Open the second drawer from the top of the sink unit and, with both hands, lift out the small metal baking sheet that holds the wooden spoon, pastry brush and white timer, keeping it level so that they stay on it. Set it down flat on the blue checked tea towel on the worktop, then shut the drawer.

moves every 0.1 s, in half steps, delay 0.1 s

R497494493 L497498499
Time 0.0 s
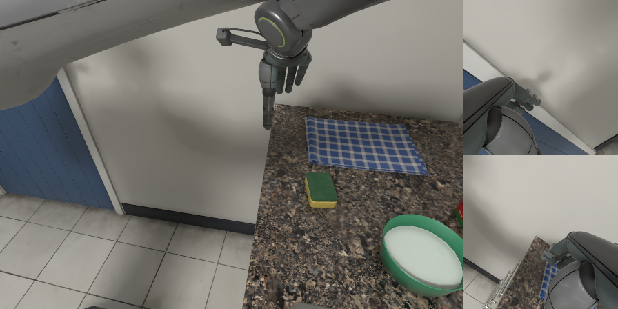C543 R522590387500600500519500598114t518487647i525624648m505625649r485625645l467623622e534494288 L334628489500600500480500402115t518513647i525376648m505376649r485375645l467377622e298611393

R500494496502504499500t500503501i500496501m500496500r500496500l500497501e507536485 L499496498500502500500t500497501i500504501m500504500r500504500l500503501
R503496501503508497500t500507501i500493501m500493500r500493500l500495503e518596468 L502492495501506497500t500493501i500507501m500507500r500507500l500505503
R497500510503510497500t500510501i500490501m500490500r500490500l500493504 L506488493503510497500t500490501i500510501m500510500r500510500l500507504
R495504515503512497500t500511500i500490500m500489500r500489500l500494503 L507484491503514497500t500491501i500507500m500504500r500506500l500504502
R491506516504512499500t500511500i500490500m500489500r500489500l501494503 L507484491503514497500t500490501i500504500m500502500r500505500l501504502
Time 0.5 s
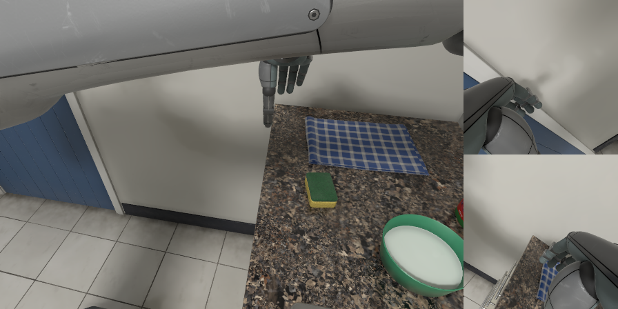C543 R523590388501600501523499597102t518496648i525615650m505616649r485617645l466617625e536503284 L335627489501600500477501403102t518504648i525385650m505384649r485383645l466383625e298611393

R490506523504514499500t500510500i500490500m500489500r500489500l500495502 L508482493503516497500t500501500i500499500m500502500r500501500l501500500
R489508534507520495500t500511500i500490500m500489500r500489500l500494502 L514478491502522495500t500499499i500501499m500505500r500504500l500501500
R489510545509526495500t500511500i500490500m500489500r500489500l500492502 L517472487503528492500t500502499i500500499m500501500
R489514551508530493500t500510500i500490500m500489500r500489500l500490501 L520468484503532492500t500485501i500508501m500503500
R492516557510534492500t500510500i500490500m500489500r500489500l500490500 L521464483505534492500t499500500i500501500
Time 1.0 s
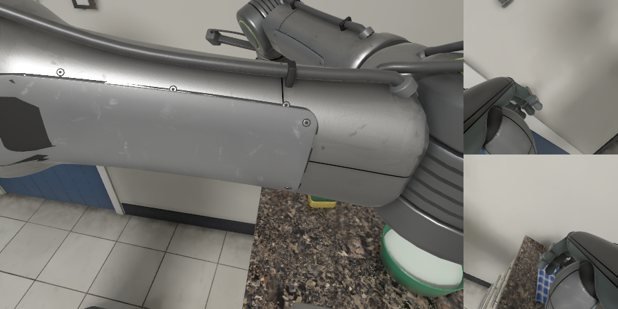C543 R522592394504600504535495594069t518512648i525599650m505599649r485599645l467605630e538534284 L338623487504600502464503407096t518500648i525388649m505387649r485388645l467388627e296610394

R489518562510536492500t500509500i500490500m500489500r500489500l500490500 L523462483505538490500t500494500i500505500
R488518564512540491500t500509500i500489500m500489500r500489500l500490500 L525460482505540490500t500506499i500498499l500502501
R486518570512542491500t500509500i500493500m500495500r500495500l500489500 L527458481505542490500
R486520570511544489500t500509500i500493500m500495500r500495500l500495500 L528456479507544489500
R486522571511544489500t500504499i500495499r500497500l500495500 L530454478507544489500
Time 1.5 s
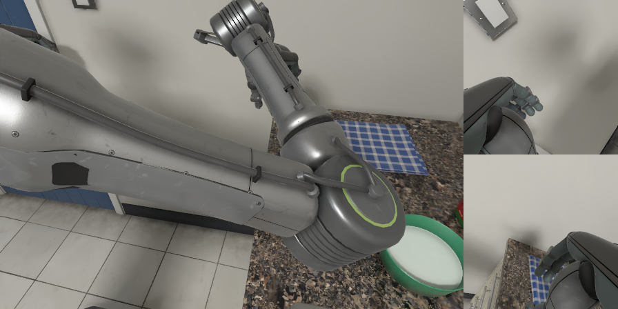C543 R521596407510599510556486582041t518526648i525584650m505584649r485585645l467588630e530571300 L344616484510599504442509419091t518498648i525390649m505389649r485388645l467389628e292608396

R485524572512548487500t500499500i500497500m500499500r500499500l500499500 L532452477506548487500l500499500
R485524572512550487500t500501500i500499500m500498500r500499500l500496500 L532448477506550487500
R481526574511554485500t501508498i500495499m500498499r500499500 L535446478508552486500l500498499
R480528576511556485500t502521495i500489497m500494498 L538442475507556485500
R477532575509560484500t500501500i500501500m500499500 L539440474507560485500
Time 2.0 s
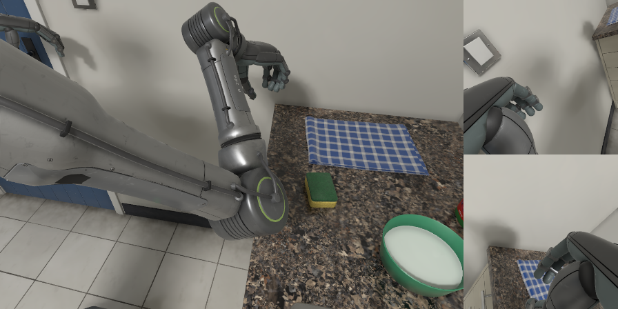C543 R519601421520597513578476558029t518533647i525578649m505581649r485582645l467584630e507599325 L351607480518598504421517442092t518499648i525390649m505389649r485388645l467389628e288604400

R476532573508562482500 L541438474507562485500
R474534568506562481500 L543438473509562484500
R475532563505562479500 L544436475509562484500
R473532557504562477500 L546436474509562484500
R474532555502562478500 L546436474507564485500
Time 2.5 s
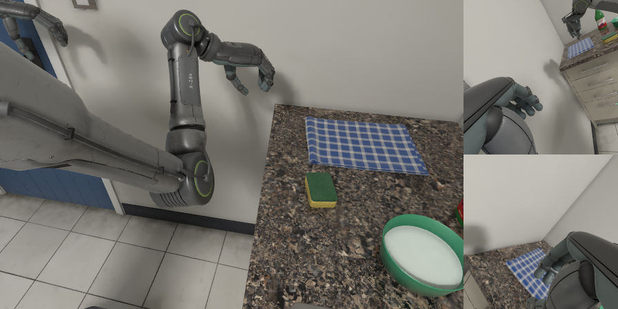C543 R515607435533594507591466522031t518532648i525581649m505580649r485581645l467584630e476611350 L359596476529596500406528479092t518499648i525390649m505389649r485388645l468391629e289597408

R476530550502558478500 L544440475508560486500
R480526544501552480500 L538446477506552487500
R483522534501542485500 L530456482505542490500
R488514524502532489500 L522466485503532492500
R490508514502520493500 L515476488502522495500
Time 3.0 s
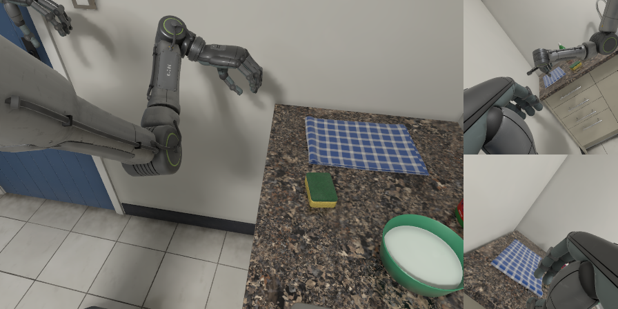C543 R512613444544589493589455489031t518531648i525581649m505580649r485581645l467584630e459607367 L367586472535593493408536514092t518499648i525390649m505389649r485388645l468391629e296588417

R496504506500512496500
hold
hold
R499498498
hold
hold
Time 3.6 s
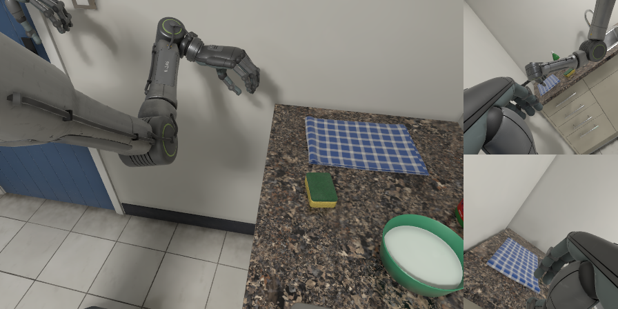C543 R511614445546588490587453483031t518531648i525581649m505580649r485581645l467584630e456605372 L369584471536593491410537521092t518499648i525390649m505389649r485388645l468391629e298585419

hold
L499496496
R499496496
L500494494
hold
R499496496
L499498496
hold
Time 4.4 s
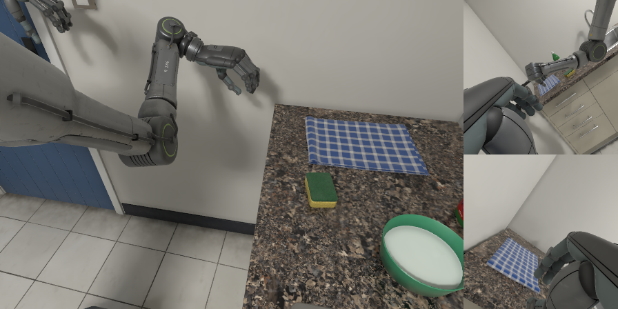C543 R511613445546588490587453483031t518531648i525581649m505580649r485581645l467584630e456605372 L369583470536593491410537521092t518499648i525390649m505389649r485388645l468391629e298585419

hold
L499500498
R499504498e500504504 L499504498e503502503
R499512498e500512504 L499512498e503510503
R499522498e500522504 L499522498e503520503
R499532498e500530504 L499532498e503530503
R499540498e500540504 L499542498e503540503
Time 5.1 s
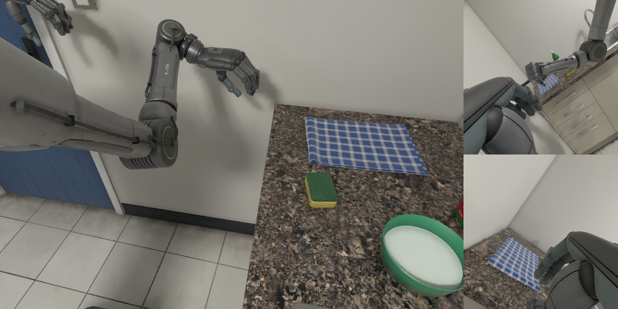C543 R511616445546588490587453483031t518531648i525581649m505580649r485581645l467584630e456606372 L369586470536593491410537521092t518499648i525390649m505389649r485388645l468391629e298587419

R499550496e500548504 L499550498e503548503
R499558496e500554504 L499558496e504556500
R499568496e499558503 L500566496e504560499
R499568498e499558503 L500568496e504560499
R499566498e499558503 L501566497e504560500
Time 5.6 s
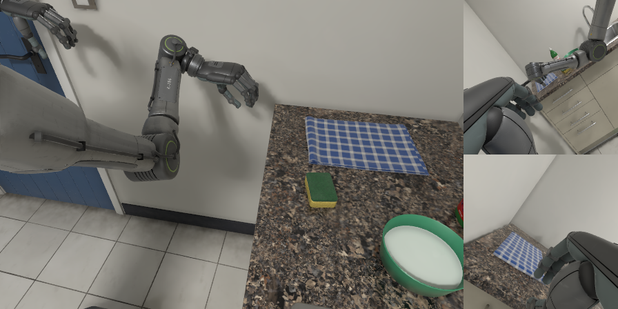C543 R511626445546588490587453483031t518531648i525581649m505580649r485581645l467584630e456616371 L369596470536593491410537521092t518499648i525390649m505389649r485388645l468391629e298597419

R499560498e500556504 L499560498e503558503
R499558498e501556504 L499558498e503556503
R499556498e501556504 L499556496e503556503
R499558498e501556504 L499558496e503556503
R501558497e501556504 L499560496e503558501
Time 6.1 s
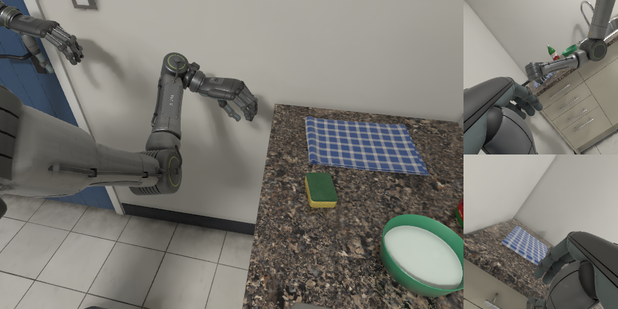C543 R511639445546588490587453483031t518531648i525581649m505580649r485581645l467584630e456628371 L369608470536593491410538521092t518499648i525390649m505389649r485388645l468391629e298609418

R501558497e501556504 L499558498e503556503
R500558496e501556504 L499560498e503556503
R499556496e500556504 L499556498e503556503
R499556496e500556504 L499556498e503556503
R499558498e500556504 L499558498e503556503
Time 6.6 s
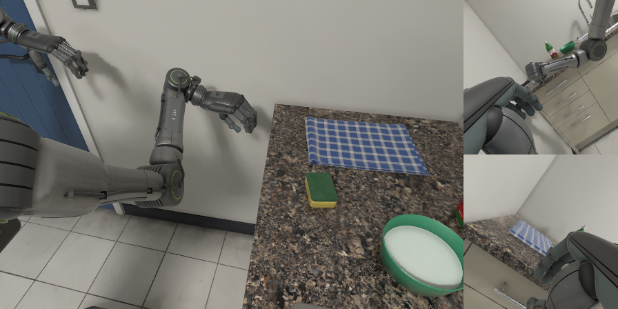C543 R511650445546588490587453483031t518531648i525581649m505580649r485581645l467584630e456639371 L369620470536593491410537521092t518499648i525390649m505389649r485388645l468391629e298620418

R499558498e500556504 L499556498e503556503
R499556498e500556504 L499556498e503556503
R499558498e500556504 L499558496e503558501
R499556498e500556504 L499558496e503558501
R499556498e500556504 L499556496e503556503
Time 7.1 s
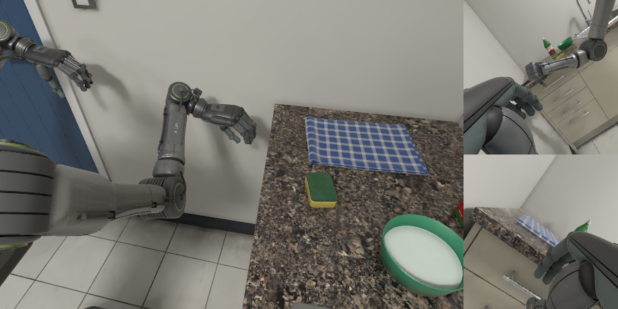C543 R511661445546588490587453483031t518531648i525581649m505580649r485581645l467584630e456650371 L369631470536593491410538521092t518499648i525390649m505389649r485388645l468391629e298631418

R499558498e500556504 L499558498e503558503
R499556498e500556504 L499556498e503556503
R499558498e500556504 L499558498e503558503
R499558498e500558504 L499560498e503558501
R499560498e500558504 L499560498e503558501
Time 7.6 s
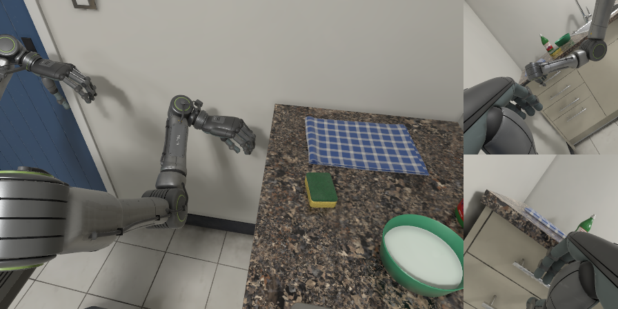C543 R511673445546588490587453483031t518531648i525581649m505580649r485581645l467584630e456662371 L369643470536593491410537521092t518499648i525390649m505389649r485388645l468391629e298643418

R499560498e500558504 L499560498e503558501
R499558498e500558504 L501558497e503558503
R499558498e500558504 L501558497e503558503
R499558498e500558504 L501558497e503558503
R499558498e500558504 L499558498e503558501
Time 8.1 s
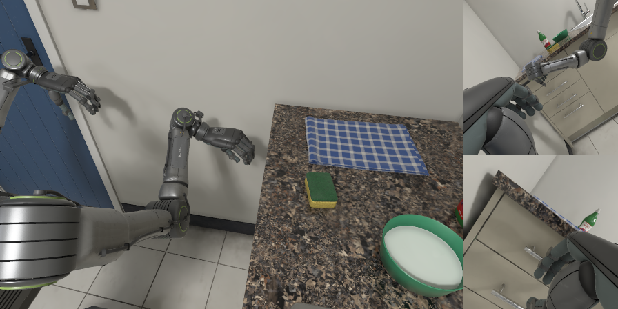C543 R511684445546588490587453483031t518531648i525581649m505580649r485581645l467584630e456673371 L369654470536593491410538521092t518499648i525390649m505389649r485388645l468391629e299654418

R499558498e501558502 L499558498e503558501
R499558498e501558504 L499558498e503558501
R499558498e501558504 L499558498e503558501
R499556498e501558504 L499556498e503558503
R499552498e502556506 L499552498e501556504
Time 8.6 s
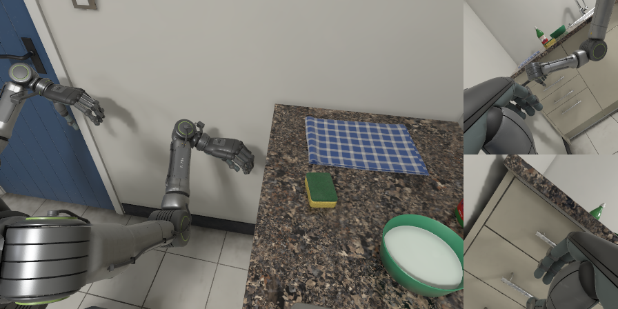C543 R511696445546588490587453483031t518531648i525581649m505580649r485581645l467584630e456685371 L369666470536593491410538521092t518499648i525390649m505389649r485388645l468391629e299666419

R499544498e502552506 L499544496e502550506
R499534498e502542506 L499534496e502540506
R499524498e501528504 L499524498e501528504
L499514498
hold
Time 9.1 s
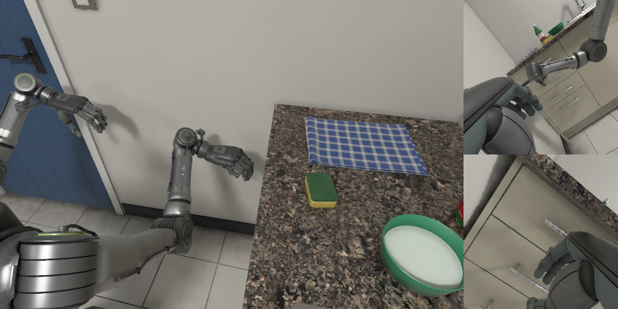C543 R511704445546588490587453483031t518531648i525581649m505580649r485581645l467584630e456695372 L369674470536593491410538521092t518499648i525390649m505389649r485388645l468391629e298675419

hold
hold
R521508494501500502500
R548518490501500504500
R580528485503500507500
R600540481504500509500
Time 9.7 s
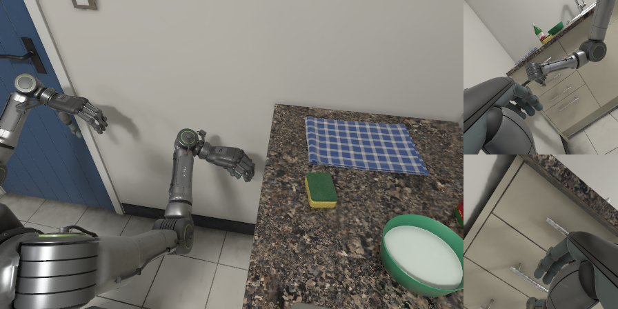C543 R513705444546588490587453483031t518531648i525581649m505580649r485581645l467584630e458695371 L369674470536593491410538521092t518499648i525390649m505389649r485388645l468391629e298676419

R601556479504500511500
R591570481505500513500
R561570486504500511500
R531560492504500509500
R499540498
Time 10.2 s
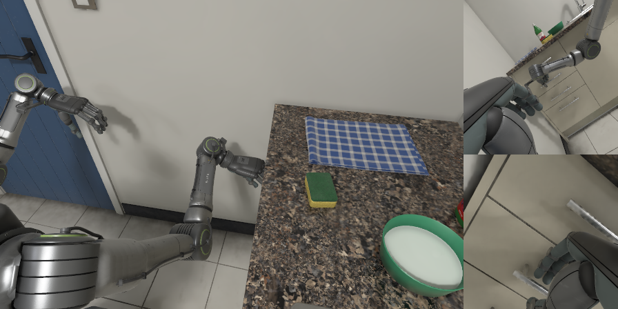C543 R530716442539592492590460482031t518531648i525581649m505580649r485581645l467584630e471694366 L369674470536593491410537521092t518499648i525390649m505389649r485388645l468391629e298676419

R481526501m500503500
R457514506501498504500
R434502512501496504500m500501500 L501498497
R404498517
R376498523501496504500i500497499r500496499l500495500
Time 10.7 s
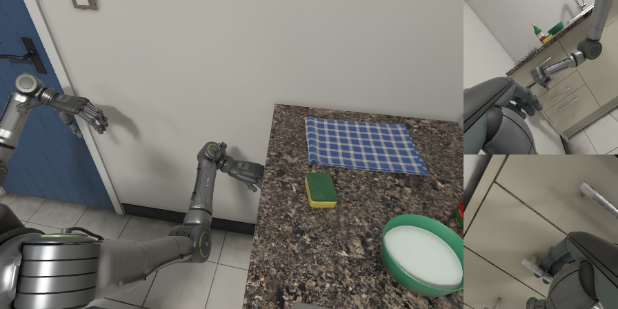C543 R528721442537593493591462482034t518531648i525584650m505582649r485585645l467588630e469696365 L370674470536593491410537521092t518499648i525390649m505389649r485388645l468391629e299676419

R355498529i500494499m500498500r500494499l500494500
R347496530501498502500i500494499r500494499l500493500
R349498531501498502500i500495499r500495499 L497498499
R357498529501496504500i500495499l501494500 L504498499
R373498525r501497499 L504498499
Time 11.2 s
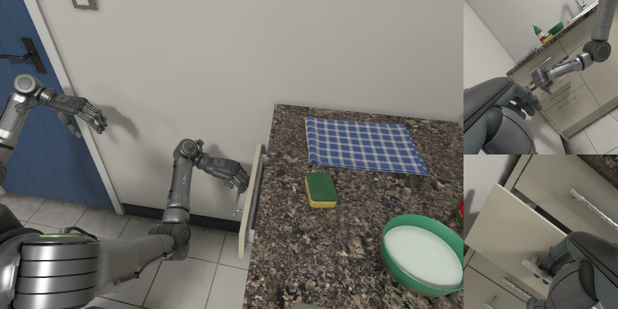C543 R503721447536593494592464484032t518531648i525581649m505581649r485581645l467585630e452698369 L368674470536593491410537521092t518499648i525390649m505389649r485388645l468391629e298676419

R390498520
R412498516501498502500
R434490512501498502500
R460452509502494506500r500500499l501498499
R482406509506488511500i500499500
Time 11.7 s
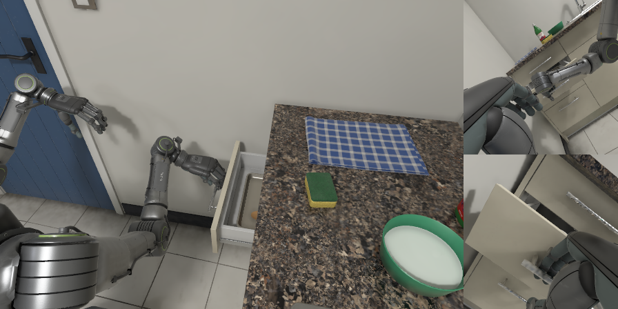C543 R484721451534594495593465486031t518531648i525579649m505580649r486579644l467582630e438698372 L369674470536593491410537521092t518499648i525390649m505389649r485388645l468391629e299676419

R499364513514474525500m500501500l501500499
R508346521520458537500r499500500l500503500
R519364521522444541500i500501500r500501501
R529388521520434537500i500502500r500502501
R543416518511426528500
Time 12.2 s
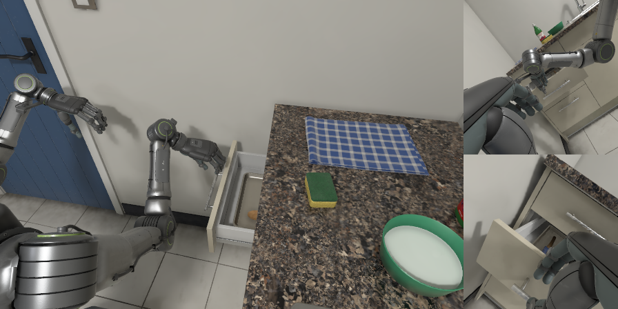C543 R482700455519598508598481501031t518531648i525578649m505581649r485580644l468583629e445695375 L369674470536593491410538521092t518499648i525390649m505389649r485388645l468391629e298676419

R566444516494416517500
R587470514479410508500
R601488513469404503500
R607498513470402501500
R611504509477402502500
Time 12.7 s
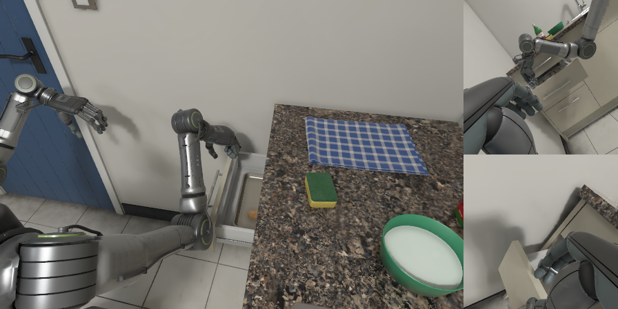C543 R493690459501600508585495552032t518531648i525580649m505581649r485581644l468583629e474688371 L369674470536593491410538521092t518499648i525390649m505389649r485388645l468391629e298676419

R598526506489408504500
R574566502496418506500
R545598500500434504500
R521612499501452504500
R500596500503468501500
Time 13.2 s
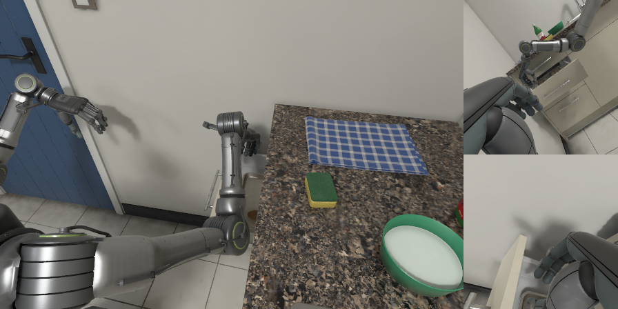C543 R510697460499600496542504591032t518531648i525580649m505581649r485582644l468583629e497680362 L369674470536593491410537521092t518499648i525390649m505389649r485388645l468391629e298676419

R475564503500480500500
R446532510500488500500
R416510515498490501500
R393500521496490501500
R371498525494488502500t500499500
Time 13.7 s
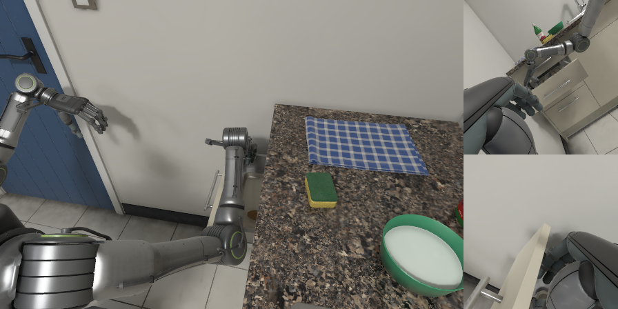C543 R506709461499600496527504596032t518531648i524581649m505581649r485582644l468583629e494685359 L369674470536593491410537521092t518499648i525390649m505389649r485388645l468391629e299676419

R363498528492488501500
R361498529492488501500i502500501
R362498526492488501500 L499498498
R364498526494490502500
R364500526494490502500
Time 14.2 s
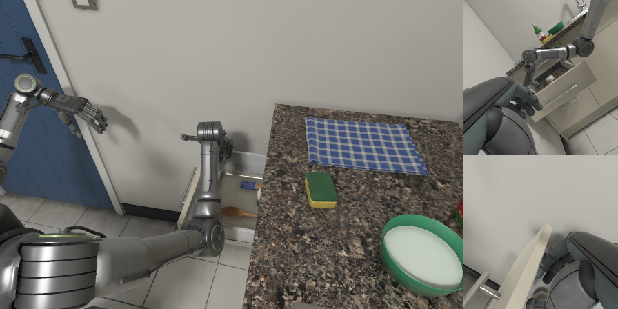C543 R482709466498600492521508598033t518531648i525581650m505581649r485582644l468583629e478689368 L369674470536593491410537521092t518499648i525390649m505389649r485388645l468391629e298676419

R364500526494490502500 L499498498
R362502526494490500500
R362502525494490500500i501499499
R370502524494492500500
R386504520494492502500
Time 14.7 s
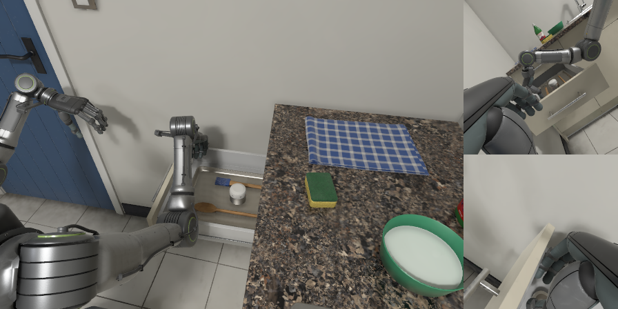C543 R458709471498599489515511598033t518531648i525581650m505581649r485582644l468583629e458691376 L369674470536593491410537521092t518499648i525390649m505389649r485388645l468391629e299676419

R406504516
R428502512498494501500
R459490505500498500500
R505466492504502499500i501501500
R547440482508508499500
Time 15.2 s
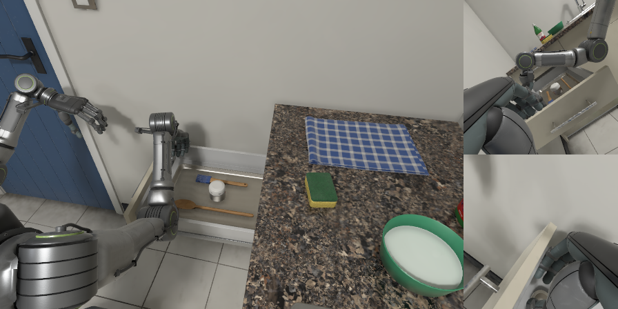C543 R441709474498599487512513598032t518531648i525580649m505581649r485582644l468583629e445691380 L369674470536593491410537521092t518499648i525390649m505389649r485388645l468391629e299676419

R574420474512510498500i501501501
R582418473514512497500i499500500
R576426474512510498500i499500500
R559444480510508498500 L499498498
R537464486
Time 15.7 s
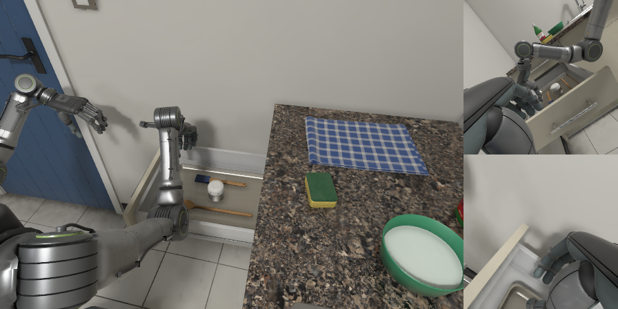C543 R452697471499600494518506598033t518531648i525581649m505581649r485582644l468583629e455690379 L369674470536593491410538521092t518499648i525390649m505389649r485388645l468391629e298676419

hold
hold
hold
hold
Rt501506500i500508500m500508500r500508500l499507501
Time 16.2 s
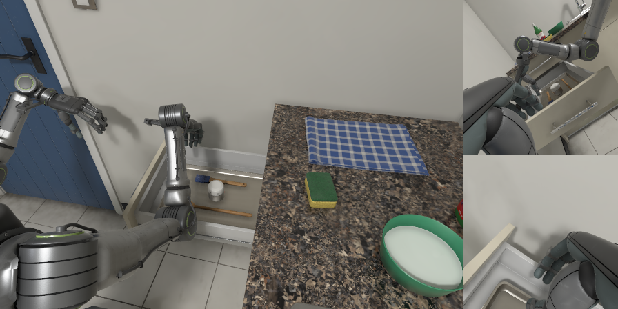C543 R456692469499600497520503598033t518531648i525581649m505581649r485582644l468583629e459689378 L369674470536593491410538521092t518499648i525390649m505389649r485388645l468391629e298676419

Rt502521498i500512501m500510500r500512501l501511500
Rt504527494i500512500m500511500r500512500l501510500
Rt504527492i500510500m500511500r500510500l501508500
Rt504522492l499505500
Rl499505500
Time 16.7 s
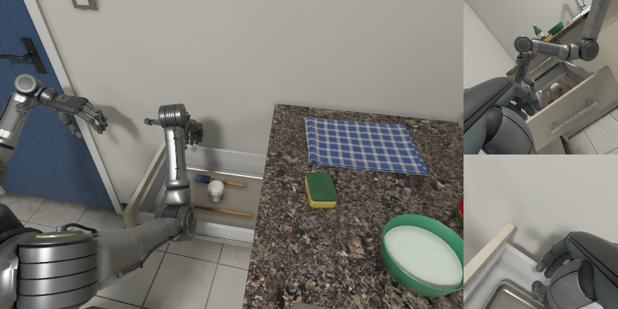C543 R456692469499600497520503598018t522559642i525595649m505595649r485596645l468596630e459689378 L369674470536593491410537521092t518499648i525390649m505389649r485388645l468391629e298676419

Rl499504500
hold
hold
R515500488502512499500 L523500493
R533504475506526498500 L551504487498500501500
R561508453511546494500 L585506481496500501500
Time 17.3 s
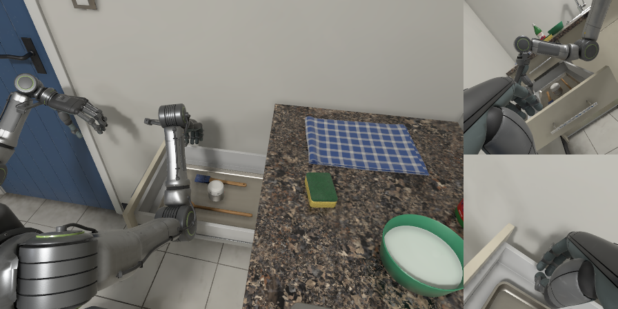C543 R457692469499600497521503598011t524569638i525597649m505598649r485598645l467601630e459689378 L369674470536593491410537521092t518499648i525390649m505389649r485388645l468391629e299676419

R582512439514562492500 L610508475494498502500
R596514427518574491500 L624508472494498500500
R601516423518578491500 L632510469494498500500
R602518419517580489500 L632510469494498500500
R602520419517582487500 L634510469494498500500
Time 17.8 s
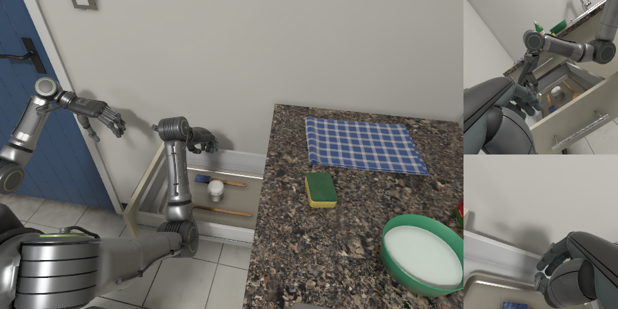C543 R471695459503600506556493583011t524569638i525597649m505598649r485598645l467601630e461697368 L388676466536593488409537519092t518499648i525390649m505389649r485388645l468391629e315678417

R599524416516582485500 L634510469494498502500
R598528414513582484500 L632512469494498502500
R595532411510582481500 L632510471494498500500
R595536411507582480500 L632512469494498500500
R594542409507584478500 L632516469494498500500
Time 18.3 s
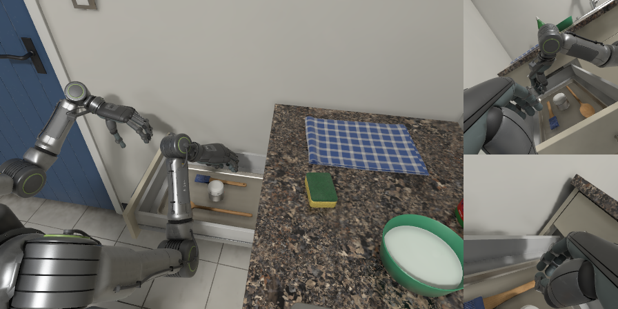C543 R491700444516598511589481542011t524569638i525597649m505598649r485598645l467601630e461704358 L414679461535592484409537516092t518499648i525390649m505389649r485388645l468391629e335676413

R594546409505582479500 L630520470
R600556413503576480500 L626534471497498499500
R604564420502564482500 L618544472497498499500
R598568437501546487500 L600554477
R587564454502530493500 L581552482500498500500
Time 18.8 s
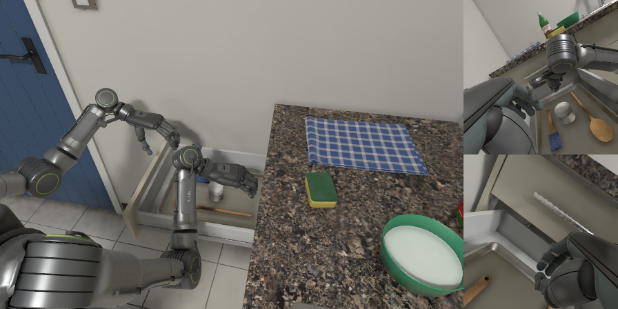C543 R511709427531595502595469493011t524569638i525597649m505598649r485598645l467601630e464706351 L439684455534592480408537514092t518499648i525390649m505389649r485388645l468391629e352670409

R567552473 L557546487
R549538483499508498500 L541534489
R530524489 L523522493
R515510494
hold
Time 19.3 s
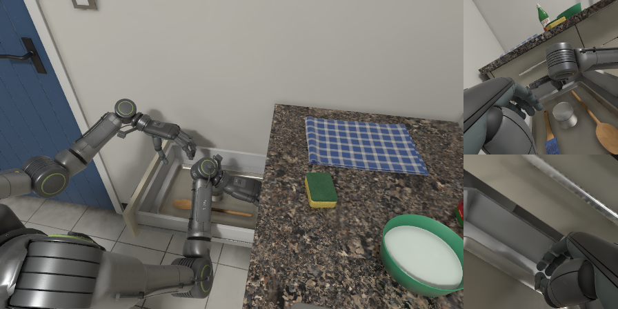C543 R524720421534594498592466480011t524569638i525597649m505598649r485598645l467601630e472706346 L451693453534592480408537513092t518499648i525390649m505389649r485388645l468391629e359667407

hold
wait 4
R498496501 L495496498
hold
hold
hold
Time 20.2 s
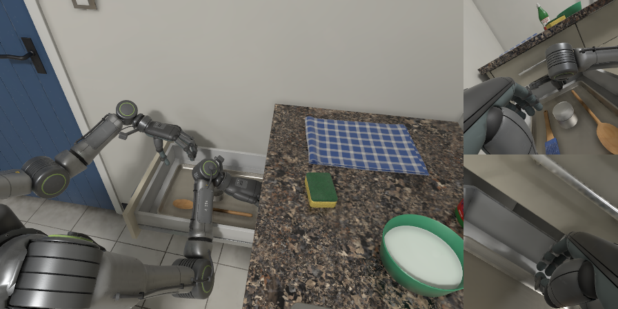C543 R525720421534594498592466480011t524569638i525597649m505598649r485598645l467601630e472706346 L452693453534592480408537513092t518499648i525390649m505389649r485388645l468391629e359668406

hold
R501504497502500499500 L500512500501500502500
R503510497 L504528499
R505518496 L506548498500500504500
R503522497 L505562496502502506500
R503520497 L503566497
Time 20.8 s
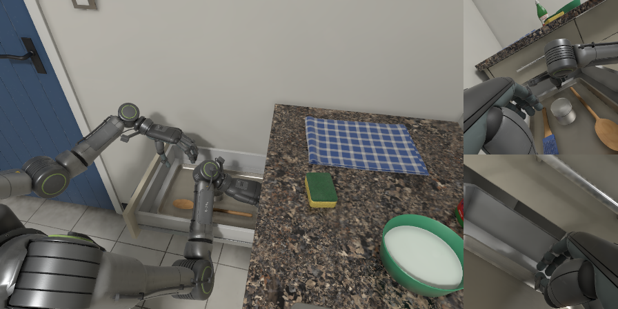C543 R526722421534594499592466480011t524569638i525597649m505598649r485598645l467601630e472706345 L453698453533592480408536513092t518499648i525390649m505389649r485388645l468391629e359667406

R501516497 L499566498
R506508498 L499558498500500500500
R511506496t499500500 L497552499
R517504494t499499500 L497542499
R521502492t499500499 L497536497
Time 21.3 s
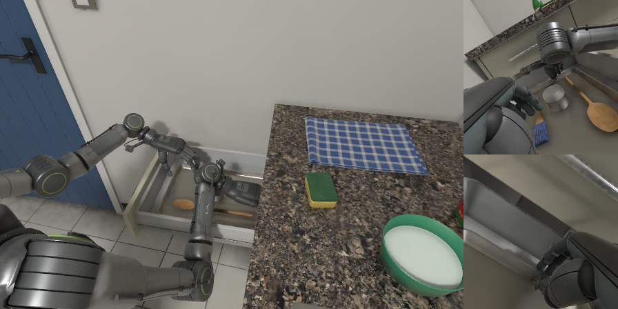C543 R526725421535594499592466480011t523569638i525597649m505598649r485598645l467601630e472707344 L453710453531593480407534514092t518499648i525390649m505389649r485388645l468391629e360666406

R521500492t499502497 L497530497
R521500492t499504496 L497528497
R517500494t500507495 L499524496
Rt500508495 L499522498
Rt501508495 L499518496501498497500
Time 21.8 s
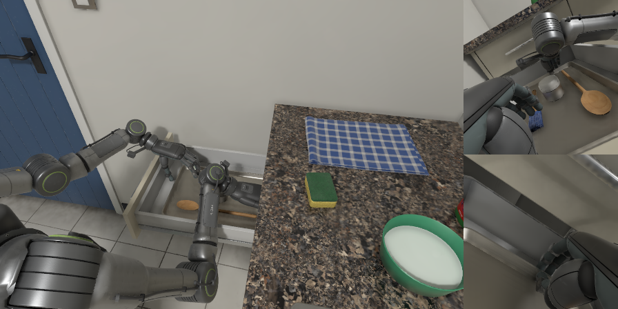C543 R530725420534594499592466480009t522571635i525597649m505598649r485598645l467601630e475706343 L453716453531593480407534514092t518499648i525390649m505389649r485388645l468391629e360665407

R502496499t501506497 L499514496
Rt500503500
Rt500498504 L497504497499500498500
Rt499493506
Rt498487508
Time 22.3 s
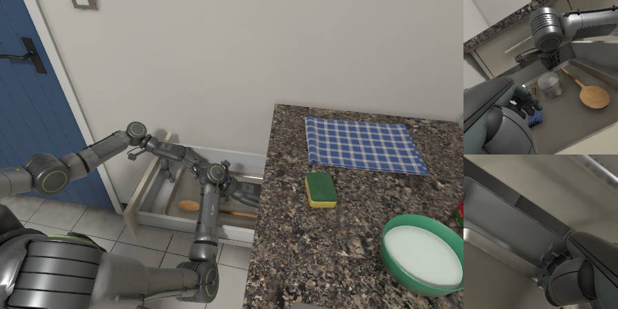C543 R531725420535594499592466480005t522575635i525597649m505598649r485598645l467601630e476706343 L453718453532593481407535513093t518499648i525390649m505389649r485388645l468391629e361665407

Rt499487507
Rt501496502
Rt502499499 Lt498501500
R497500499500500506500t502502497 L500502494
R499498498502500512500t501501497 L501500491499500496500
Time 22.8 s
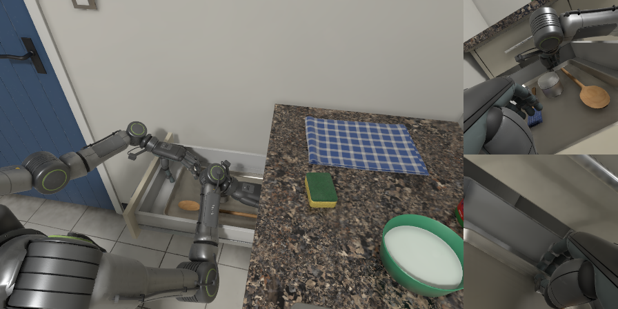C543 R531725420535594499592466480013t523567639i525597649m505598649r485598645l467601630e476706343 L453718453532593480407535513092t519499648i525390649m505389649r485388645l468391629e361664408

R499494498503500514500t501502498 L501500491500500494500
R499494498503500514500t500501500 L501500491
Rt500501501
Rt500500501 Lt498498500
Rt500500501
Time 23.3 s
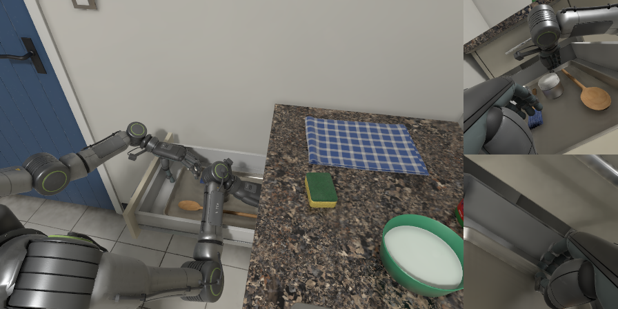C543 R530725420527596500594473480011t524569638i525597649m505598649r485598645l467601630e479704343 L454718453533592481408536513095t518502648i525390649m505389649r485388645l468391629e361665407

R499496498 Lt498497500
Lt498497500
Lt498496500
L498500494
hold
Ri500489501m500488500r500490500
Lt500499500
Ri500489500r500490500
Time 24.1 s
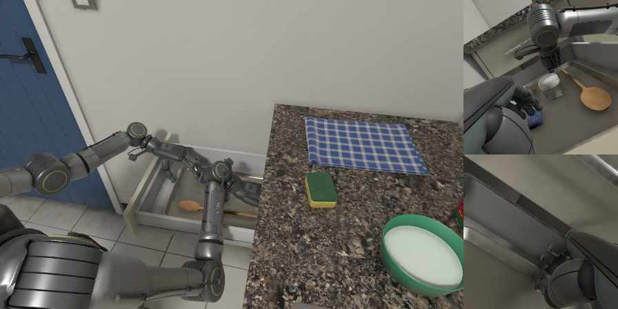C543 R530725420527596500594474480009t524569638i525595650m505596649r485597645l467601630e479704343 L454718453534592481408536513092t517498648i525390649m505389649r485388645l468391629e361665407

Ri500486499m500488499r500489499
Rt500502498i500485497m500487498r500487498
Rt499504497i500484497m500487497r500486497 Lt501500500
Rt500508495i499485497m501488496
Rt500513492i499486497m501490496r501491497 Lt502500501
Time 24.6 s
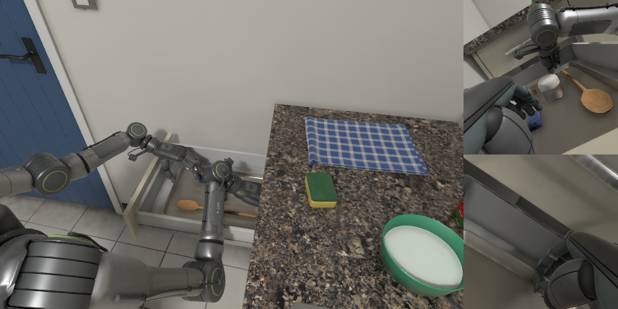C543 R531724420527596500594474480002t523564640i526584650m504584650r485586645l467601630e480704343 L454718453534592481408537513092t516498648i525390649m505389649r485388645l468391629e361665407

Rt501518489m501493496r501493497
Lt502501501
hold
Lt502501500
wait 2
Rt498507498i500488499m500491501r500491501 Lt502502499
Rt498510497
Rt498514495 Lt503502500
Rt499518492r501492499
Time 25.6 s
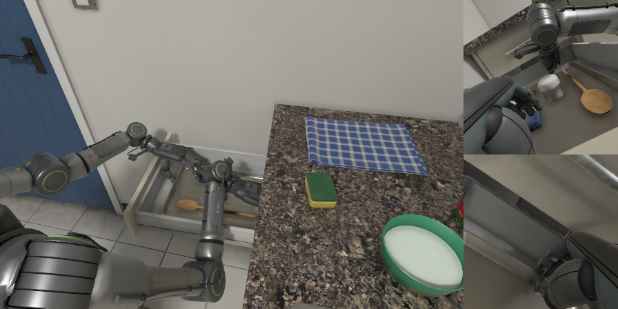C543 R531724420527596501594474480002t522564641i526584651m505584651r484585647l467601630e480704343 L454718453534592481408537514093t517499648i525390649m505389649r485388645l468391629e361665407

Rt500521487
Rt500522485r501491499
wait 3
R494502500
R487498501 L500500494499500496500
R482498503 L502500495
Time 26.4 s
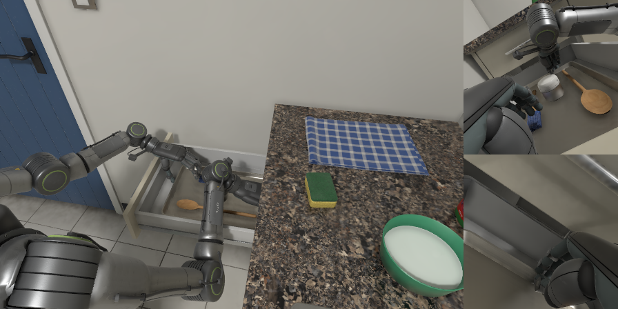C543 R530724420527596500594473480001t522566641i526585652m505585652r484586648l467601630e479704343 L454718453534592481408537514093t518499648i525390649m505389649r485388645l468391629e361664407

R478498504
R476498505 L502500493499498496500
R476498505
L501502491t502496500
hold
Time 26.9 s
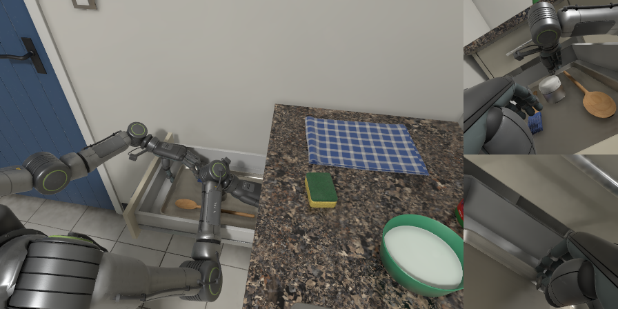C543 R528724420527596500594473480000t521570639i526588652m505587653r484588648l467601630e478705343 L455718453535592481408537513099t518506647i525390649m505389649r485388645l468391629e361664407

Lt502492501
R489498504 L503502490t502491501
Lt502490501
Lt502489501
R489498504 L503502490498500494500t502488501
R487498505 L505500490t502487501
R485496506 L508498488497500493500t502486501
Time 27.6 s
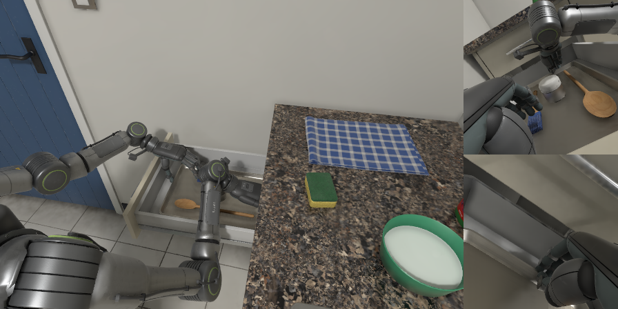C543 R528724420527596500594473480000t521572638i526589652m505588653r484589648l467601630e477705344 L454718453534592481408537513098t518504647i525390649m505389649r485388645l468391629e361664407

L508494488496500491500t501486501
R483494506 L508490488498498488500t501484501
R483490506t499494501 L510486488496498484500
R483488506t499491502 L510480488496498484500t501482501
R484484508t499488503 L510474488495498482500t502480502
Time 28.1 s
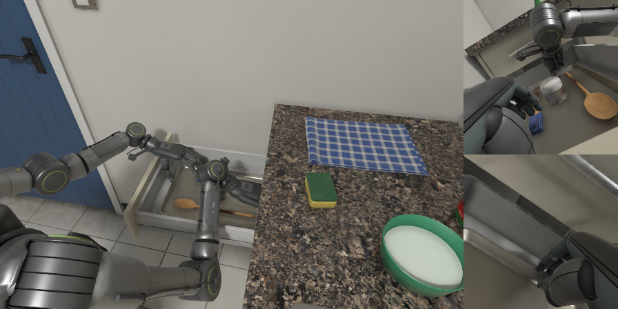C543 R527724420527596500594474480000t520571637i526589652m504588653r484589648l467601630e477705344 L455717454537591480409540512099t518505647i525390649m505389649r485388645l468391629e360665407

R484482508t500490503 L508470488496498484500t503479502
R487480505t502496501m500493499r500494499 L505466490496498484500t504481502
R487480505t501505499r500493500 L507466489497498486500
R487482505t499508498i499488498 L507468489497498486500t505480502
R488484507t499508498m500493499r501492500 L508470488498498488500t505479502
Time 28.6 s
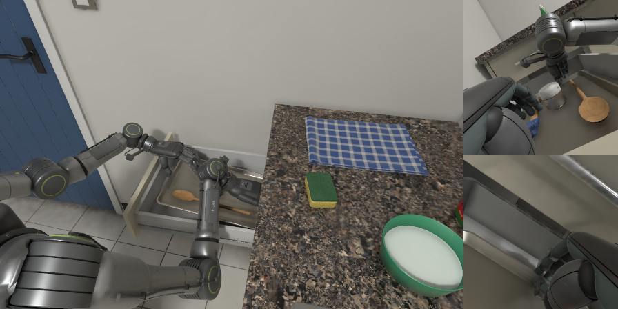C543 R526722420527596500594474479003t521563639i526585652m504583653r484583648l467601630e477705344 L455713454545587479413548511096t516503647i525390649m505389649r485388645l468391629e358669406

R488486507t499506498m500492499 Lt506478502
Rt501508497m500492499 L508482488
Rt502510496i500487498m500492499 Lt506477502
Rt503512494m500492499r501491499 Lt506477502
Rt503513493m500492499 Lt506477502
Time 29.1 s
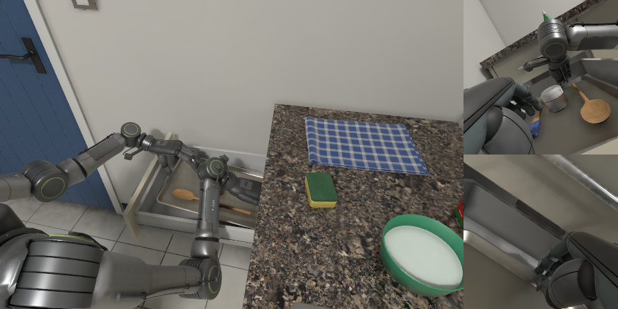C543 R526721420526596500594474480000t520568639i526587652m503584655r484584650l467601630e477704344 L455711454548585479414551510095t517501648i525390649m505389649r485388645l468391629e357671405

Rt504512492m500492499 Lt506477501
Rt503510492m500491499 Lt506477501
R489494504
R491500505
R491504505
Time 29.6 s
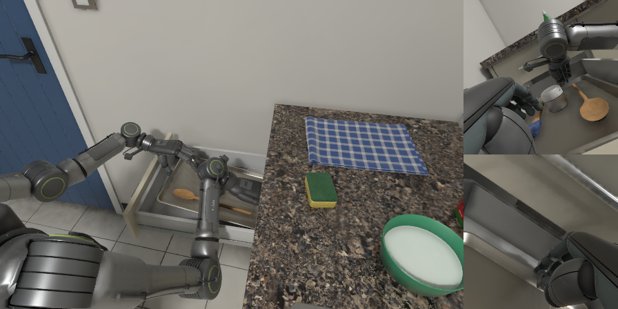C543 R526722420527596500594474480000t523577633i526587652m503584657r484584650l467601630e477704344 L455711454548585479414551510093t518499648i525390649m505389649r485388645l468391629e357671405

R491506505t498492505 Lt506478501
R491502505i499487498m500492499r501491499
hold
Rt499495503
Rt499493504r501492499
Rt498490506r501492499
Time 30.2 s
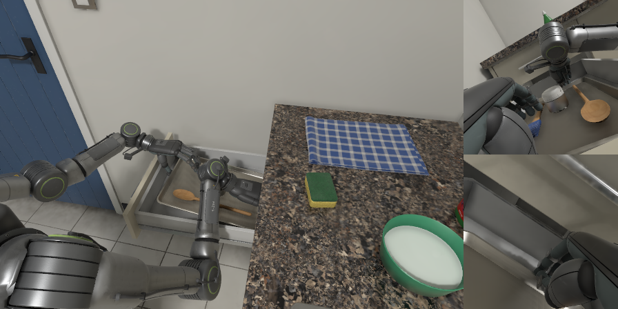C543 R527722420528596500594473479000t522572636i525584652m502581657r484581651l467601630e477705344 L455711454548585479414551510092t518499648i525390649m505389649r485388645l468391629e357671405

Rt498488507m501494499r501491499
Rt498485508i500509500m499510501r500510500 Lt505479501
Rt497483509i499511500m501508499r501508499
Rt497481509m502508498r503508498
Rt500499500i499508498m503508498r503507498 Lt503484500
Rt502509495i500507498m503508498r503507498 Lt503486500
Rt504516489i501507498m501508497r500508498 Lt502488500
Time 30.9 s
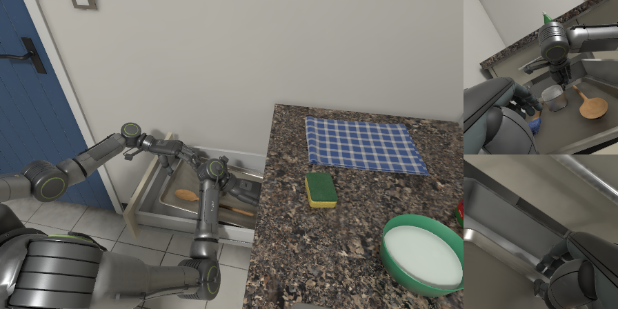C543 R526723421527596500594474480020t520561643i524599651m504597656r487597650l467601630e477705344 L456711453548585478415551510085t520491649i525390649m505389649r485388645l468391629e357671405

Rt503515490i502504499m499506497r497506498 Lt501493500
Rt501504497i502499501m496501498r494503499 Lt501496500
Rt499497503i502493502m494494500r493498501 Lt500498500
Rt498495504m494492502r498495502 Lt500499500
Rt499496503i500493502m496492503r502495502 Lt499501500
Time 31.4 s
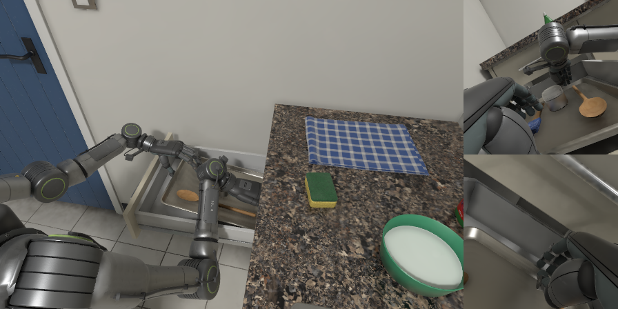C543 R526723421527596500594474480014t522572636i527604651m500604654r481603649l467601630e476705345 L456711453549584478415552510084t520491649i525390649m505389649r485388645l468391629e358671405

Ri499491501m500492502 Lt499501500
R496500500i497488501m505491502r504496500 Lt500501500
Ri497488499m507488500r505495500 Lt500499500
Ri496493499m507487498r506495499 Lt501498500
Ri498499499m506492498r503497499
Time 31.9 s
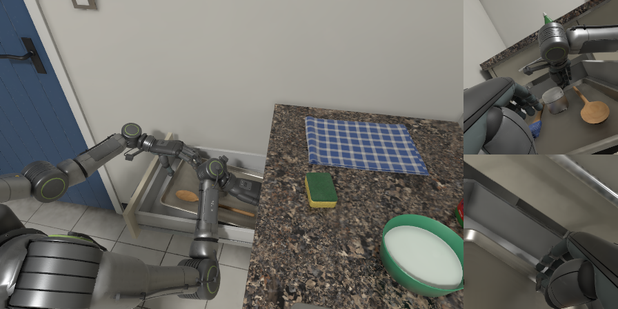C543 R526722421527596500594473480010t522569638i525597652m503596657r486597650l467601630e476705345 L456710453549584478415552510094t517500648i525390649m505389649r485388645l468391629e358671405

Ri499501499m503498498r499501500
Ri502504499m500503498r495504501 Lt501493501
Ri505504499m495506497r493507501 Lt502492501
R502496499i506504500m493506498r496503500 Lt502491501
R508496499500504500500i506501500m493504499r500500499
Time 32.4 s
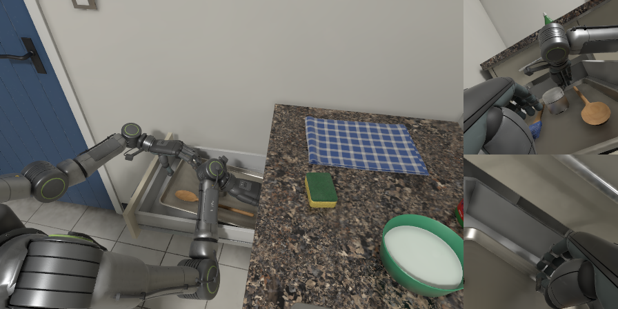C543 R526723421527596500594474480014t522569638i526601651m504599654r482601650l467601630e476705345 L456710453549584478415552510095t517501648i525390649m505389649r485388645l468391629e357671405

R512496504500506500500i503498501m494500501r502498500 Lt502491501
R511498511499510498500i498493501m498492502r503496500
R508500514499510498500i494493501m502495502r504495500
R506500515501510497500i493493501m504496501r505494500
R500500511499506498500i493492501
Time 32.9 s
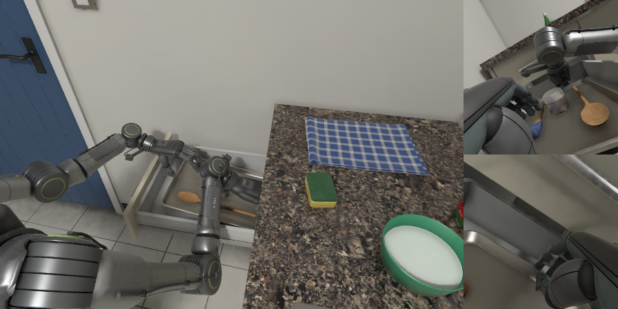C543 R528723422527596499593473475013t522569638i526600652m499599656r485599650l467601630e477703347 L456710452549584478415552510093t518499648i525390649m505389649r485388645l468391629e358671405

R498498507i495493500 Lt501493500
Ri498494500r499496499
Ri503501499r497497499
R496498500i507506499r495499499
Ri507507499r494501500
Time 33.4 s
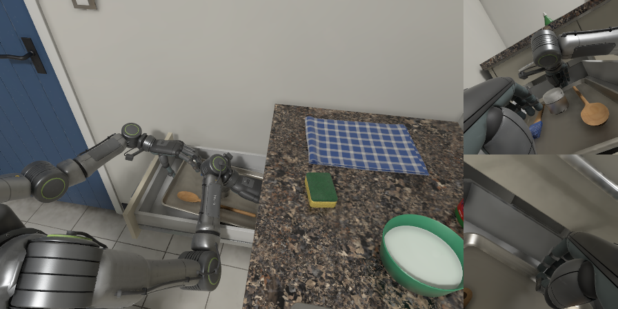C543 R529723424528596498592472474011t522569638i522598652m502598656r485598649l467601630e477702349 L456710453549584478415552510092t518499648i525390649m505389649r485388645l468391629e358671405

Ri507505498m501500500r495501500 Lt501494501
Rt499496503i501499500m502502499r498501501
Rt498494504i498496501m505501498r503499501
Ri496496501m504500498r507498501 Lt501495501
Rr507495501
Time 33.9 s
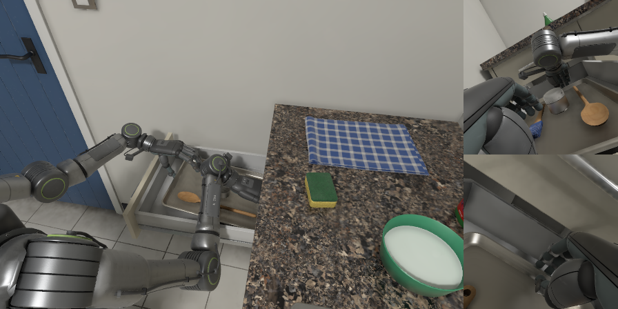C543 R528723424528596498592473474019t520565641i527602652m505601654r481601650l467600630e477702349 L456710453549584478415552510092t518498648i525390649m505389649r485388645l468391629e358671405

Ri497495500r507493500
Ri497494500r504492499
Ri498493500m501500499r500494499
Ri499494500r495497499
Ri501495500r494499498
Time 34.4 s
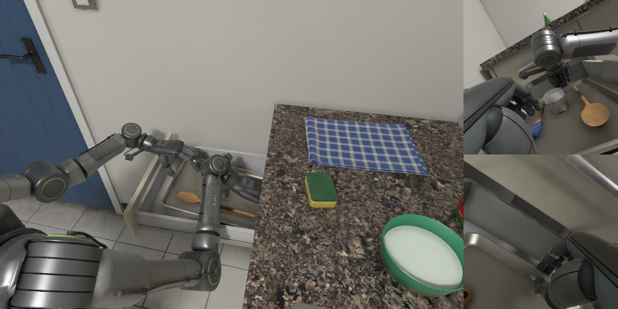C543 R529723424528596498592472474018t520563642i524598652m507600653r488598650l467601630e477702349 L456710453549584478415552510093t518500648i525390649m505389649r485388645l468391629e358671405

Ri503496501m501500500r493500498
Ri505498501r493501499
Ri505499500r496501501
Rr500500502 Lt502493500
Ri500501499r506497502
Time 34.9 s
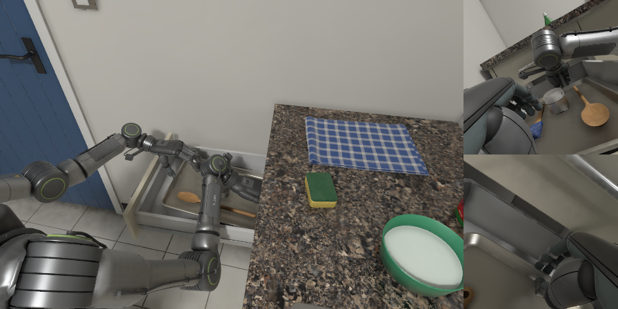C543 R528723424528596498592473474019t520563642i529599652m508600653r479601649l466600630e477702349 L456710453549584478415552510093t518500648i525390649m505389649r485388645l468391629e357671405

Ri496500499r506498501
Ri493499499m501500499r505498500
R499496498i493498499m502500499r504498499
R504498499i494496500m502500499r502497499
R506500498498500501500i498495501m502500499r500496498 Lt501494501
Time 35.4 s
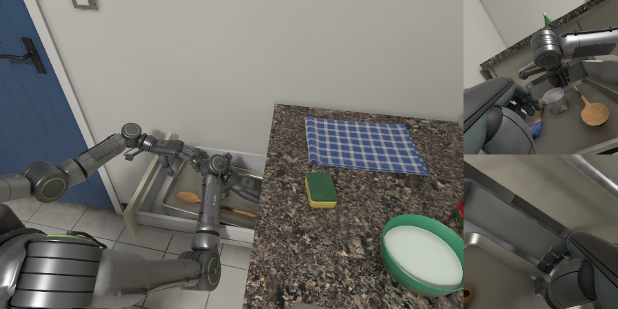C543 R529723424528596498592473474020t520563642i523600651m509601652r486600650l467600630e477702349 L456710453549584478415552510092t518499648i525390649m505389649r485388645l468391629e358671405

R507502497495500504500i502498501r497496499 Ll499497499
R506502498493500505500i503500500r495497499
R504504499493500505500t500499499i503501500r494499501
Rt501499499r495500502
Rt500497499r499499502
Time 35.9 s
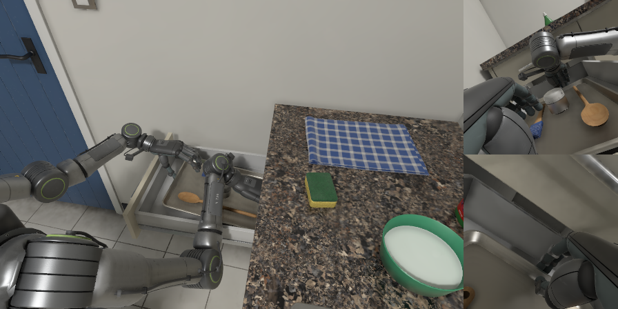C543 R530724423526596495593474474017t520565640i525599652m510601651r481598649l467600630e478701350 L456710453549584478415552510092t518499648i525390649m505389649r485388645l467388628e358671405

R499500498498500501500t501497499r503500502 Lt501495500
R499498498t501498499r504500500
Rt501499500r505501499
Rt501502500r504502498
Rt500500503r503502498 Lt500501500
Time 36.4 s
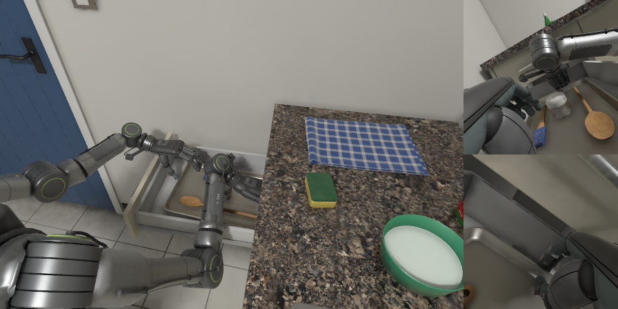C543 R530725423525597494593474475019t521563638i526600652m510601651r485599650l467600630e478701350 L457710452549584478415552510089t519495648i525390649m505389649r485388645l467388628e358671405

Rt499499503r500500499 Lt499504500
Ri500500499r499500498
Rt498497503i499501499r498500499 L493498498501500502500t499503500
R497498499i499502498 L487500501504500505500
R496498500t498497502i499500500 L484502504506502511500t500501500
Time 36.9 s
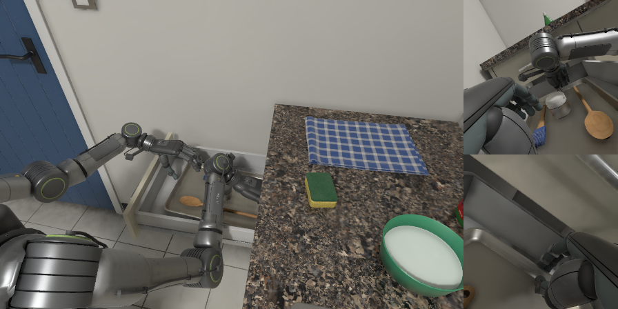C543 R530724423525597494593474475018t521565640i525600651m510601651r485601648l467600630e478701350 L456710452549585478415551510092t518499648i525390649m505389649r485388645l467388628e358671405

R491498499t499496501 L484508504510502515500
R487498501t499495500i500500501 L487512505511502517500
R484498502t499493500 L491518505511502517500
R482498503 L493520505510502515500
R482498503t500498499r500498500 L497522503507502512500
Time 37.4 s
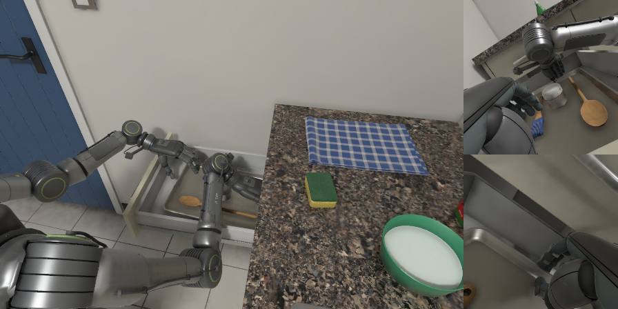C543 R529724423525597494593474475022t520562640i525602651m510602651r485602648l467600630e478701351 L454713454540590483410542513093t518499648i525390649m505389649r485388645l467388628e358670405

R484498502t501503498i500497499r499497500 L498520501
Rt502508498r499496501 L497518499
Rt501507500i500497500r500496501 L497514499501500502500
R501496497t500501503i499497501 L497510497
R504496499t499496503r501498499 L497508497
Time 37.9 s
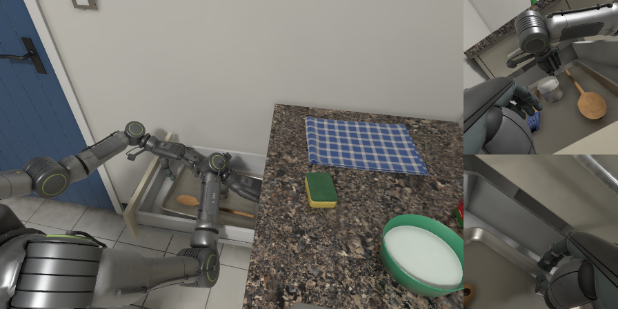C543 R527724424525597494593474475016t521567639i526600651m510601651r484599649l467600630e476702351 L454717455536592485409538515093t518499648i525390649m505389649r485388645l467388628e359667406

R507496497r501499499
Rt499496502i500501500r501502498 L497502497
Rt499496502r501503499
Rt500497501r500503500
Rt500499500r499501501
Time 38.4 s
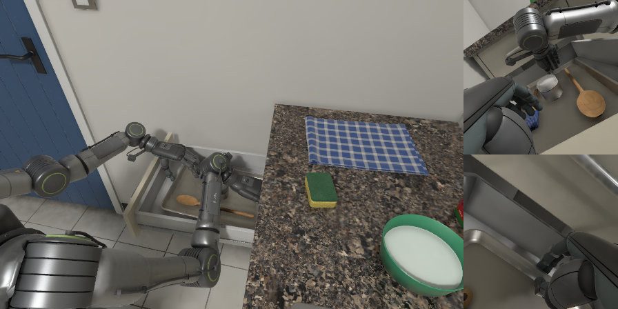C543 R528724424525597494593474475019t520563641i525599651m510601651r485600647l467600630e477701351 L454718455535592485409537515092t518499648i525390649m505389649r485388645l467388628e360666406

Rt501500498
Rt501501498
Rt501502497
Rt500500501i500501499r500501499 Lt499501500
Rt499499503i500498499m495496498r501498498
Ri500483499m495485498r500484498
Rt499499502i500485499m495486499r500484498
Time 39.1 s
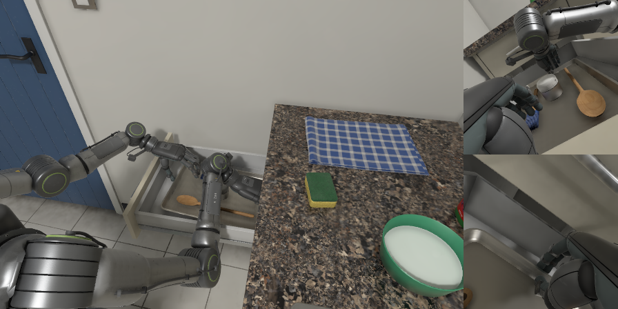C543 R528724424525597494593474475018t521564640i525599650m509600651r484601647l467600630e477701351 L454718455535592485408537515092t518499648i525390649m505389649r485388645l467388628e360666407

Rt499498501i500485499m498488500r500485498
Rt500499500i499484497m498489499r501484497
Rt500499499i499484497m499488499r501485496
Rt500499498i499484496m500487497r501485496
Rt501501498i500484496r502485495
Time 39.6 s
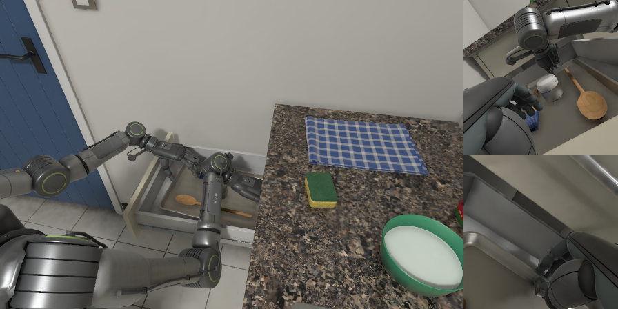C543 R529724423526596494593474475004t520562642i525584650m503584650r485583645l467600630e477701351 L454718455535593485408537515095t517501648i525390649m505389649r485388645l467388628e360666407

Rt501506496i500485496r502486496 Lt500497500
Rt502512495i500486496r502487496 Lt500495500
R493502503
Lt501493501
Rt500504500i499499500r499501500
Rt500507500i499498500 Lt502492501
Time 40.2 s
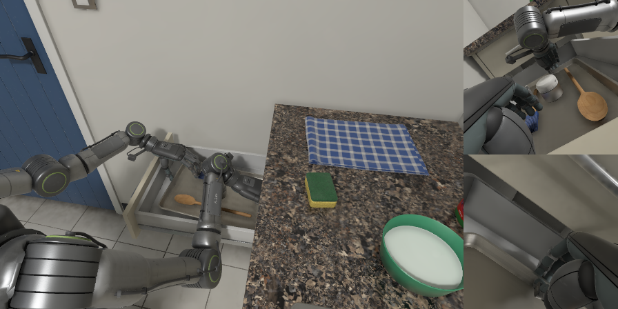C543 R529724423526597494593474475003t520560641i525580649m504580650r486580645l467600630e477701351 L454718455534593485408536515097t517503647i525390649m505389649r485388645l467388628e360666407

Rt500509500i499497500r498500500 Lt502491501
Rt501511498i499493499r499497500 Lt502491501
Rt502510497i500489498r500494499 L502500495496500495500t502490501
R497506499t502509495i500485496r502490498 L507500495
R497508499 L509498495493500494500t502490501
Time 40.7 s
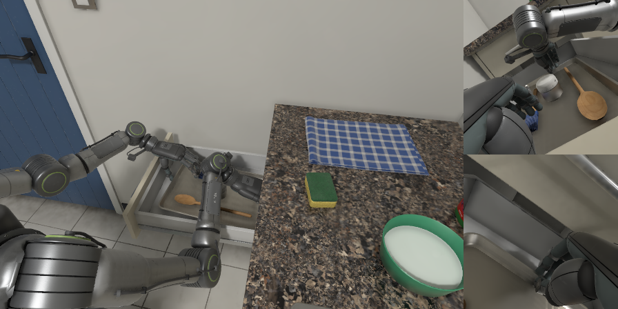C543 R528723424526596494593474475002t519564643i524584650m503583651r484584646l467601630e477701351 L453718455534593485408536515095t517502648i525390649m505389649r485388645l467388628e360665407

R496510501 L510498492493500492500t502489501
R494508502t500500498i500495499r501496499 L509494490495500491500t502487501
Rt500500497i501492498r501494497 L508490488494498489500
Rt500496498i501489497r501492497 L508486488493498488500t502485501
R492504501t500498498i501486497r501491496 L508480486493498488500t502484501
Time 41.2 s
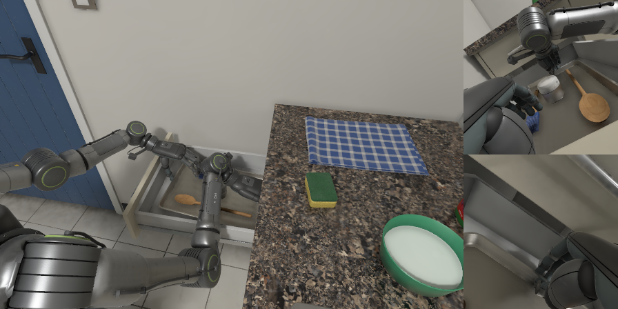C543 R528724424526596494593473475003t520562642i525584650m503583650r485583646l467601630e477701351 L454718456535592483408538514098t518504647i525390649m505389649r485388645l467388628e361662409

Rt501501498i500484496r501489496 L510478486494500485500t502482502
R488502502t501506498i499485496r501488497 L510474486495500487500t503481502
L510472486495498487500t504479502
R486500503 L510472488493498488500t505476502
Rt500505502i498498500r499499501 L512474487493498488500t506475502
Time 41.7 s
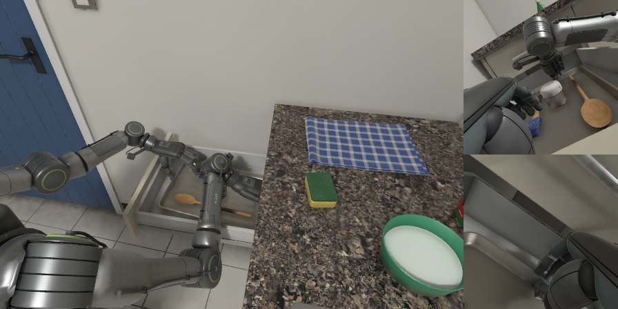C543 R529724423526596494593473475003t520560640i526581649m504581650r485581644l467601630e477701351 L455715455541589480411544512101t515507647i525390649m505389649r485388645l467388628e359665408

R486500503t500507501i498496499r499498501 L512472487493498488500t507473502
Rt501508501i497493499r499496500 L511472485493498488500t508472501
R486500503t501507500i498487497r501491498 L511474485493498488500t508471501
R486496503t502504499i499484496r502488496 L510474488t507472501
R486492503t501500498r502486496 L507478489
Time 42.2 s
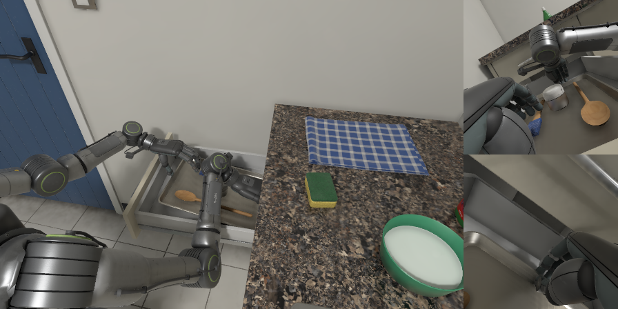C543 R528724424526596494593473475002t519566643i523587651m503585651r484586647l467601630e477701351 L455712455546586478413549510092t518499648i525390649m505389649r485388645l467388628e358667408

R484484504 L507478489
R483476506 L507476489499500498500
R484470508t500498498 L506476487
R485468510t501498497 L508476486
R486474509t500496498
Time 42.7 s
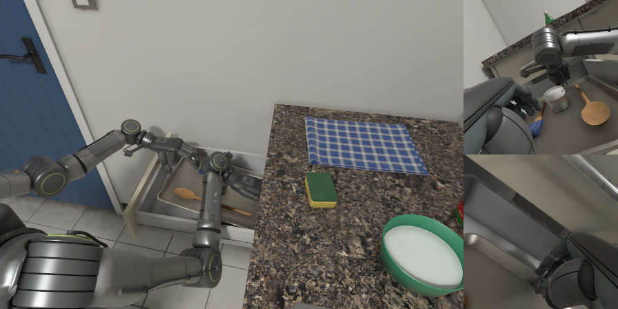C543 R528722423525597493593474475003t519562642i523584650m503583651r485583646l467601630e477701351 L455709455547585477414550509093t518500648i525390649m505389649r485388645l467388628e357668407

Rt501500499 Lt506476501
Rt501503500
Rt500503501
R485490506t500503501
Rt500503502
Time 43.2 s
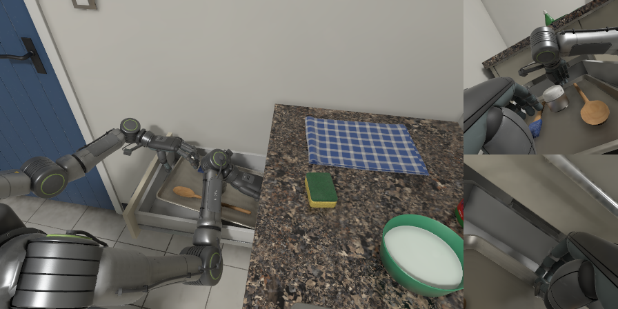C543 R528720424525597493593474475003t520561641i523582650m503582650r485582646l467601630e478700352 L454708455547586477414549510094t518500648i525390649m505389649r485388645l467388628e357669407

Rt501505501
R485492506t501507499 L512492487t506474501
Rt501508497e487488511 Le510474503
Rt500503497e487478505 Le508458505
Rt500500498e489470498 L499496496t498509500e506440511
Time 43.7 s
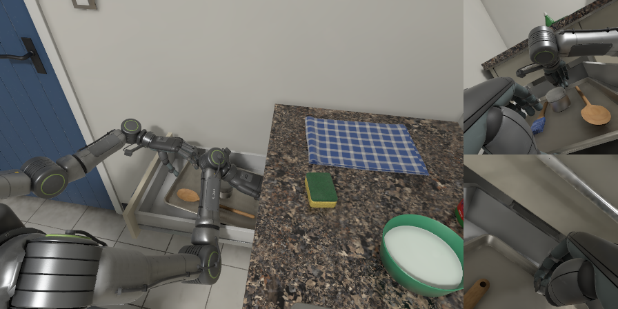C543 R526719425525597494593474475000t520564643i523576648m504574647r486573643l467601630e477700353 L456707454548585477414551509073t523480649i525390649m505389649r485388645l467388628e358668407

Re488466496 Lt495520500e508432514
Re490468495 Lt495521499e508430514
R497496499t500502499 L495496498t497514499e508438514
hold
Lt499503500
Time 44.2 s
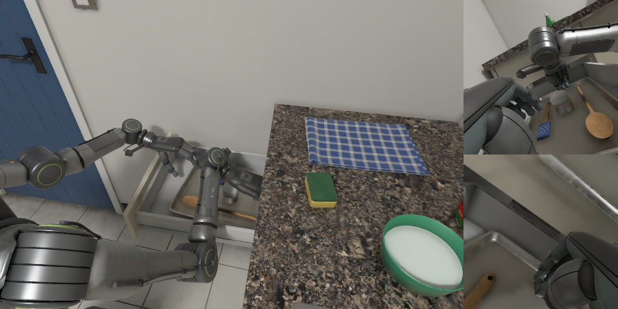C543 R526719425525597493593474475000t520561643i523574648m504573647r486572643l467601630e475695351 L456707454548585477415551509090t519497648i525390649m505389649r485388645l467388628e359658408

hold
hold
hold
R507502497
R516506496502500499500
R521514494504500499500
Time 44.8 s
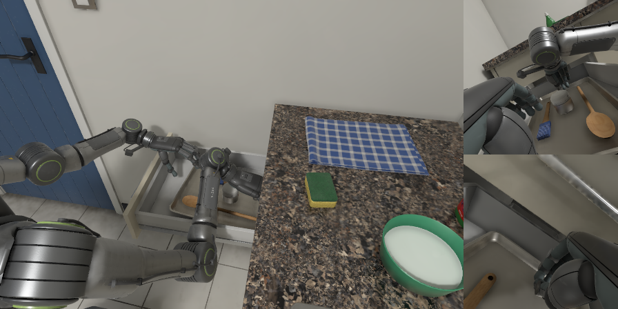C543 R527719425525597494593474475000t520561643i523574648m504573647r486572643l467601630e475694351 L456707454548585477414551509093t518500648i525390649m505389649r485388645l467388628e359656409

R523520493506500498500
R519522493
R512522493504500499500
R507518495504500500500
R501514497
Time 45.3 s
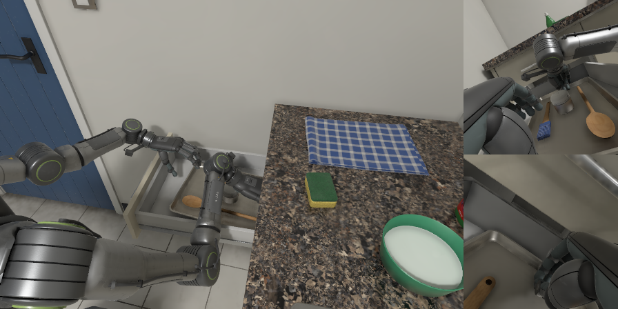C543 R531723424526596496593474474000t519561643i523574648m504573647r486572643l467601630e476694349 L456707454548585477414551509093t518500648i525390649m505389649r485388645l467388628e359656409

R496514501502500506500t501503498
R491514505501498508500t501505497
R485514512502496512500t502505497
R479512519504494516500t501503499
R475512520504492516500t500501500
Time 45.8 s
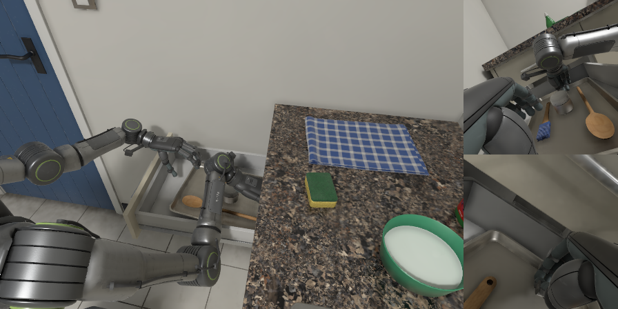C543 R530723425524597498594477474000t520562642i523575648m504575646r486572643l467601630e477694349 L456707454548585477414551509093t518500648i525390649m505389649r485388645l467388628e359655409

R475514518504492516500 L497498497
R481514512m500498500
hold
hold
hold
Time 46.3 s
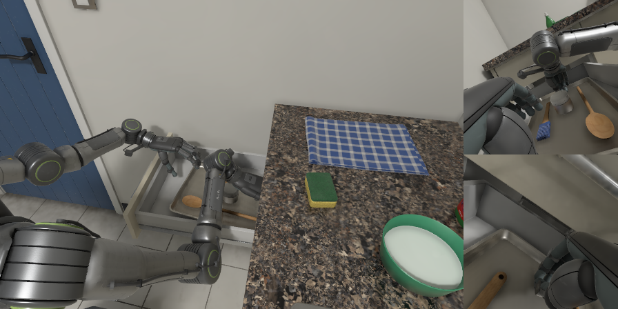C543 R527723428518598500596482477000t520561642i523575648m504575646r486572643l467601630e478693350 L456707454548585477414551509093t518500648i525390649m505389649r485388645l467388628e359656409

R491516499m500499501
hold
R491512499
R496500500
R499486496
R499482479500502494500
R498480460500504483500
R493486443498506473500 L496494495
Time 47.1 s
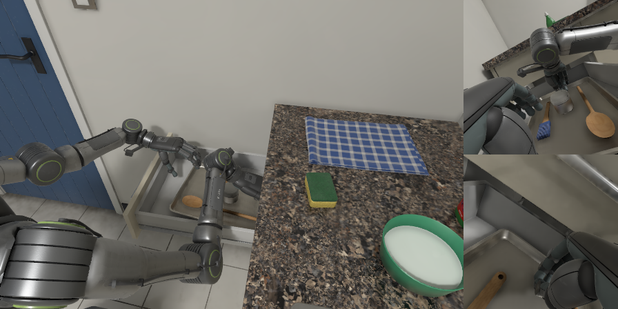C543 R527722427518598500596482477000t519561643i523574647m504574647r486572643l467601630e478693350 L456708454548585477414551509093t518500648i525390649m505389649r485388645l467388628e359656409

R491496437497508469500
R493504441498508471500
R494510451497506475500
R496508467498504484500
hold
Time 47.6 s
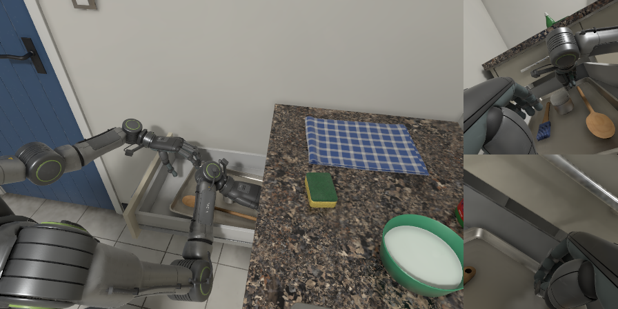C543 R527722416535594498590465474000t519561643i523574647m504574647r486572643l467601630e472700341 L456707454548585477414551509093t518500648i525390649m505389649r485388645l467388628e359655409

hold
R499498496
hold
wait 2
Rt503512493i502507502m501508502r499508502l502499501
Rt506523483i502513502m501511501r500513502l502504499
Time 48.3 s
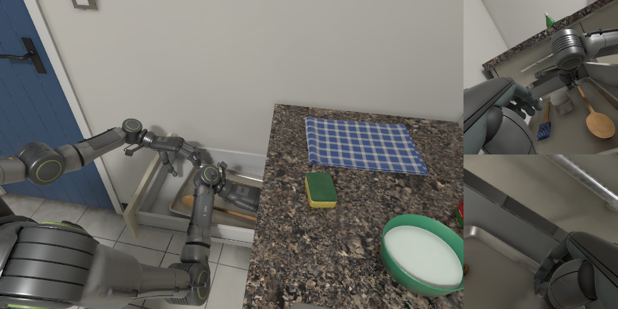C543 R527722415538593497589463473000t519561643i523574647m504574647r486572643l467601630e470701339 L456707454548585477414551509093t518500648i525390649m505389649r485388645l467388628e359655409

Rt506522484i501516503m501514503r501516504l502506499
Ri500517502m501514502r501516503l500507498
Ri500517501m500514502r500516502l500505499
Ri500517499m500513500r499514500l499505499
Ri500515499m500512500r499513499
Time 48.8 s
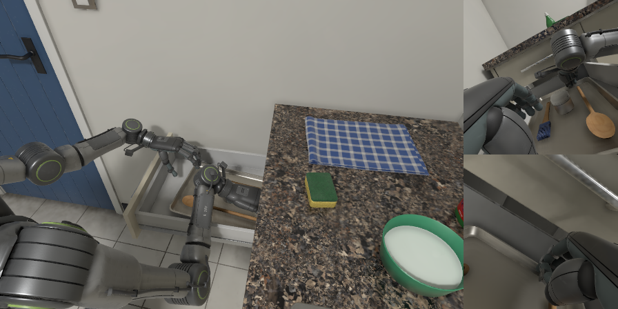C543 R527722415538593497589463473000t525583627i525597651m505593651r486594647l469608629e470701339 L456707454548585477414551509093t518500648i525390649m505389649r485388645l467388628e359655409

Ri500511498m500512499r499512498l499505498
Rm500512499r500512498l499504498
Rm500510498r500509498
Rt496500499m500506499
Rt493500500
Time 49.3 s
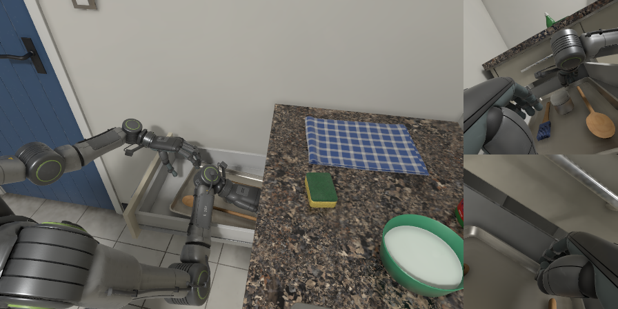C543 R527722415538593497589463473011t526584626i525613649m505612650r485613645l468612628e470701340 L456707454548585477414551509093t518500648i525390649m505389649r485388645l467388628e359655409

Rt494498501
Rt496498502
R499496498500502500500t497497503
R508498499500506500500t498497503 L495500493501500502500
R520500501499510498500t497497503 L493504492500500504500
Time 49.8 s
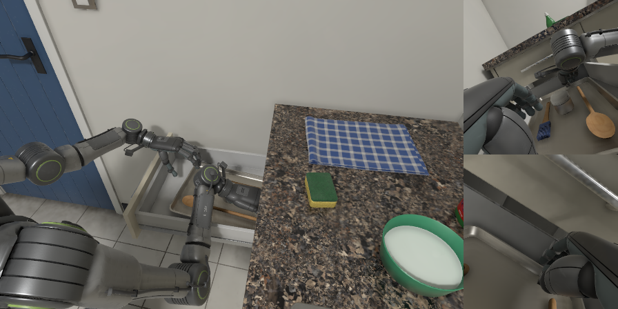C543 R527722415538593497589463473014t519582628i525614649m505614649r485615644l468612628e470701340 L456707454548585477414551509093t518500648i525390649m505389649r485388645l467388628e359655409

R524504502499512498500t499497503 L491512488501502508500
R522510500500510500500 L491516488502502510500
R515514499t498498502 L491520486502502512500
R507516497501504502500t498498502 L491520486502502512500
R503514497t499499502 L489520487501502513500
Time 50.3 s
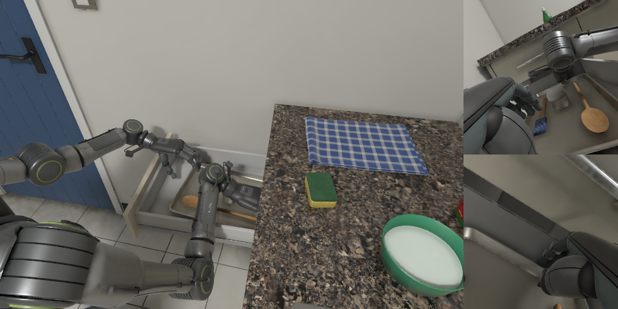C543 R531724415537593494587463468018t516578632i525614649m505613649r485615644l468612628e473699342 L455710453544587477412547510093t518500648i525390649m505389649r485388645l467388628e360656408

R501516497501498504500m500503500 L489522487500502511500
R497512499502494506500t500500501m500505500 L491522488502502510500
R492508501503492507500t500500499m500505499 L491522488501502508500
R484500504504490509500t502503496m500506499 L492518490501502508500
R478498510504488511500t509506494i500499501m501505499r500498501 L492516490
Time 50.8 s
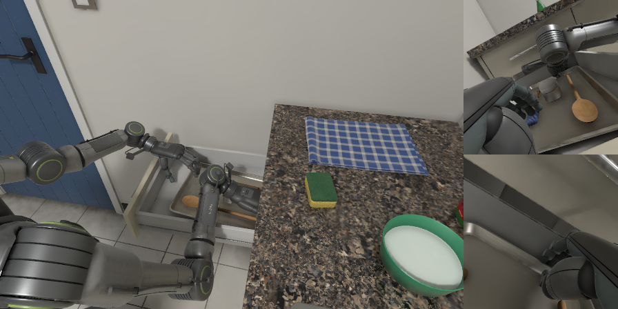C543 R531726415536593495588464468019t515578634i525615649m504615649r485616644l468611628e472699342 L454715451537590477409540511093t518500648i525390649m505389649r485388645l467388628e361654408

R474494516505488513500t510506494i501497502m502502500r500497501 L493512492
R470492522505488513500i501494502m501497500r500495502 L493506492501500504500
R468490527503490514500t498502497i501491502r500495501 L493502494
R468490529503492514500t493500499i500490501m499496500
R473490525502496512500t494500500i500492500r500499499
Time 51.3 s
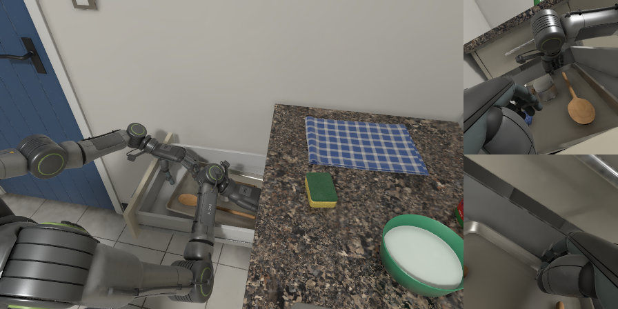C543 R526726418529596500592472474014t525584627i526614650m506616648r485613646l468612628e472700341 L454718451534591477408537512092t518498648i525390649m505389649r485388645l467388628e363649410

R478492521504498511500t497499501i499497500r500502499
R484492515504498509500t498499502i499501499r500504499 Lt499502499
R491492510504498509500t499497502i499503498 L493500492
R502488512504500509500t499497503i500502499r500502500
R514486514503502507500t498496503i501500500m500499501
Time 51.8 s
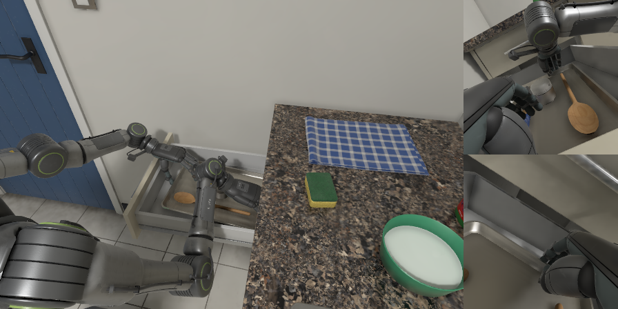C543 R522725422522597502595479475015t518582628i524615648m505615649r485615645l468612628e472698344 L454718451533592477408536512093t518499648i525390649m505389649r485388645l467388628e363649410

R526486524505502507500i502497502 Lt499502500
R531488531505500507500t498498502i502496502m501498501
R532492539505500507500t500498502i500498501m500499500
R531494542505500507500i499500500m500501500
R523496538504500505500t500499502 Lt499503500
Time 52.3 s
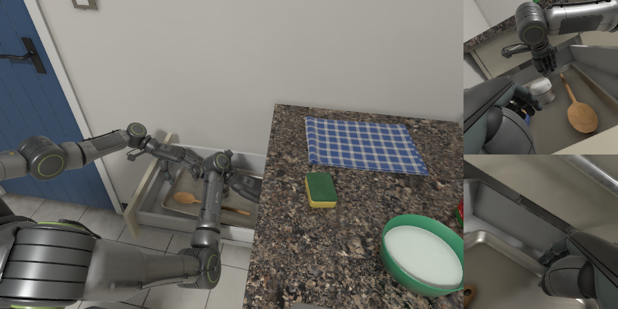C543 R526724427517598505595485474017t515578632i526613650m505613650r485615645l468612628e478694348 L453718451533592477408536512092t518498648i525390649m505389649r485388645l467388628e363650409

R516496530m500501500
R509496518503498501500
R504496509t500499501
Rt501500500
Rt502502498
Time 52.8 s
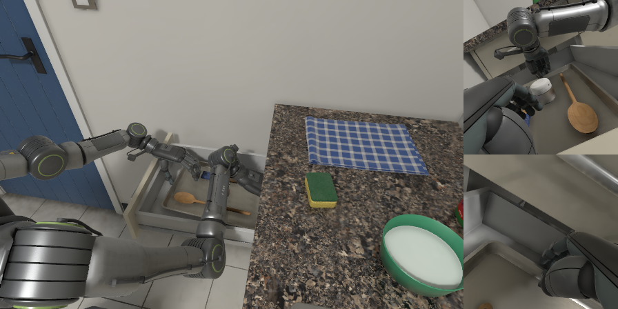C543 R529723433514599506596488474019t516577634i525614649m505614649r485615645l468612628e480690352 L453718451533592477408536512092t518499648i525390649m505389649r485388645l467388628e363650409

Rt507505495
Rt509506493 Lt499503500
Rt504494504i500495500m500492500r500492500l498498501
Rt500490507i500485502m500484500r500483501l496502500
Rt494492505i500485501m500485500r500484501l497501500
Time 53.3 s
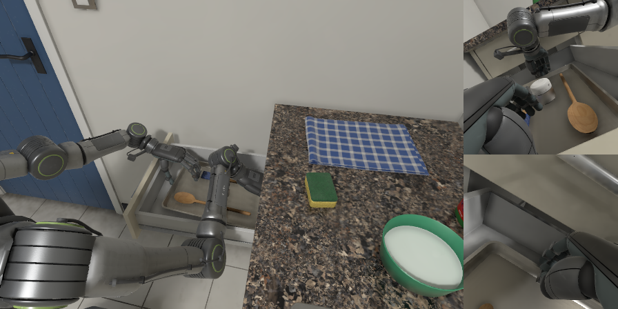C543 R530723433514599507596488475014t524581629i525613649m505613649r485614645l468611628e480690352 L454718451533592477408536512092t518499648i525390649m505389649r485388645l467388628e363650409

Rt491494502i500488500m500486499r500486500
Rt492496502i500494499
Rt498499501i500493499m500488499r500491498l500499500
Rt506500501i501492499m500487499r500491498l501498501
Ri501491499m500487499r500490498l501496501 Lt498503499
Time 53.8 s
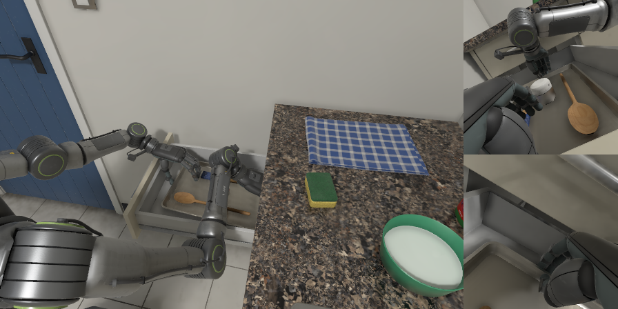C543 R530724433515599507596488475008t515570637i525597650m505596649r485596645l465611628e481690352 L454718451533592477407536512093t518499648i525390649m505389649r485388645l467388628e363650409

Rt505500500i500491498m500488498r501492498l501496501
Ri499492498m500491497r501495499l500498500
Rt502501498i499495498m500496497r501500500l501497500 L495500491t499499500
Rt503503498i499498500m500500498r501504501l501496501 Lt499498500
Rt503504497i499500501m500504499r500508502l502494501 L495500491t499497501
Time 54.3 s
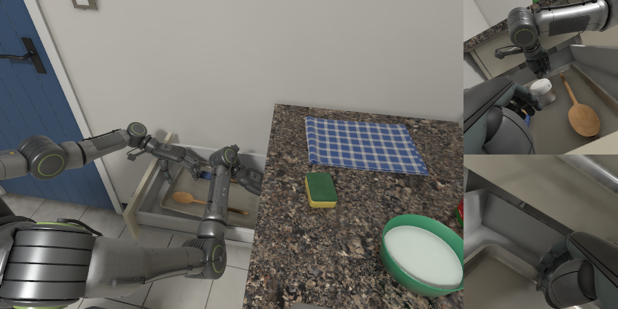C543 R530723432515599507596487475002t521570637i525590648m505589649r486589644l466607629e481690352 L453718451532592477407536512097t518503647i525390649m505389649r485388645l467388628e363650410

Rt503506496i499501502m500506500r500509502 Lt499496501
Rt502506496i499501502m500507501r499503501 Lt499496501
R497498499500502500500t500501500i500500501m500505502r499498499 Lt499496501
R498500501501506502500t498497502i501497499m500500501 L498500490499500496500t499495501
R499502503501508502500t498495503i502498498m500496500r500497499 L500500489498500494500
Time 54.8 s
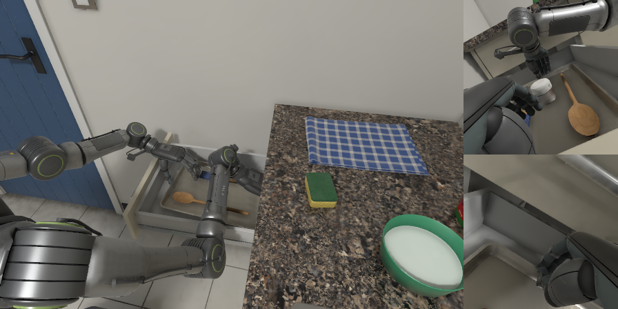C543 R529723433515599507596488475003t525576633i524595651m505598649r485597645l467601630e480690352 L453718451532592477407536512095t518502648i525390649m505389649r485388645l467388628e362650409

R495502504501508504500t498497503i503500499m500494500 L502500489t499494500
R489504504501506504500i502499498m500491499 L502500489499498492500
R483504506502502506500t499499501i501496499m500488499r500498500 L504500488t499492501
R481504505i499494499m501487499r500496500 L504498488499498492500t500490501
R481504505502500506500i497491500m501487499r500494500 L504494488498498490500
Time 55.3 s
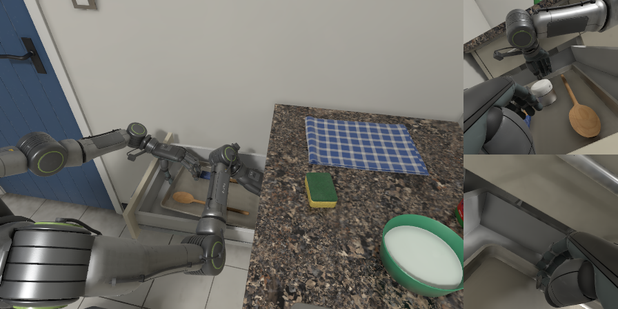C543 R529723433514599506595489471006t522572637i527596648m505595649r485596645l467601630e480689354 L454718451534591477408537512098t517504647i525390649m505389649r485388645l467388628e363648410

R481504505i495490500m501486498r500492500 L504490488498500488500t500487501
R481504505i495490501m500485497r501490499 L506486487497500486500t500486501
R481504505m500484496r501488498 L506482487497500486500t500484502
R481504505i499487500m499484496r501486497 L508478486497498486500t500482502
R479504506i502487498r501486497 L508474486497498486500t500480502
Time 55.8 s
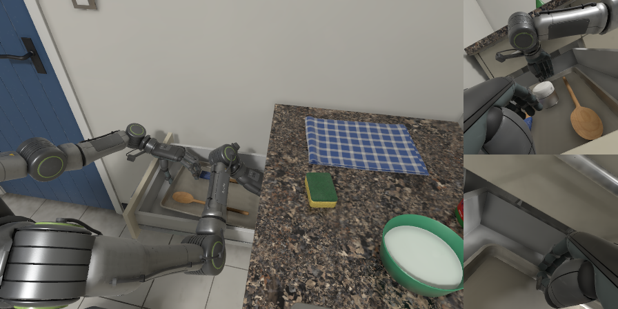C543 R529723433513599506595489471006t522571637i522595650m505595650r485596645l467601630e480689354 L454717451537590477409540511100t517507647i525390649m505389649r485388645l467388628e362652409

R479502506i505490499r501486497 L510472486497498486500t501476502
Ri505494499 L511470485497498486500t502473502
R479502506i505496499m501487497r500488498 L514470486497498486500t504471502
R477500507i504498499m501488498r500489498 L514470486497498486500t505469501
Ri502499498m501489498r499489499 L516472485497498486500t505467501
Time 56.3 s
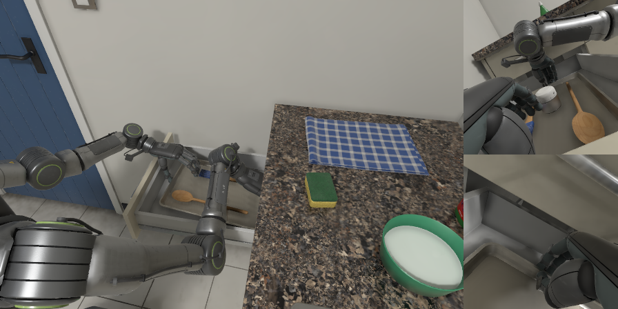C543 R529723434513599507595490471004t522571637i527594650m504593649r486593644l467601630e480689354 L454714452542588477411545509103t515510646i525390649m505389649r485388645l467388628e359659407

R478500509i497496498m501490499 L516472485497498486500t505466500
R477496507i494492498m501494500r500491499 L510472488t505472500
R475490507t500497502i494488499m501497501r501494499 L508474488497500493500
R475484507501500502500t500496503i494489500m500500502r502496499l499499500 L507474489t504484501
R477478507i495492501m499502502r503499499l499498500 L505474490500500500500t502490501
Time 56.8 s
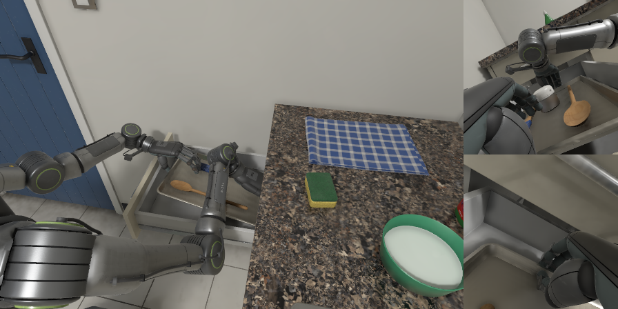C543 R527723434512599507595491471003t522572636i525596648m506590649r484591645l467601630e479690354 L455710451548585476414551508080t519487647i525390649m505389649r485388645l467388628e358662405

R481476507t500496502i498492501m498504501r503501499l500499500 L503474490t501495501
R483474506498500501500i502490500m498506499r502503499l501500500 L501474491501500502500t501499501
Lt500501501
Rt500502499i505496499m501499499r498498500 Lt500502501
Rt501504498i506496499r496496501 Lt499502501
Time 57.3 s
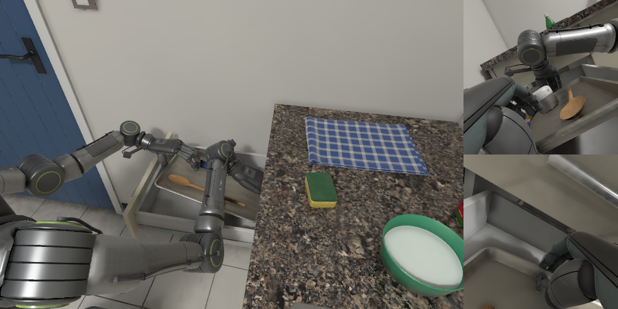C543 R525721435510599507595492471009t522569638i523596650m504596650r487596644l468602630e479689356 L455707451548584476414551508082t520489648i525390649m505389649r485388645l467388628e357663404

Rt501505498i506496499r495493501l500498501 Lt499501501
Rt500501499i504492498m501496499r496491501l499497501 Lt499501500
Rt500499500i500489498m500494498r499489500l499496501 Lt499500500
Rt500498501i495485498m500493497r502488498l500496500 Lt500499500
Ri494487499m500493498r505492497
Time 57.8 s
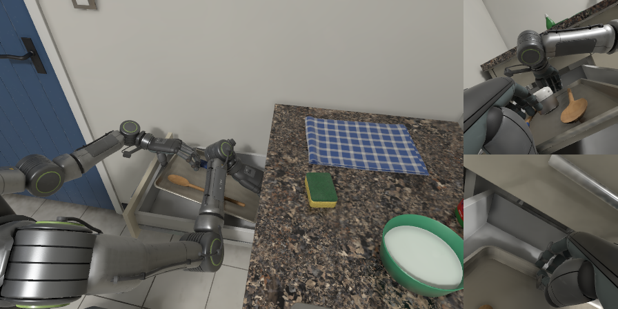C543 R524721435510599506595492471005t523573636i530596649m505594649r481593646l467600631e479689356 L455707451548584475414551508092t518499648i525390649m505389649r485388645l467388628e357663404

Rt500499501i494488500m500494498r506497497l501501499
Ri495489500m500496499r505500497l501504499
Ri496490500m500499500r505503498l501507498 Lt501494501
Ri498490499m500502501r502505499l500503500
R488490502i502491499m501503502r499505501l500500501 L507492491t501493501
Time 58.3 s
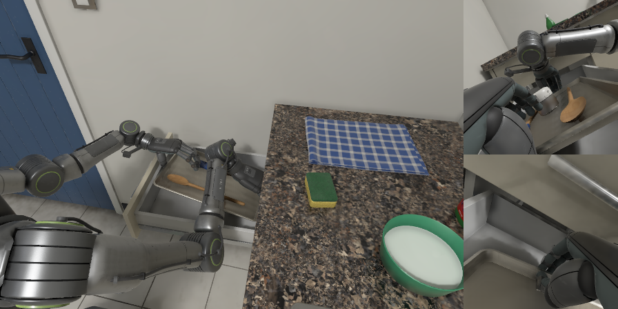C543 R524721435510599506595492471003t523571637i522593650m505591648r488593643l468601629e479689356 L455707451548584475414551508095t518501648i525390649m505389649r485388645l467388628e357664404

R486490503i505493499m501504501r495503502 L509492490
R485488506501500497500i506494499r494498503l500498500 L509492490
R484484508503498497500i505494499m499499499r495494503 L509492490
R485480510505498496500i504492499m499494498r496490501 L507492489
R485478510507496495500i501489499m498490497r500485499 L506490487
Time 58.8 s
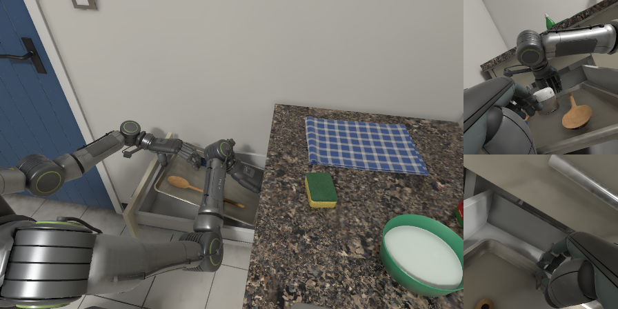C543 R524721435511599506595492471010t523571637i528598650m506599650r483599646l468601630e478689356 L456707451548584475414551508094t518500648i525390649m505389649r485388645l467388628e357663404

R485474512511496494500i497485499m499486497r501484498 Lt501493502
R485472512513494495500m499484497 L505490485t501492502
R486470514513494495500m501484497 L505490485t501490502
R493474511511496494500i499496499m501493498 L501492487
R500482506509496495500m501506501 L495492493
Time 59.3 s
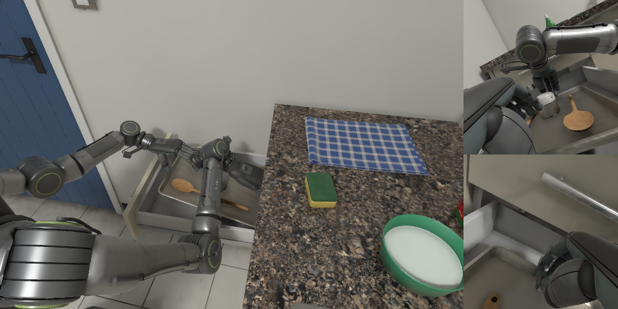C543 R522717438513598513596491474000t523571637i526585649m504584647r483585645l467600630e477690355 L456706449548584475414551508091t518498649i525390649m505389649r485388645l467388628e358664403

R500484506507498497500m501510502 Lt499502499
R499488503506498498500 L494496496t499506499
hold
hold
Rm500501500
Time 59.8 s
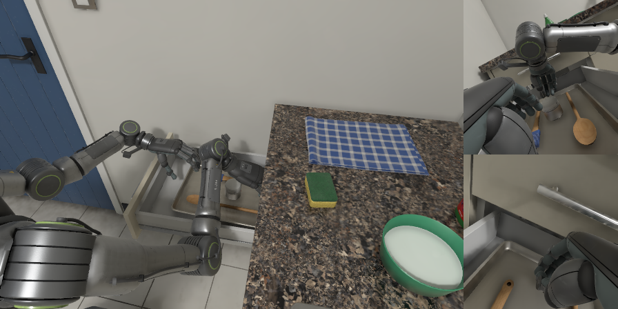C543 R522714439515597518596490475000t523571637i526583648m505592649r483583645l467600630e478691354 L456706449547585475414550508091t518497648i525390649m505389649r485388645l467388628e358665402

Lt500501500
hold
Rt505505496i500497499m500506500r501498499l502498501
Rt512523476i499516501m500516501r502514501l503499501
Rt512526473r502516502l503500501
Rt509522474i499516501m500515500r502516502l502503500
Rt504510485i500514500r501515500l500505499
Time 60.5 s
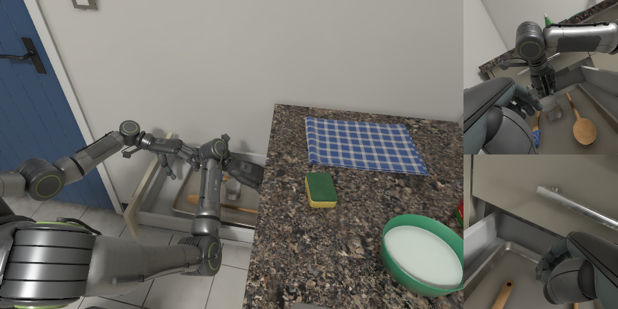C543 R522714439515597518596490475000t533589620i525596649m505606650r485593646l469600631e478691354 L456706449547585475414550508093t518499648i525390649m505389649r485388645l467388628e358666402

Ri500510500r500513499l499506499
Rt500503494i500508500r499512498l499505499
Rt503501496i500506500r500508498l499505499
Rt504501497r500505499l499505498
Rt505500499
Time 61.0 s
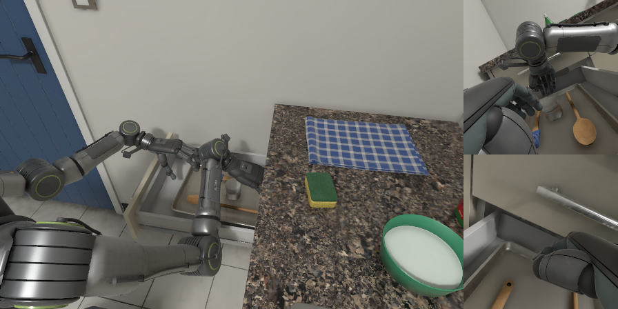C543 R522714439515597518596490475000t539598606i525612649m505614649r485612645l468608629e478691354 L456706449547585475414551508093t518499648i525390649m505389649r485388645l467388628e358666402

Rt505499499
Rt506499499l499503499
Rt505500497
Rt504501497
Rt504501497
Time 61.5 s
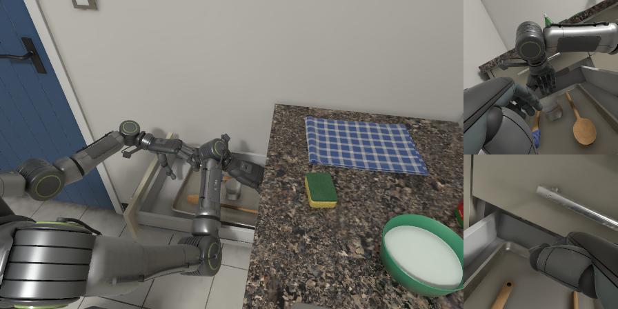C543 R522714439515597518596490475000t547598603i525614649m505614649r485615645l467611628e478691354 L456706449547585475414551508093t518499648i525390649m505389649r485388645l467388628e358666402

Rt503501497
R501502497498502494500t503501497 L495502498501502504500
R505510496493504488500t503501497 L494508500505502507500
R510520492486506480500t502501497 L492518501506504511500
R517528489481506473500t502501497 L490526502509506514500
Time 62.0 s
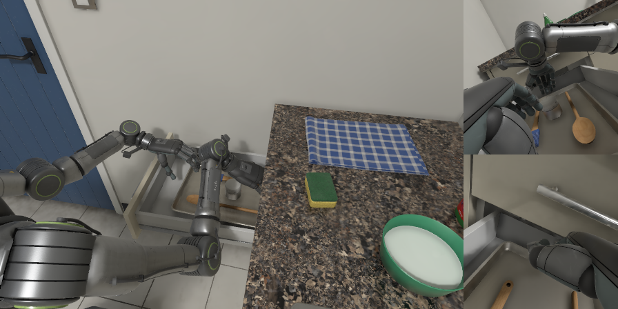C543 R523715439517597517596488474000t552600598i525614649m505614649r485615645l467612628e477691354 L456706449546585476413549509093t518499648i525390649m505389649r485388645l467388628e358665403

R524532484480506471500t501500497 L490532502508506516500
R532532482480506471500 L490534502508506516500
R541530478481506473500t501500501 L492536501508506516500
R545528479484504474500 L494536500508506514500
R540526481488502481500 L495534498507504512500
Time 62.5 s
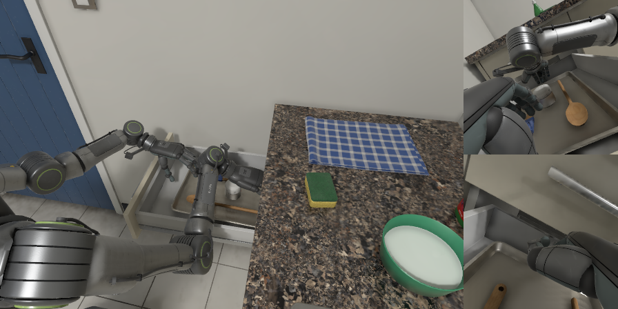C543 R529721436534594504591468473000t554600594i525614649m505614649r485615645l467612628e471693356 L454713450537590479410540514093t518499648i525390649m505389649r485388645l467388628e360660405

R529524487t500500501 L495526498505504509500
R516522492497500497500t500500501 L497516497504502505500
R507518495
R499512496500500504500 L494500496
R495514498500500506500m500501500
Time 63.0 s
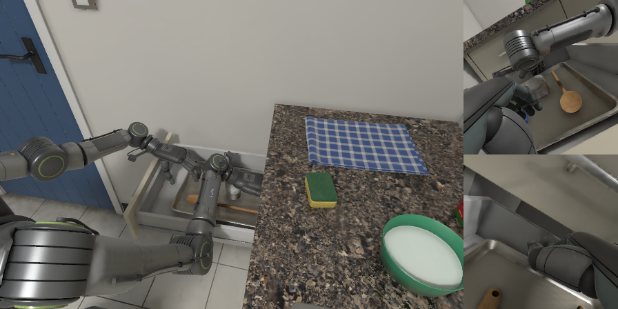C543 R535725433541591499588460475000t555601596i525614649m505614649r485615645l467612628e471693356 L454718450531593481408535518092t518499648i525390649m505389649r485388645l467388628e364650409

R489510500502500510500i500499500
R481508501503500514500i501498500m499498501r500499500 Lt499502499
R475504503505498518500i501496501m499495502r499497500
R469502503505498519500i501493501m498491502r499495500 Lt499502499
R465502505505498519500t499500499i500489501m499486501r499492500
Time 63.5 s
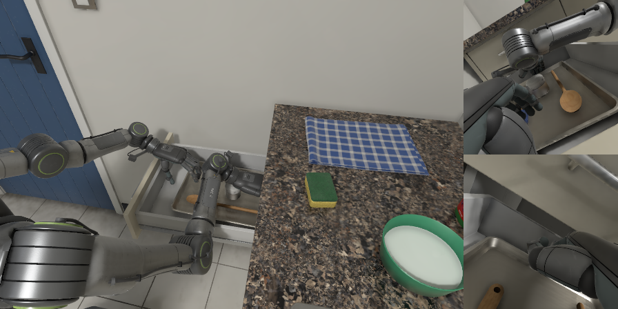C543 R533725434538592499589463474000t555601597i526617648m505619649r485618644l467612628e472692356 L454718451531593481408534518092t518499648i525390649m505389649r485388645l467388628e364648409

R465504505505500518500i499487502m499483501r500491500 L493498494
R469506503504500516500t499500499i498487502m499484500r501492501
R475508503503500514500t499500499i498489502r501495502
Rt499500499i498492502r502500502
Ri498496501r502503501
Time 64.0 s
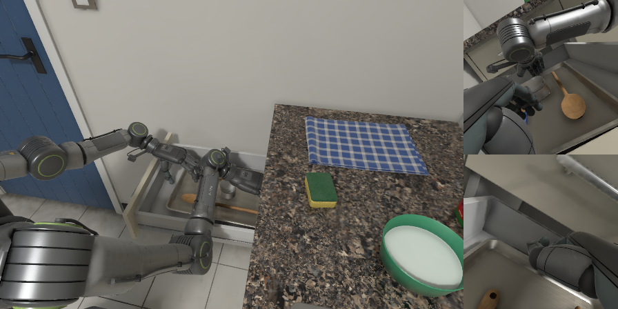C543 R529724435532595502592469474000t554601595i525611650m503615649r485610645l467612628e471693356 L454718450531593481408534518093t518500647i525390649m505389649r485388645l467388628e364650409

R489514500t501500501i499498500m500488500r502507500
Ri500500499r501510499 Lt499500501
Ri501501499r499510498
Rt501500501i502501499r498504498 L496498495
Ri503501499r499497499 Lt500499500
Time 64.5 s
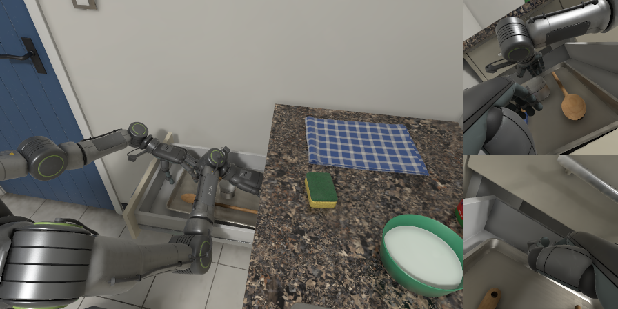C543 R528724435531595502592470475000t554601596i524614649m503616649r487620645l467612628e471692356 L454718450531593481408534518094t518500648i525390649m505389649r485388645l467388628e364650409

R495506498502500506500i503500500r499494501
R497496497501500504500i502499501m500487501r500495501
R503492497500500500500i499497502r500497501
R507490495499500496500i498499501 Lt499499500
R511496496498502494500i498500500
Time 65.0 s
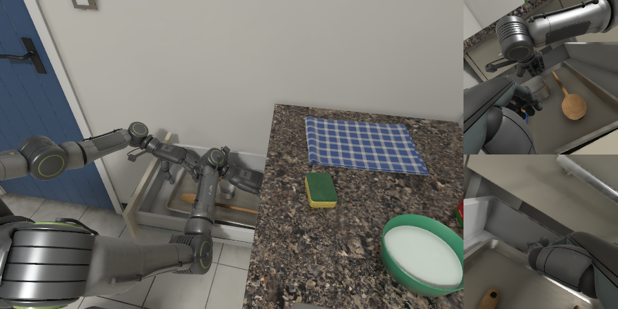C543 R528723435531595501592470475000t555601597i527614649m503612649r485616645l467612628e471692356 L454718451530593481408534518094t518500648i525390649m505389649r485388645l467388628e364650409

R515502494t499500499
R513510495
R509520496 Lt498498500
R501522497501500504500t499500499
R495524498503498507500
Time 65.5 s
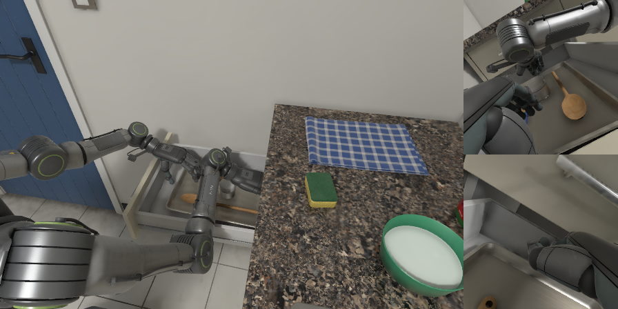C543 R531723434535594500591466474000t554600596i525614649m503603649r485615645l467612628e472692356 L454718451530593481408534518093t518500648i525390649m505389649r485388645l467388628e364650409

R485522499504498511500t499500499
R479518501503498514500
R477518500503498514500t501500501
R477516502
R483516500502500512500 Lt501500500
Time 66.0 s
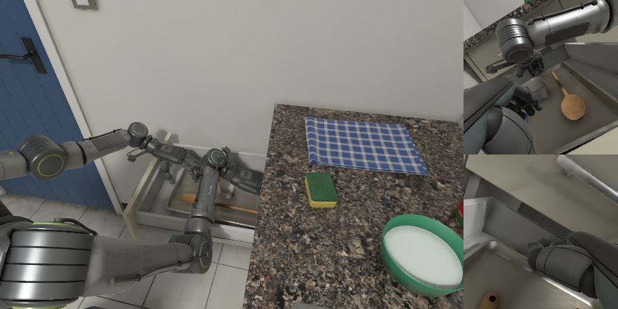C543 R529723435533594501591468474000t553601595i525614649m503610648r485615645l467612628e471692356 L454718450531593481408534518092t517499648i525390649m505389649r485388645l467388628e364650409

Rt501500501
R495512498503500507500
R502510495501500504500 L496498495
R504502494500500500500i499499500
R505492496499500496500
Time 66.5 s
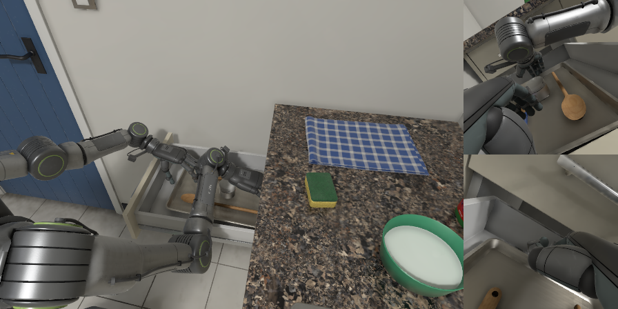C543 R528723435532595501592470474000t555600597i525614649m503614649r485615645l467612628e471692357 L454718450531593481408534518092t517499648i525390649m505389649r485388645l467388628e364650409

R503490497 Lt501501500
hold
Rt499500499
R497494497i501500500
hold
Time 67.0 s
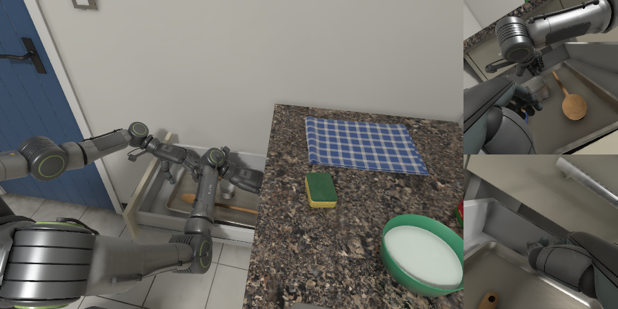C543 R529722435534594500591468475000t555600597i524614649m503607650r485615645l467612628e471692356 L454718451530593481408534518092t518499648i525390649m505389649r485388645l467388628e363650409

Rt499500499
Rt499500499
Rt499500499
Rt501500500i500503499 L493498494
Rt503506501i501513497m500505500r500503499
Rt510512502i503538484m500531499r499514497l497506497
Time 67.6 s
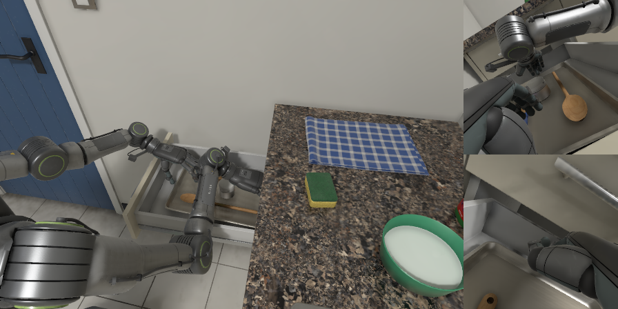C543 R529722435533594501591468475000t553600595i525614649m503606650r485615645l467612628e471693356 L454718451531593481408534518093t518499648i525390649m505389649r485388645l467388628e364650409

Rt512519496i505549472m501559487r497535489l492518490
Rt510517492i505536476m502565474r495544481l489526483
Rt503512492m502545473r496535481l488530476
Rt499505496i502511490m502530477r497518487 Lt499503500
R509492496m501512492r498511490l496508492 Lt500505500
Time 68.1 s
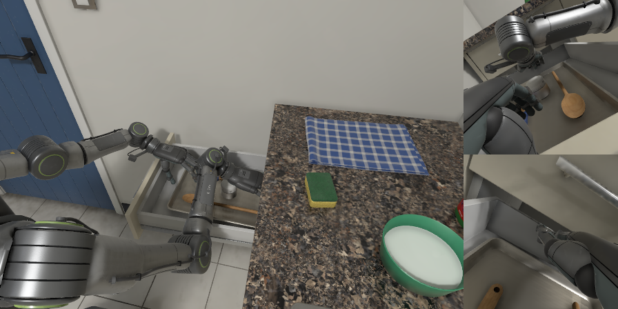C543 R527723435532595501592469475021t568621590i531662624m504658641r481660628l457634615e470693356 L454718450531593481408534518089t518496648i525390649m505389649r485388645l467388628e364649409

Rt502498501i499486508m501506495r499503497l498503496 Lt501506500
Rt505496503i497456514m501479503r501482510l501492505 Lt501507499
R507494497499500498500t506494504i497442508m501453499r503454514l504471511 Lt502507499
Rt506494504i498451497m500449495r504441507l508450506 Lt502507499
R497496499t506495503i499471490m500461489r503451496l507453497 Lt502507499
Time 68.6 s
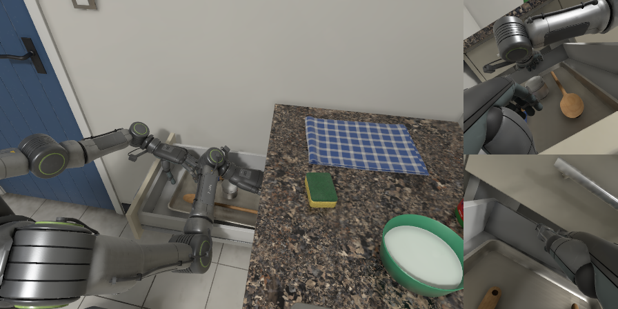C543 R529722435533594500591468474000t570619592i528625635m506639643r481647632l455631614e471692356 L454718450530593481408534518091t517497649i525390649m505389649r485388645l467388628e364648409

Rt505496502r502472494 L492498497
R497496499 L492498495
Rt501499500r500493497l501495497 Lt502507498
R505500496499500498500r500496497l501497497 L492498495
R514506492494500496500
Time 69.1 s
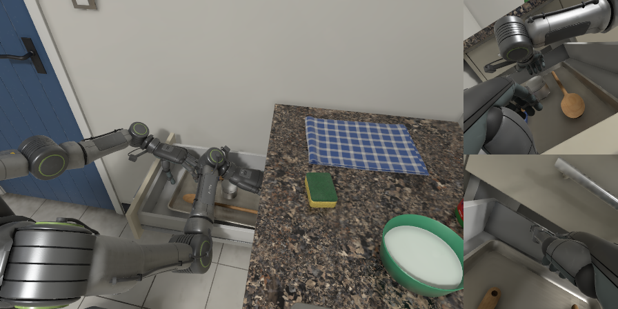C543 R529722435533594500591468474000t576614595i528596625m506600632r484596628l463584611e471692357 L454718450531593481408534518092t518499648i525390649m505389649r485388645l467388628e364650409

R528512489489500493500
R536516488487500494500
R539518490487500494500 L490498495
R533518492
R523518493
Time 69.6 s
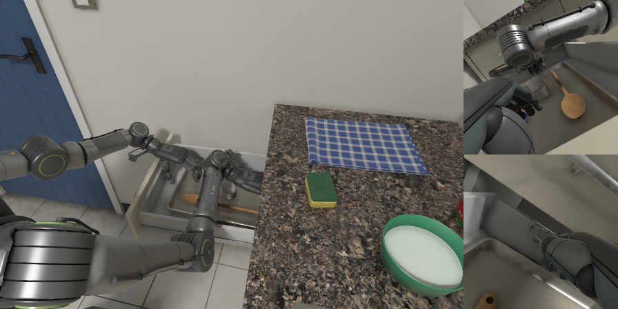C543 R534725433536593495590464476000t577614595i528596625m506600632r484593626l463582608e473691357 L454718450530593481408534518094t518500647i525390649m505389649r485388645l467388628e364650409

R513518495
R501514497 Lt500504500
R494508500501500502500
R485506501 Lt500503500
R480506503501500504500
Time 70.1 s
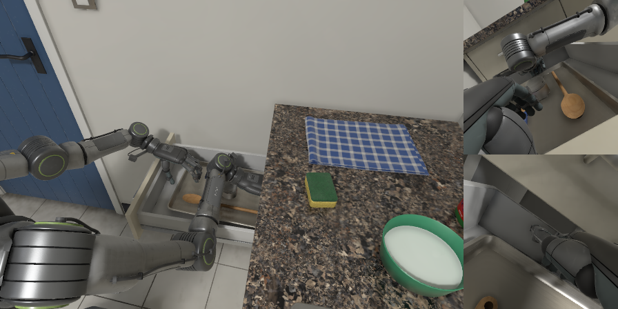C543 R537727432537592493590462477000t577614595i528596625m506600632r484594625l463582608e473691358 L454718450530593481408534518094t518500648i525390649m505389649r485388645l467388628e364650409

R478506504501500504500
R478506504500500506500 L489498498t501503499
R482504503498500507500r501496501 L484498497
R487504501498500507500r501495501 L480498499
R491504499496500506500m500498500r501494501 L480498497t501501500
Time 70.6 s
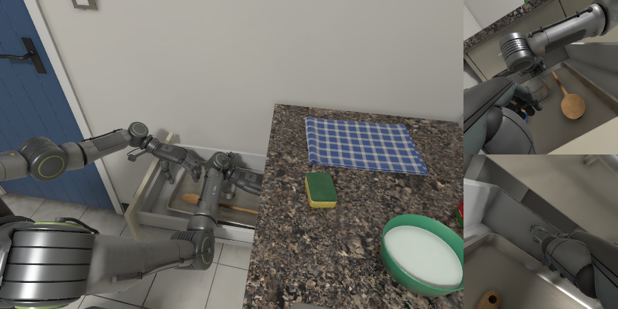C543 R534728433535593492590464478000t577614595i528596625m506602632r484597626l463582608e472691358 L454718450531593481408534518095t518501648i525390649m505389649r485388645l467388628e363651408

R494506500496500506500 L482498498
R496508500497500508500r500495501 Lt501500500
R496512500497500508500
R495516498497500510500 L493498498
R493520498 L497498499
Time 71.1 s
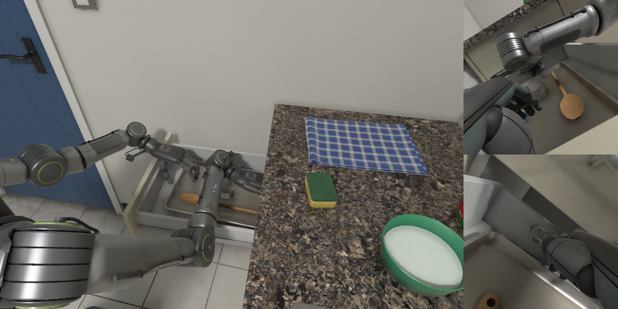C543 R534727433533594489591466478000t577614595i527596624m506600632r484593626l463582608e473689360 L452718450530593481408534518092t517498648i525390649m505389649r485388645l467388628e361656407

R493524498 L499498498
Lt502503499
R493522498502500506500i500499502r501496501
R493522498
hold
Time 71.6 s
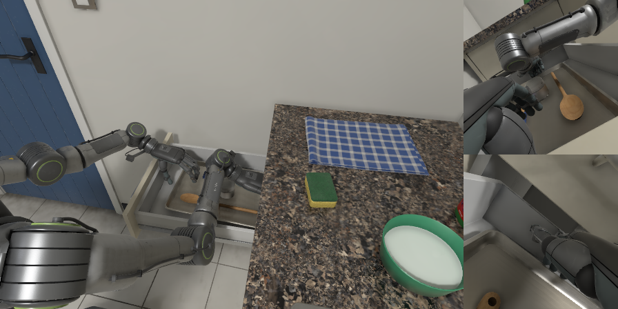C543 R533728433531594488592467479000t577614595i527597624m506600632r484594626l463582608e473689361 L452718450531593481408534518092t518499648i525390649m505389649r485388645l467388628e362654408

Lt501502500
Ri501499503
R493518498i501498503 Lt501501500
R493506498501500504500r501495501
R493498498502500499500 Lt501500500
R495494498500500496500
R499492496501498491500 Lt499500500
R507494495499498487500
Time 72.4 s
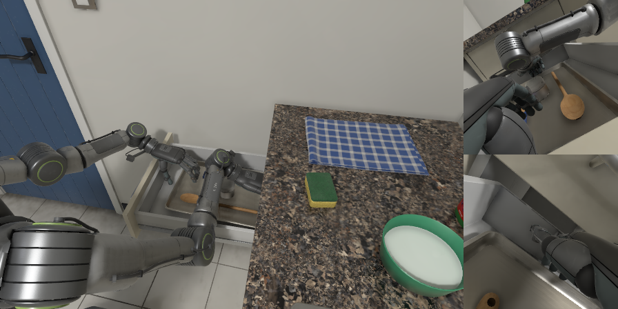C543 R533727433532594488591466478000t577614595i528596626m506600632r485591626l463582608e473689360 L452718450531593481408534518093t520499648i525390649m505389649r485388645l467388628e362655407

R511500494498498488500r499503500 Lt497500500
R511508496498500490500i499500499 L494498496
R505514496i499501498r499504499 Lt496501500
R499516498499500498500
R496514500499500503500i500501499 Lt496501500
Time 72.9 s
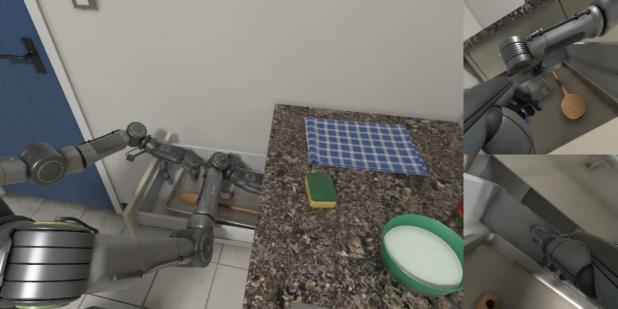C543 R535728433539591488589460479000t577614595i527595626m506600632r484592626l463582608e471690360 L452718451531593481408534518092t520498648i525390649m505389649r485388645l467388628e362654408

R490510502498500507500 L496498495
R484506504500500511500 Lt496501500
R482506503501500515500 L496498495
R482506503503500514500r501497501
R484508502503500514500i500497500
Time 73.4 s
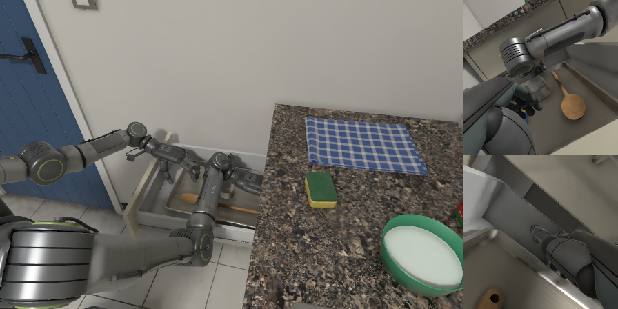C543 R534729433535593487590462479000t577614595i527598625m506600632r484596625l463582608e472690360 L453718451531593481408534518092t518499648i525390649m505389649r485388645l467388628e362654408

R487510501502502512500r501495501
Ri500496500r500494501 L496498495
R491512499i500495500 Lt499501500
Rr500493501 Lt499502500
Ri500495501
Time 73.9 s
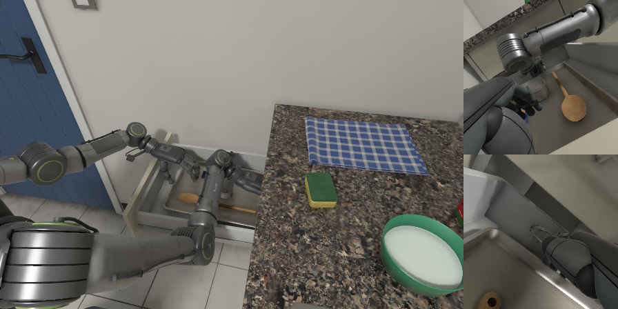C543 R533729433530595488592468478000t577614595i527598624m506600632r484596626l463582608e473689361 L452718451531593481408534517092t517499648i525390649m505389649r485388645l467388628e362654408

Rr500493500
Ri500499500r500496499 Lt500502499
R496500500i500501500r500497499
R494502500501500504500i500502500r501498499 L496498495
R492504501502500506500i500502500m500500501
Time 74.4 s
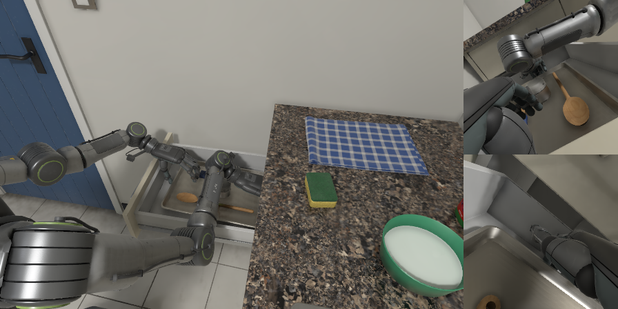C543 R532731433529595488593469478000t577614595i527594625m506600632r484591627l463582608e472689360 L452718451531593481408534518093t517499648i525390649m505389649r485388645l467388628e362655407

R488506502503500507500r500499499 L494498496
R484506502504500509500
R482506503502500510500r500499498
R480504503502500512500 L496498495
R478504504502500512500m501495501
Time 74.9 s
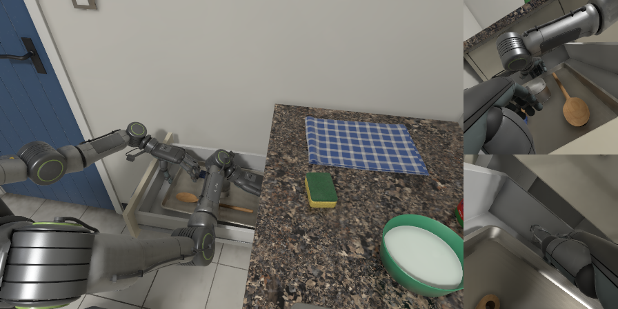C543 R531730434525596489594473478000t577614595i527596625m505605632r484594626l463582608e473689360 L452718451531593481408534518094t517500647i525390649m505389649r485388645l467388628e362654408

R476504505502502512500m501493501 Lt501500500
R474502504502502512500m501492501 Lt501499501
R472502504503502514500m500491501r500495499
R472500504503500514500i500498499m500491501 Lt501496501
R472500506503500514500i500497499m500491502r500493498 Lt501494501
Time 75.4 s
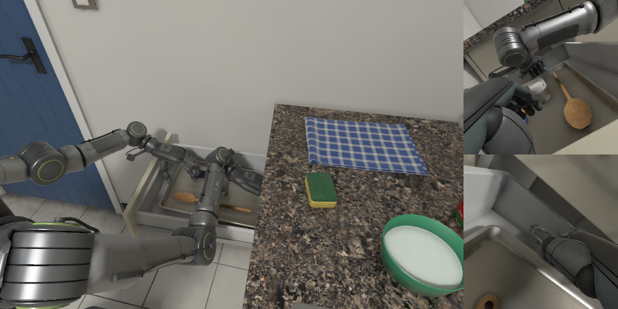C543 R528730434519598491595479477000t577614595i528598626m506603631r484596626l463582608e474689360 L452718451530594481407533518098t517505647i525390649m505389649r485388645l467388628e362654408

R471500507502500512500m500492502 Lt501492501
R469498508502502512500i500495498r500491497 Lt501490501
R467498508502502510500r500490497 Lt501488502
R467498508502502510500i500493498 Lt501485502
R465498509502502510500r501488496 Lt501483502
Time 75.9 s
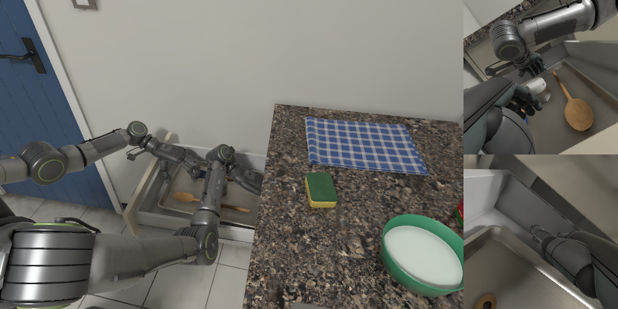C543 R526729435513599492596485477000t577614595i528599625m506598632r484598627l463582608e475688360 L452718451528594482407532518102t518509647i525390649m505389649r485388645l467388628e362654408

R467500508i500492498m500496502r501487496 L496498491t501480502
Ri499491497m500497502r501486495 Lt501477502
Ri499490497r501485495 Lt501475502
Ri499489497m500498501r501484495 Lt500474502
Rr501483494 Lt500473502
R469502509i500488497r501482494 Lt500472502
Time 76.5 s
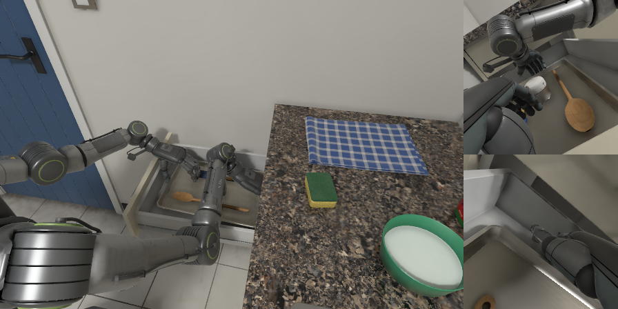C543 R525728435509599493597489477000t577614595i527600625m506598632r484598627l463582608e476688360 L452719451527595482406530518104t518510647i525390649m505389649r485388645l467388628e362654408

R471502509i500487496m500499502 Lt500471502
R473502508502500499500r501481493 L498496490t500470502
R473502508508500499500i499486496m499499502r501480493 L500496489t500469502
R472502506514498497500 L504494488t500468502
R472500506518498495500i499485496r501480493 L506494487t499467501
R472500506516498496500m500500501r501480493 L507490485t499465501
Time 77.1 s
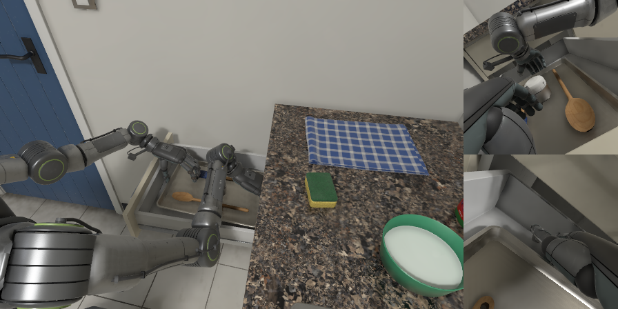C543 R525728435509599496597490477000t577614595i527599625m505599632r484597626l463582608e476688359 L452719452526595483406529517104t519511646i525390649m505389649r485388645l467388628e362653408

R471500507512500498500i500485495r501480493 L507484485t498464501
R469498509m500501501r501480493 L508474482494502485500t497463501
R471494509505502496500i500488495 L506466483t498464500
R471490509502502495500i500490496r500486493l500500502 L507456485496502484500t500467500
R467486510i500491497m501500502r500487494 L505446485497502486500t502468500
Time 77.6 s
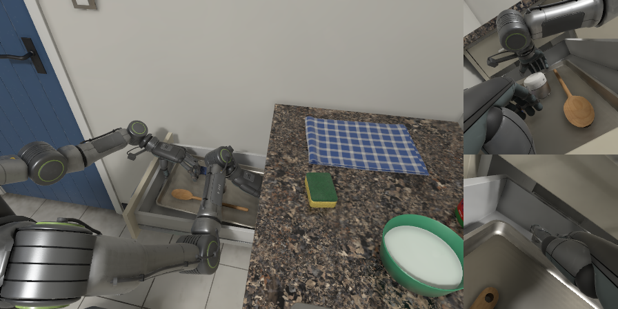C543 R524728435510599502597490478000t577614595i527593624m505600632r485590625l462582607e476691355 L452718452528594482406531517097t515503647i525390649m505389649r485388645l467388628e362655407

R466484511502502493500 L503442486497502486500t503469500
R466482511i500492497r501488494 L506446483t504470500
R468482512501502491500m500500499r501488494l500499502 L509452484496500491500t505471501
R468482512i500492498r501489494 L511456485t506472501
R472482511i499493498 L511466485t506471501
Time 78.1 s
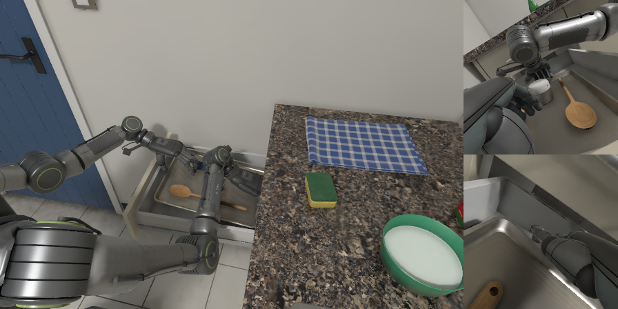C543 R522727435511599503597490478000t577614595i528593624m506600634r484591626l462582608e475691355 L451710452533592481408536517093t514499647i525390649m505389649r485388645l467388628e358661405

Rr501489494 L513476484
Ri499494498r501490494 Lt506470501
hold
Ri500494498
Ri500494499r500489495 L516490485t504470501
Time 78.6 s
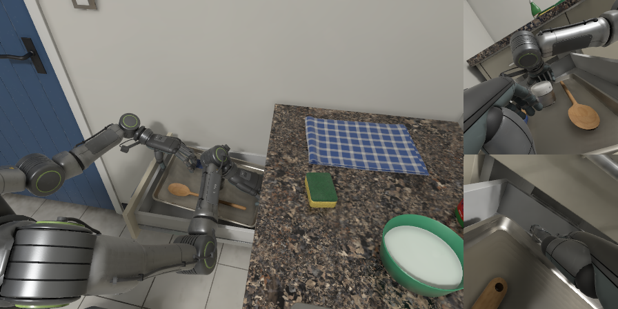C543 R521726436512599503597489478000t577614595i527594624m506600633r485593625l462581609e474692355 L450707452534592481409537516094t518501647i525390649m505389649r485388645l467388628e358663404

Rr500489495l500500499 Lt503470502
Ri500494499r500489495
R482486509496502495500i500494498l500501499 L517488487t503471502
R482484509494502496500 L517486487t503470501
R482480509490500497500 L517482487
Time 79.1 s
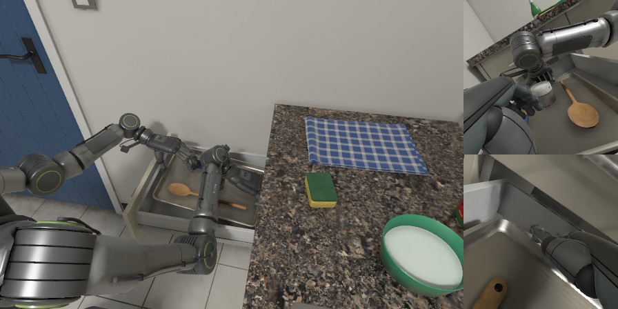C543 R521727436512599503597489478000t577614595i527596625m506600633r484594625l462581608e474692355 L451707452534592481409538516094t518501648i525390649m505389649r485388645l467388628e358663404

R483476511489500498500r501488495 L517480487
R485474510486500497500 L515476488
R485470512486500497500 L515474490t502470501
R485468512486500497500 L515470490
R486466514489500498500 L515470490
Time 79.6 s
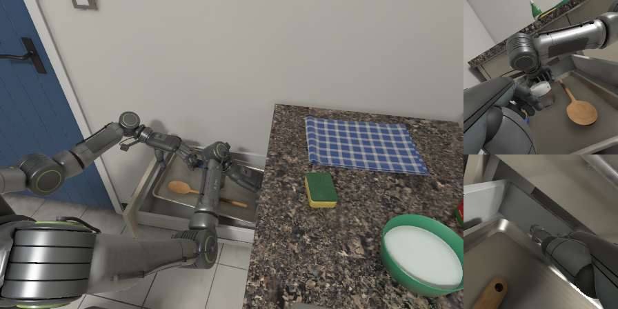C543 R522725436511599496597488480000t577614595i527596625m506600633r484594625l462581608e475689359 L451705452534592481409538516094t519500648i525390649m505389649r485388645l467388628e358662405

R487466511490500497500i500494497 L515470490t502471501
R487466511492500497500 L514472491t502472501
R485470512l500500501 L514474491
R485476510r501488496 Lt501473501
Lt501474501
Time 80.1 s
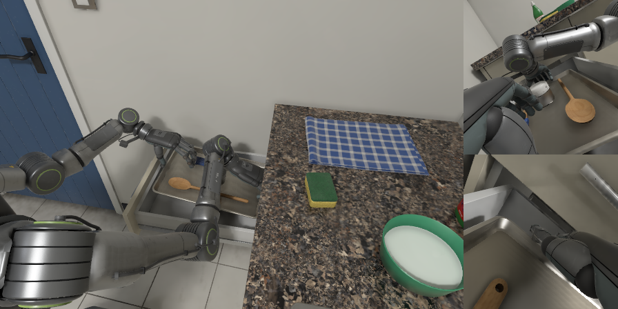C543 R522721436510599490598488481000t577614595i527596624m506600633r484594625l462582608e476686362 L451702453535592480409538516092t518499648i525390649m505389649r485388645l467388628e358662405

Rr501487496 Lt501475501
Rl500501500 L514488486
Lt501476501
Ri500494499
Lt501477501
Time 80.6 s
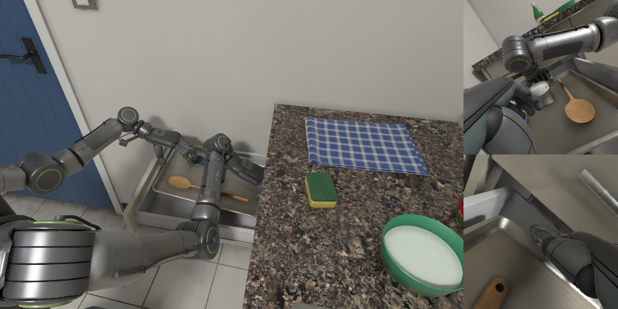C543 R522720437510599490598488481000t577614595i528595624m506600633r485594625l462582609e476686363 L451701453535592481409538516093t518499648i525390649m505389649r485388645l467388628e358662405

R483486506 L512488487
R482482509r500487496 L511484489
R478474510 L507478491t502478501
R475468514 L503470492
R470462518r501488496 L500462494t502479501
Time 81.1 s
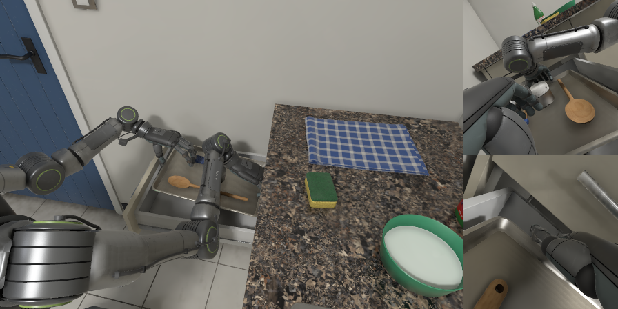C543 R522719437510599490598488481000t577614595i528595625m506600633r484593626l462582609e476686363 L450700453535592480409538516093t517500648i525390649m505389649r485388645l467388628e358662405

R468456523500500494500i500495499 L497458497
R466452528500498496500 L494456502
R465452531l500500499 L491454505
R462452536500498496500i499496499 L488454509499502496500
R457452540500498496500 L483456513
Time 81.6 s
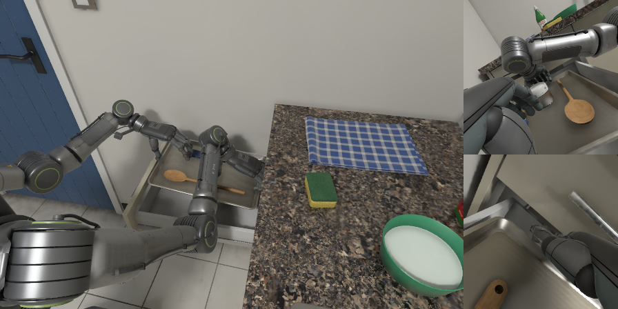C543 R519713440510599490598488482000t577614595i528595625m506600633r485593626l462582608e474684366 L447694455535592481409538516095t518501648i525390649m505389649r485388645l467388628e356662406

R452456542 L478460515500502494500
R449460541500498494500r500488497l500500501 L474468516500500494500
R448466537 L473476512500500494500
R450472532i500496498 L476482509498500494500
R453478524499500496500r501488496 L481486505498500494500
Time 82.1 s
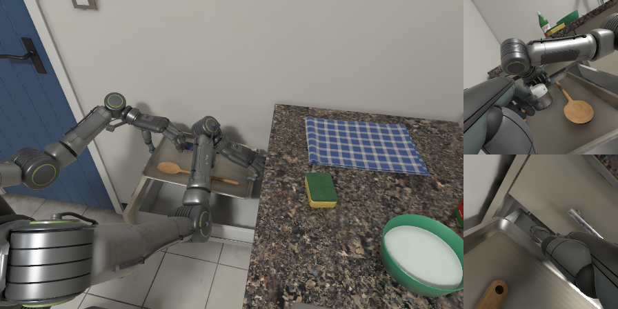C543 R513707447511599491598488485000t577614595i527595625m506600633r484593626l462582609e470681372 L441689459537591480410540516095t518501648i525390649m505389649r485388645l467388628e352661410

R462482519 L490488502
R469486514 L497490497
Ri500496499 L504490494
hold
Lt500478501
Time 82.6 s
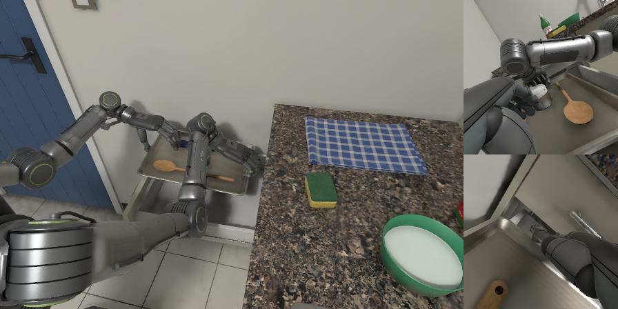C543 R509706449511599491598488485000t577614595i527595625m506600633r484593626l462582609e467680375 L437688461538590480410541515095t518501648i525390649m505389649r485388645l467388628e348662411

hold
Rr501488495
Ri501497499 Lt501477502
R484486504 L511488489
R484478504e483484513 L511480489e510478503
R484464504e483472513 L511468489t501476502e510466503
R484448504e483456513 L514452491e510448503
R484434504e486444514 L513436489e510438503
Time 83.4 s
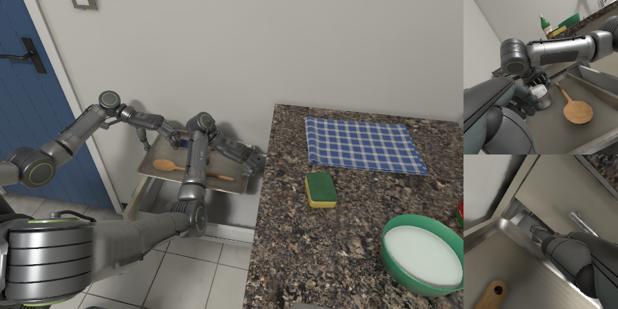C543 R509705449511599491598488485000t577614595i528596625m506600633r485593626l462582609e467679375 L437687461538590479410541515095t517501648i525390649m505389649r485388645l467388628e348661411

R484422504i499497498r500489495e487436516 L513422489e510430505
R484422504e487434516 L513422489e510428503
R484420504e487432516 L513424489e510428505
R484428504i500496499e484434515 L513432489e510428503
R485426506r501488495e484432515 L514430491e510428503
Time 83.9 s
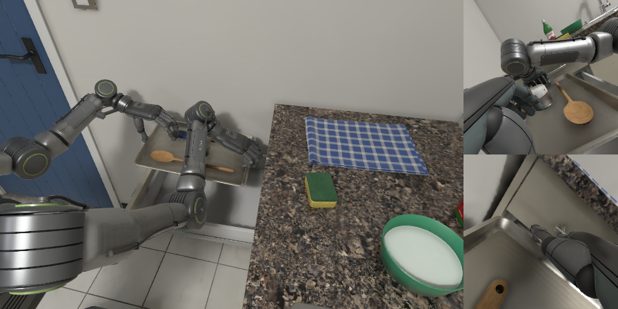C543 R509694449511599491598488485000t577614595i527596624m506600633r484594626l462582609e467669375 L437676461538590480410541515095t517501648i525390649m505389649r485388645l467388628e348651411

R485430506e484434515 L513432489e510428503
R484430504e484434515 L513432489e510428503
R484430504e483434513 L513432489e510428503
R484430504e483434513 L513432489t501477501e510428503
R484430504i500495499r500487495e483434513 L513432489e510428503
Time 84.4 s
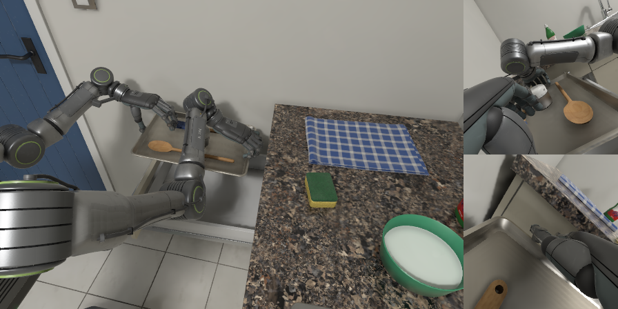C543 R509682449511599491598488485000t577614595i527596624m506600633r484594626l462582609e467657376 L437664461538590480410541515095t517501648i525390649m505389649r485388645l467388628e348640411

R484428504l500499499e484434515 L513432489e510428503
R484428504e484434515 L513432489e510428503
R484428504e484434515 L513432489e510428503
R484430504i500496499e484434515 L513432489e510428503
R484434504l500501501e483436513 L513436489e510430503
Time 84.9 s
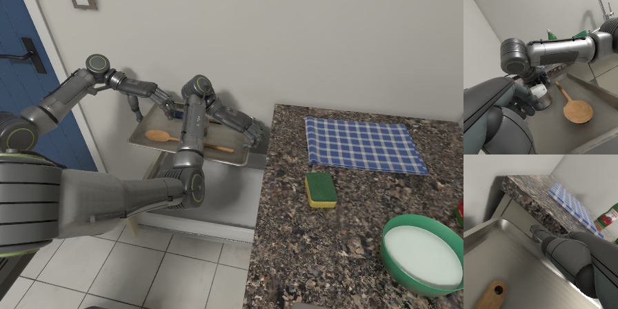C543 R509671449511599491598488485000t577614595i527596625m506600633r484594625l462581608e467646376 L437653461538590480410541515094t518501648i525390649m505389649r485388645l467388628e348629411

R484444504r501487496e483440511 L513446489e510432503
R484456504e481452512 L513458489e509444501
hold
hold
hold
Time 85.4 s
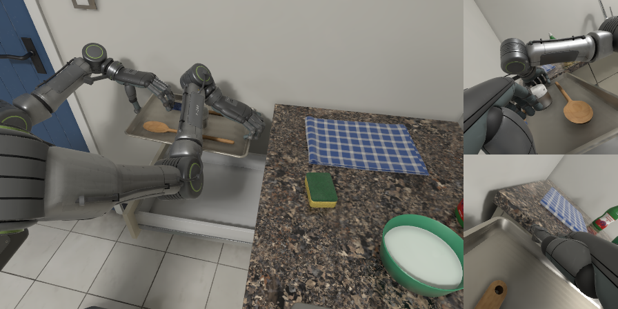C543 R509663449511599491598488485000t577614595i527596625m506600633r484594626l462582609e467637375 L437645461538590480410541515094t518501648i525390649m505389649r485388645l467388628e348619411

hold
hold
R486480503 L515488488t502477502
R493474503500500494500r501487495 L519486488500500496500
R501466502 L528484489
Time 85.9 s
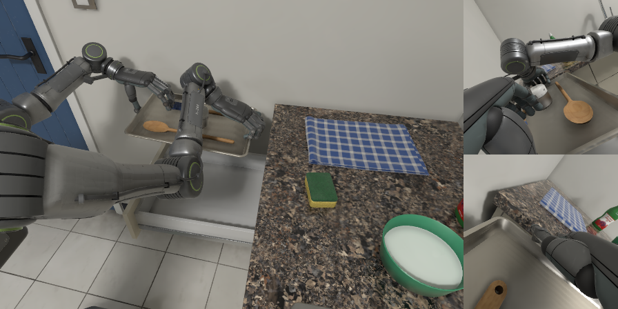C543 R509662449511599491598488485000t577614595i527596625m506600633r484594626l462582609e467636375 L437645461538590480410541515094t518501648i525390649m505389649r485388645l467388628e348619411

R511458502 L538484488500498494500
R525454499500500494500 L551484487498496490500
R537452497i500495499l499500499 L561486486498496488500t501476501
R549456494 L571488484498494484500
R557464491 L578490481497494482500
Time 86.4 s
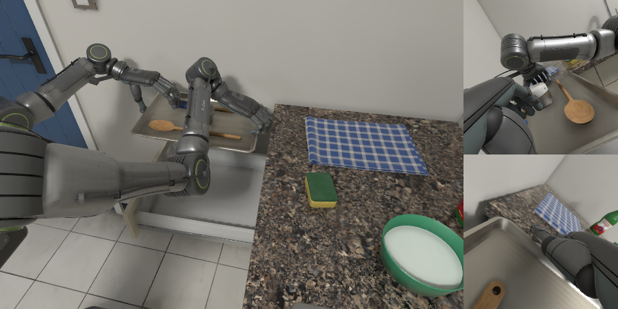C543 R515657449512599491598487486000t577614595i528596625m506600633r484594626l462582608e472634375 L443644461542589480412545513095t518501648i525390649m505389649r485388645l467388628e350617411

R564474489 L585492481497492480500
R568482487r501487496l501500501 L588494479497490475500
R570488486 L587494480496490472500
R565492486498502494500 L581496478494488468500
R553494488 L571498479494488468500
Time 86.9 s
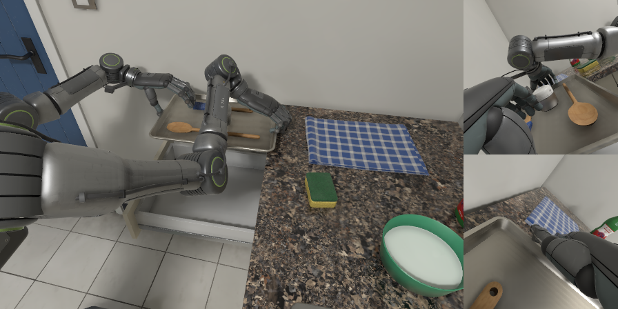C543 R530655446512599491598487486000t577614595i528596625m506600633r485593626l462581608e482630373 L457644460554582480418556508094t517501648i525390649m505389649r485388645l467388628e356614409

R541498491 L559500482494488468500
R528498496 L546502485494488468500
R516498498 L535502485492488469500
R510496498 L521502488493488471500t502485501
R506496498i499498499r500492495l500502501 L512500491493490475500t502492501
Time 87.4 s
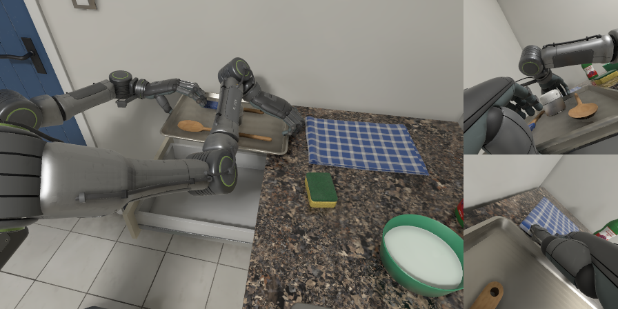C543 R539656445513599490598486486000t577614595i528593625m506600633r485590626l463580608e487628371 L467646459570569481430572499081t518487649i525390649m505389649r485388645l467388628e360611408

Ri499499499r500493495 L505496492494490479500t502496501
R497494499 L503494492495492482500t502498500
Ri500500499r500494496l499503501 L499492492498494488500t501500500
Rr500494496 Lt501501500
Ri500501500r500495496 Lt501501500
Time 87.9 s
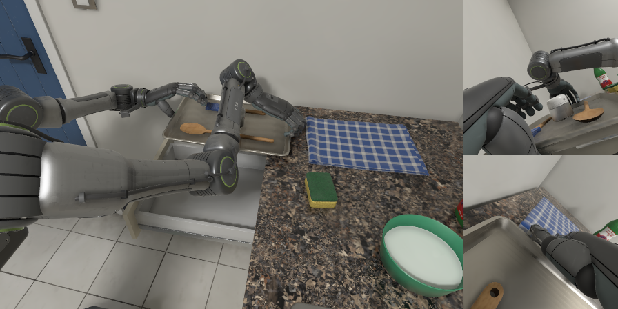C543 R540657444514599490598485486000t577614595i527594624m506600632r484590625l462580608e488628371 L469647460579558483440580493085t518491649i525390649m505389649r485388645l467388628e362609409

Rl500503501 Lt501501500
Rr501496497 Lt501501500
Ri501500500m500500499l500504501 Lt501500500
Lt501499500
R496490500i501501500r500496497l499503502 Lt500499500
Ri500501501l499503502 L494488489501498497500
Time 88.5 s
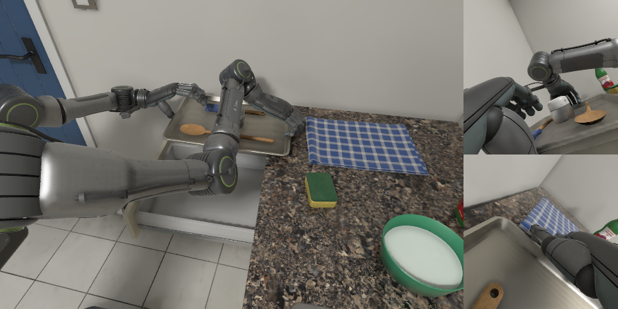C543 R540657444514599490598485485000t577614595i528595624m506600632r485592625l463581608e487628371 L469647459580558483441580493092t519498648i525390649m505389649r485388645l467388628e362608409

Rm500500501r500496497 L490486491500496494500
L488488490499496487500
Rr500496498 L484488491498494484500
L484488491499494479500
Rr500496498 L482488492499492479500t500496501
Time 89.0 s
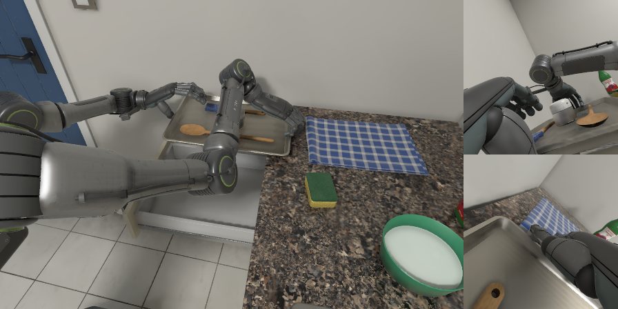C543 R540657445514599490598485485000t577614595i528596625m506600632r485592625l462582609e487628371 L469645459583553485445583492094t518500648i525390649m505389649r485388645l467388628e361612407

L483488494500492478500
Rr500496497 L483488494499494481500
L485490493499494485500
Rr500497497 Lt501495500e508480510
hold
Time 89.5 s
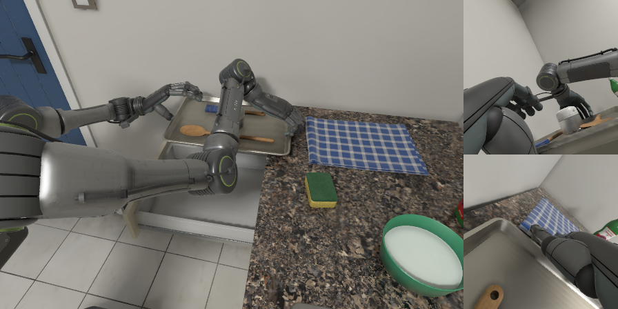C543 R540656445514599490598485485000t577614595i528596625m506600632r484593626l462582609e487628371 L467644460590541488458590489094t518500648i525390649m505389649r485388645l467388628e360614406

hold
hold
Rl500502500
Rl500501500
R497494497 Lt500496501
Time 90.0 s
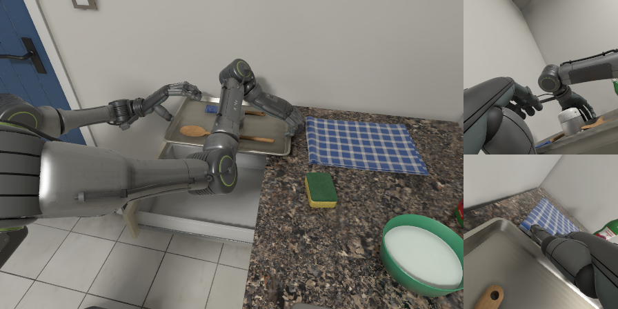C543 R540657445514599490598485485000t577614595i528596625m506600632r484593626l462582609e487627371 L467644460591539489459591488093t518499648i525390649m505389649r485388645l467388628e360613407

R499494496500500496500r500497498
R502496495500500494500
R505496496499498492500
R507496495499498492500 Lt501495501
R509498495499498492500
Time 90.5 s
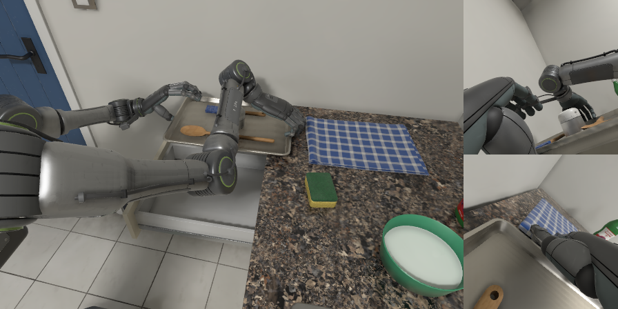C543 R541657444516598490597483485000t577614595i528596625m506600632r484593625l462582608e487628371 L467644460591540489459591488093t518499648i525390649m505389649r485388645l467388628e360614406

R509498495501500491500l500501501
R509498495
R507496495502500493500
Rr500498499
hold
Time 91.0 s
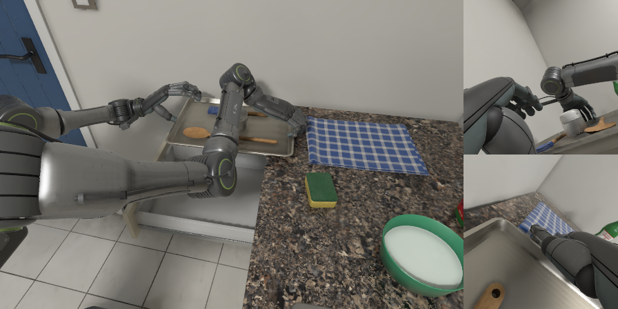C543 R543657444520598490597479486000t577614595i528596625m506600632r484593625l462582608e487629370 L467644460591540489459591488093t518499648i525390649m505389649r485388645l467388628e360614406

hold
Rl499501501
Ri500500499
Rr500499498 Lt501497500i500502500
L493492492t500501500i500505500m500504500r500504500l500503501
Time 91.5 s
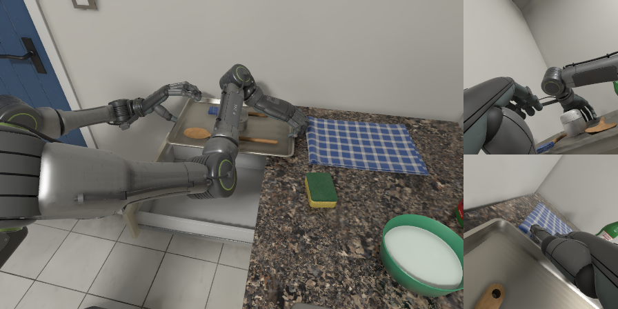C543 R544658444521597491597478486000t577614595i528596625m506600632r484592626l462582608e487629369 L467644460591540489459591488093t518499648i525390649m505389649r485388645l467388628e360614406

Rm499501500l500501501 L493496492i500509500m500507500r500508500l500507502
L493498492i500510500m500510500r500510500l500509502
Ri500499500 L491500493t500498500i500511500m500511500r500511500l500510501e509470514
R497494497r500499499l500501501 L491498493t500498500i500511500m500511500r500511500l500510500e505478509
L490498491i500511500m500511500r500511500l500510500e502492506
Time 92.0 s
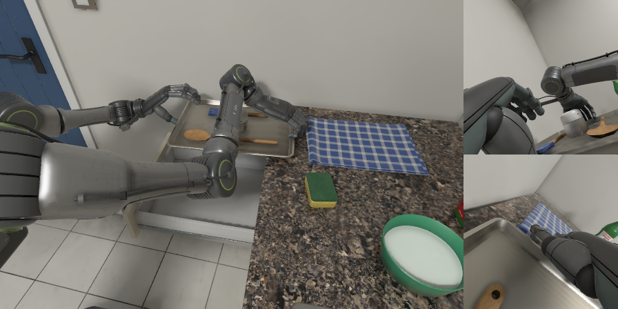C543 R544658444521597491597478486000t577614595i528596624m505600632r484593626l462581609e487629369 L467645459591540489459591488086t517505647i525403649m505401649r485401645l467400630e361612407

Rr500500499 L490498491499500503500i500511500m500511500r500511500l500510500e497504499
Ri499500500m501500500 L488498492i500506500m500511500r500511500l500505500e494510496
Rr500500498 L488498492i500504500m500505500r500505500l500505500e495506498
L488500492t501496501i500500501m500501500r500504500l500505500e500494500
Rm500500501 L490500491t501485502i500504500m500500499r500503500l500506500
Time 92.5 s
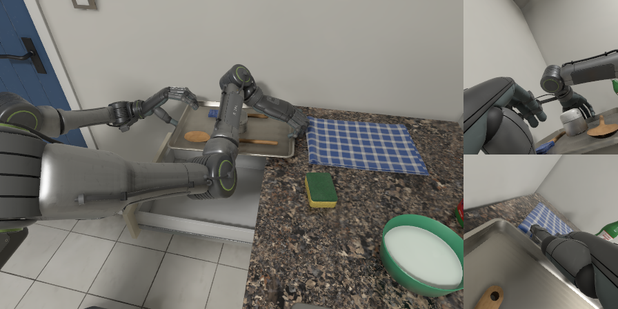C543 R544658444521597491597478486000t577614595i527596625m506600632r484593626l462582609e487629369 L466647459591540489459590488073t517505647i525415649m505415649r485415645l467411630e361612407

L490500491t501470501i500511497m500504498
Ri501500500 L490500491499498503500t502455498i499518495m500509497
L490498491t503458496i499516495e497510499
L492498490t504462492i499518496m500515498r500502500l500501500e499506496
Rr501498499l501500500 L492500490t503474491i500517497m500517498r500505500l500505500e501500502
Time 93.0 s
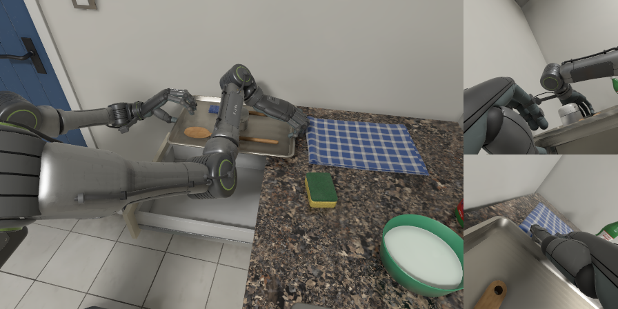C543 R544657444521597491597478486000t577614595i528596625m506600632r484594626l462582609e487629369 L466648459591541489458590487023t518468647i524433644m505423646r485418645l467416630e361612407

Rr501497499 L492498490t500507502i501482505m500493503r500498500l500498500
Rl500500499 L492498490498500501500t499515504i501478505e500500500
Rr500497499 L490498491t499516504i501474505m500484503e497504499
L490498491t500506501i500491501e497500499
R499496496499500496500 L490498491t501500500i500498500e500494500
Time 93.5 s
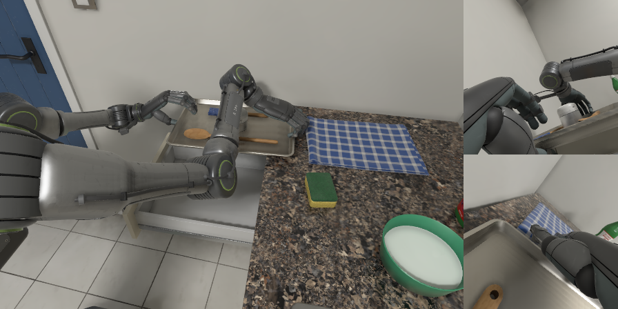C543 R544658444521597491597478486000t577614595i528596625m506601632r485592626l462581608e487629369 L466650459591541489458590486044t517478649i525417649m505418649r485417645l467414630e360613407

R500496496498500494500r499499499 Lt502496500i500502500
R503498497497500493500m500499500 Lt502493500
R505498496498498490500 Lt501491499
R507498495498498490500i499500500r500500499l500502501 Lt501489499
R509498495 Lt501489499
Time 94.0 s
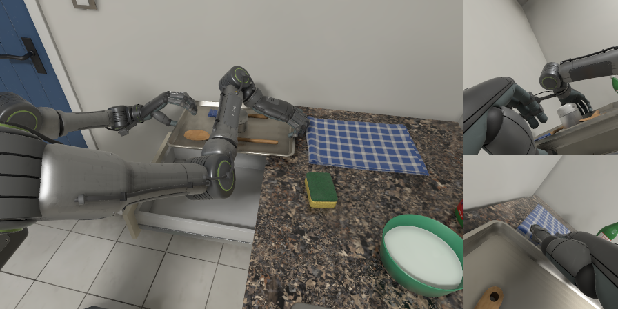C543 R544658444524596490596474486000t577614595i528596625m506599632r484592626l462581608e486630370 L465650459591541489458590486044t518478649i525417649m505417649r485416645l467414630e361612407

R509496495500500494500 Lt501490499
R511496494m500501501r500500499l500502502 Lt500491499
Lt500491499
R505494496m500502501r500501498 Lt500492498
Ri501499500
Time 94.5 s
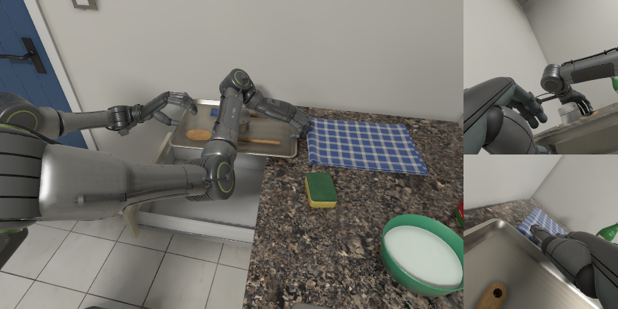C543 R546658443528596489595471486000t577614595i527596625m506599632r484593626l462581609e486631369 L465650459591541489458590486037t518471649i525418649m505417649r485416645l467414630e361612407

Lt500494498
Rl499503501
hold
Rm500501501r499499499 Li500501500
Li501508501
Ri500500499r500498499 Li501516496
Li501516495
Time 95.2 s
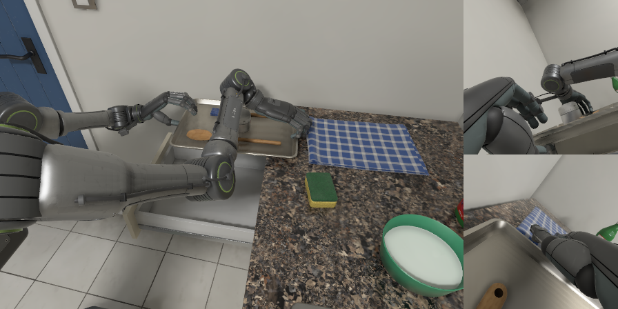C543 R547658443528595489595471486000t577614595i528595625m506600632r484594626l462581609e486630369 L465650459590541489458589486035t518470648i525419650m505417649r485416645l467414630e361612407

Li499516495
Rr500498498 Li498515493
Li498514493
Ri499500500 Li499514492
Rr500497499 Li499511493
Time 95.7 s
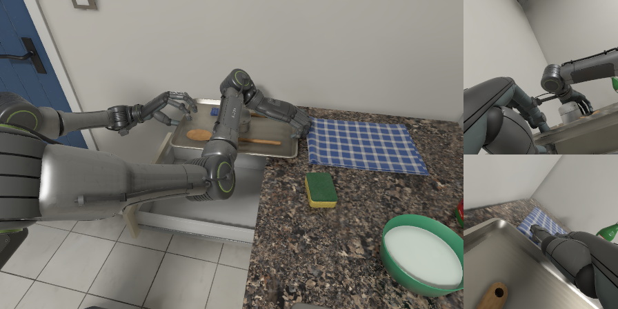C543 R547658443528595489595471486000t577614595i528595624m506600632r484594626l462581609e486630369 L465650459590541489458589486022t518470648i524446640m505417649r485416645l467414630e361612407

Lt500495499i499508494
Rl500503500 Li498504495
Li500503496
Rl500504501 Li500503495
Rm500500501 L491490493i500504495
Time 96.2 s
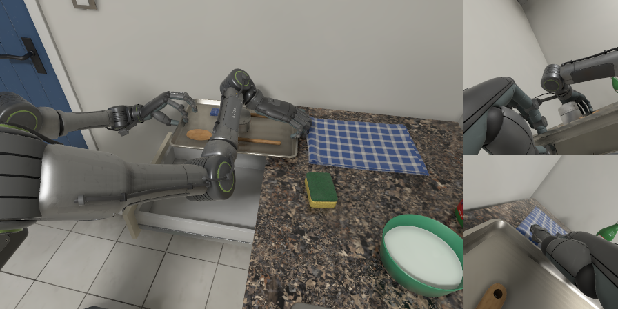C543 R547658443528595489595471486000t577614595i527596625m506600632r484593626l462581608e486630369 L465650459590541489458589486017t518471648i523455633m505417649r485416645l467414630e361612407

Ri501500501r501498498
R499494496500498500500
hold
R502494495501498502500
R505492496500498504500i500500499l499504502
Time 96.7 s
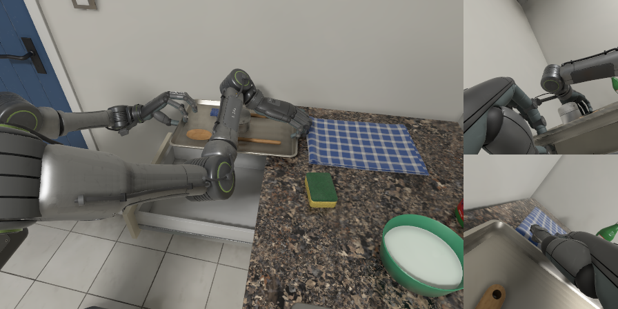C543 R547658443528595489595471486000t577614595i528596626m506600633r485593626l463581608e486631369 L465650459590541489458589486018t518471648i524455632m505417649r485416645l467414630e361612407

R507492495500500506500l499505502
R509492495500500506500r499498499
R511492494500500506500m500501500
R511492494502498506500
R512490493r500499499l499506502
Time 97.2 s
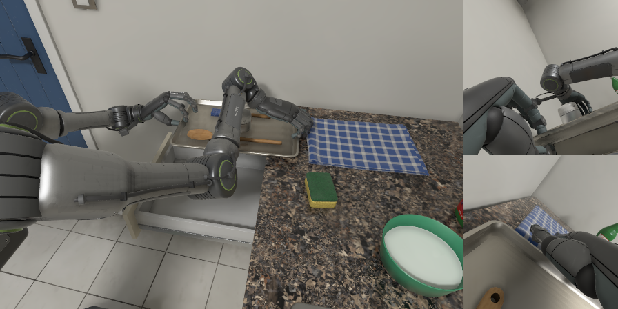C543 R547658443525596489595473485000t577614595i528596625m506600632r484592626l463580608e487629369 L466650458591541489458590486018t518471648i524455632m505417649r485416645l467414630e361612407

R511488494501498504500i499499500
Rl499507502
Rr500500499 Lt500495499
R504490494l498508502
hold
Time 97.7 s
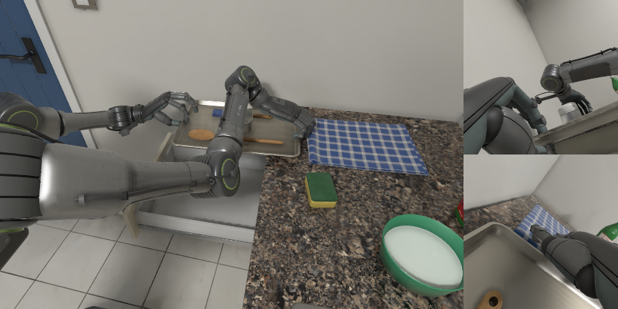C543 R549658443523597490596475485000t577614595i527595625m506601632r484592626l463580608e489628369 L466650458591541489458590486019t518471648i524453634m505417649r485416645l467414630e361612407

R504492494m500499500l498509502
Rr500500499
R502492495
R499492496500500500500i501500500l499509502
R499494498500504500500l499510503
R497494499500508500500
R502494499501514502500i500500499
R506494498501520502500
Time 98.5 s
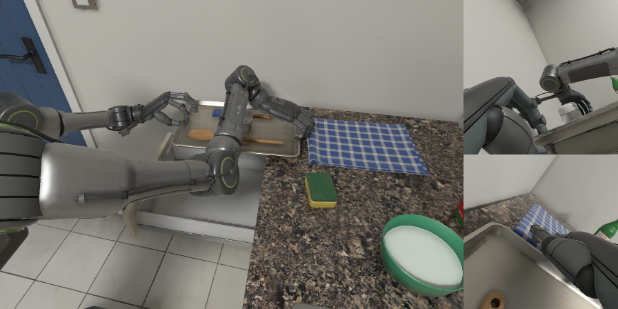C543 R548658443523597489595475482000t577614595i528596625m506600632r484594626l462582609e488627371 L466650458591541489458590486019t518471648i524452634m505417649r485416645l467414630e361612407

R512494498501526502500r500498498
R516494496500530500500l499507501
R518494495500530500500m500501500l499506501
R519494495498528501500i500500501r500498498
R517494494498522501500l499505501
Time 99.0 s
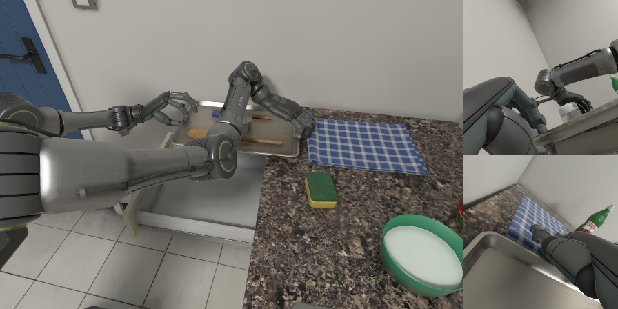C543 R550658444521597486591476466000t577614595i528596624m506599632r484594626l462584609e487621378 L466650458591541489458590486019t518471648i524452634m505417649r485416645l467414630e361612407

R516492492498516501500l499504501
Rm500502501l500504501
R510490492r500499499l500504501
R504492494501500502500m500501501r500499500l501500500
Rm500499500r500501501l501495499
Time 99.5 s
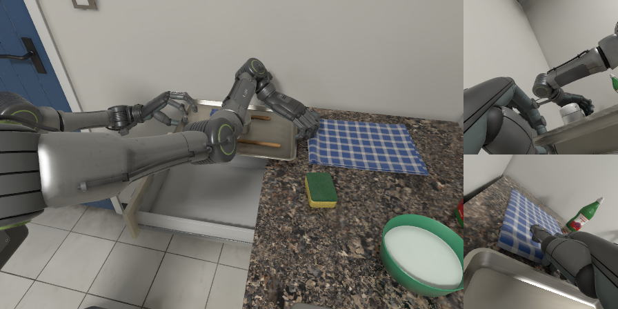C543 R553657443519597483586475456000t577614595i528596625m506601632r484592624l461587610e487614383 L465650459590541489458589486018t517472648i524456631m505417649r485416645l467414630e361612407

L493492492i500503498
R497496497r500501501l500496499
hold
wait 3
R495496493
hold
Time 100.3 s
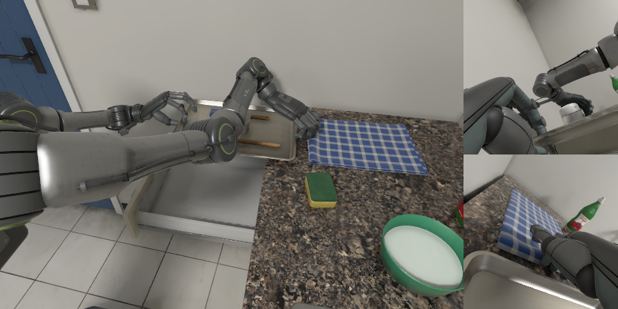C543 R553657443518597483586476456000t577614595i528596625m506600632r484593626l462582609e488613383 L465650459590541489457589486018t517472648i524456631m505417649r485416645l467414630e361612407

hold
hold
hold
R497480497
R498464494502498499500
R496444489507494502500
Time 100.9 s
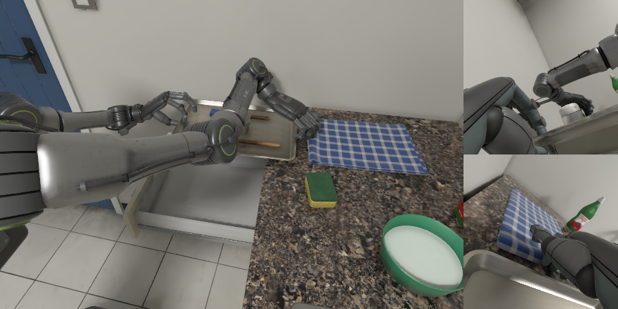C543 R553657443518597483586476456000t577614595i528596625m506600632r484593626l462582609e488614382 L465650459590541489457589486018t517472648i524456631m505417649r485416645l467414630e361612407

R493430481511490502500
R490430474519486504500
R487436466525480503500
R484448463527476505500
R484456463527476505500
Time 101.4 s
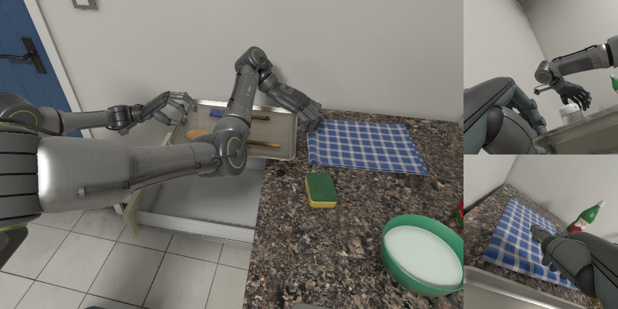C543 R552646440518598492589480460000t577614595i528596625m506600632r484593626l462582609e494619374 L465650459590541489458589486018t517472648i524457631m505417649r485416645l467414630e361612407

R484464468523480504500
R487476477517486504500
hold
hold
hold
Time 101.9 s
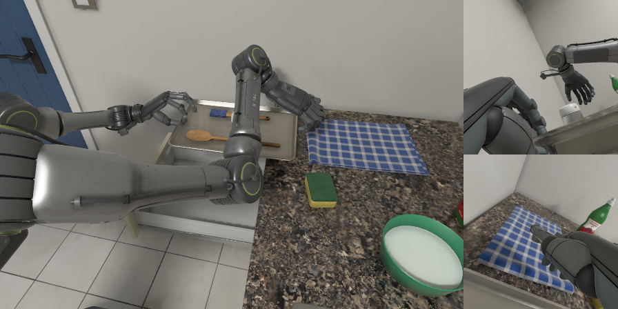C543 R550640436516598508594487469000t577614595i528596625m506600632r484593626l462582609e501624361 L465650459590541489457589486018t517472648i524457631m505417649r485416645l467414630e360613407

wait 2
Rt501499501i500500501
Rt511484511i499504510m500502503r500501501
Rt512449533i498514520m500508508r500505506l501503505
Rt486414549i498525521m499515513r500516515l503515514
Rt439394542i498521513m499521513r501524516l504531515
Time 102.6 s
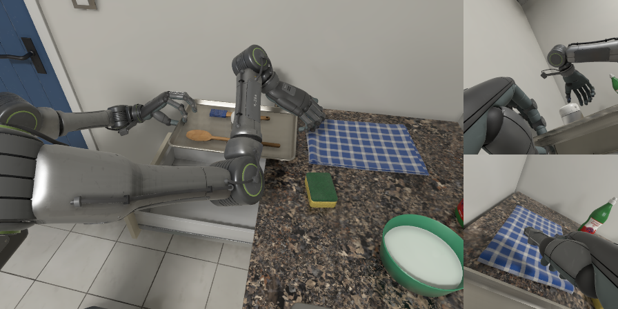C543 R550640436515598509594488469000t587598607i527602636m506603636r484595628l462582610e502624360 L465650459590541489457589486018t517472648i524457631m505417649r485416645l467414630e360613407

Rt433421522i499508504m499515508r501522512l504534508
Rt455455503i499503500m500509504l502525500
Rt486482496l502508499
Rt492493498i500503499r500504500l501502500
Rt493501500i500498501m500499500r500500499l501501500
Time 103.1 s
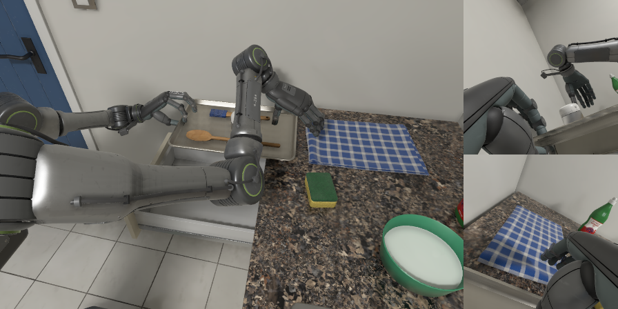C543 R550640436515598509594488469114t524490648i525624649m505625649r485622645l466622623e502624360 L465650459590541489457589486018t517472648i524457631m505417649r485416645l467414630e360613407

Rt494508501i500494501m500496500r500496500l500499501
R496498495t498512501i500492500m500492500r500491500l500497502
R497498493t500512500i500490500m500490500r500490500l500493503
R496498491503498501500t500511500i500490500m500489500r500489500l500492504
R498498488t500510500i500490500m500489500r500489500l500493503
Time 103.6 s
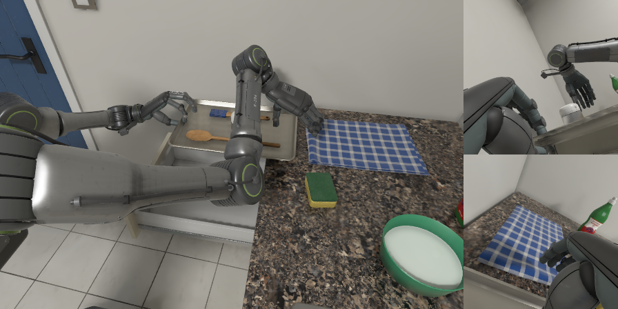C543 R550641435515598509594488469099t518499648i525614649m505617649r485615645l467617625e502624360 L465650459590541489457589486018t517472648i524457631m505417649r485416645l467414630e360613407

R497500486503496503500t500510500i500490500m500489500r500489500l500495502
R495500482503496503500t500511500i500490500m500489500r500489500l501494502
R495500481506496504500t500511500i500490500m500489500r500489500l500492502
R496500478506496504500t500510500i500489500m500489500r500489500l500490501
R496500478508494503500t500509500i500489500m500489500r500489500l500489501
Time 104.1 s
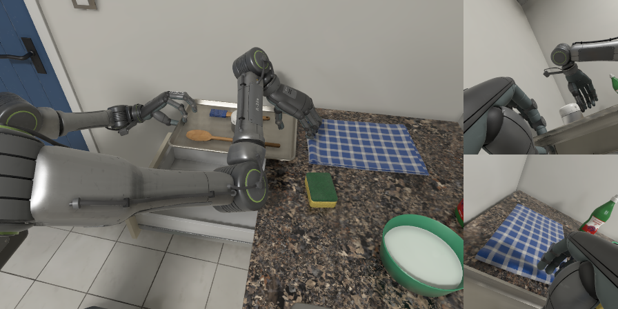C543 R549641433513598511595490471066t518515648i525598650m505600649r485598645l467607629e504625356 L465650459590541489457589486018t517472648i524457631m505417649r485416645l467414630e360613407

R497500475506494504500t500508500i500489500m500489500r500489500l500490500
R496500474506494504500t500509500i500489500m500489500r500489500l500490500
R496500474507494506500t500509500m500489500r500490500l500489500
R496500474508494505500t500509500i500494500m500495500r500495500l500489500
R497500475508494505500t500504500i500495500m500495500r500496500l500490500
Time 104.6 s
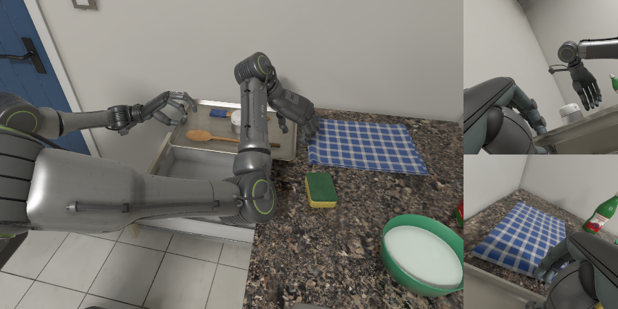C543 R549642429510598516596494474036t518529648i525582650m505583649r485581645l467590630e508626349 L465650459590541489457589486018t517472648i524457631m505417649r485416645l467414630e360613407

R495502476506494504500i500498500m500499500l500495500
R495502476506494504500t501508498i500494499m500496499l500497500
R496502478506494504500t500502500i500499500m499498500
R496502478506494504500t500505499i500496499m500498500
R497500480506496504500t499497500i500502500m500499500
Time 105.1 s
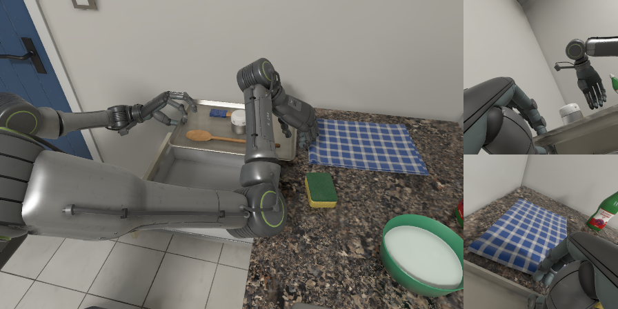C543 R549643425506598520597498478021t519537647i524575649m505578649r485577645l467580630e512626341 L465650459590541489457589486018t517472648i524457631m505417649r485416645l467414630e360613407

R497502482506496504500t500498500
R496502484
R498502488
R498502490503498501500
R498502494
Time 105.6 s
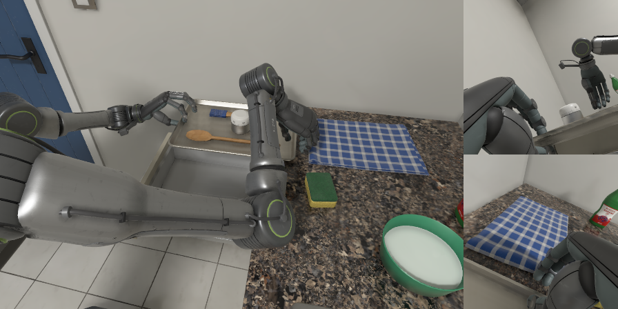C543 R548644423504597524598501480024t518535648i525577649m505577649r485577645l467580630e514626336 L465650459590541489457589486018t517472648i524457631m505417649r485416645l467414630e360613407

R498502494
R497504497
R497504497
R497506499
R497508497
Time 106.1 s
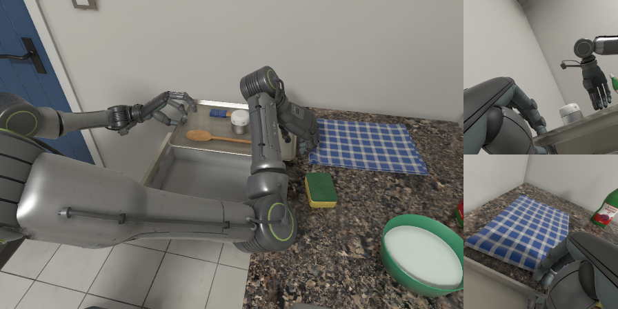C543 R548645422503597524598502481024t518535648i525577649m505577649r485577645l467580630e515626334 L465650459590541489457589486018t517472648i524457631m505417649r485416645l467414630e360613407

R497510497
R497512497
R497512499
R497510499
R497508499
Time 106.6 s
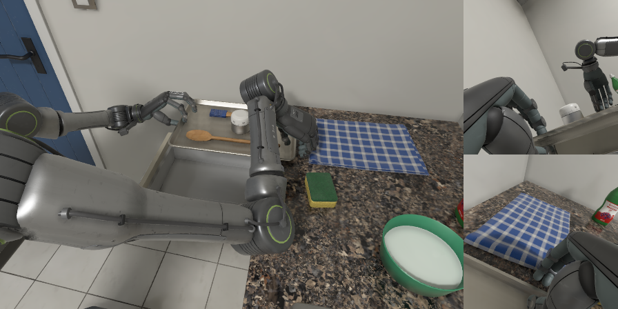C543 R548647422503597524598502481024t518535648i525577649m505577649r485577645l467580630e514627334 L465650459590541489457589486018t517472648i524457631m505417649r485416645l467414630e360613407

R497506497
hold
hold
hold
hold
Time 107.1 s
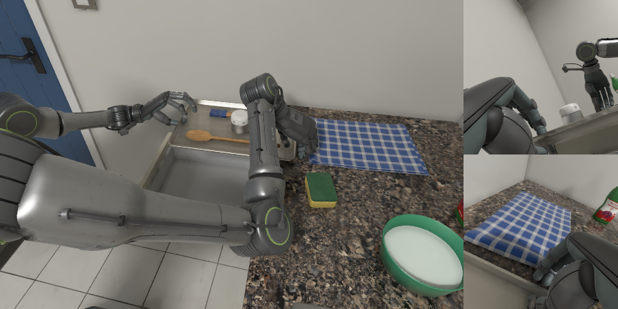C543 R548649422503597524598502481024t518535648i525577649m505577649r485577645l467580630e513628333 L465650459590541489457589486018t517472648i524457631m505417649r485416645l467414630e360613407

hold
hold
R497496499
hold
R498496501
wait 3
R499498496498500501500l501499500
R499500498496500501500t500503500i500496500m500496500r500496500l501495500
Rt500504500i500495500r500495500l500494500
R497500499496500500500m500496500r500495500l500495500
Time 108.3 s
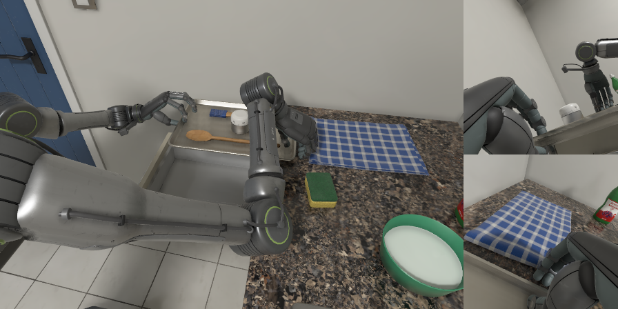C543 R549649422503597524598502481023t518535648i525576649m505576649r485577645l467578630e513628334 L465650459590541489457589486018t517472648i524457631m505417649r485416645l467414630e360613407

Rt500504500i500495500m500495500r500495500l500495500
Ri500495500r500495500l500494500
R497498497500500500500t500503500i500495500m500495500r500495500
Rt499504500i500495500m500495500r500495500l500494500
Ri500499500m500495500r500495500l500495500
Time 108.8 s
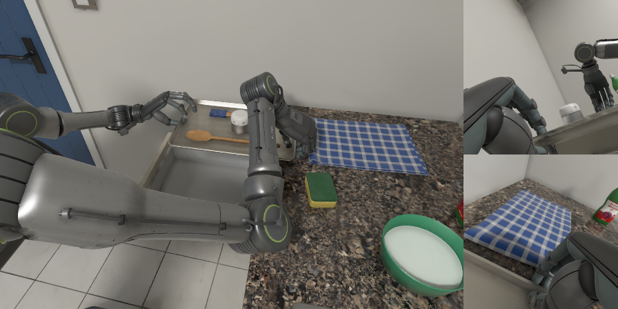C543 R548650422503598522598502481011t518541648i525569649m505569649r485568645l467569630e512628335 L465650459590541489457589486018t517472648i524457631m505417649r485416645l467414630e360613407

Rt499504500m499500500r500500499
Rt500506499i500495499m500498499r500498499l500497500
Rt502520493i500487496m500494497r500496498
R497498499t504533485i499480492m501489495r501495498
Rt505537482i499478490m501488494r501494498
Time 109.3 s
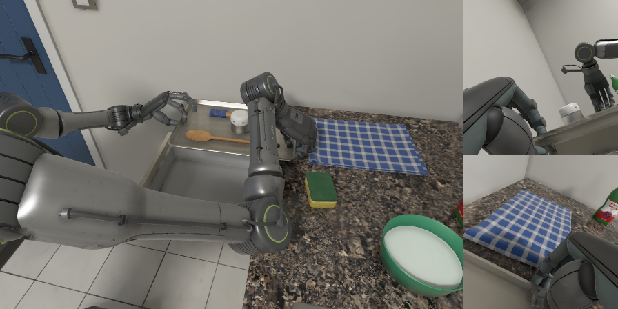C543 R548650422502598522598502481005t518544648i525566650m505567649r485567645l467563630e513628335 L465650459590541489457589486018t517472648i524457631m505417649r485416645l467414630e360613407

Rt504537482i498477490m501488495l501499500
Rm501488494l501498500
hold
R497500497i495477489m500488494r501494497l501497499
R497504497
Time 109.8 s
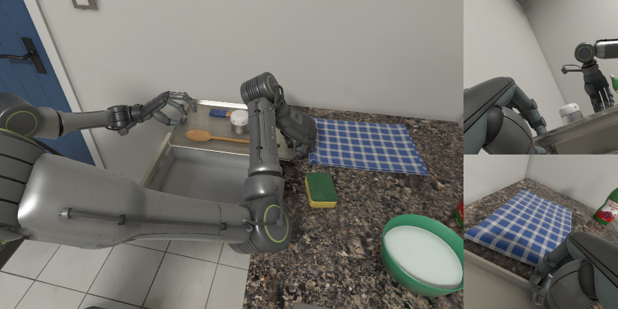C543 R548650422502597522598502481003t518545647i527566650m506566649r485566645l467562631e513628335 L465650459590541489457589486018t517472648i524457631m505417649r485416645l467414630e360613407

R497508497
R497512499
hold
hold
hold
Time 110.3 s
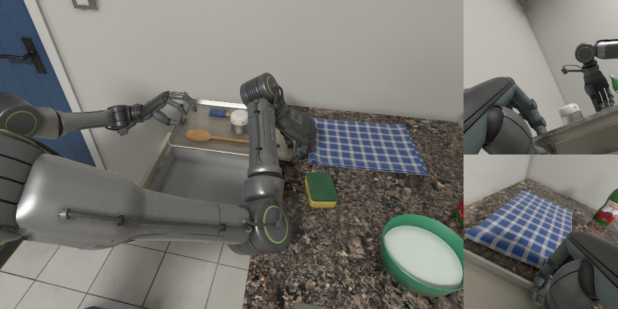C543 R548650422503597523598502482003t518545648i521565649m504565649r485566644l467561630e513628335 L465650458590541489458590486017t516472648i524457631m505417649r485416645l467414630e360613407

hold
Rr500495498l501500500 Lt501500500i500488508m500489500r500487501l503494500
Lt501500500i500487509m500485502r501484502l503489499
R499512496 Lt501500500i500487508m500485502r501484502l503489499
Lt500498500i499486507m500485501r500483500l501492499
Li499485507m500487500r499485499l501495500
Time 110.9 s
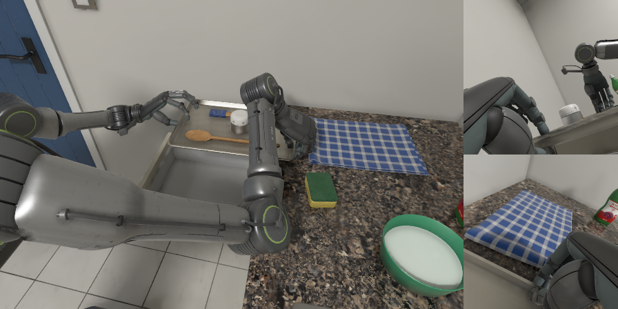C543 R548650422503597523598502482003t518545647i521566649m504565649r485566644l467562630e513628335 L465650458590541489458590486034t516474648i524444639m505402651r486400647l470404629e360613407

Li499485506m500488499r499487498l500497500
Li499484505m500489499r500492498l500497500
Li500484504m500493499r500496499l499496500
Rl500499499 Li500484503m500496499
Li500484502l499497500
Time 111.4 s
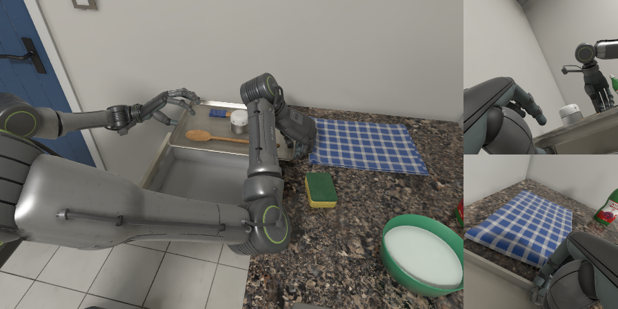C543 R548650422502597523598502482003t518545647i521565649m504565649r485565644l467562630e513628335 L465650458590541489458590486055t515474648i522418649m505385650r485384645l470397629e360613407

Li500483501l499496500
Li500483501
Li500483499l499495499
Li500486499l499493498
Li500490499l499493497
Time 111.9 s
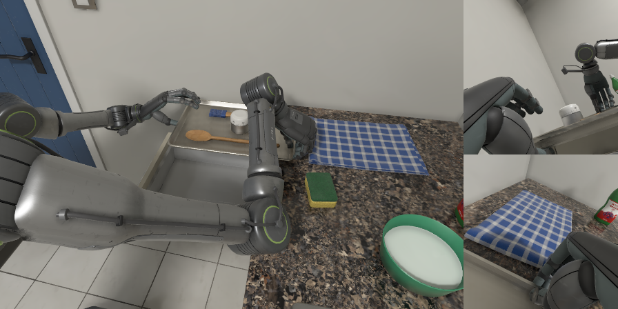C543 R548650422502597523598502482003t518545647i521565649m504565649r485565644l466561629e513628335 L465650458590541489458589486068t515474648i522392650m505384649r485384645l468391629e360613407

R501510497t503536482i503476489 Ll499494498
R507508495
R514506492497502499500 Ll500499500
R522504491499504496500 L494496496l500499500
R532500488 L492496497e492512497
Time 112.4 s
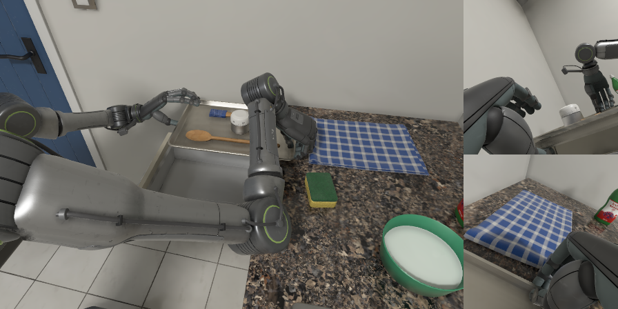C543 R549650422502597522598502482003t518544647i521565649m504565649r485565644l466561629e513628335 L465650458590541489458589486072t516474648i523385650m505384649r485384645l467384626e360613407

R540494487498504494500 L486498497e483530489
R547490484498502494500 L473502497e471554479
R553486482497502493500t503537482i502477490r501496499l499500500 L461504498
R559486482497502493500t505538482r501496498l502499500 L446506499
R565488480496504491500 L432504502i501499500
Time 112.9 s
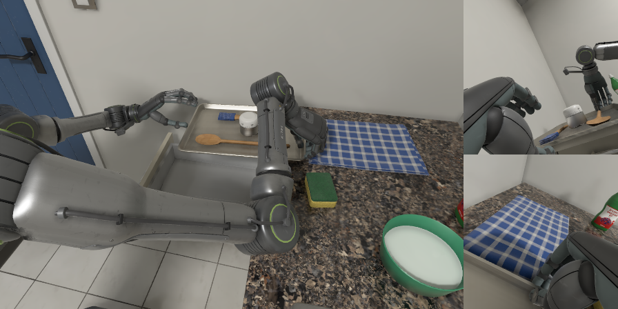C543 R557648420506597522598499481003t518544648i524565649m504565649r485565645l466561629e516625333 L462651459590542489457589486070t516472648i523385650m505384649r485384645l467385626e357620405

R573488479 L412504504i502499500
R579488477 L393502506
R588488473500502496500 L379500507501500502500
R593488473500502496500 L373496510503504503500
R598488471 L374492511505506507500
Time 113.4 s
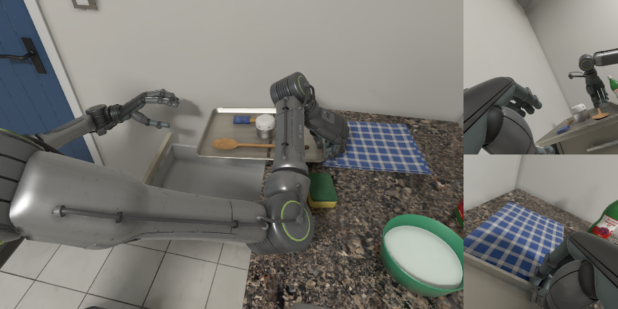C543 R571646417509597521598495480003t519544648i526564649m504565649r485566644l467561630e521619330 L444652461590542489457589486070t516472648i524384650m505384649r485384645l467385626e345636397

R603486472499502496500 L375486515507510512500
R606486470 L376480517508512516500
R608484470500502494500 L379472518510514520500
R608484470 L379468518511516524500
R606480470500500494500 L379464520512518525500
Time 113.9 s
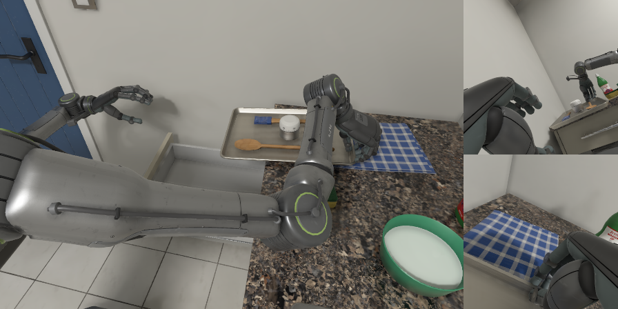C543 R591645412510597520598494480003t519544648i526564649m504565649r485566644l467561630e526611327 L421650464585551486448585494070t516472648i524384650m505384649r485384645l467385626e329643397

R605480471500502494500 L379462520514518527500
R603480472499502492500 L382462521514520527500
R601482473498502490500 L382462521514520527500
R598478471498502488500 L382460521512520527500
R593478473499504485500 L382460521512520527500
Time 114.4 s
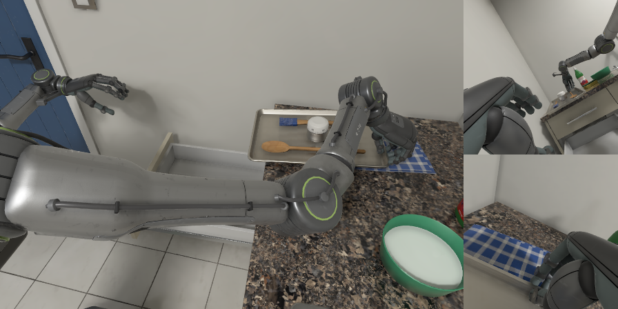C543 R611642408513597520598491480003t519544648i526564649m504565649r485566644l467561630e529603329 L398644468572567482434574508070t516472648i524384650m505384649r485384645l467385626e315639405

R584478474499504485500 L382460521515518529500
R577480477499504485500 L381462519515518529500
R569482480497504486500t504539481m501487494 L383462519515518529500
R558484482497504486500 L395466516512518525500
R546488485498502488500 L411470514510516522500
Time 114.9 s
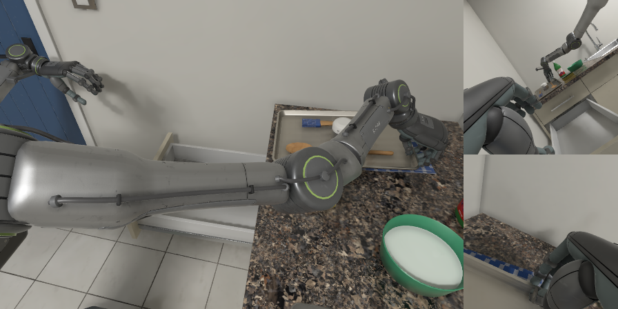C543 R628640403520596518596484479003t519544648i526564650m504565650r485566645l467561630e530597336 L375638472557580482423559523070t516472648i524384650m505384649r485384645l467385626e302630414

R534496487498502490500 L431478511506512517500
R526502490499502492500 L449482506505508513500
R514514492 L467488504
R504522494500502494500
R499528496 L491496499
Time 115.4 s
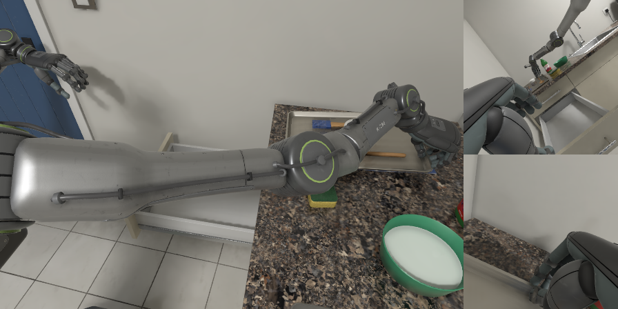C543 R635641402524595518596480479003t519544648i526565650m504565650r485566645l467560630e529593342 L363634474547586482419551531070t516472648i524384650m505384649r485384645l467385626e296623419

R497528497
R497526497
R495522498
R494516496499502498500
R492512497
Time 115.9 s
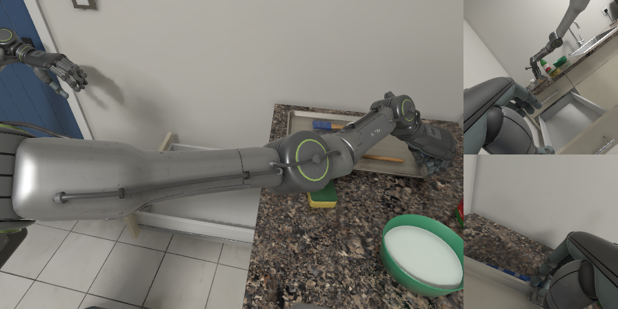C543 R636647402526595518595478478003t518545648i526565650m504565650r485566645l468560630e528595344 L363634474547586482419550531070t516472648i524384650m505384649r485384645l467385626e296623419

Rm502486492l499500500
hold
hold
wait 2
R497500497t502520492i498488495m500492496r500497499
R497498497t501500500i500499500m500499500r500499500
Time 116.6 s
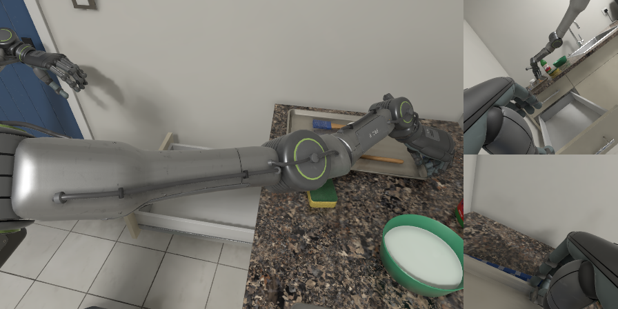C543 R635648402526595517595478478003t519545648i526565650m506566650r485567645l467560630e527595345 L363634474547586482419550531070t516472648i524384650m505384649r485384645l467385626e296623419

Rt500499500i500501500m500501500r500501500l500501500
R496494495
R494482496500500500500t500500499i500501500m500501500r500501500l500502500
R493464494t500499500m500501500r500502500l500502500
R492436495t500496499i500505499m500505499r500505500l500506500
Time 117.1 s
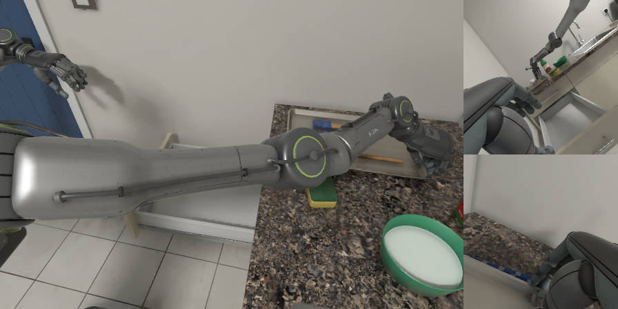C543 R636647402526595517595478478007t519542648i527567650m505567651r485568645l467561630e527594346 L363634474547586482419550531070t516472648i524384650m505384649r485384645l467385626e296623419

R487410494t500492500i499508499m500508499r500508500l500509500
R471400496500496500500t500491500i499510499m500509499r500509500l500512500
R454400498500492500500t500495501r500506500l500513500
R441410501499488503500r500502500
R427420504499484503500
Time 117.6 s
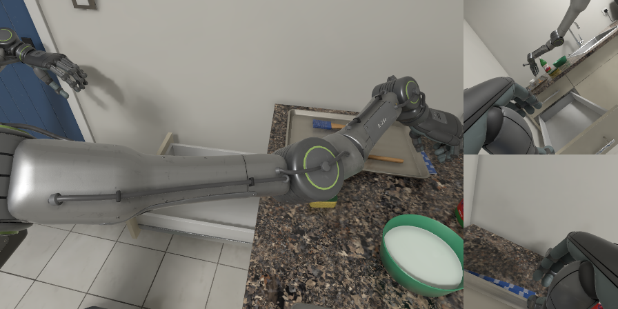C543 R633633402526595517595477479025t518534648i526577649m505576650r485578645l467575630e531594337 L363634474547586482419550531070t516472648i524384650m505384649r485384645l467385626e296623419

R408438507499480503500
R388456510497474503500t499500500m499500500
R372468512497470503500i499499500
R350474516495464504500
R332474519495460504500
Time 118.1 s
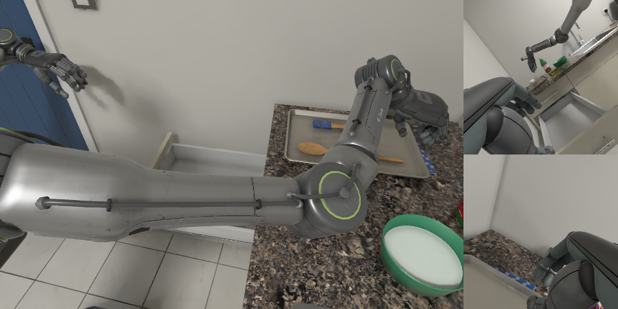C543 R616622404524595519597478492026t518534648i525578649m505577650r485578645l467580629e534594321 L363634474547586481419550531070t516472648i524384650m505384649r485384645l467385626e296623419

R314478521495456504500
R300480526493452503500
R293488529493448503500
R291492534491446504500
R291498536491446504500
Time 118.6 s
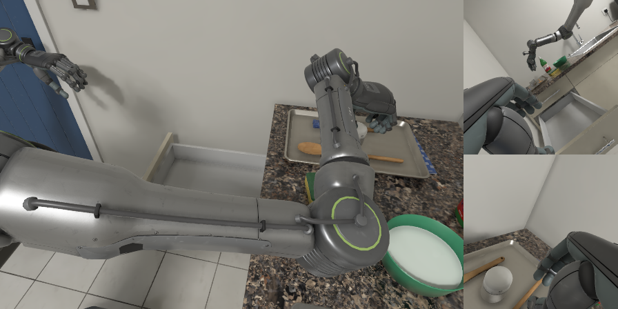C543 R582618408518596521596478520026t518534648i525577649m504577650r485578645l467580629e536593307 L363634474547586482419550531070t516472648i524384650m505384649r485384645l467385626e296623419

R292504538489446504500
R293506540491444504500
R292508543491444504500
R292508543490444502500
R290508545490444502500
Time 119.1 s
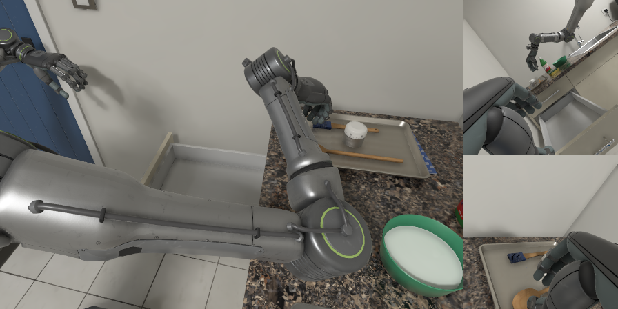C543 R543619415510597520583481552026t518534648i525577649m504577650r485578645l467580629e533602311 L363634474547586482419550531070t516472648i524384650m505384649r485384645l467385626e296623420

R292512544490442502500
R292516544490440502500
R292522543492438501500
R293530540494436500500
R294540537496432500500
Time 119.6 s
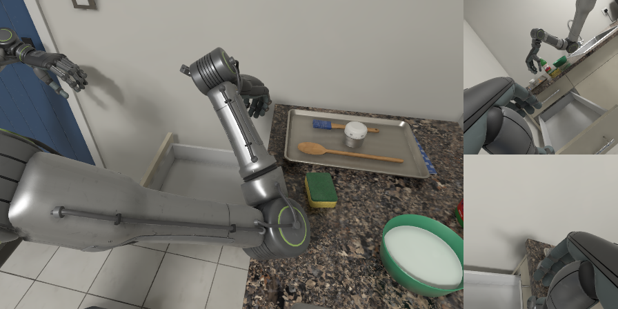C543 R504623423504599516558485580026t518534648i525577649m504577650r485578645l467580629e517624331 L363634474547587482419550531070t516472648i524384650m505384649r485384645l467385626e296623419

R297550534497430499500
R301560533497426499500
R304568529499424498500
R309578527502420499500
R312588524503418501500
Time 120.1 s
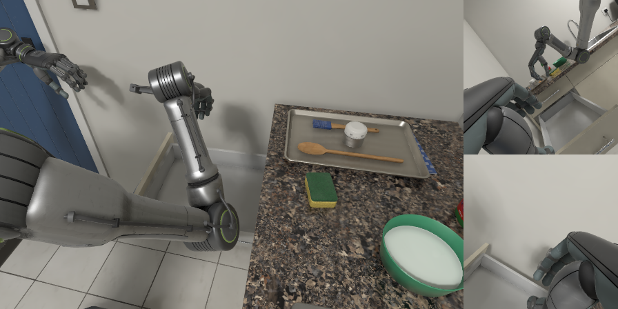C543 R466633430498599513516487598026t518534648i525577649m504577650r485578645l467580629e485647346 L363634474547586482419550531070t516472648i524384650m505384649r485384645l467385626e296623419

R318596522504416500500
R320602521504416500500
R322606520507414502500
R324610520507414502500
R332618519507418502500
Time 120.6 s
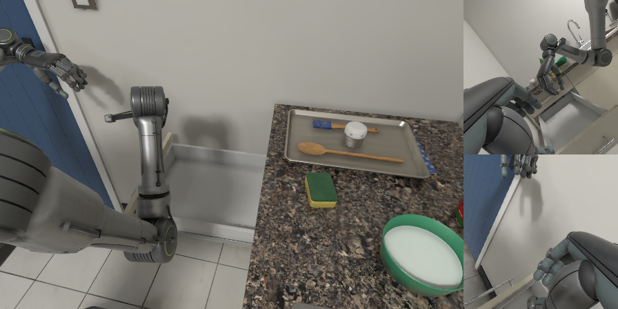C543 R431651435492599512462486592026t518534648i525577649m504577650r485578645l467580629e449660347 L363634474547586482419550531070t516472648i524384650m505384649r485384645l467385626e296623419

R346630516507422502500
R378654510504438505500
R417674506498454507500
R459678498498472507500
R491670493
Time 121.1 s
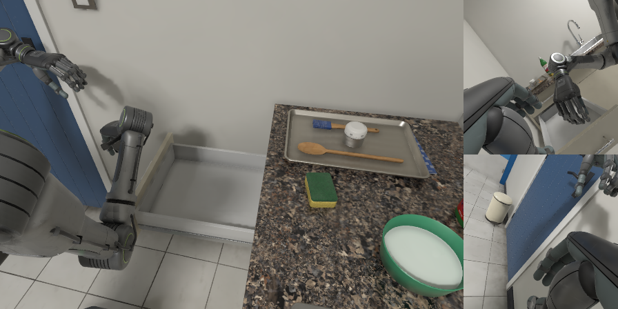C543 R403676438486599509424483563026t518534648i525577649m504577650r485578645l467580629e426662344 L362634474547586482419550531070t516472648i524384650m505384649r485384645l467385626e296623419

R507642489503496501500
R513610489505500496500
R511572489
R508540493
hold
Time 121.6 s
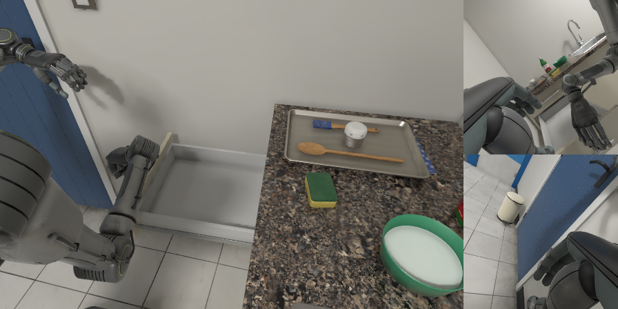C543 R401702437485598509421483558026t518534648i525577649m504577650r485578645l467580629e426664338 L362634474547586482419550531070t516472648i524384650m505384649r485384645l467385626e296623419

hold
hold
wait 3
R504498499
hold
R504498499
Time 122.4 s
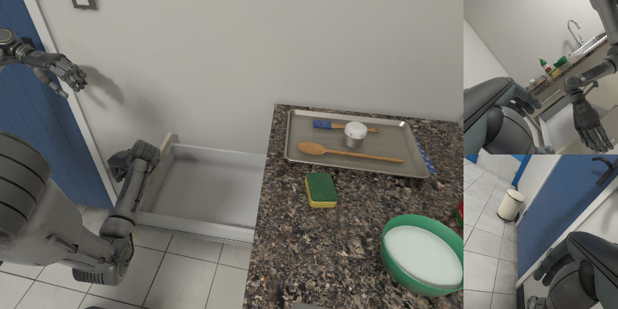C543 R402704437486599509421483558026t518534648i525577649m504577650r485578645l467580629e426665337 L362634474547586482419550531070t516472648i524384650m505384649r485384645l467385626e296623419

hold
hold
R531498491499516496500
R564496482495536493500
R608496470489562489500
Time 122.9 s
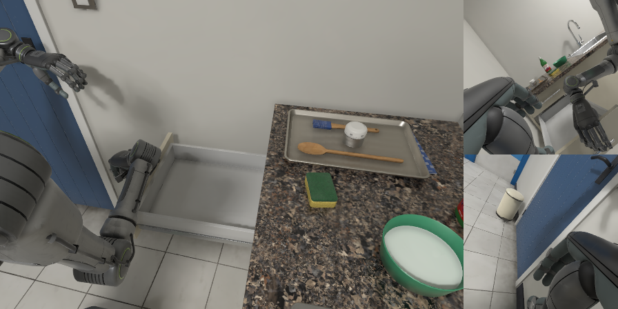C543 R404704437487599509422484561026t518534648i525577649m504577650r485578645l467580629e426665337 L362634474547586482419550531070t516472648i524384650m505384649r485384645l467385626e296623419

R640494464485580489500
R650494462481592488500
R655496463481598488500
R644496469484602491500t497491501 L503498497
R638498474490604495500t499496500l499497500
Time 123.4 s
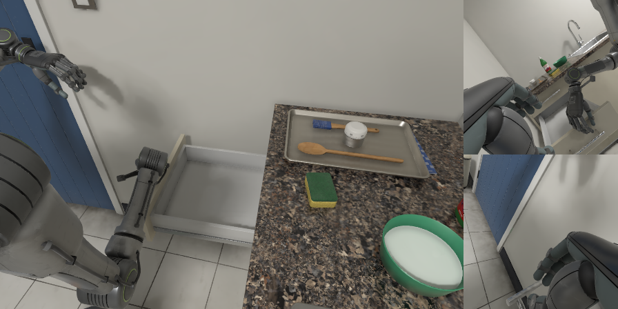C543 R429704431497600502464497593024t518535648i525577649m504577650r485578645l469584630e432668326 L362634474547586482419550531070t516472648i524384650m505384649r485384645l467385626e296623419

R636498474497604497500t500499500l498495500
R636500476503604497500t500501500l497495500
R643500476511604494500
R647504476514604492500t500501500l495496500 L501498497
R654506478520604486500
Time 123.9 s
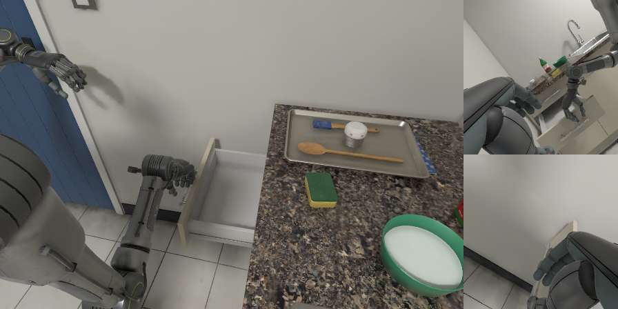C543 R455703427500600502529498596026t518534648i525577649m504577650r485578645l471580629e437669319 L362634474547586482419550531070t516472648i524384650m505384649r485384645l467385626e296623419

R659508478525604480500l494499501
R661512480530602472500
R663512479533598462500l493501501
R668514479531594452500l492502501
R673516482527590447500l492503501
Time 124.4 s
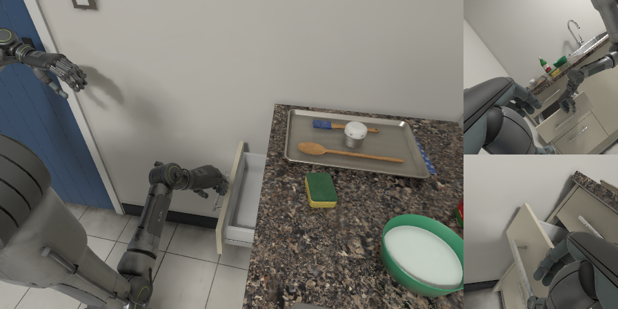C543 R485705424520597514580476555025t518534648i525577649m504577650r485577645l469577630e441670316 L362634474547586482419550531070t516472648i524384650m505384649r485384645l467385626e296623419

R665514484520580445500r500501500
R650510488514570448500r500502500l497503500
R633506490511560451500l501501499
R614504491507552457500r499504500l504500499
R597502491503544463500
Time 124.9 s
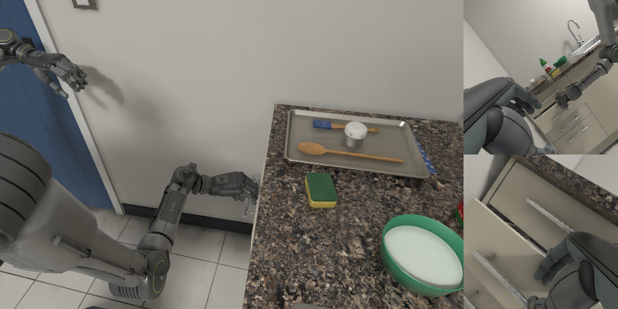C543 R516708422555583506583444509025t518534648i525577649m505576649r486575644l463580630e448666329 L363634474547586482419550531070t516472648i524384650m505384649r485384645l467385626e296623419

R578502492501534470500r499504501l503500500
R562500494500526478500
R545500494499516487500m500503500
R526496496r500499500
R499492498500498504500
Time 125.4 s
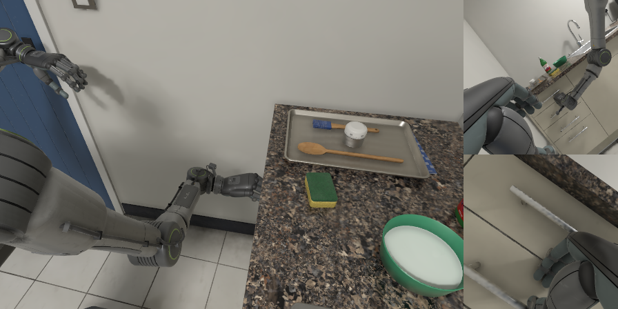C543 R530708420569572494572431492023t518534648i525577649m505573648r485579645l467580630e456660345 L362634474547586482419550531070t516472648i524384650m505384649r485384645l467385626e296623419

R477484502501490513500m500506502r500499500
R445472508500482522500m500508503
R418464514500476528500m500507502
R409462515501476530500m500501500
R418464514501478525500m500498500
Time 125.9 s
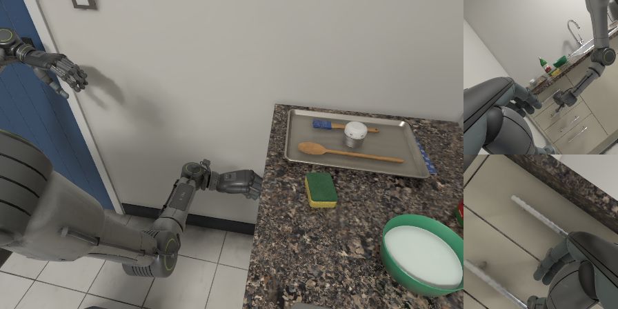C543 R523705422562579498579438499027t518534648i525577649m505580650r485577645l467580630e453662340 L363634474547586481419550531070t516472648i524384650m505384649r485384645l467385626e296623419

R439472508501484519500 L497498499
Rm500498500
hold
hold
R497498499
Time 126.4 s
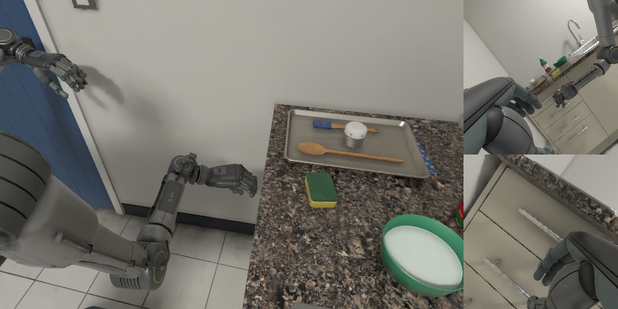C543 R513701424553585503584447506025t518534648i525577649m505577649r485577645l467580630e448665334 L362634474547586482419550531070t516472648i524384650m505384649r485384645l467385626e296623419

hold
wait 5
R480488503501498502500t500498500i500503500m500503500r500503500l500503500
R458478507501494504500t500494500i500507500m500506500r500507500l500506500
R430462512500490506500t500491500i500510500m500509500r500510500l500509500
R411452514500488506500t500489500i500511500m500511500r500511500l500511500
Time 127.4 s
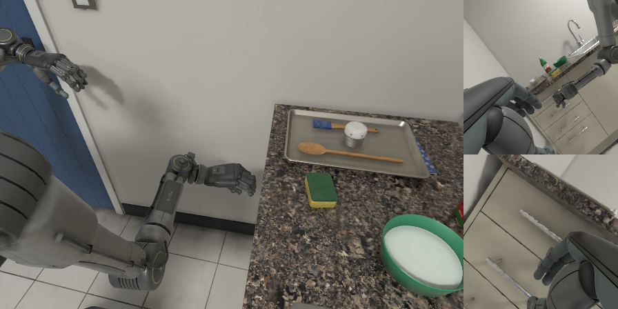C543 R511700424552585504585448506030t518532648i525579649m505580649r485580645l467583630e446665334 L363634474547586482419550531070t516472648i524384650m505384649r485384645l467385626e296623419

R398444517498486507500t500490500i500509500m500510500r500509500l500509500
R396444518498486507500m500506500l500506500
R406448516498488507500
R421456513500490506500
R448470509
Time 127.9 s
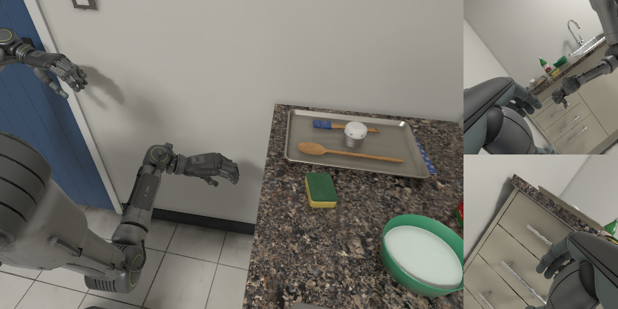C543 R492691428548587508586451514055t517519648i525592649m505592649r485592645l467595630e432666333 L363634474547586482419550531070t516472648i524384650m505384649r485384645l467385626e296623419

hold
hold
hold
hold
hold
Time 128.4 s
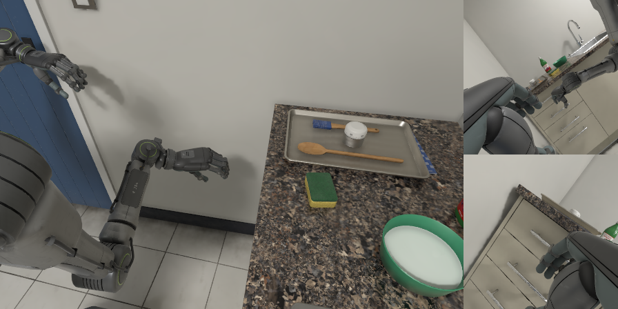C543 R486687429546588509587453516055t517519648i525592649m505592649r485592645l467595630e426666334 L363634474547586482419550531070t516472648i524384650m505384649r485384645l467385626e296623420

hold
hold
hold
hold
hold
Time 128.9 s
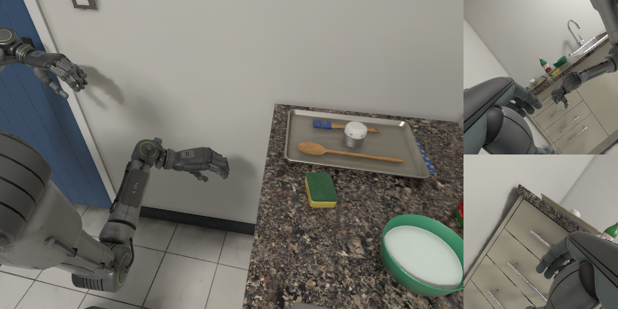C543 R486687429546588509587453516055t517519648i525592649m505592649r485592645l467595630e426666334 L363634474547586482419550531070t516472648i524384650m505384649r485384645l467385626e296623419

hold
hold
hold
hold
hold
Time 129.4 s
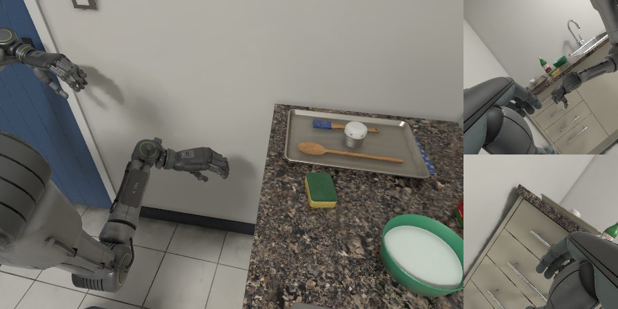C543 R486687429546588509587453516055t517519648i525592649m505592649r485592645l467595630e426666334 L363634474547586482419550531070t516472648i524384650m505384649r485384645l467385626e296623419

done
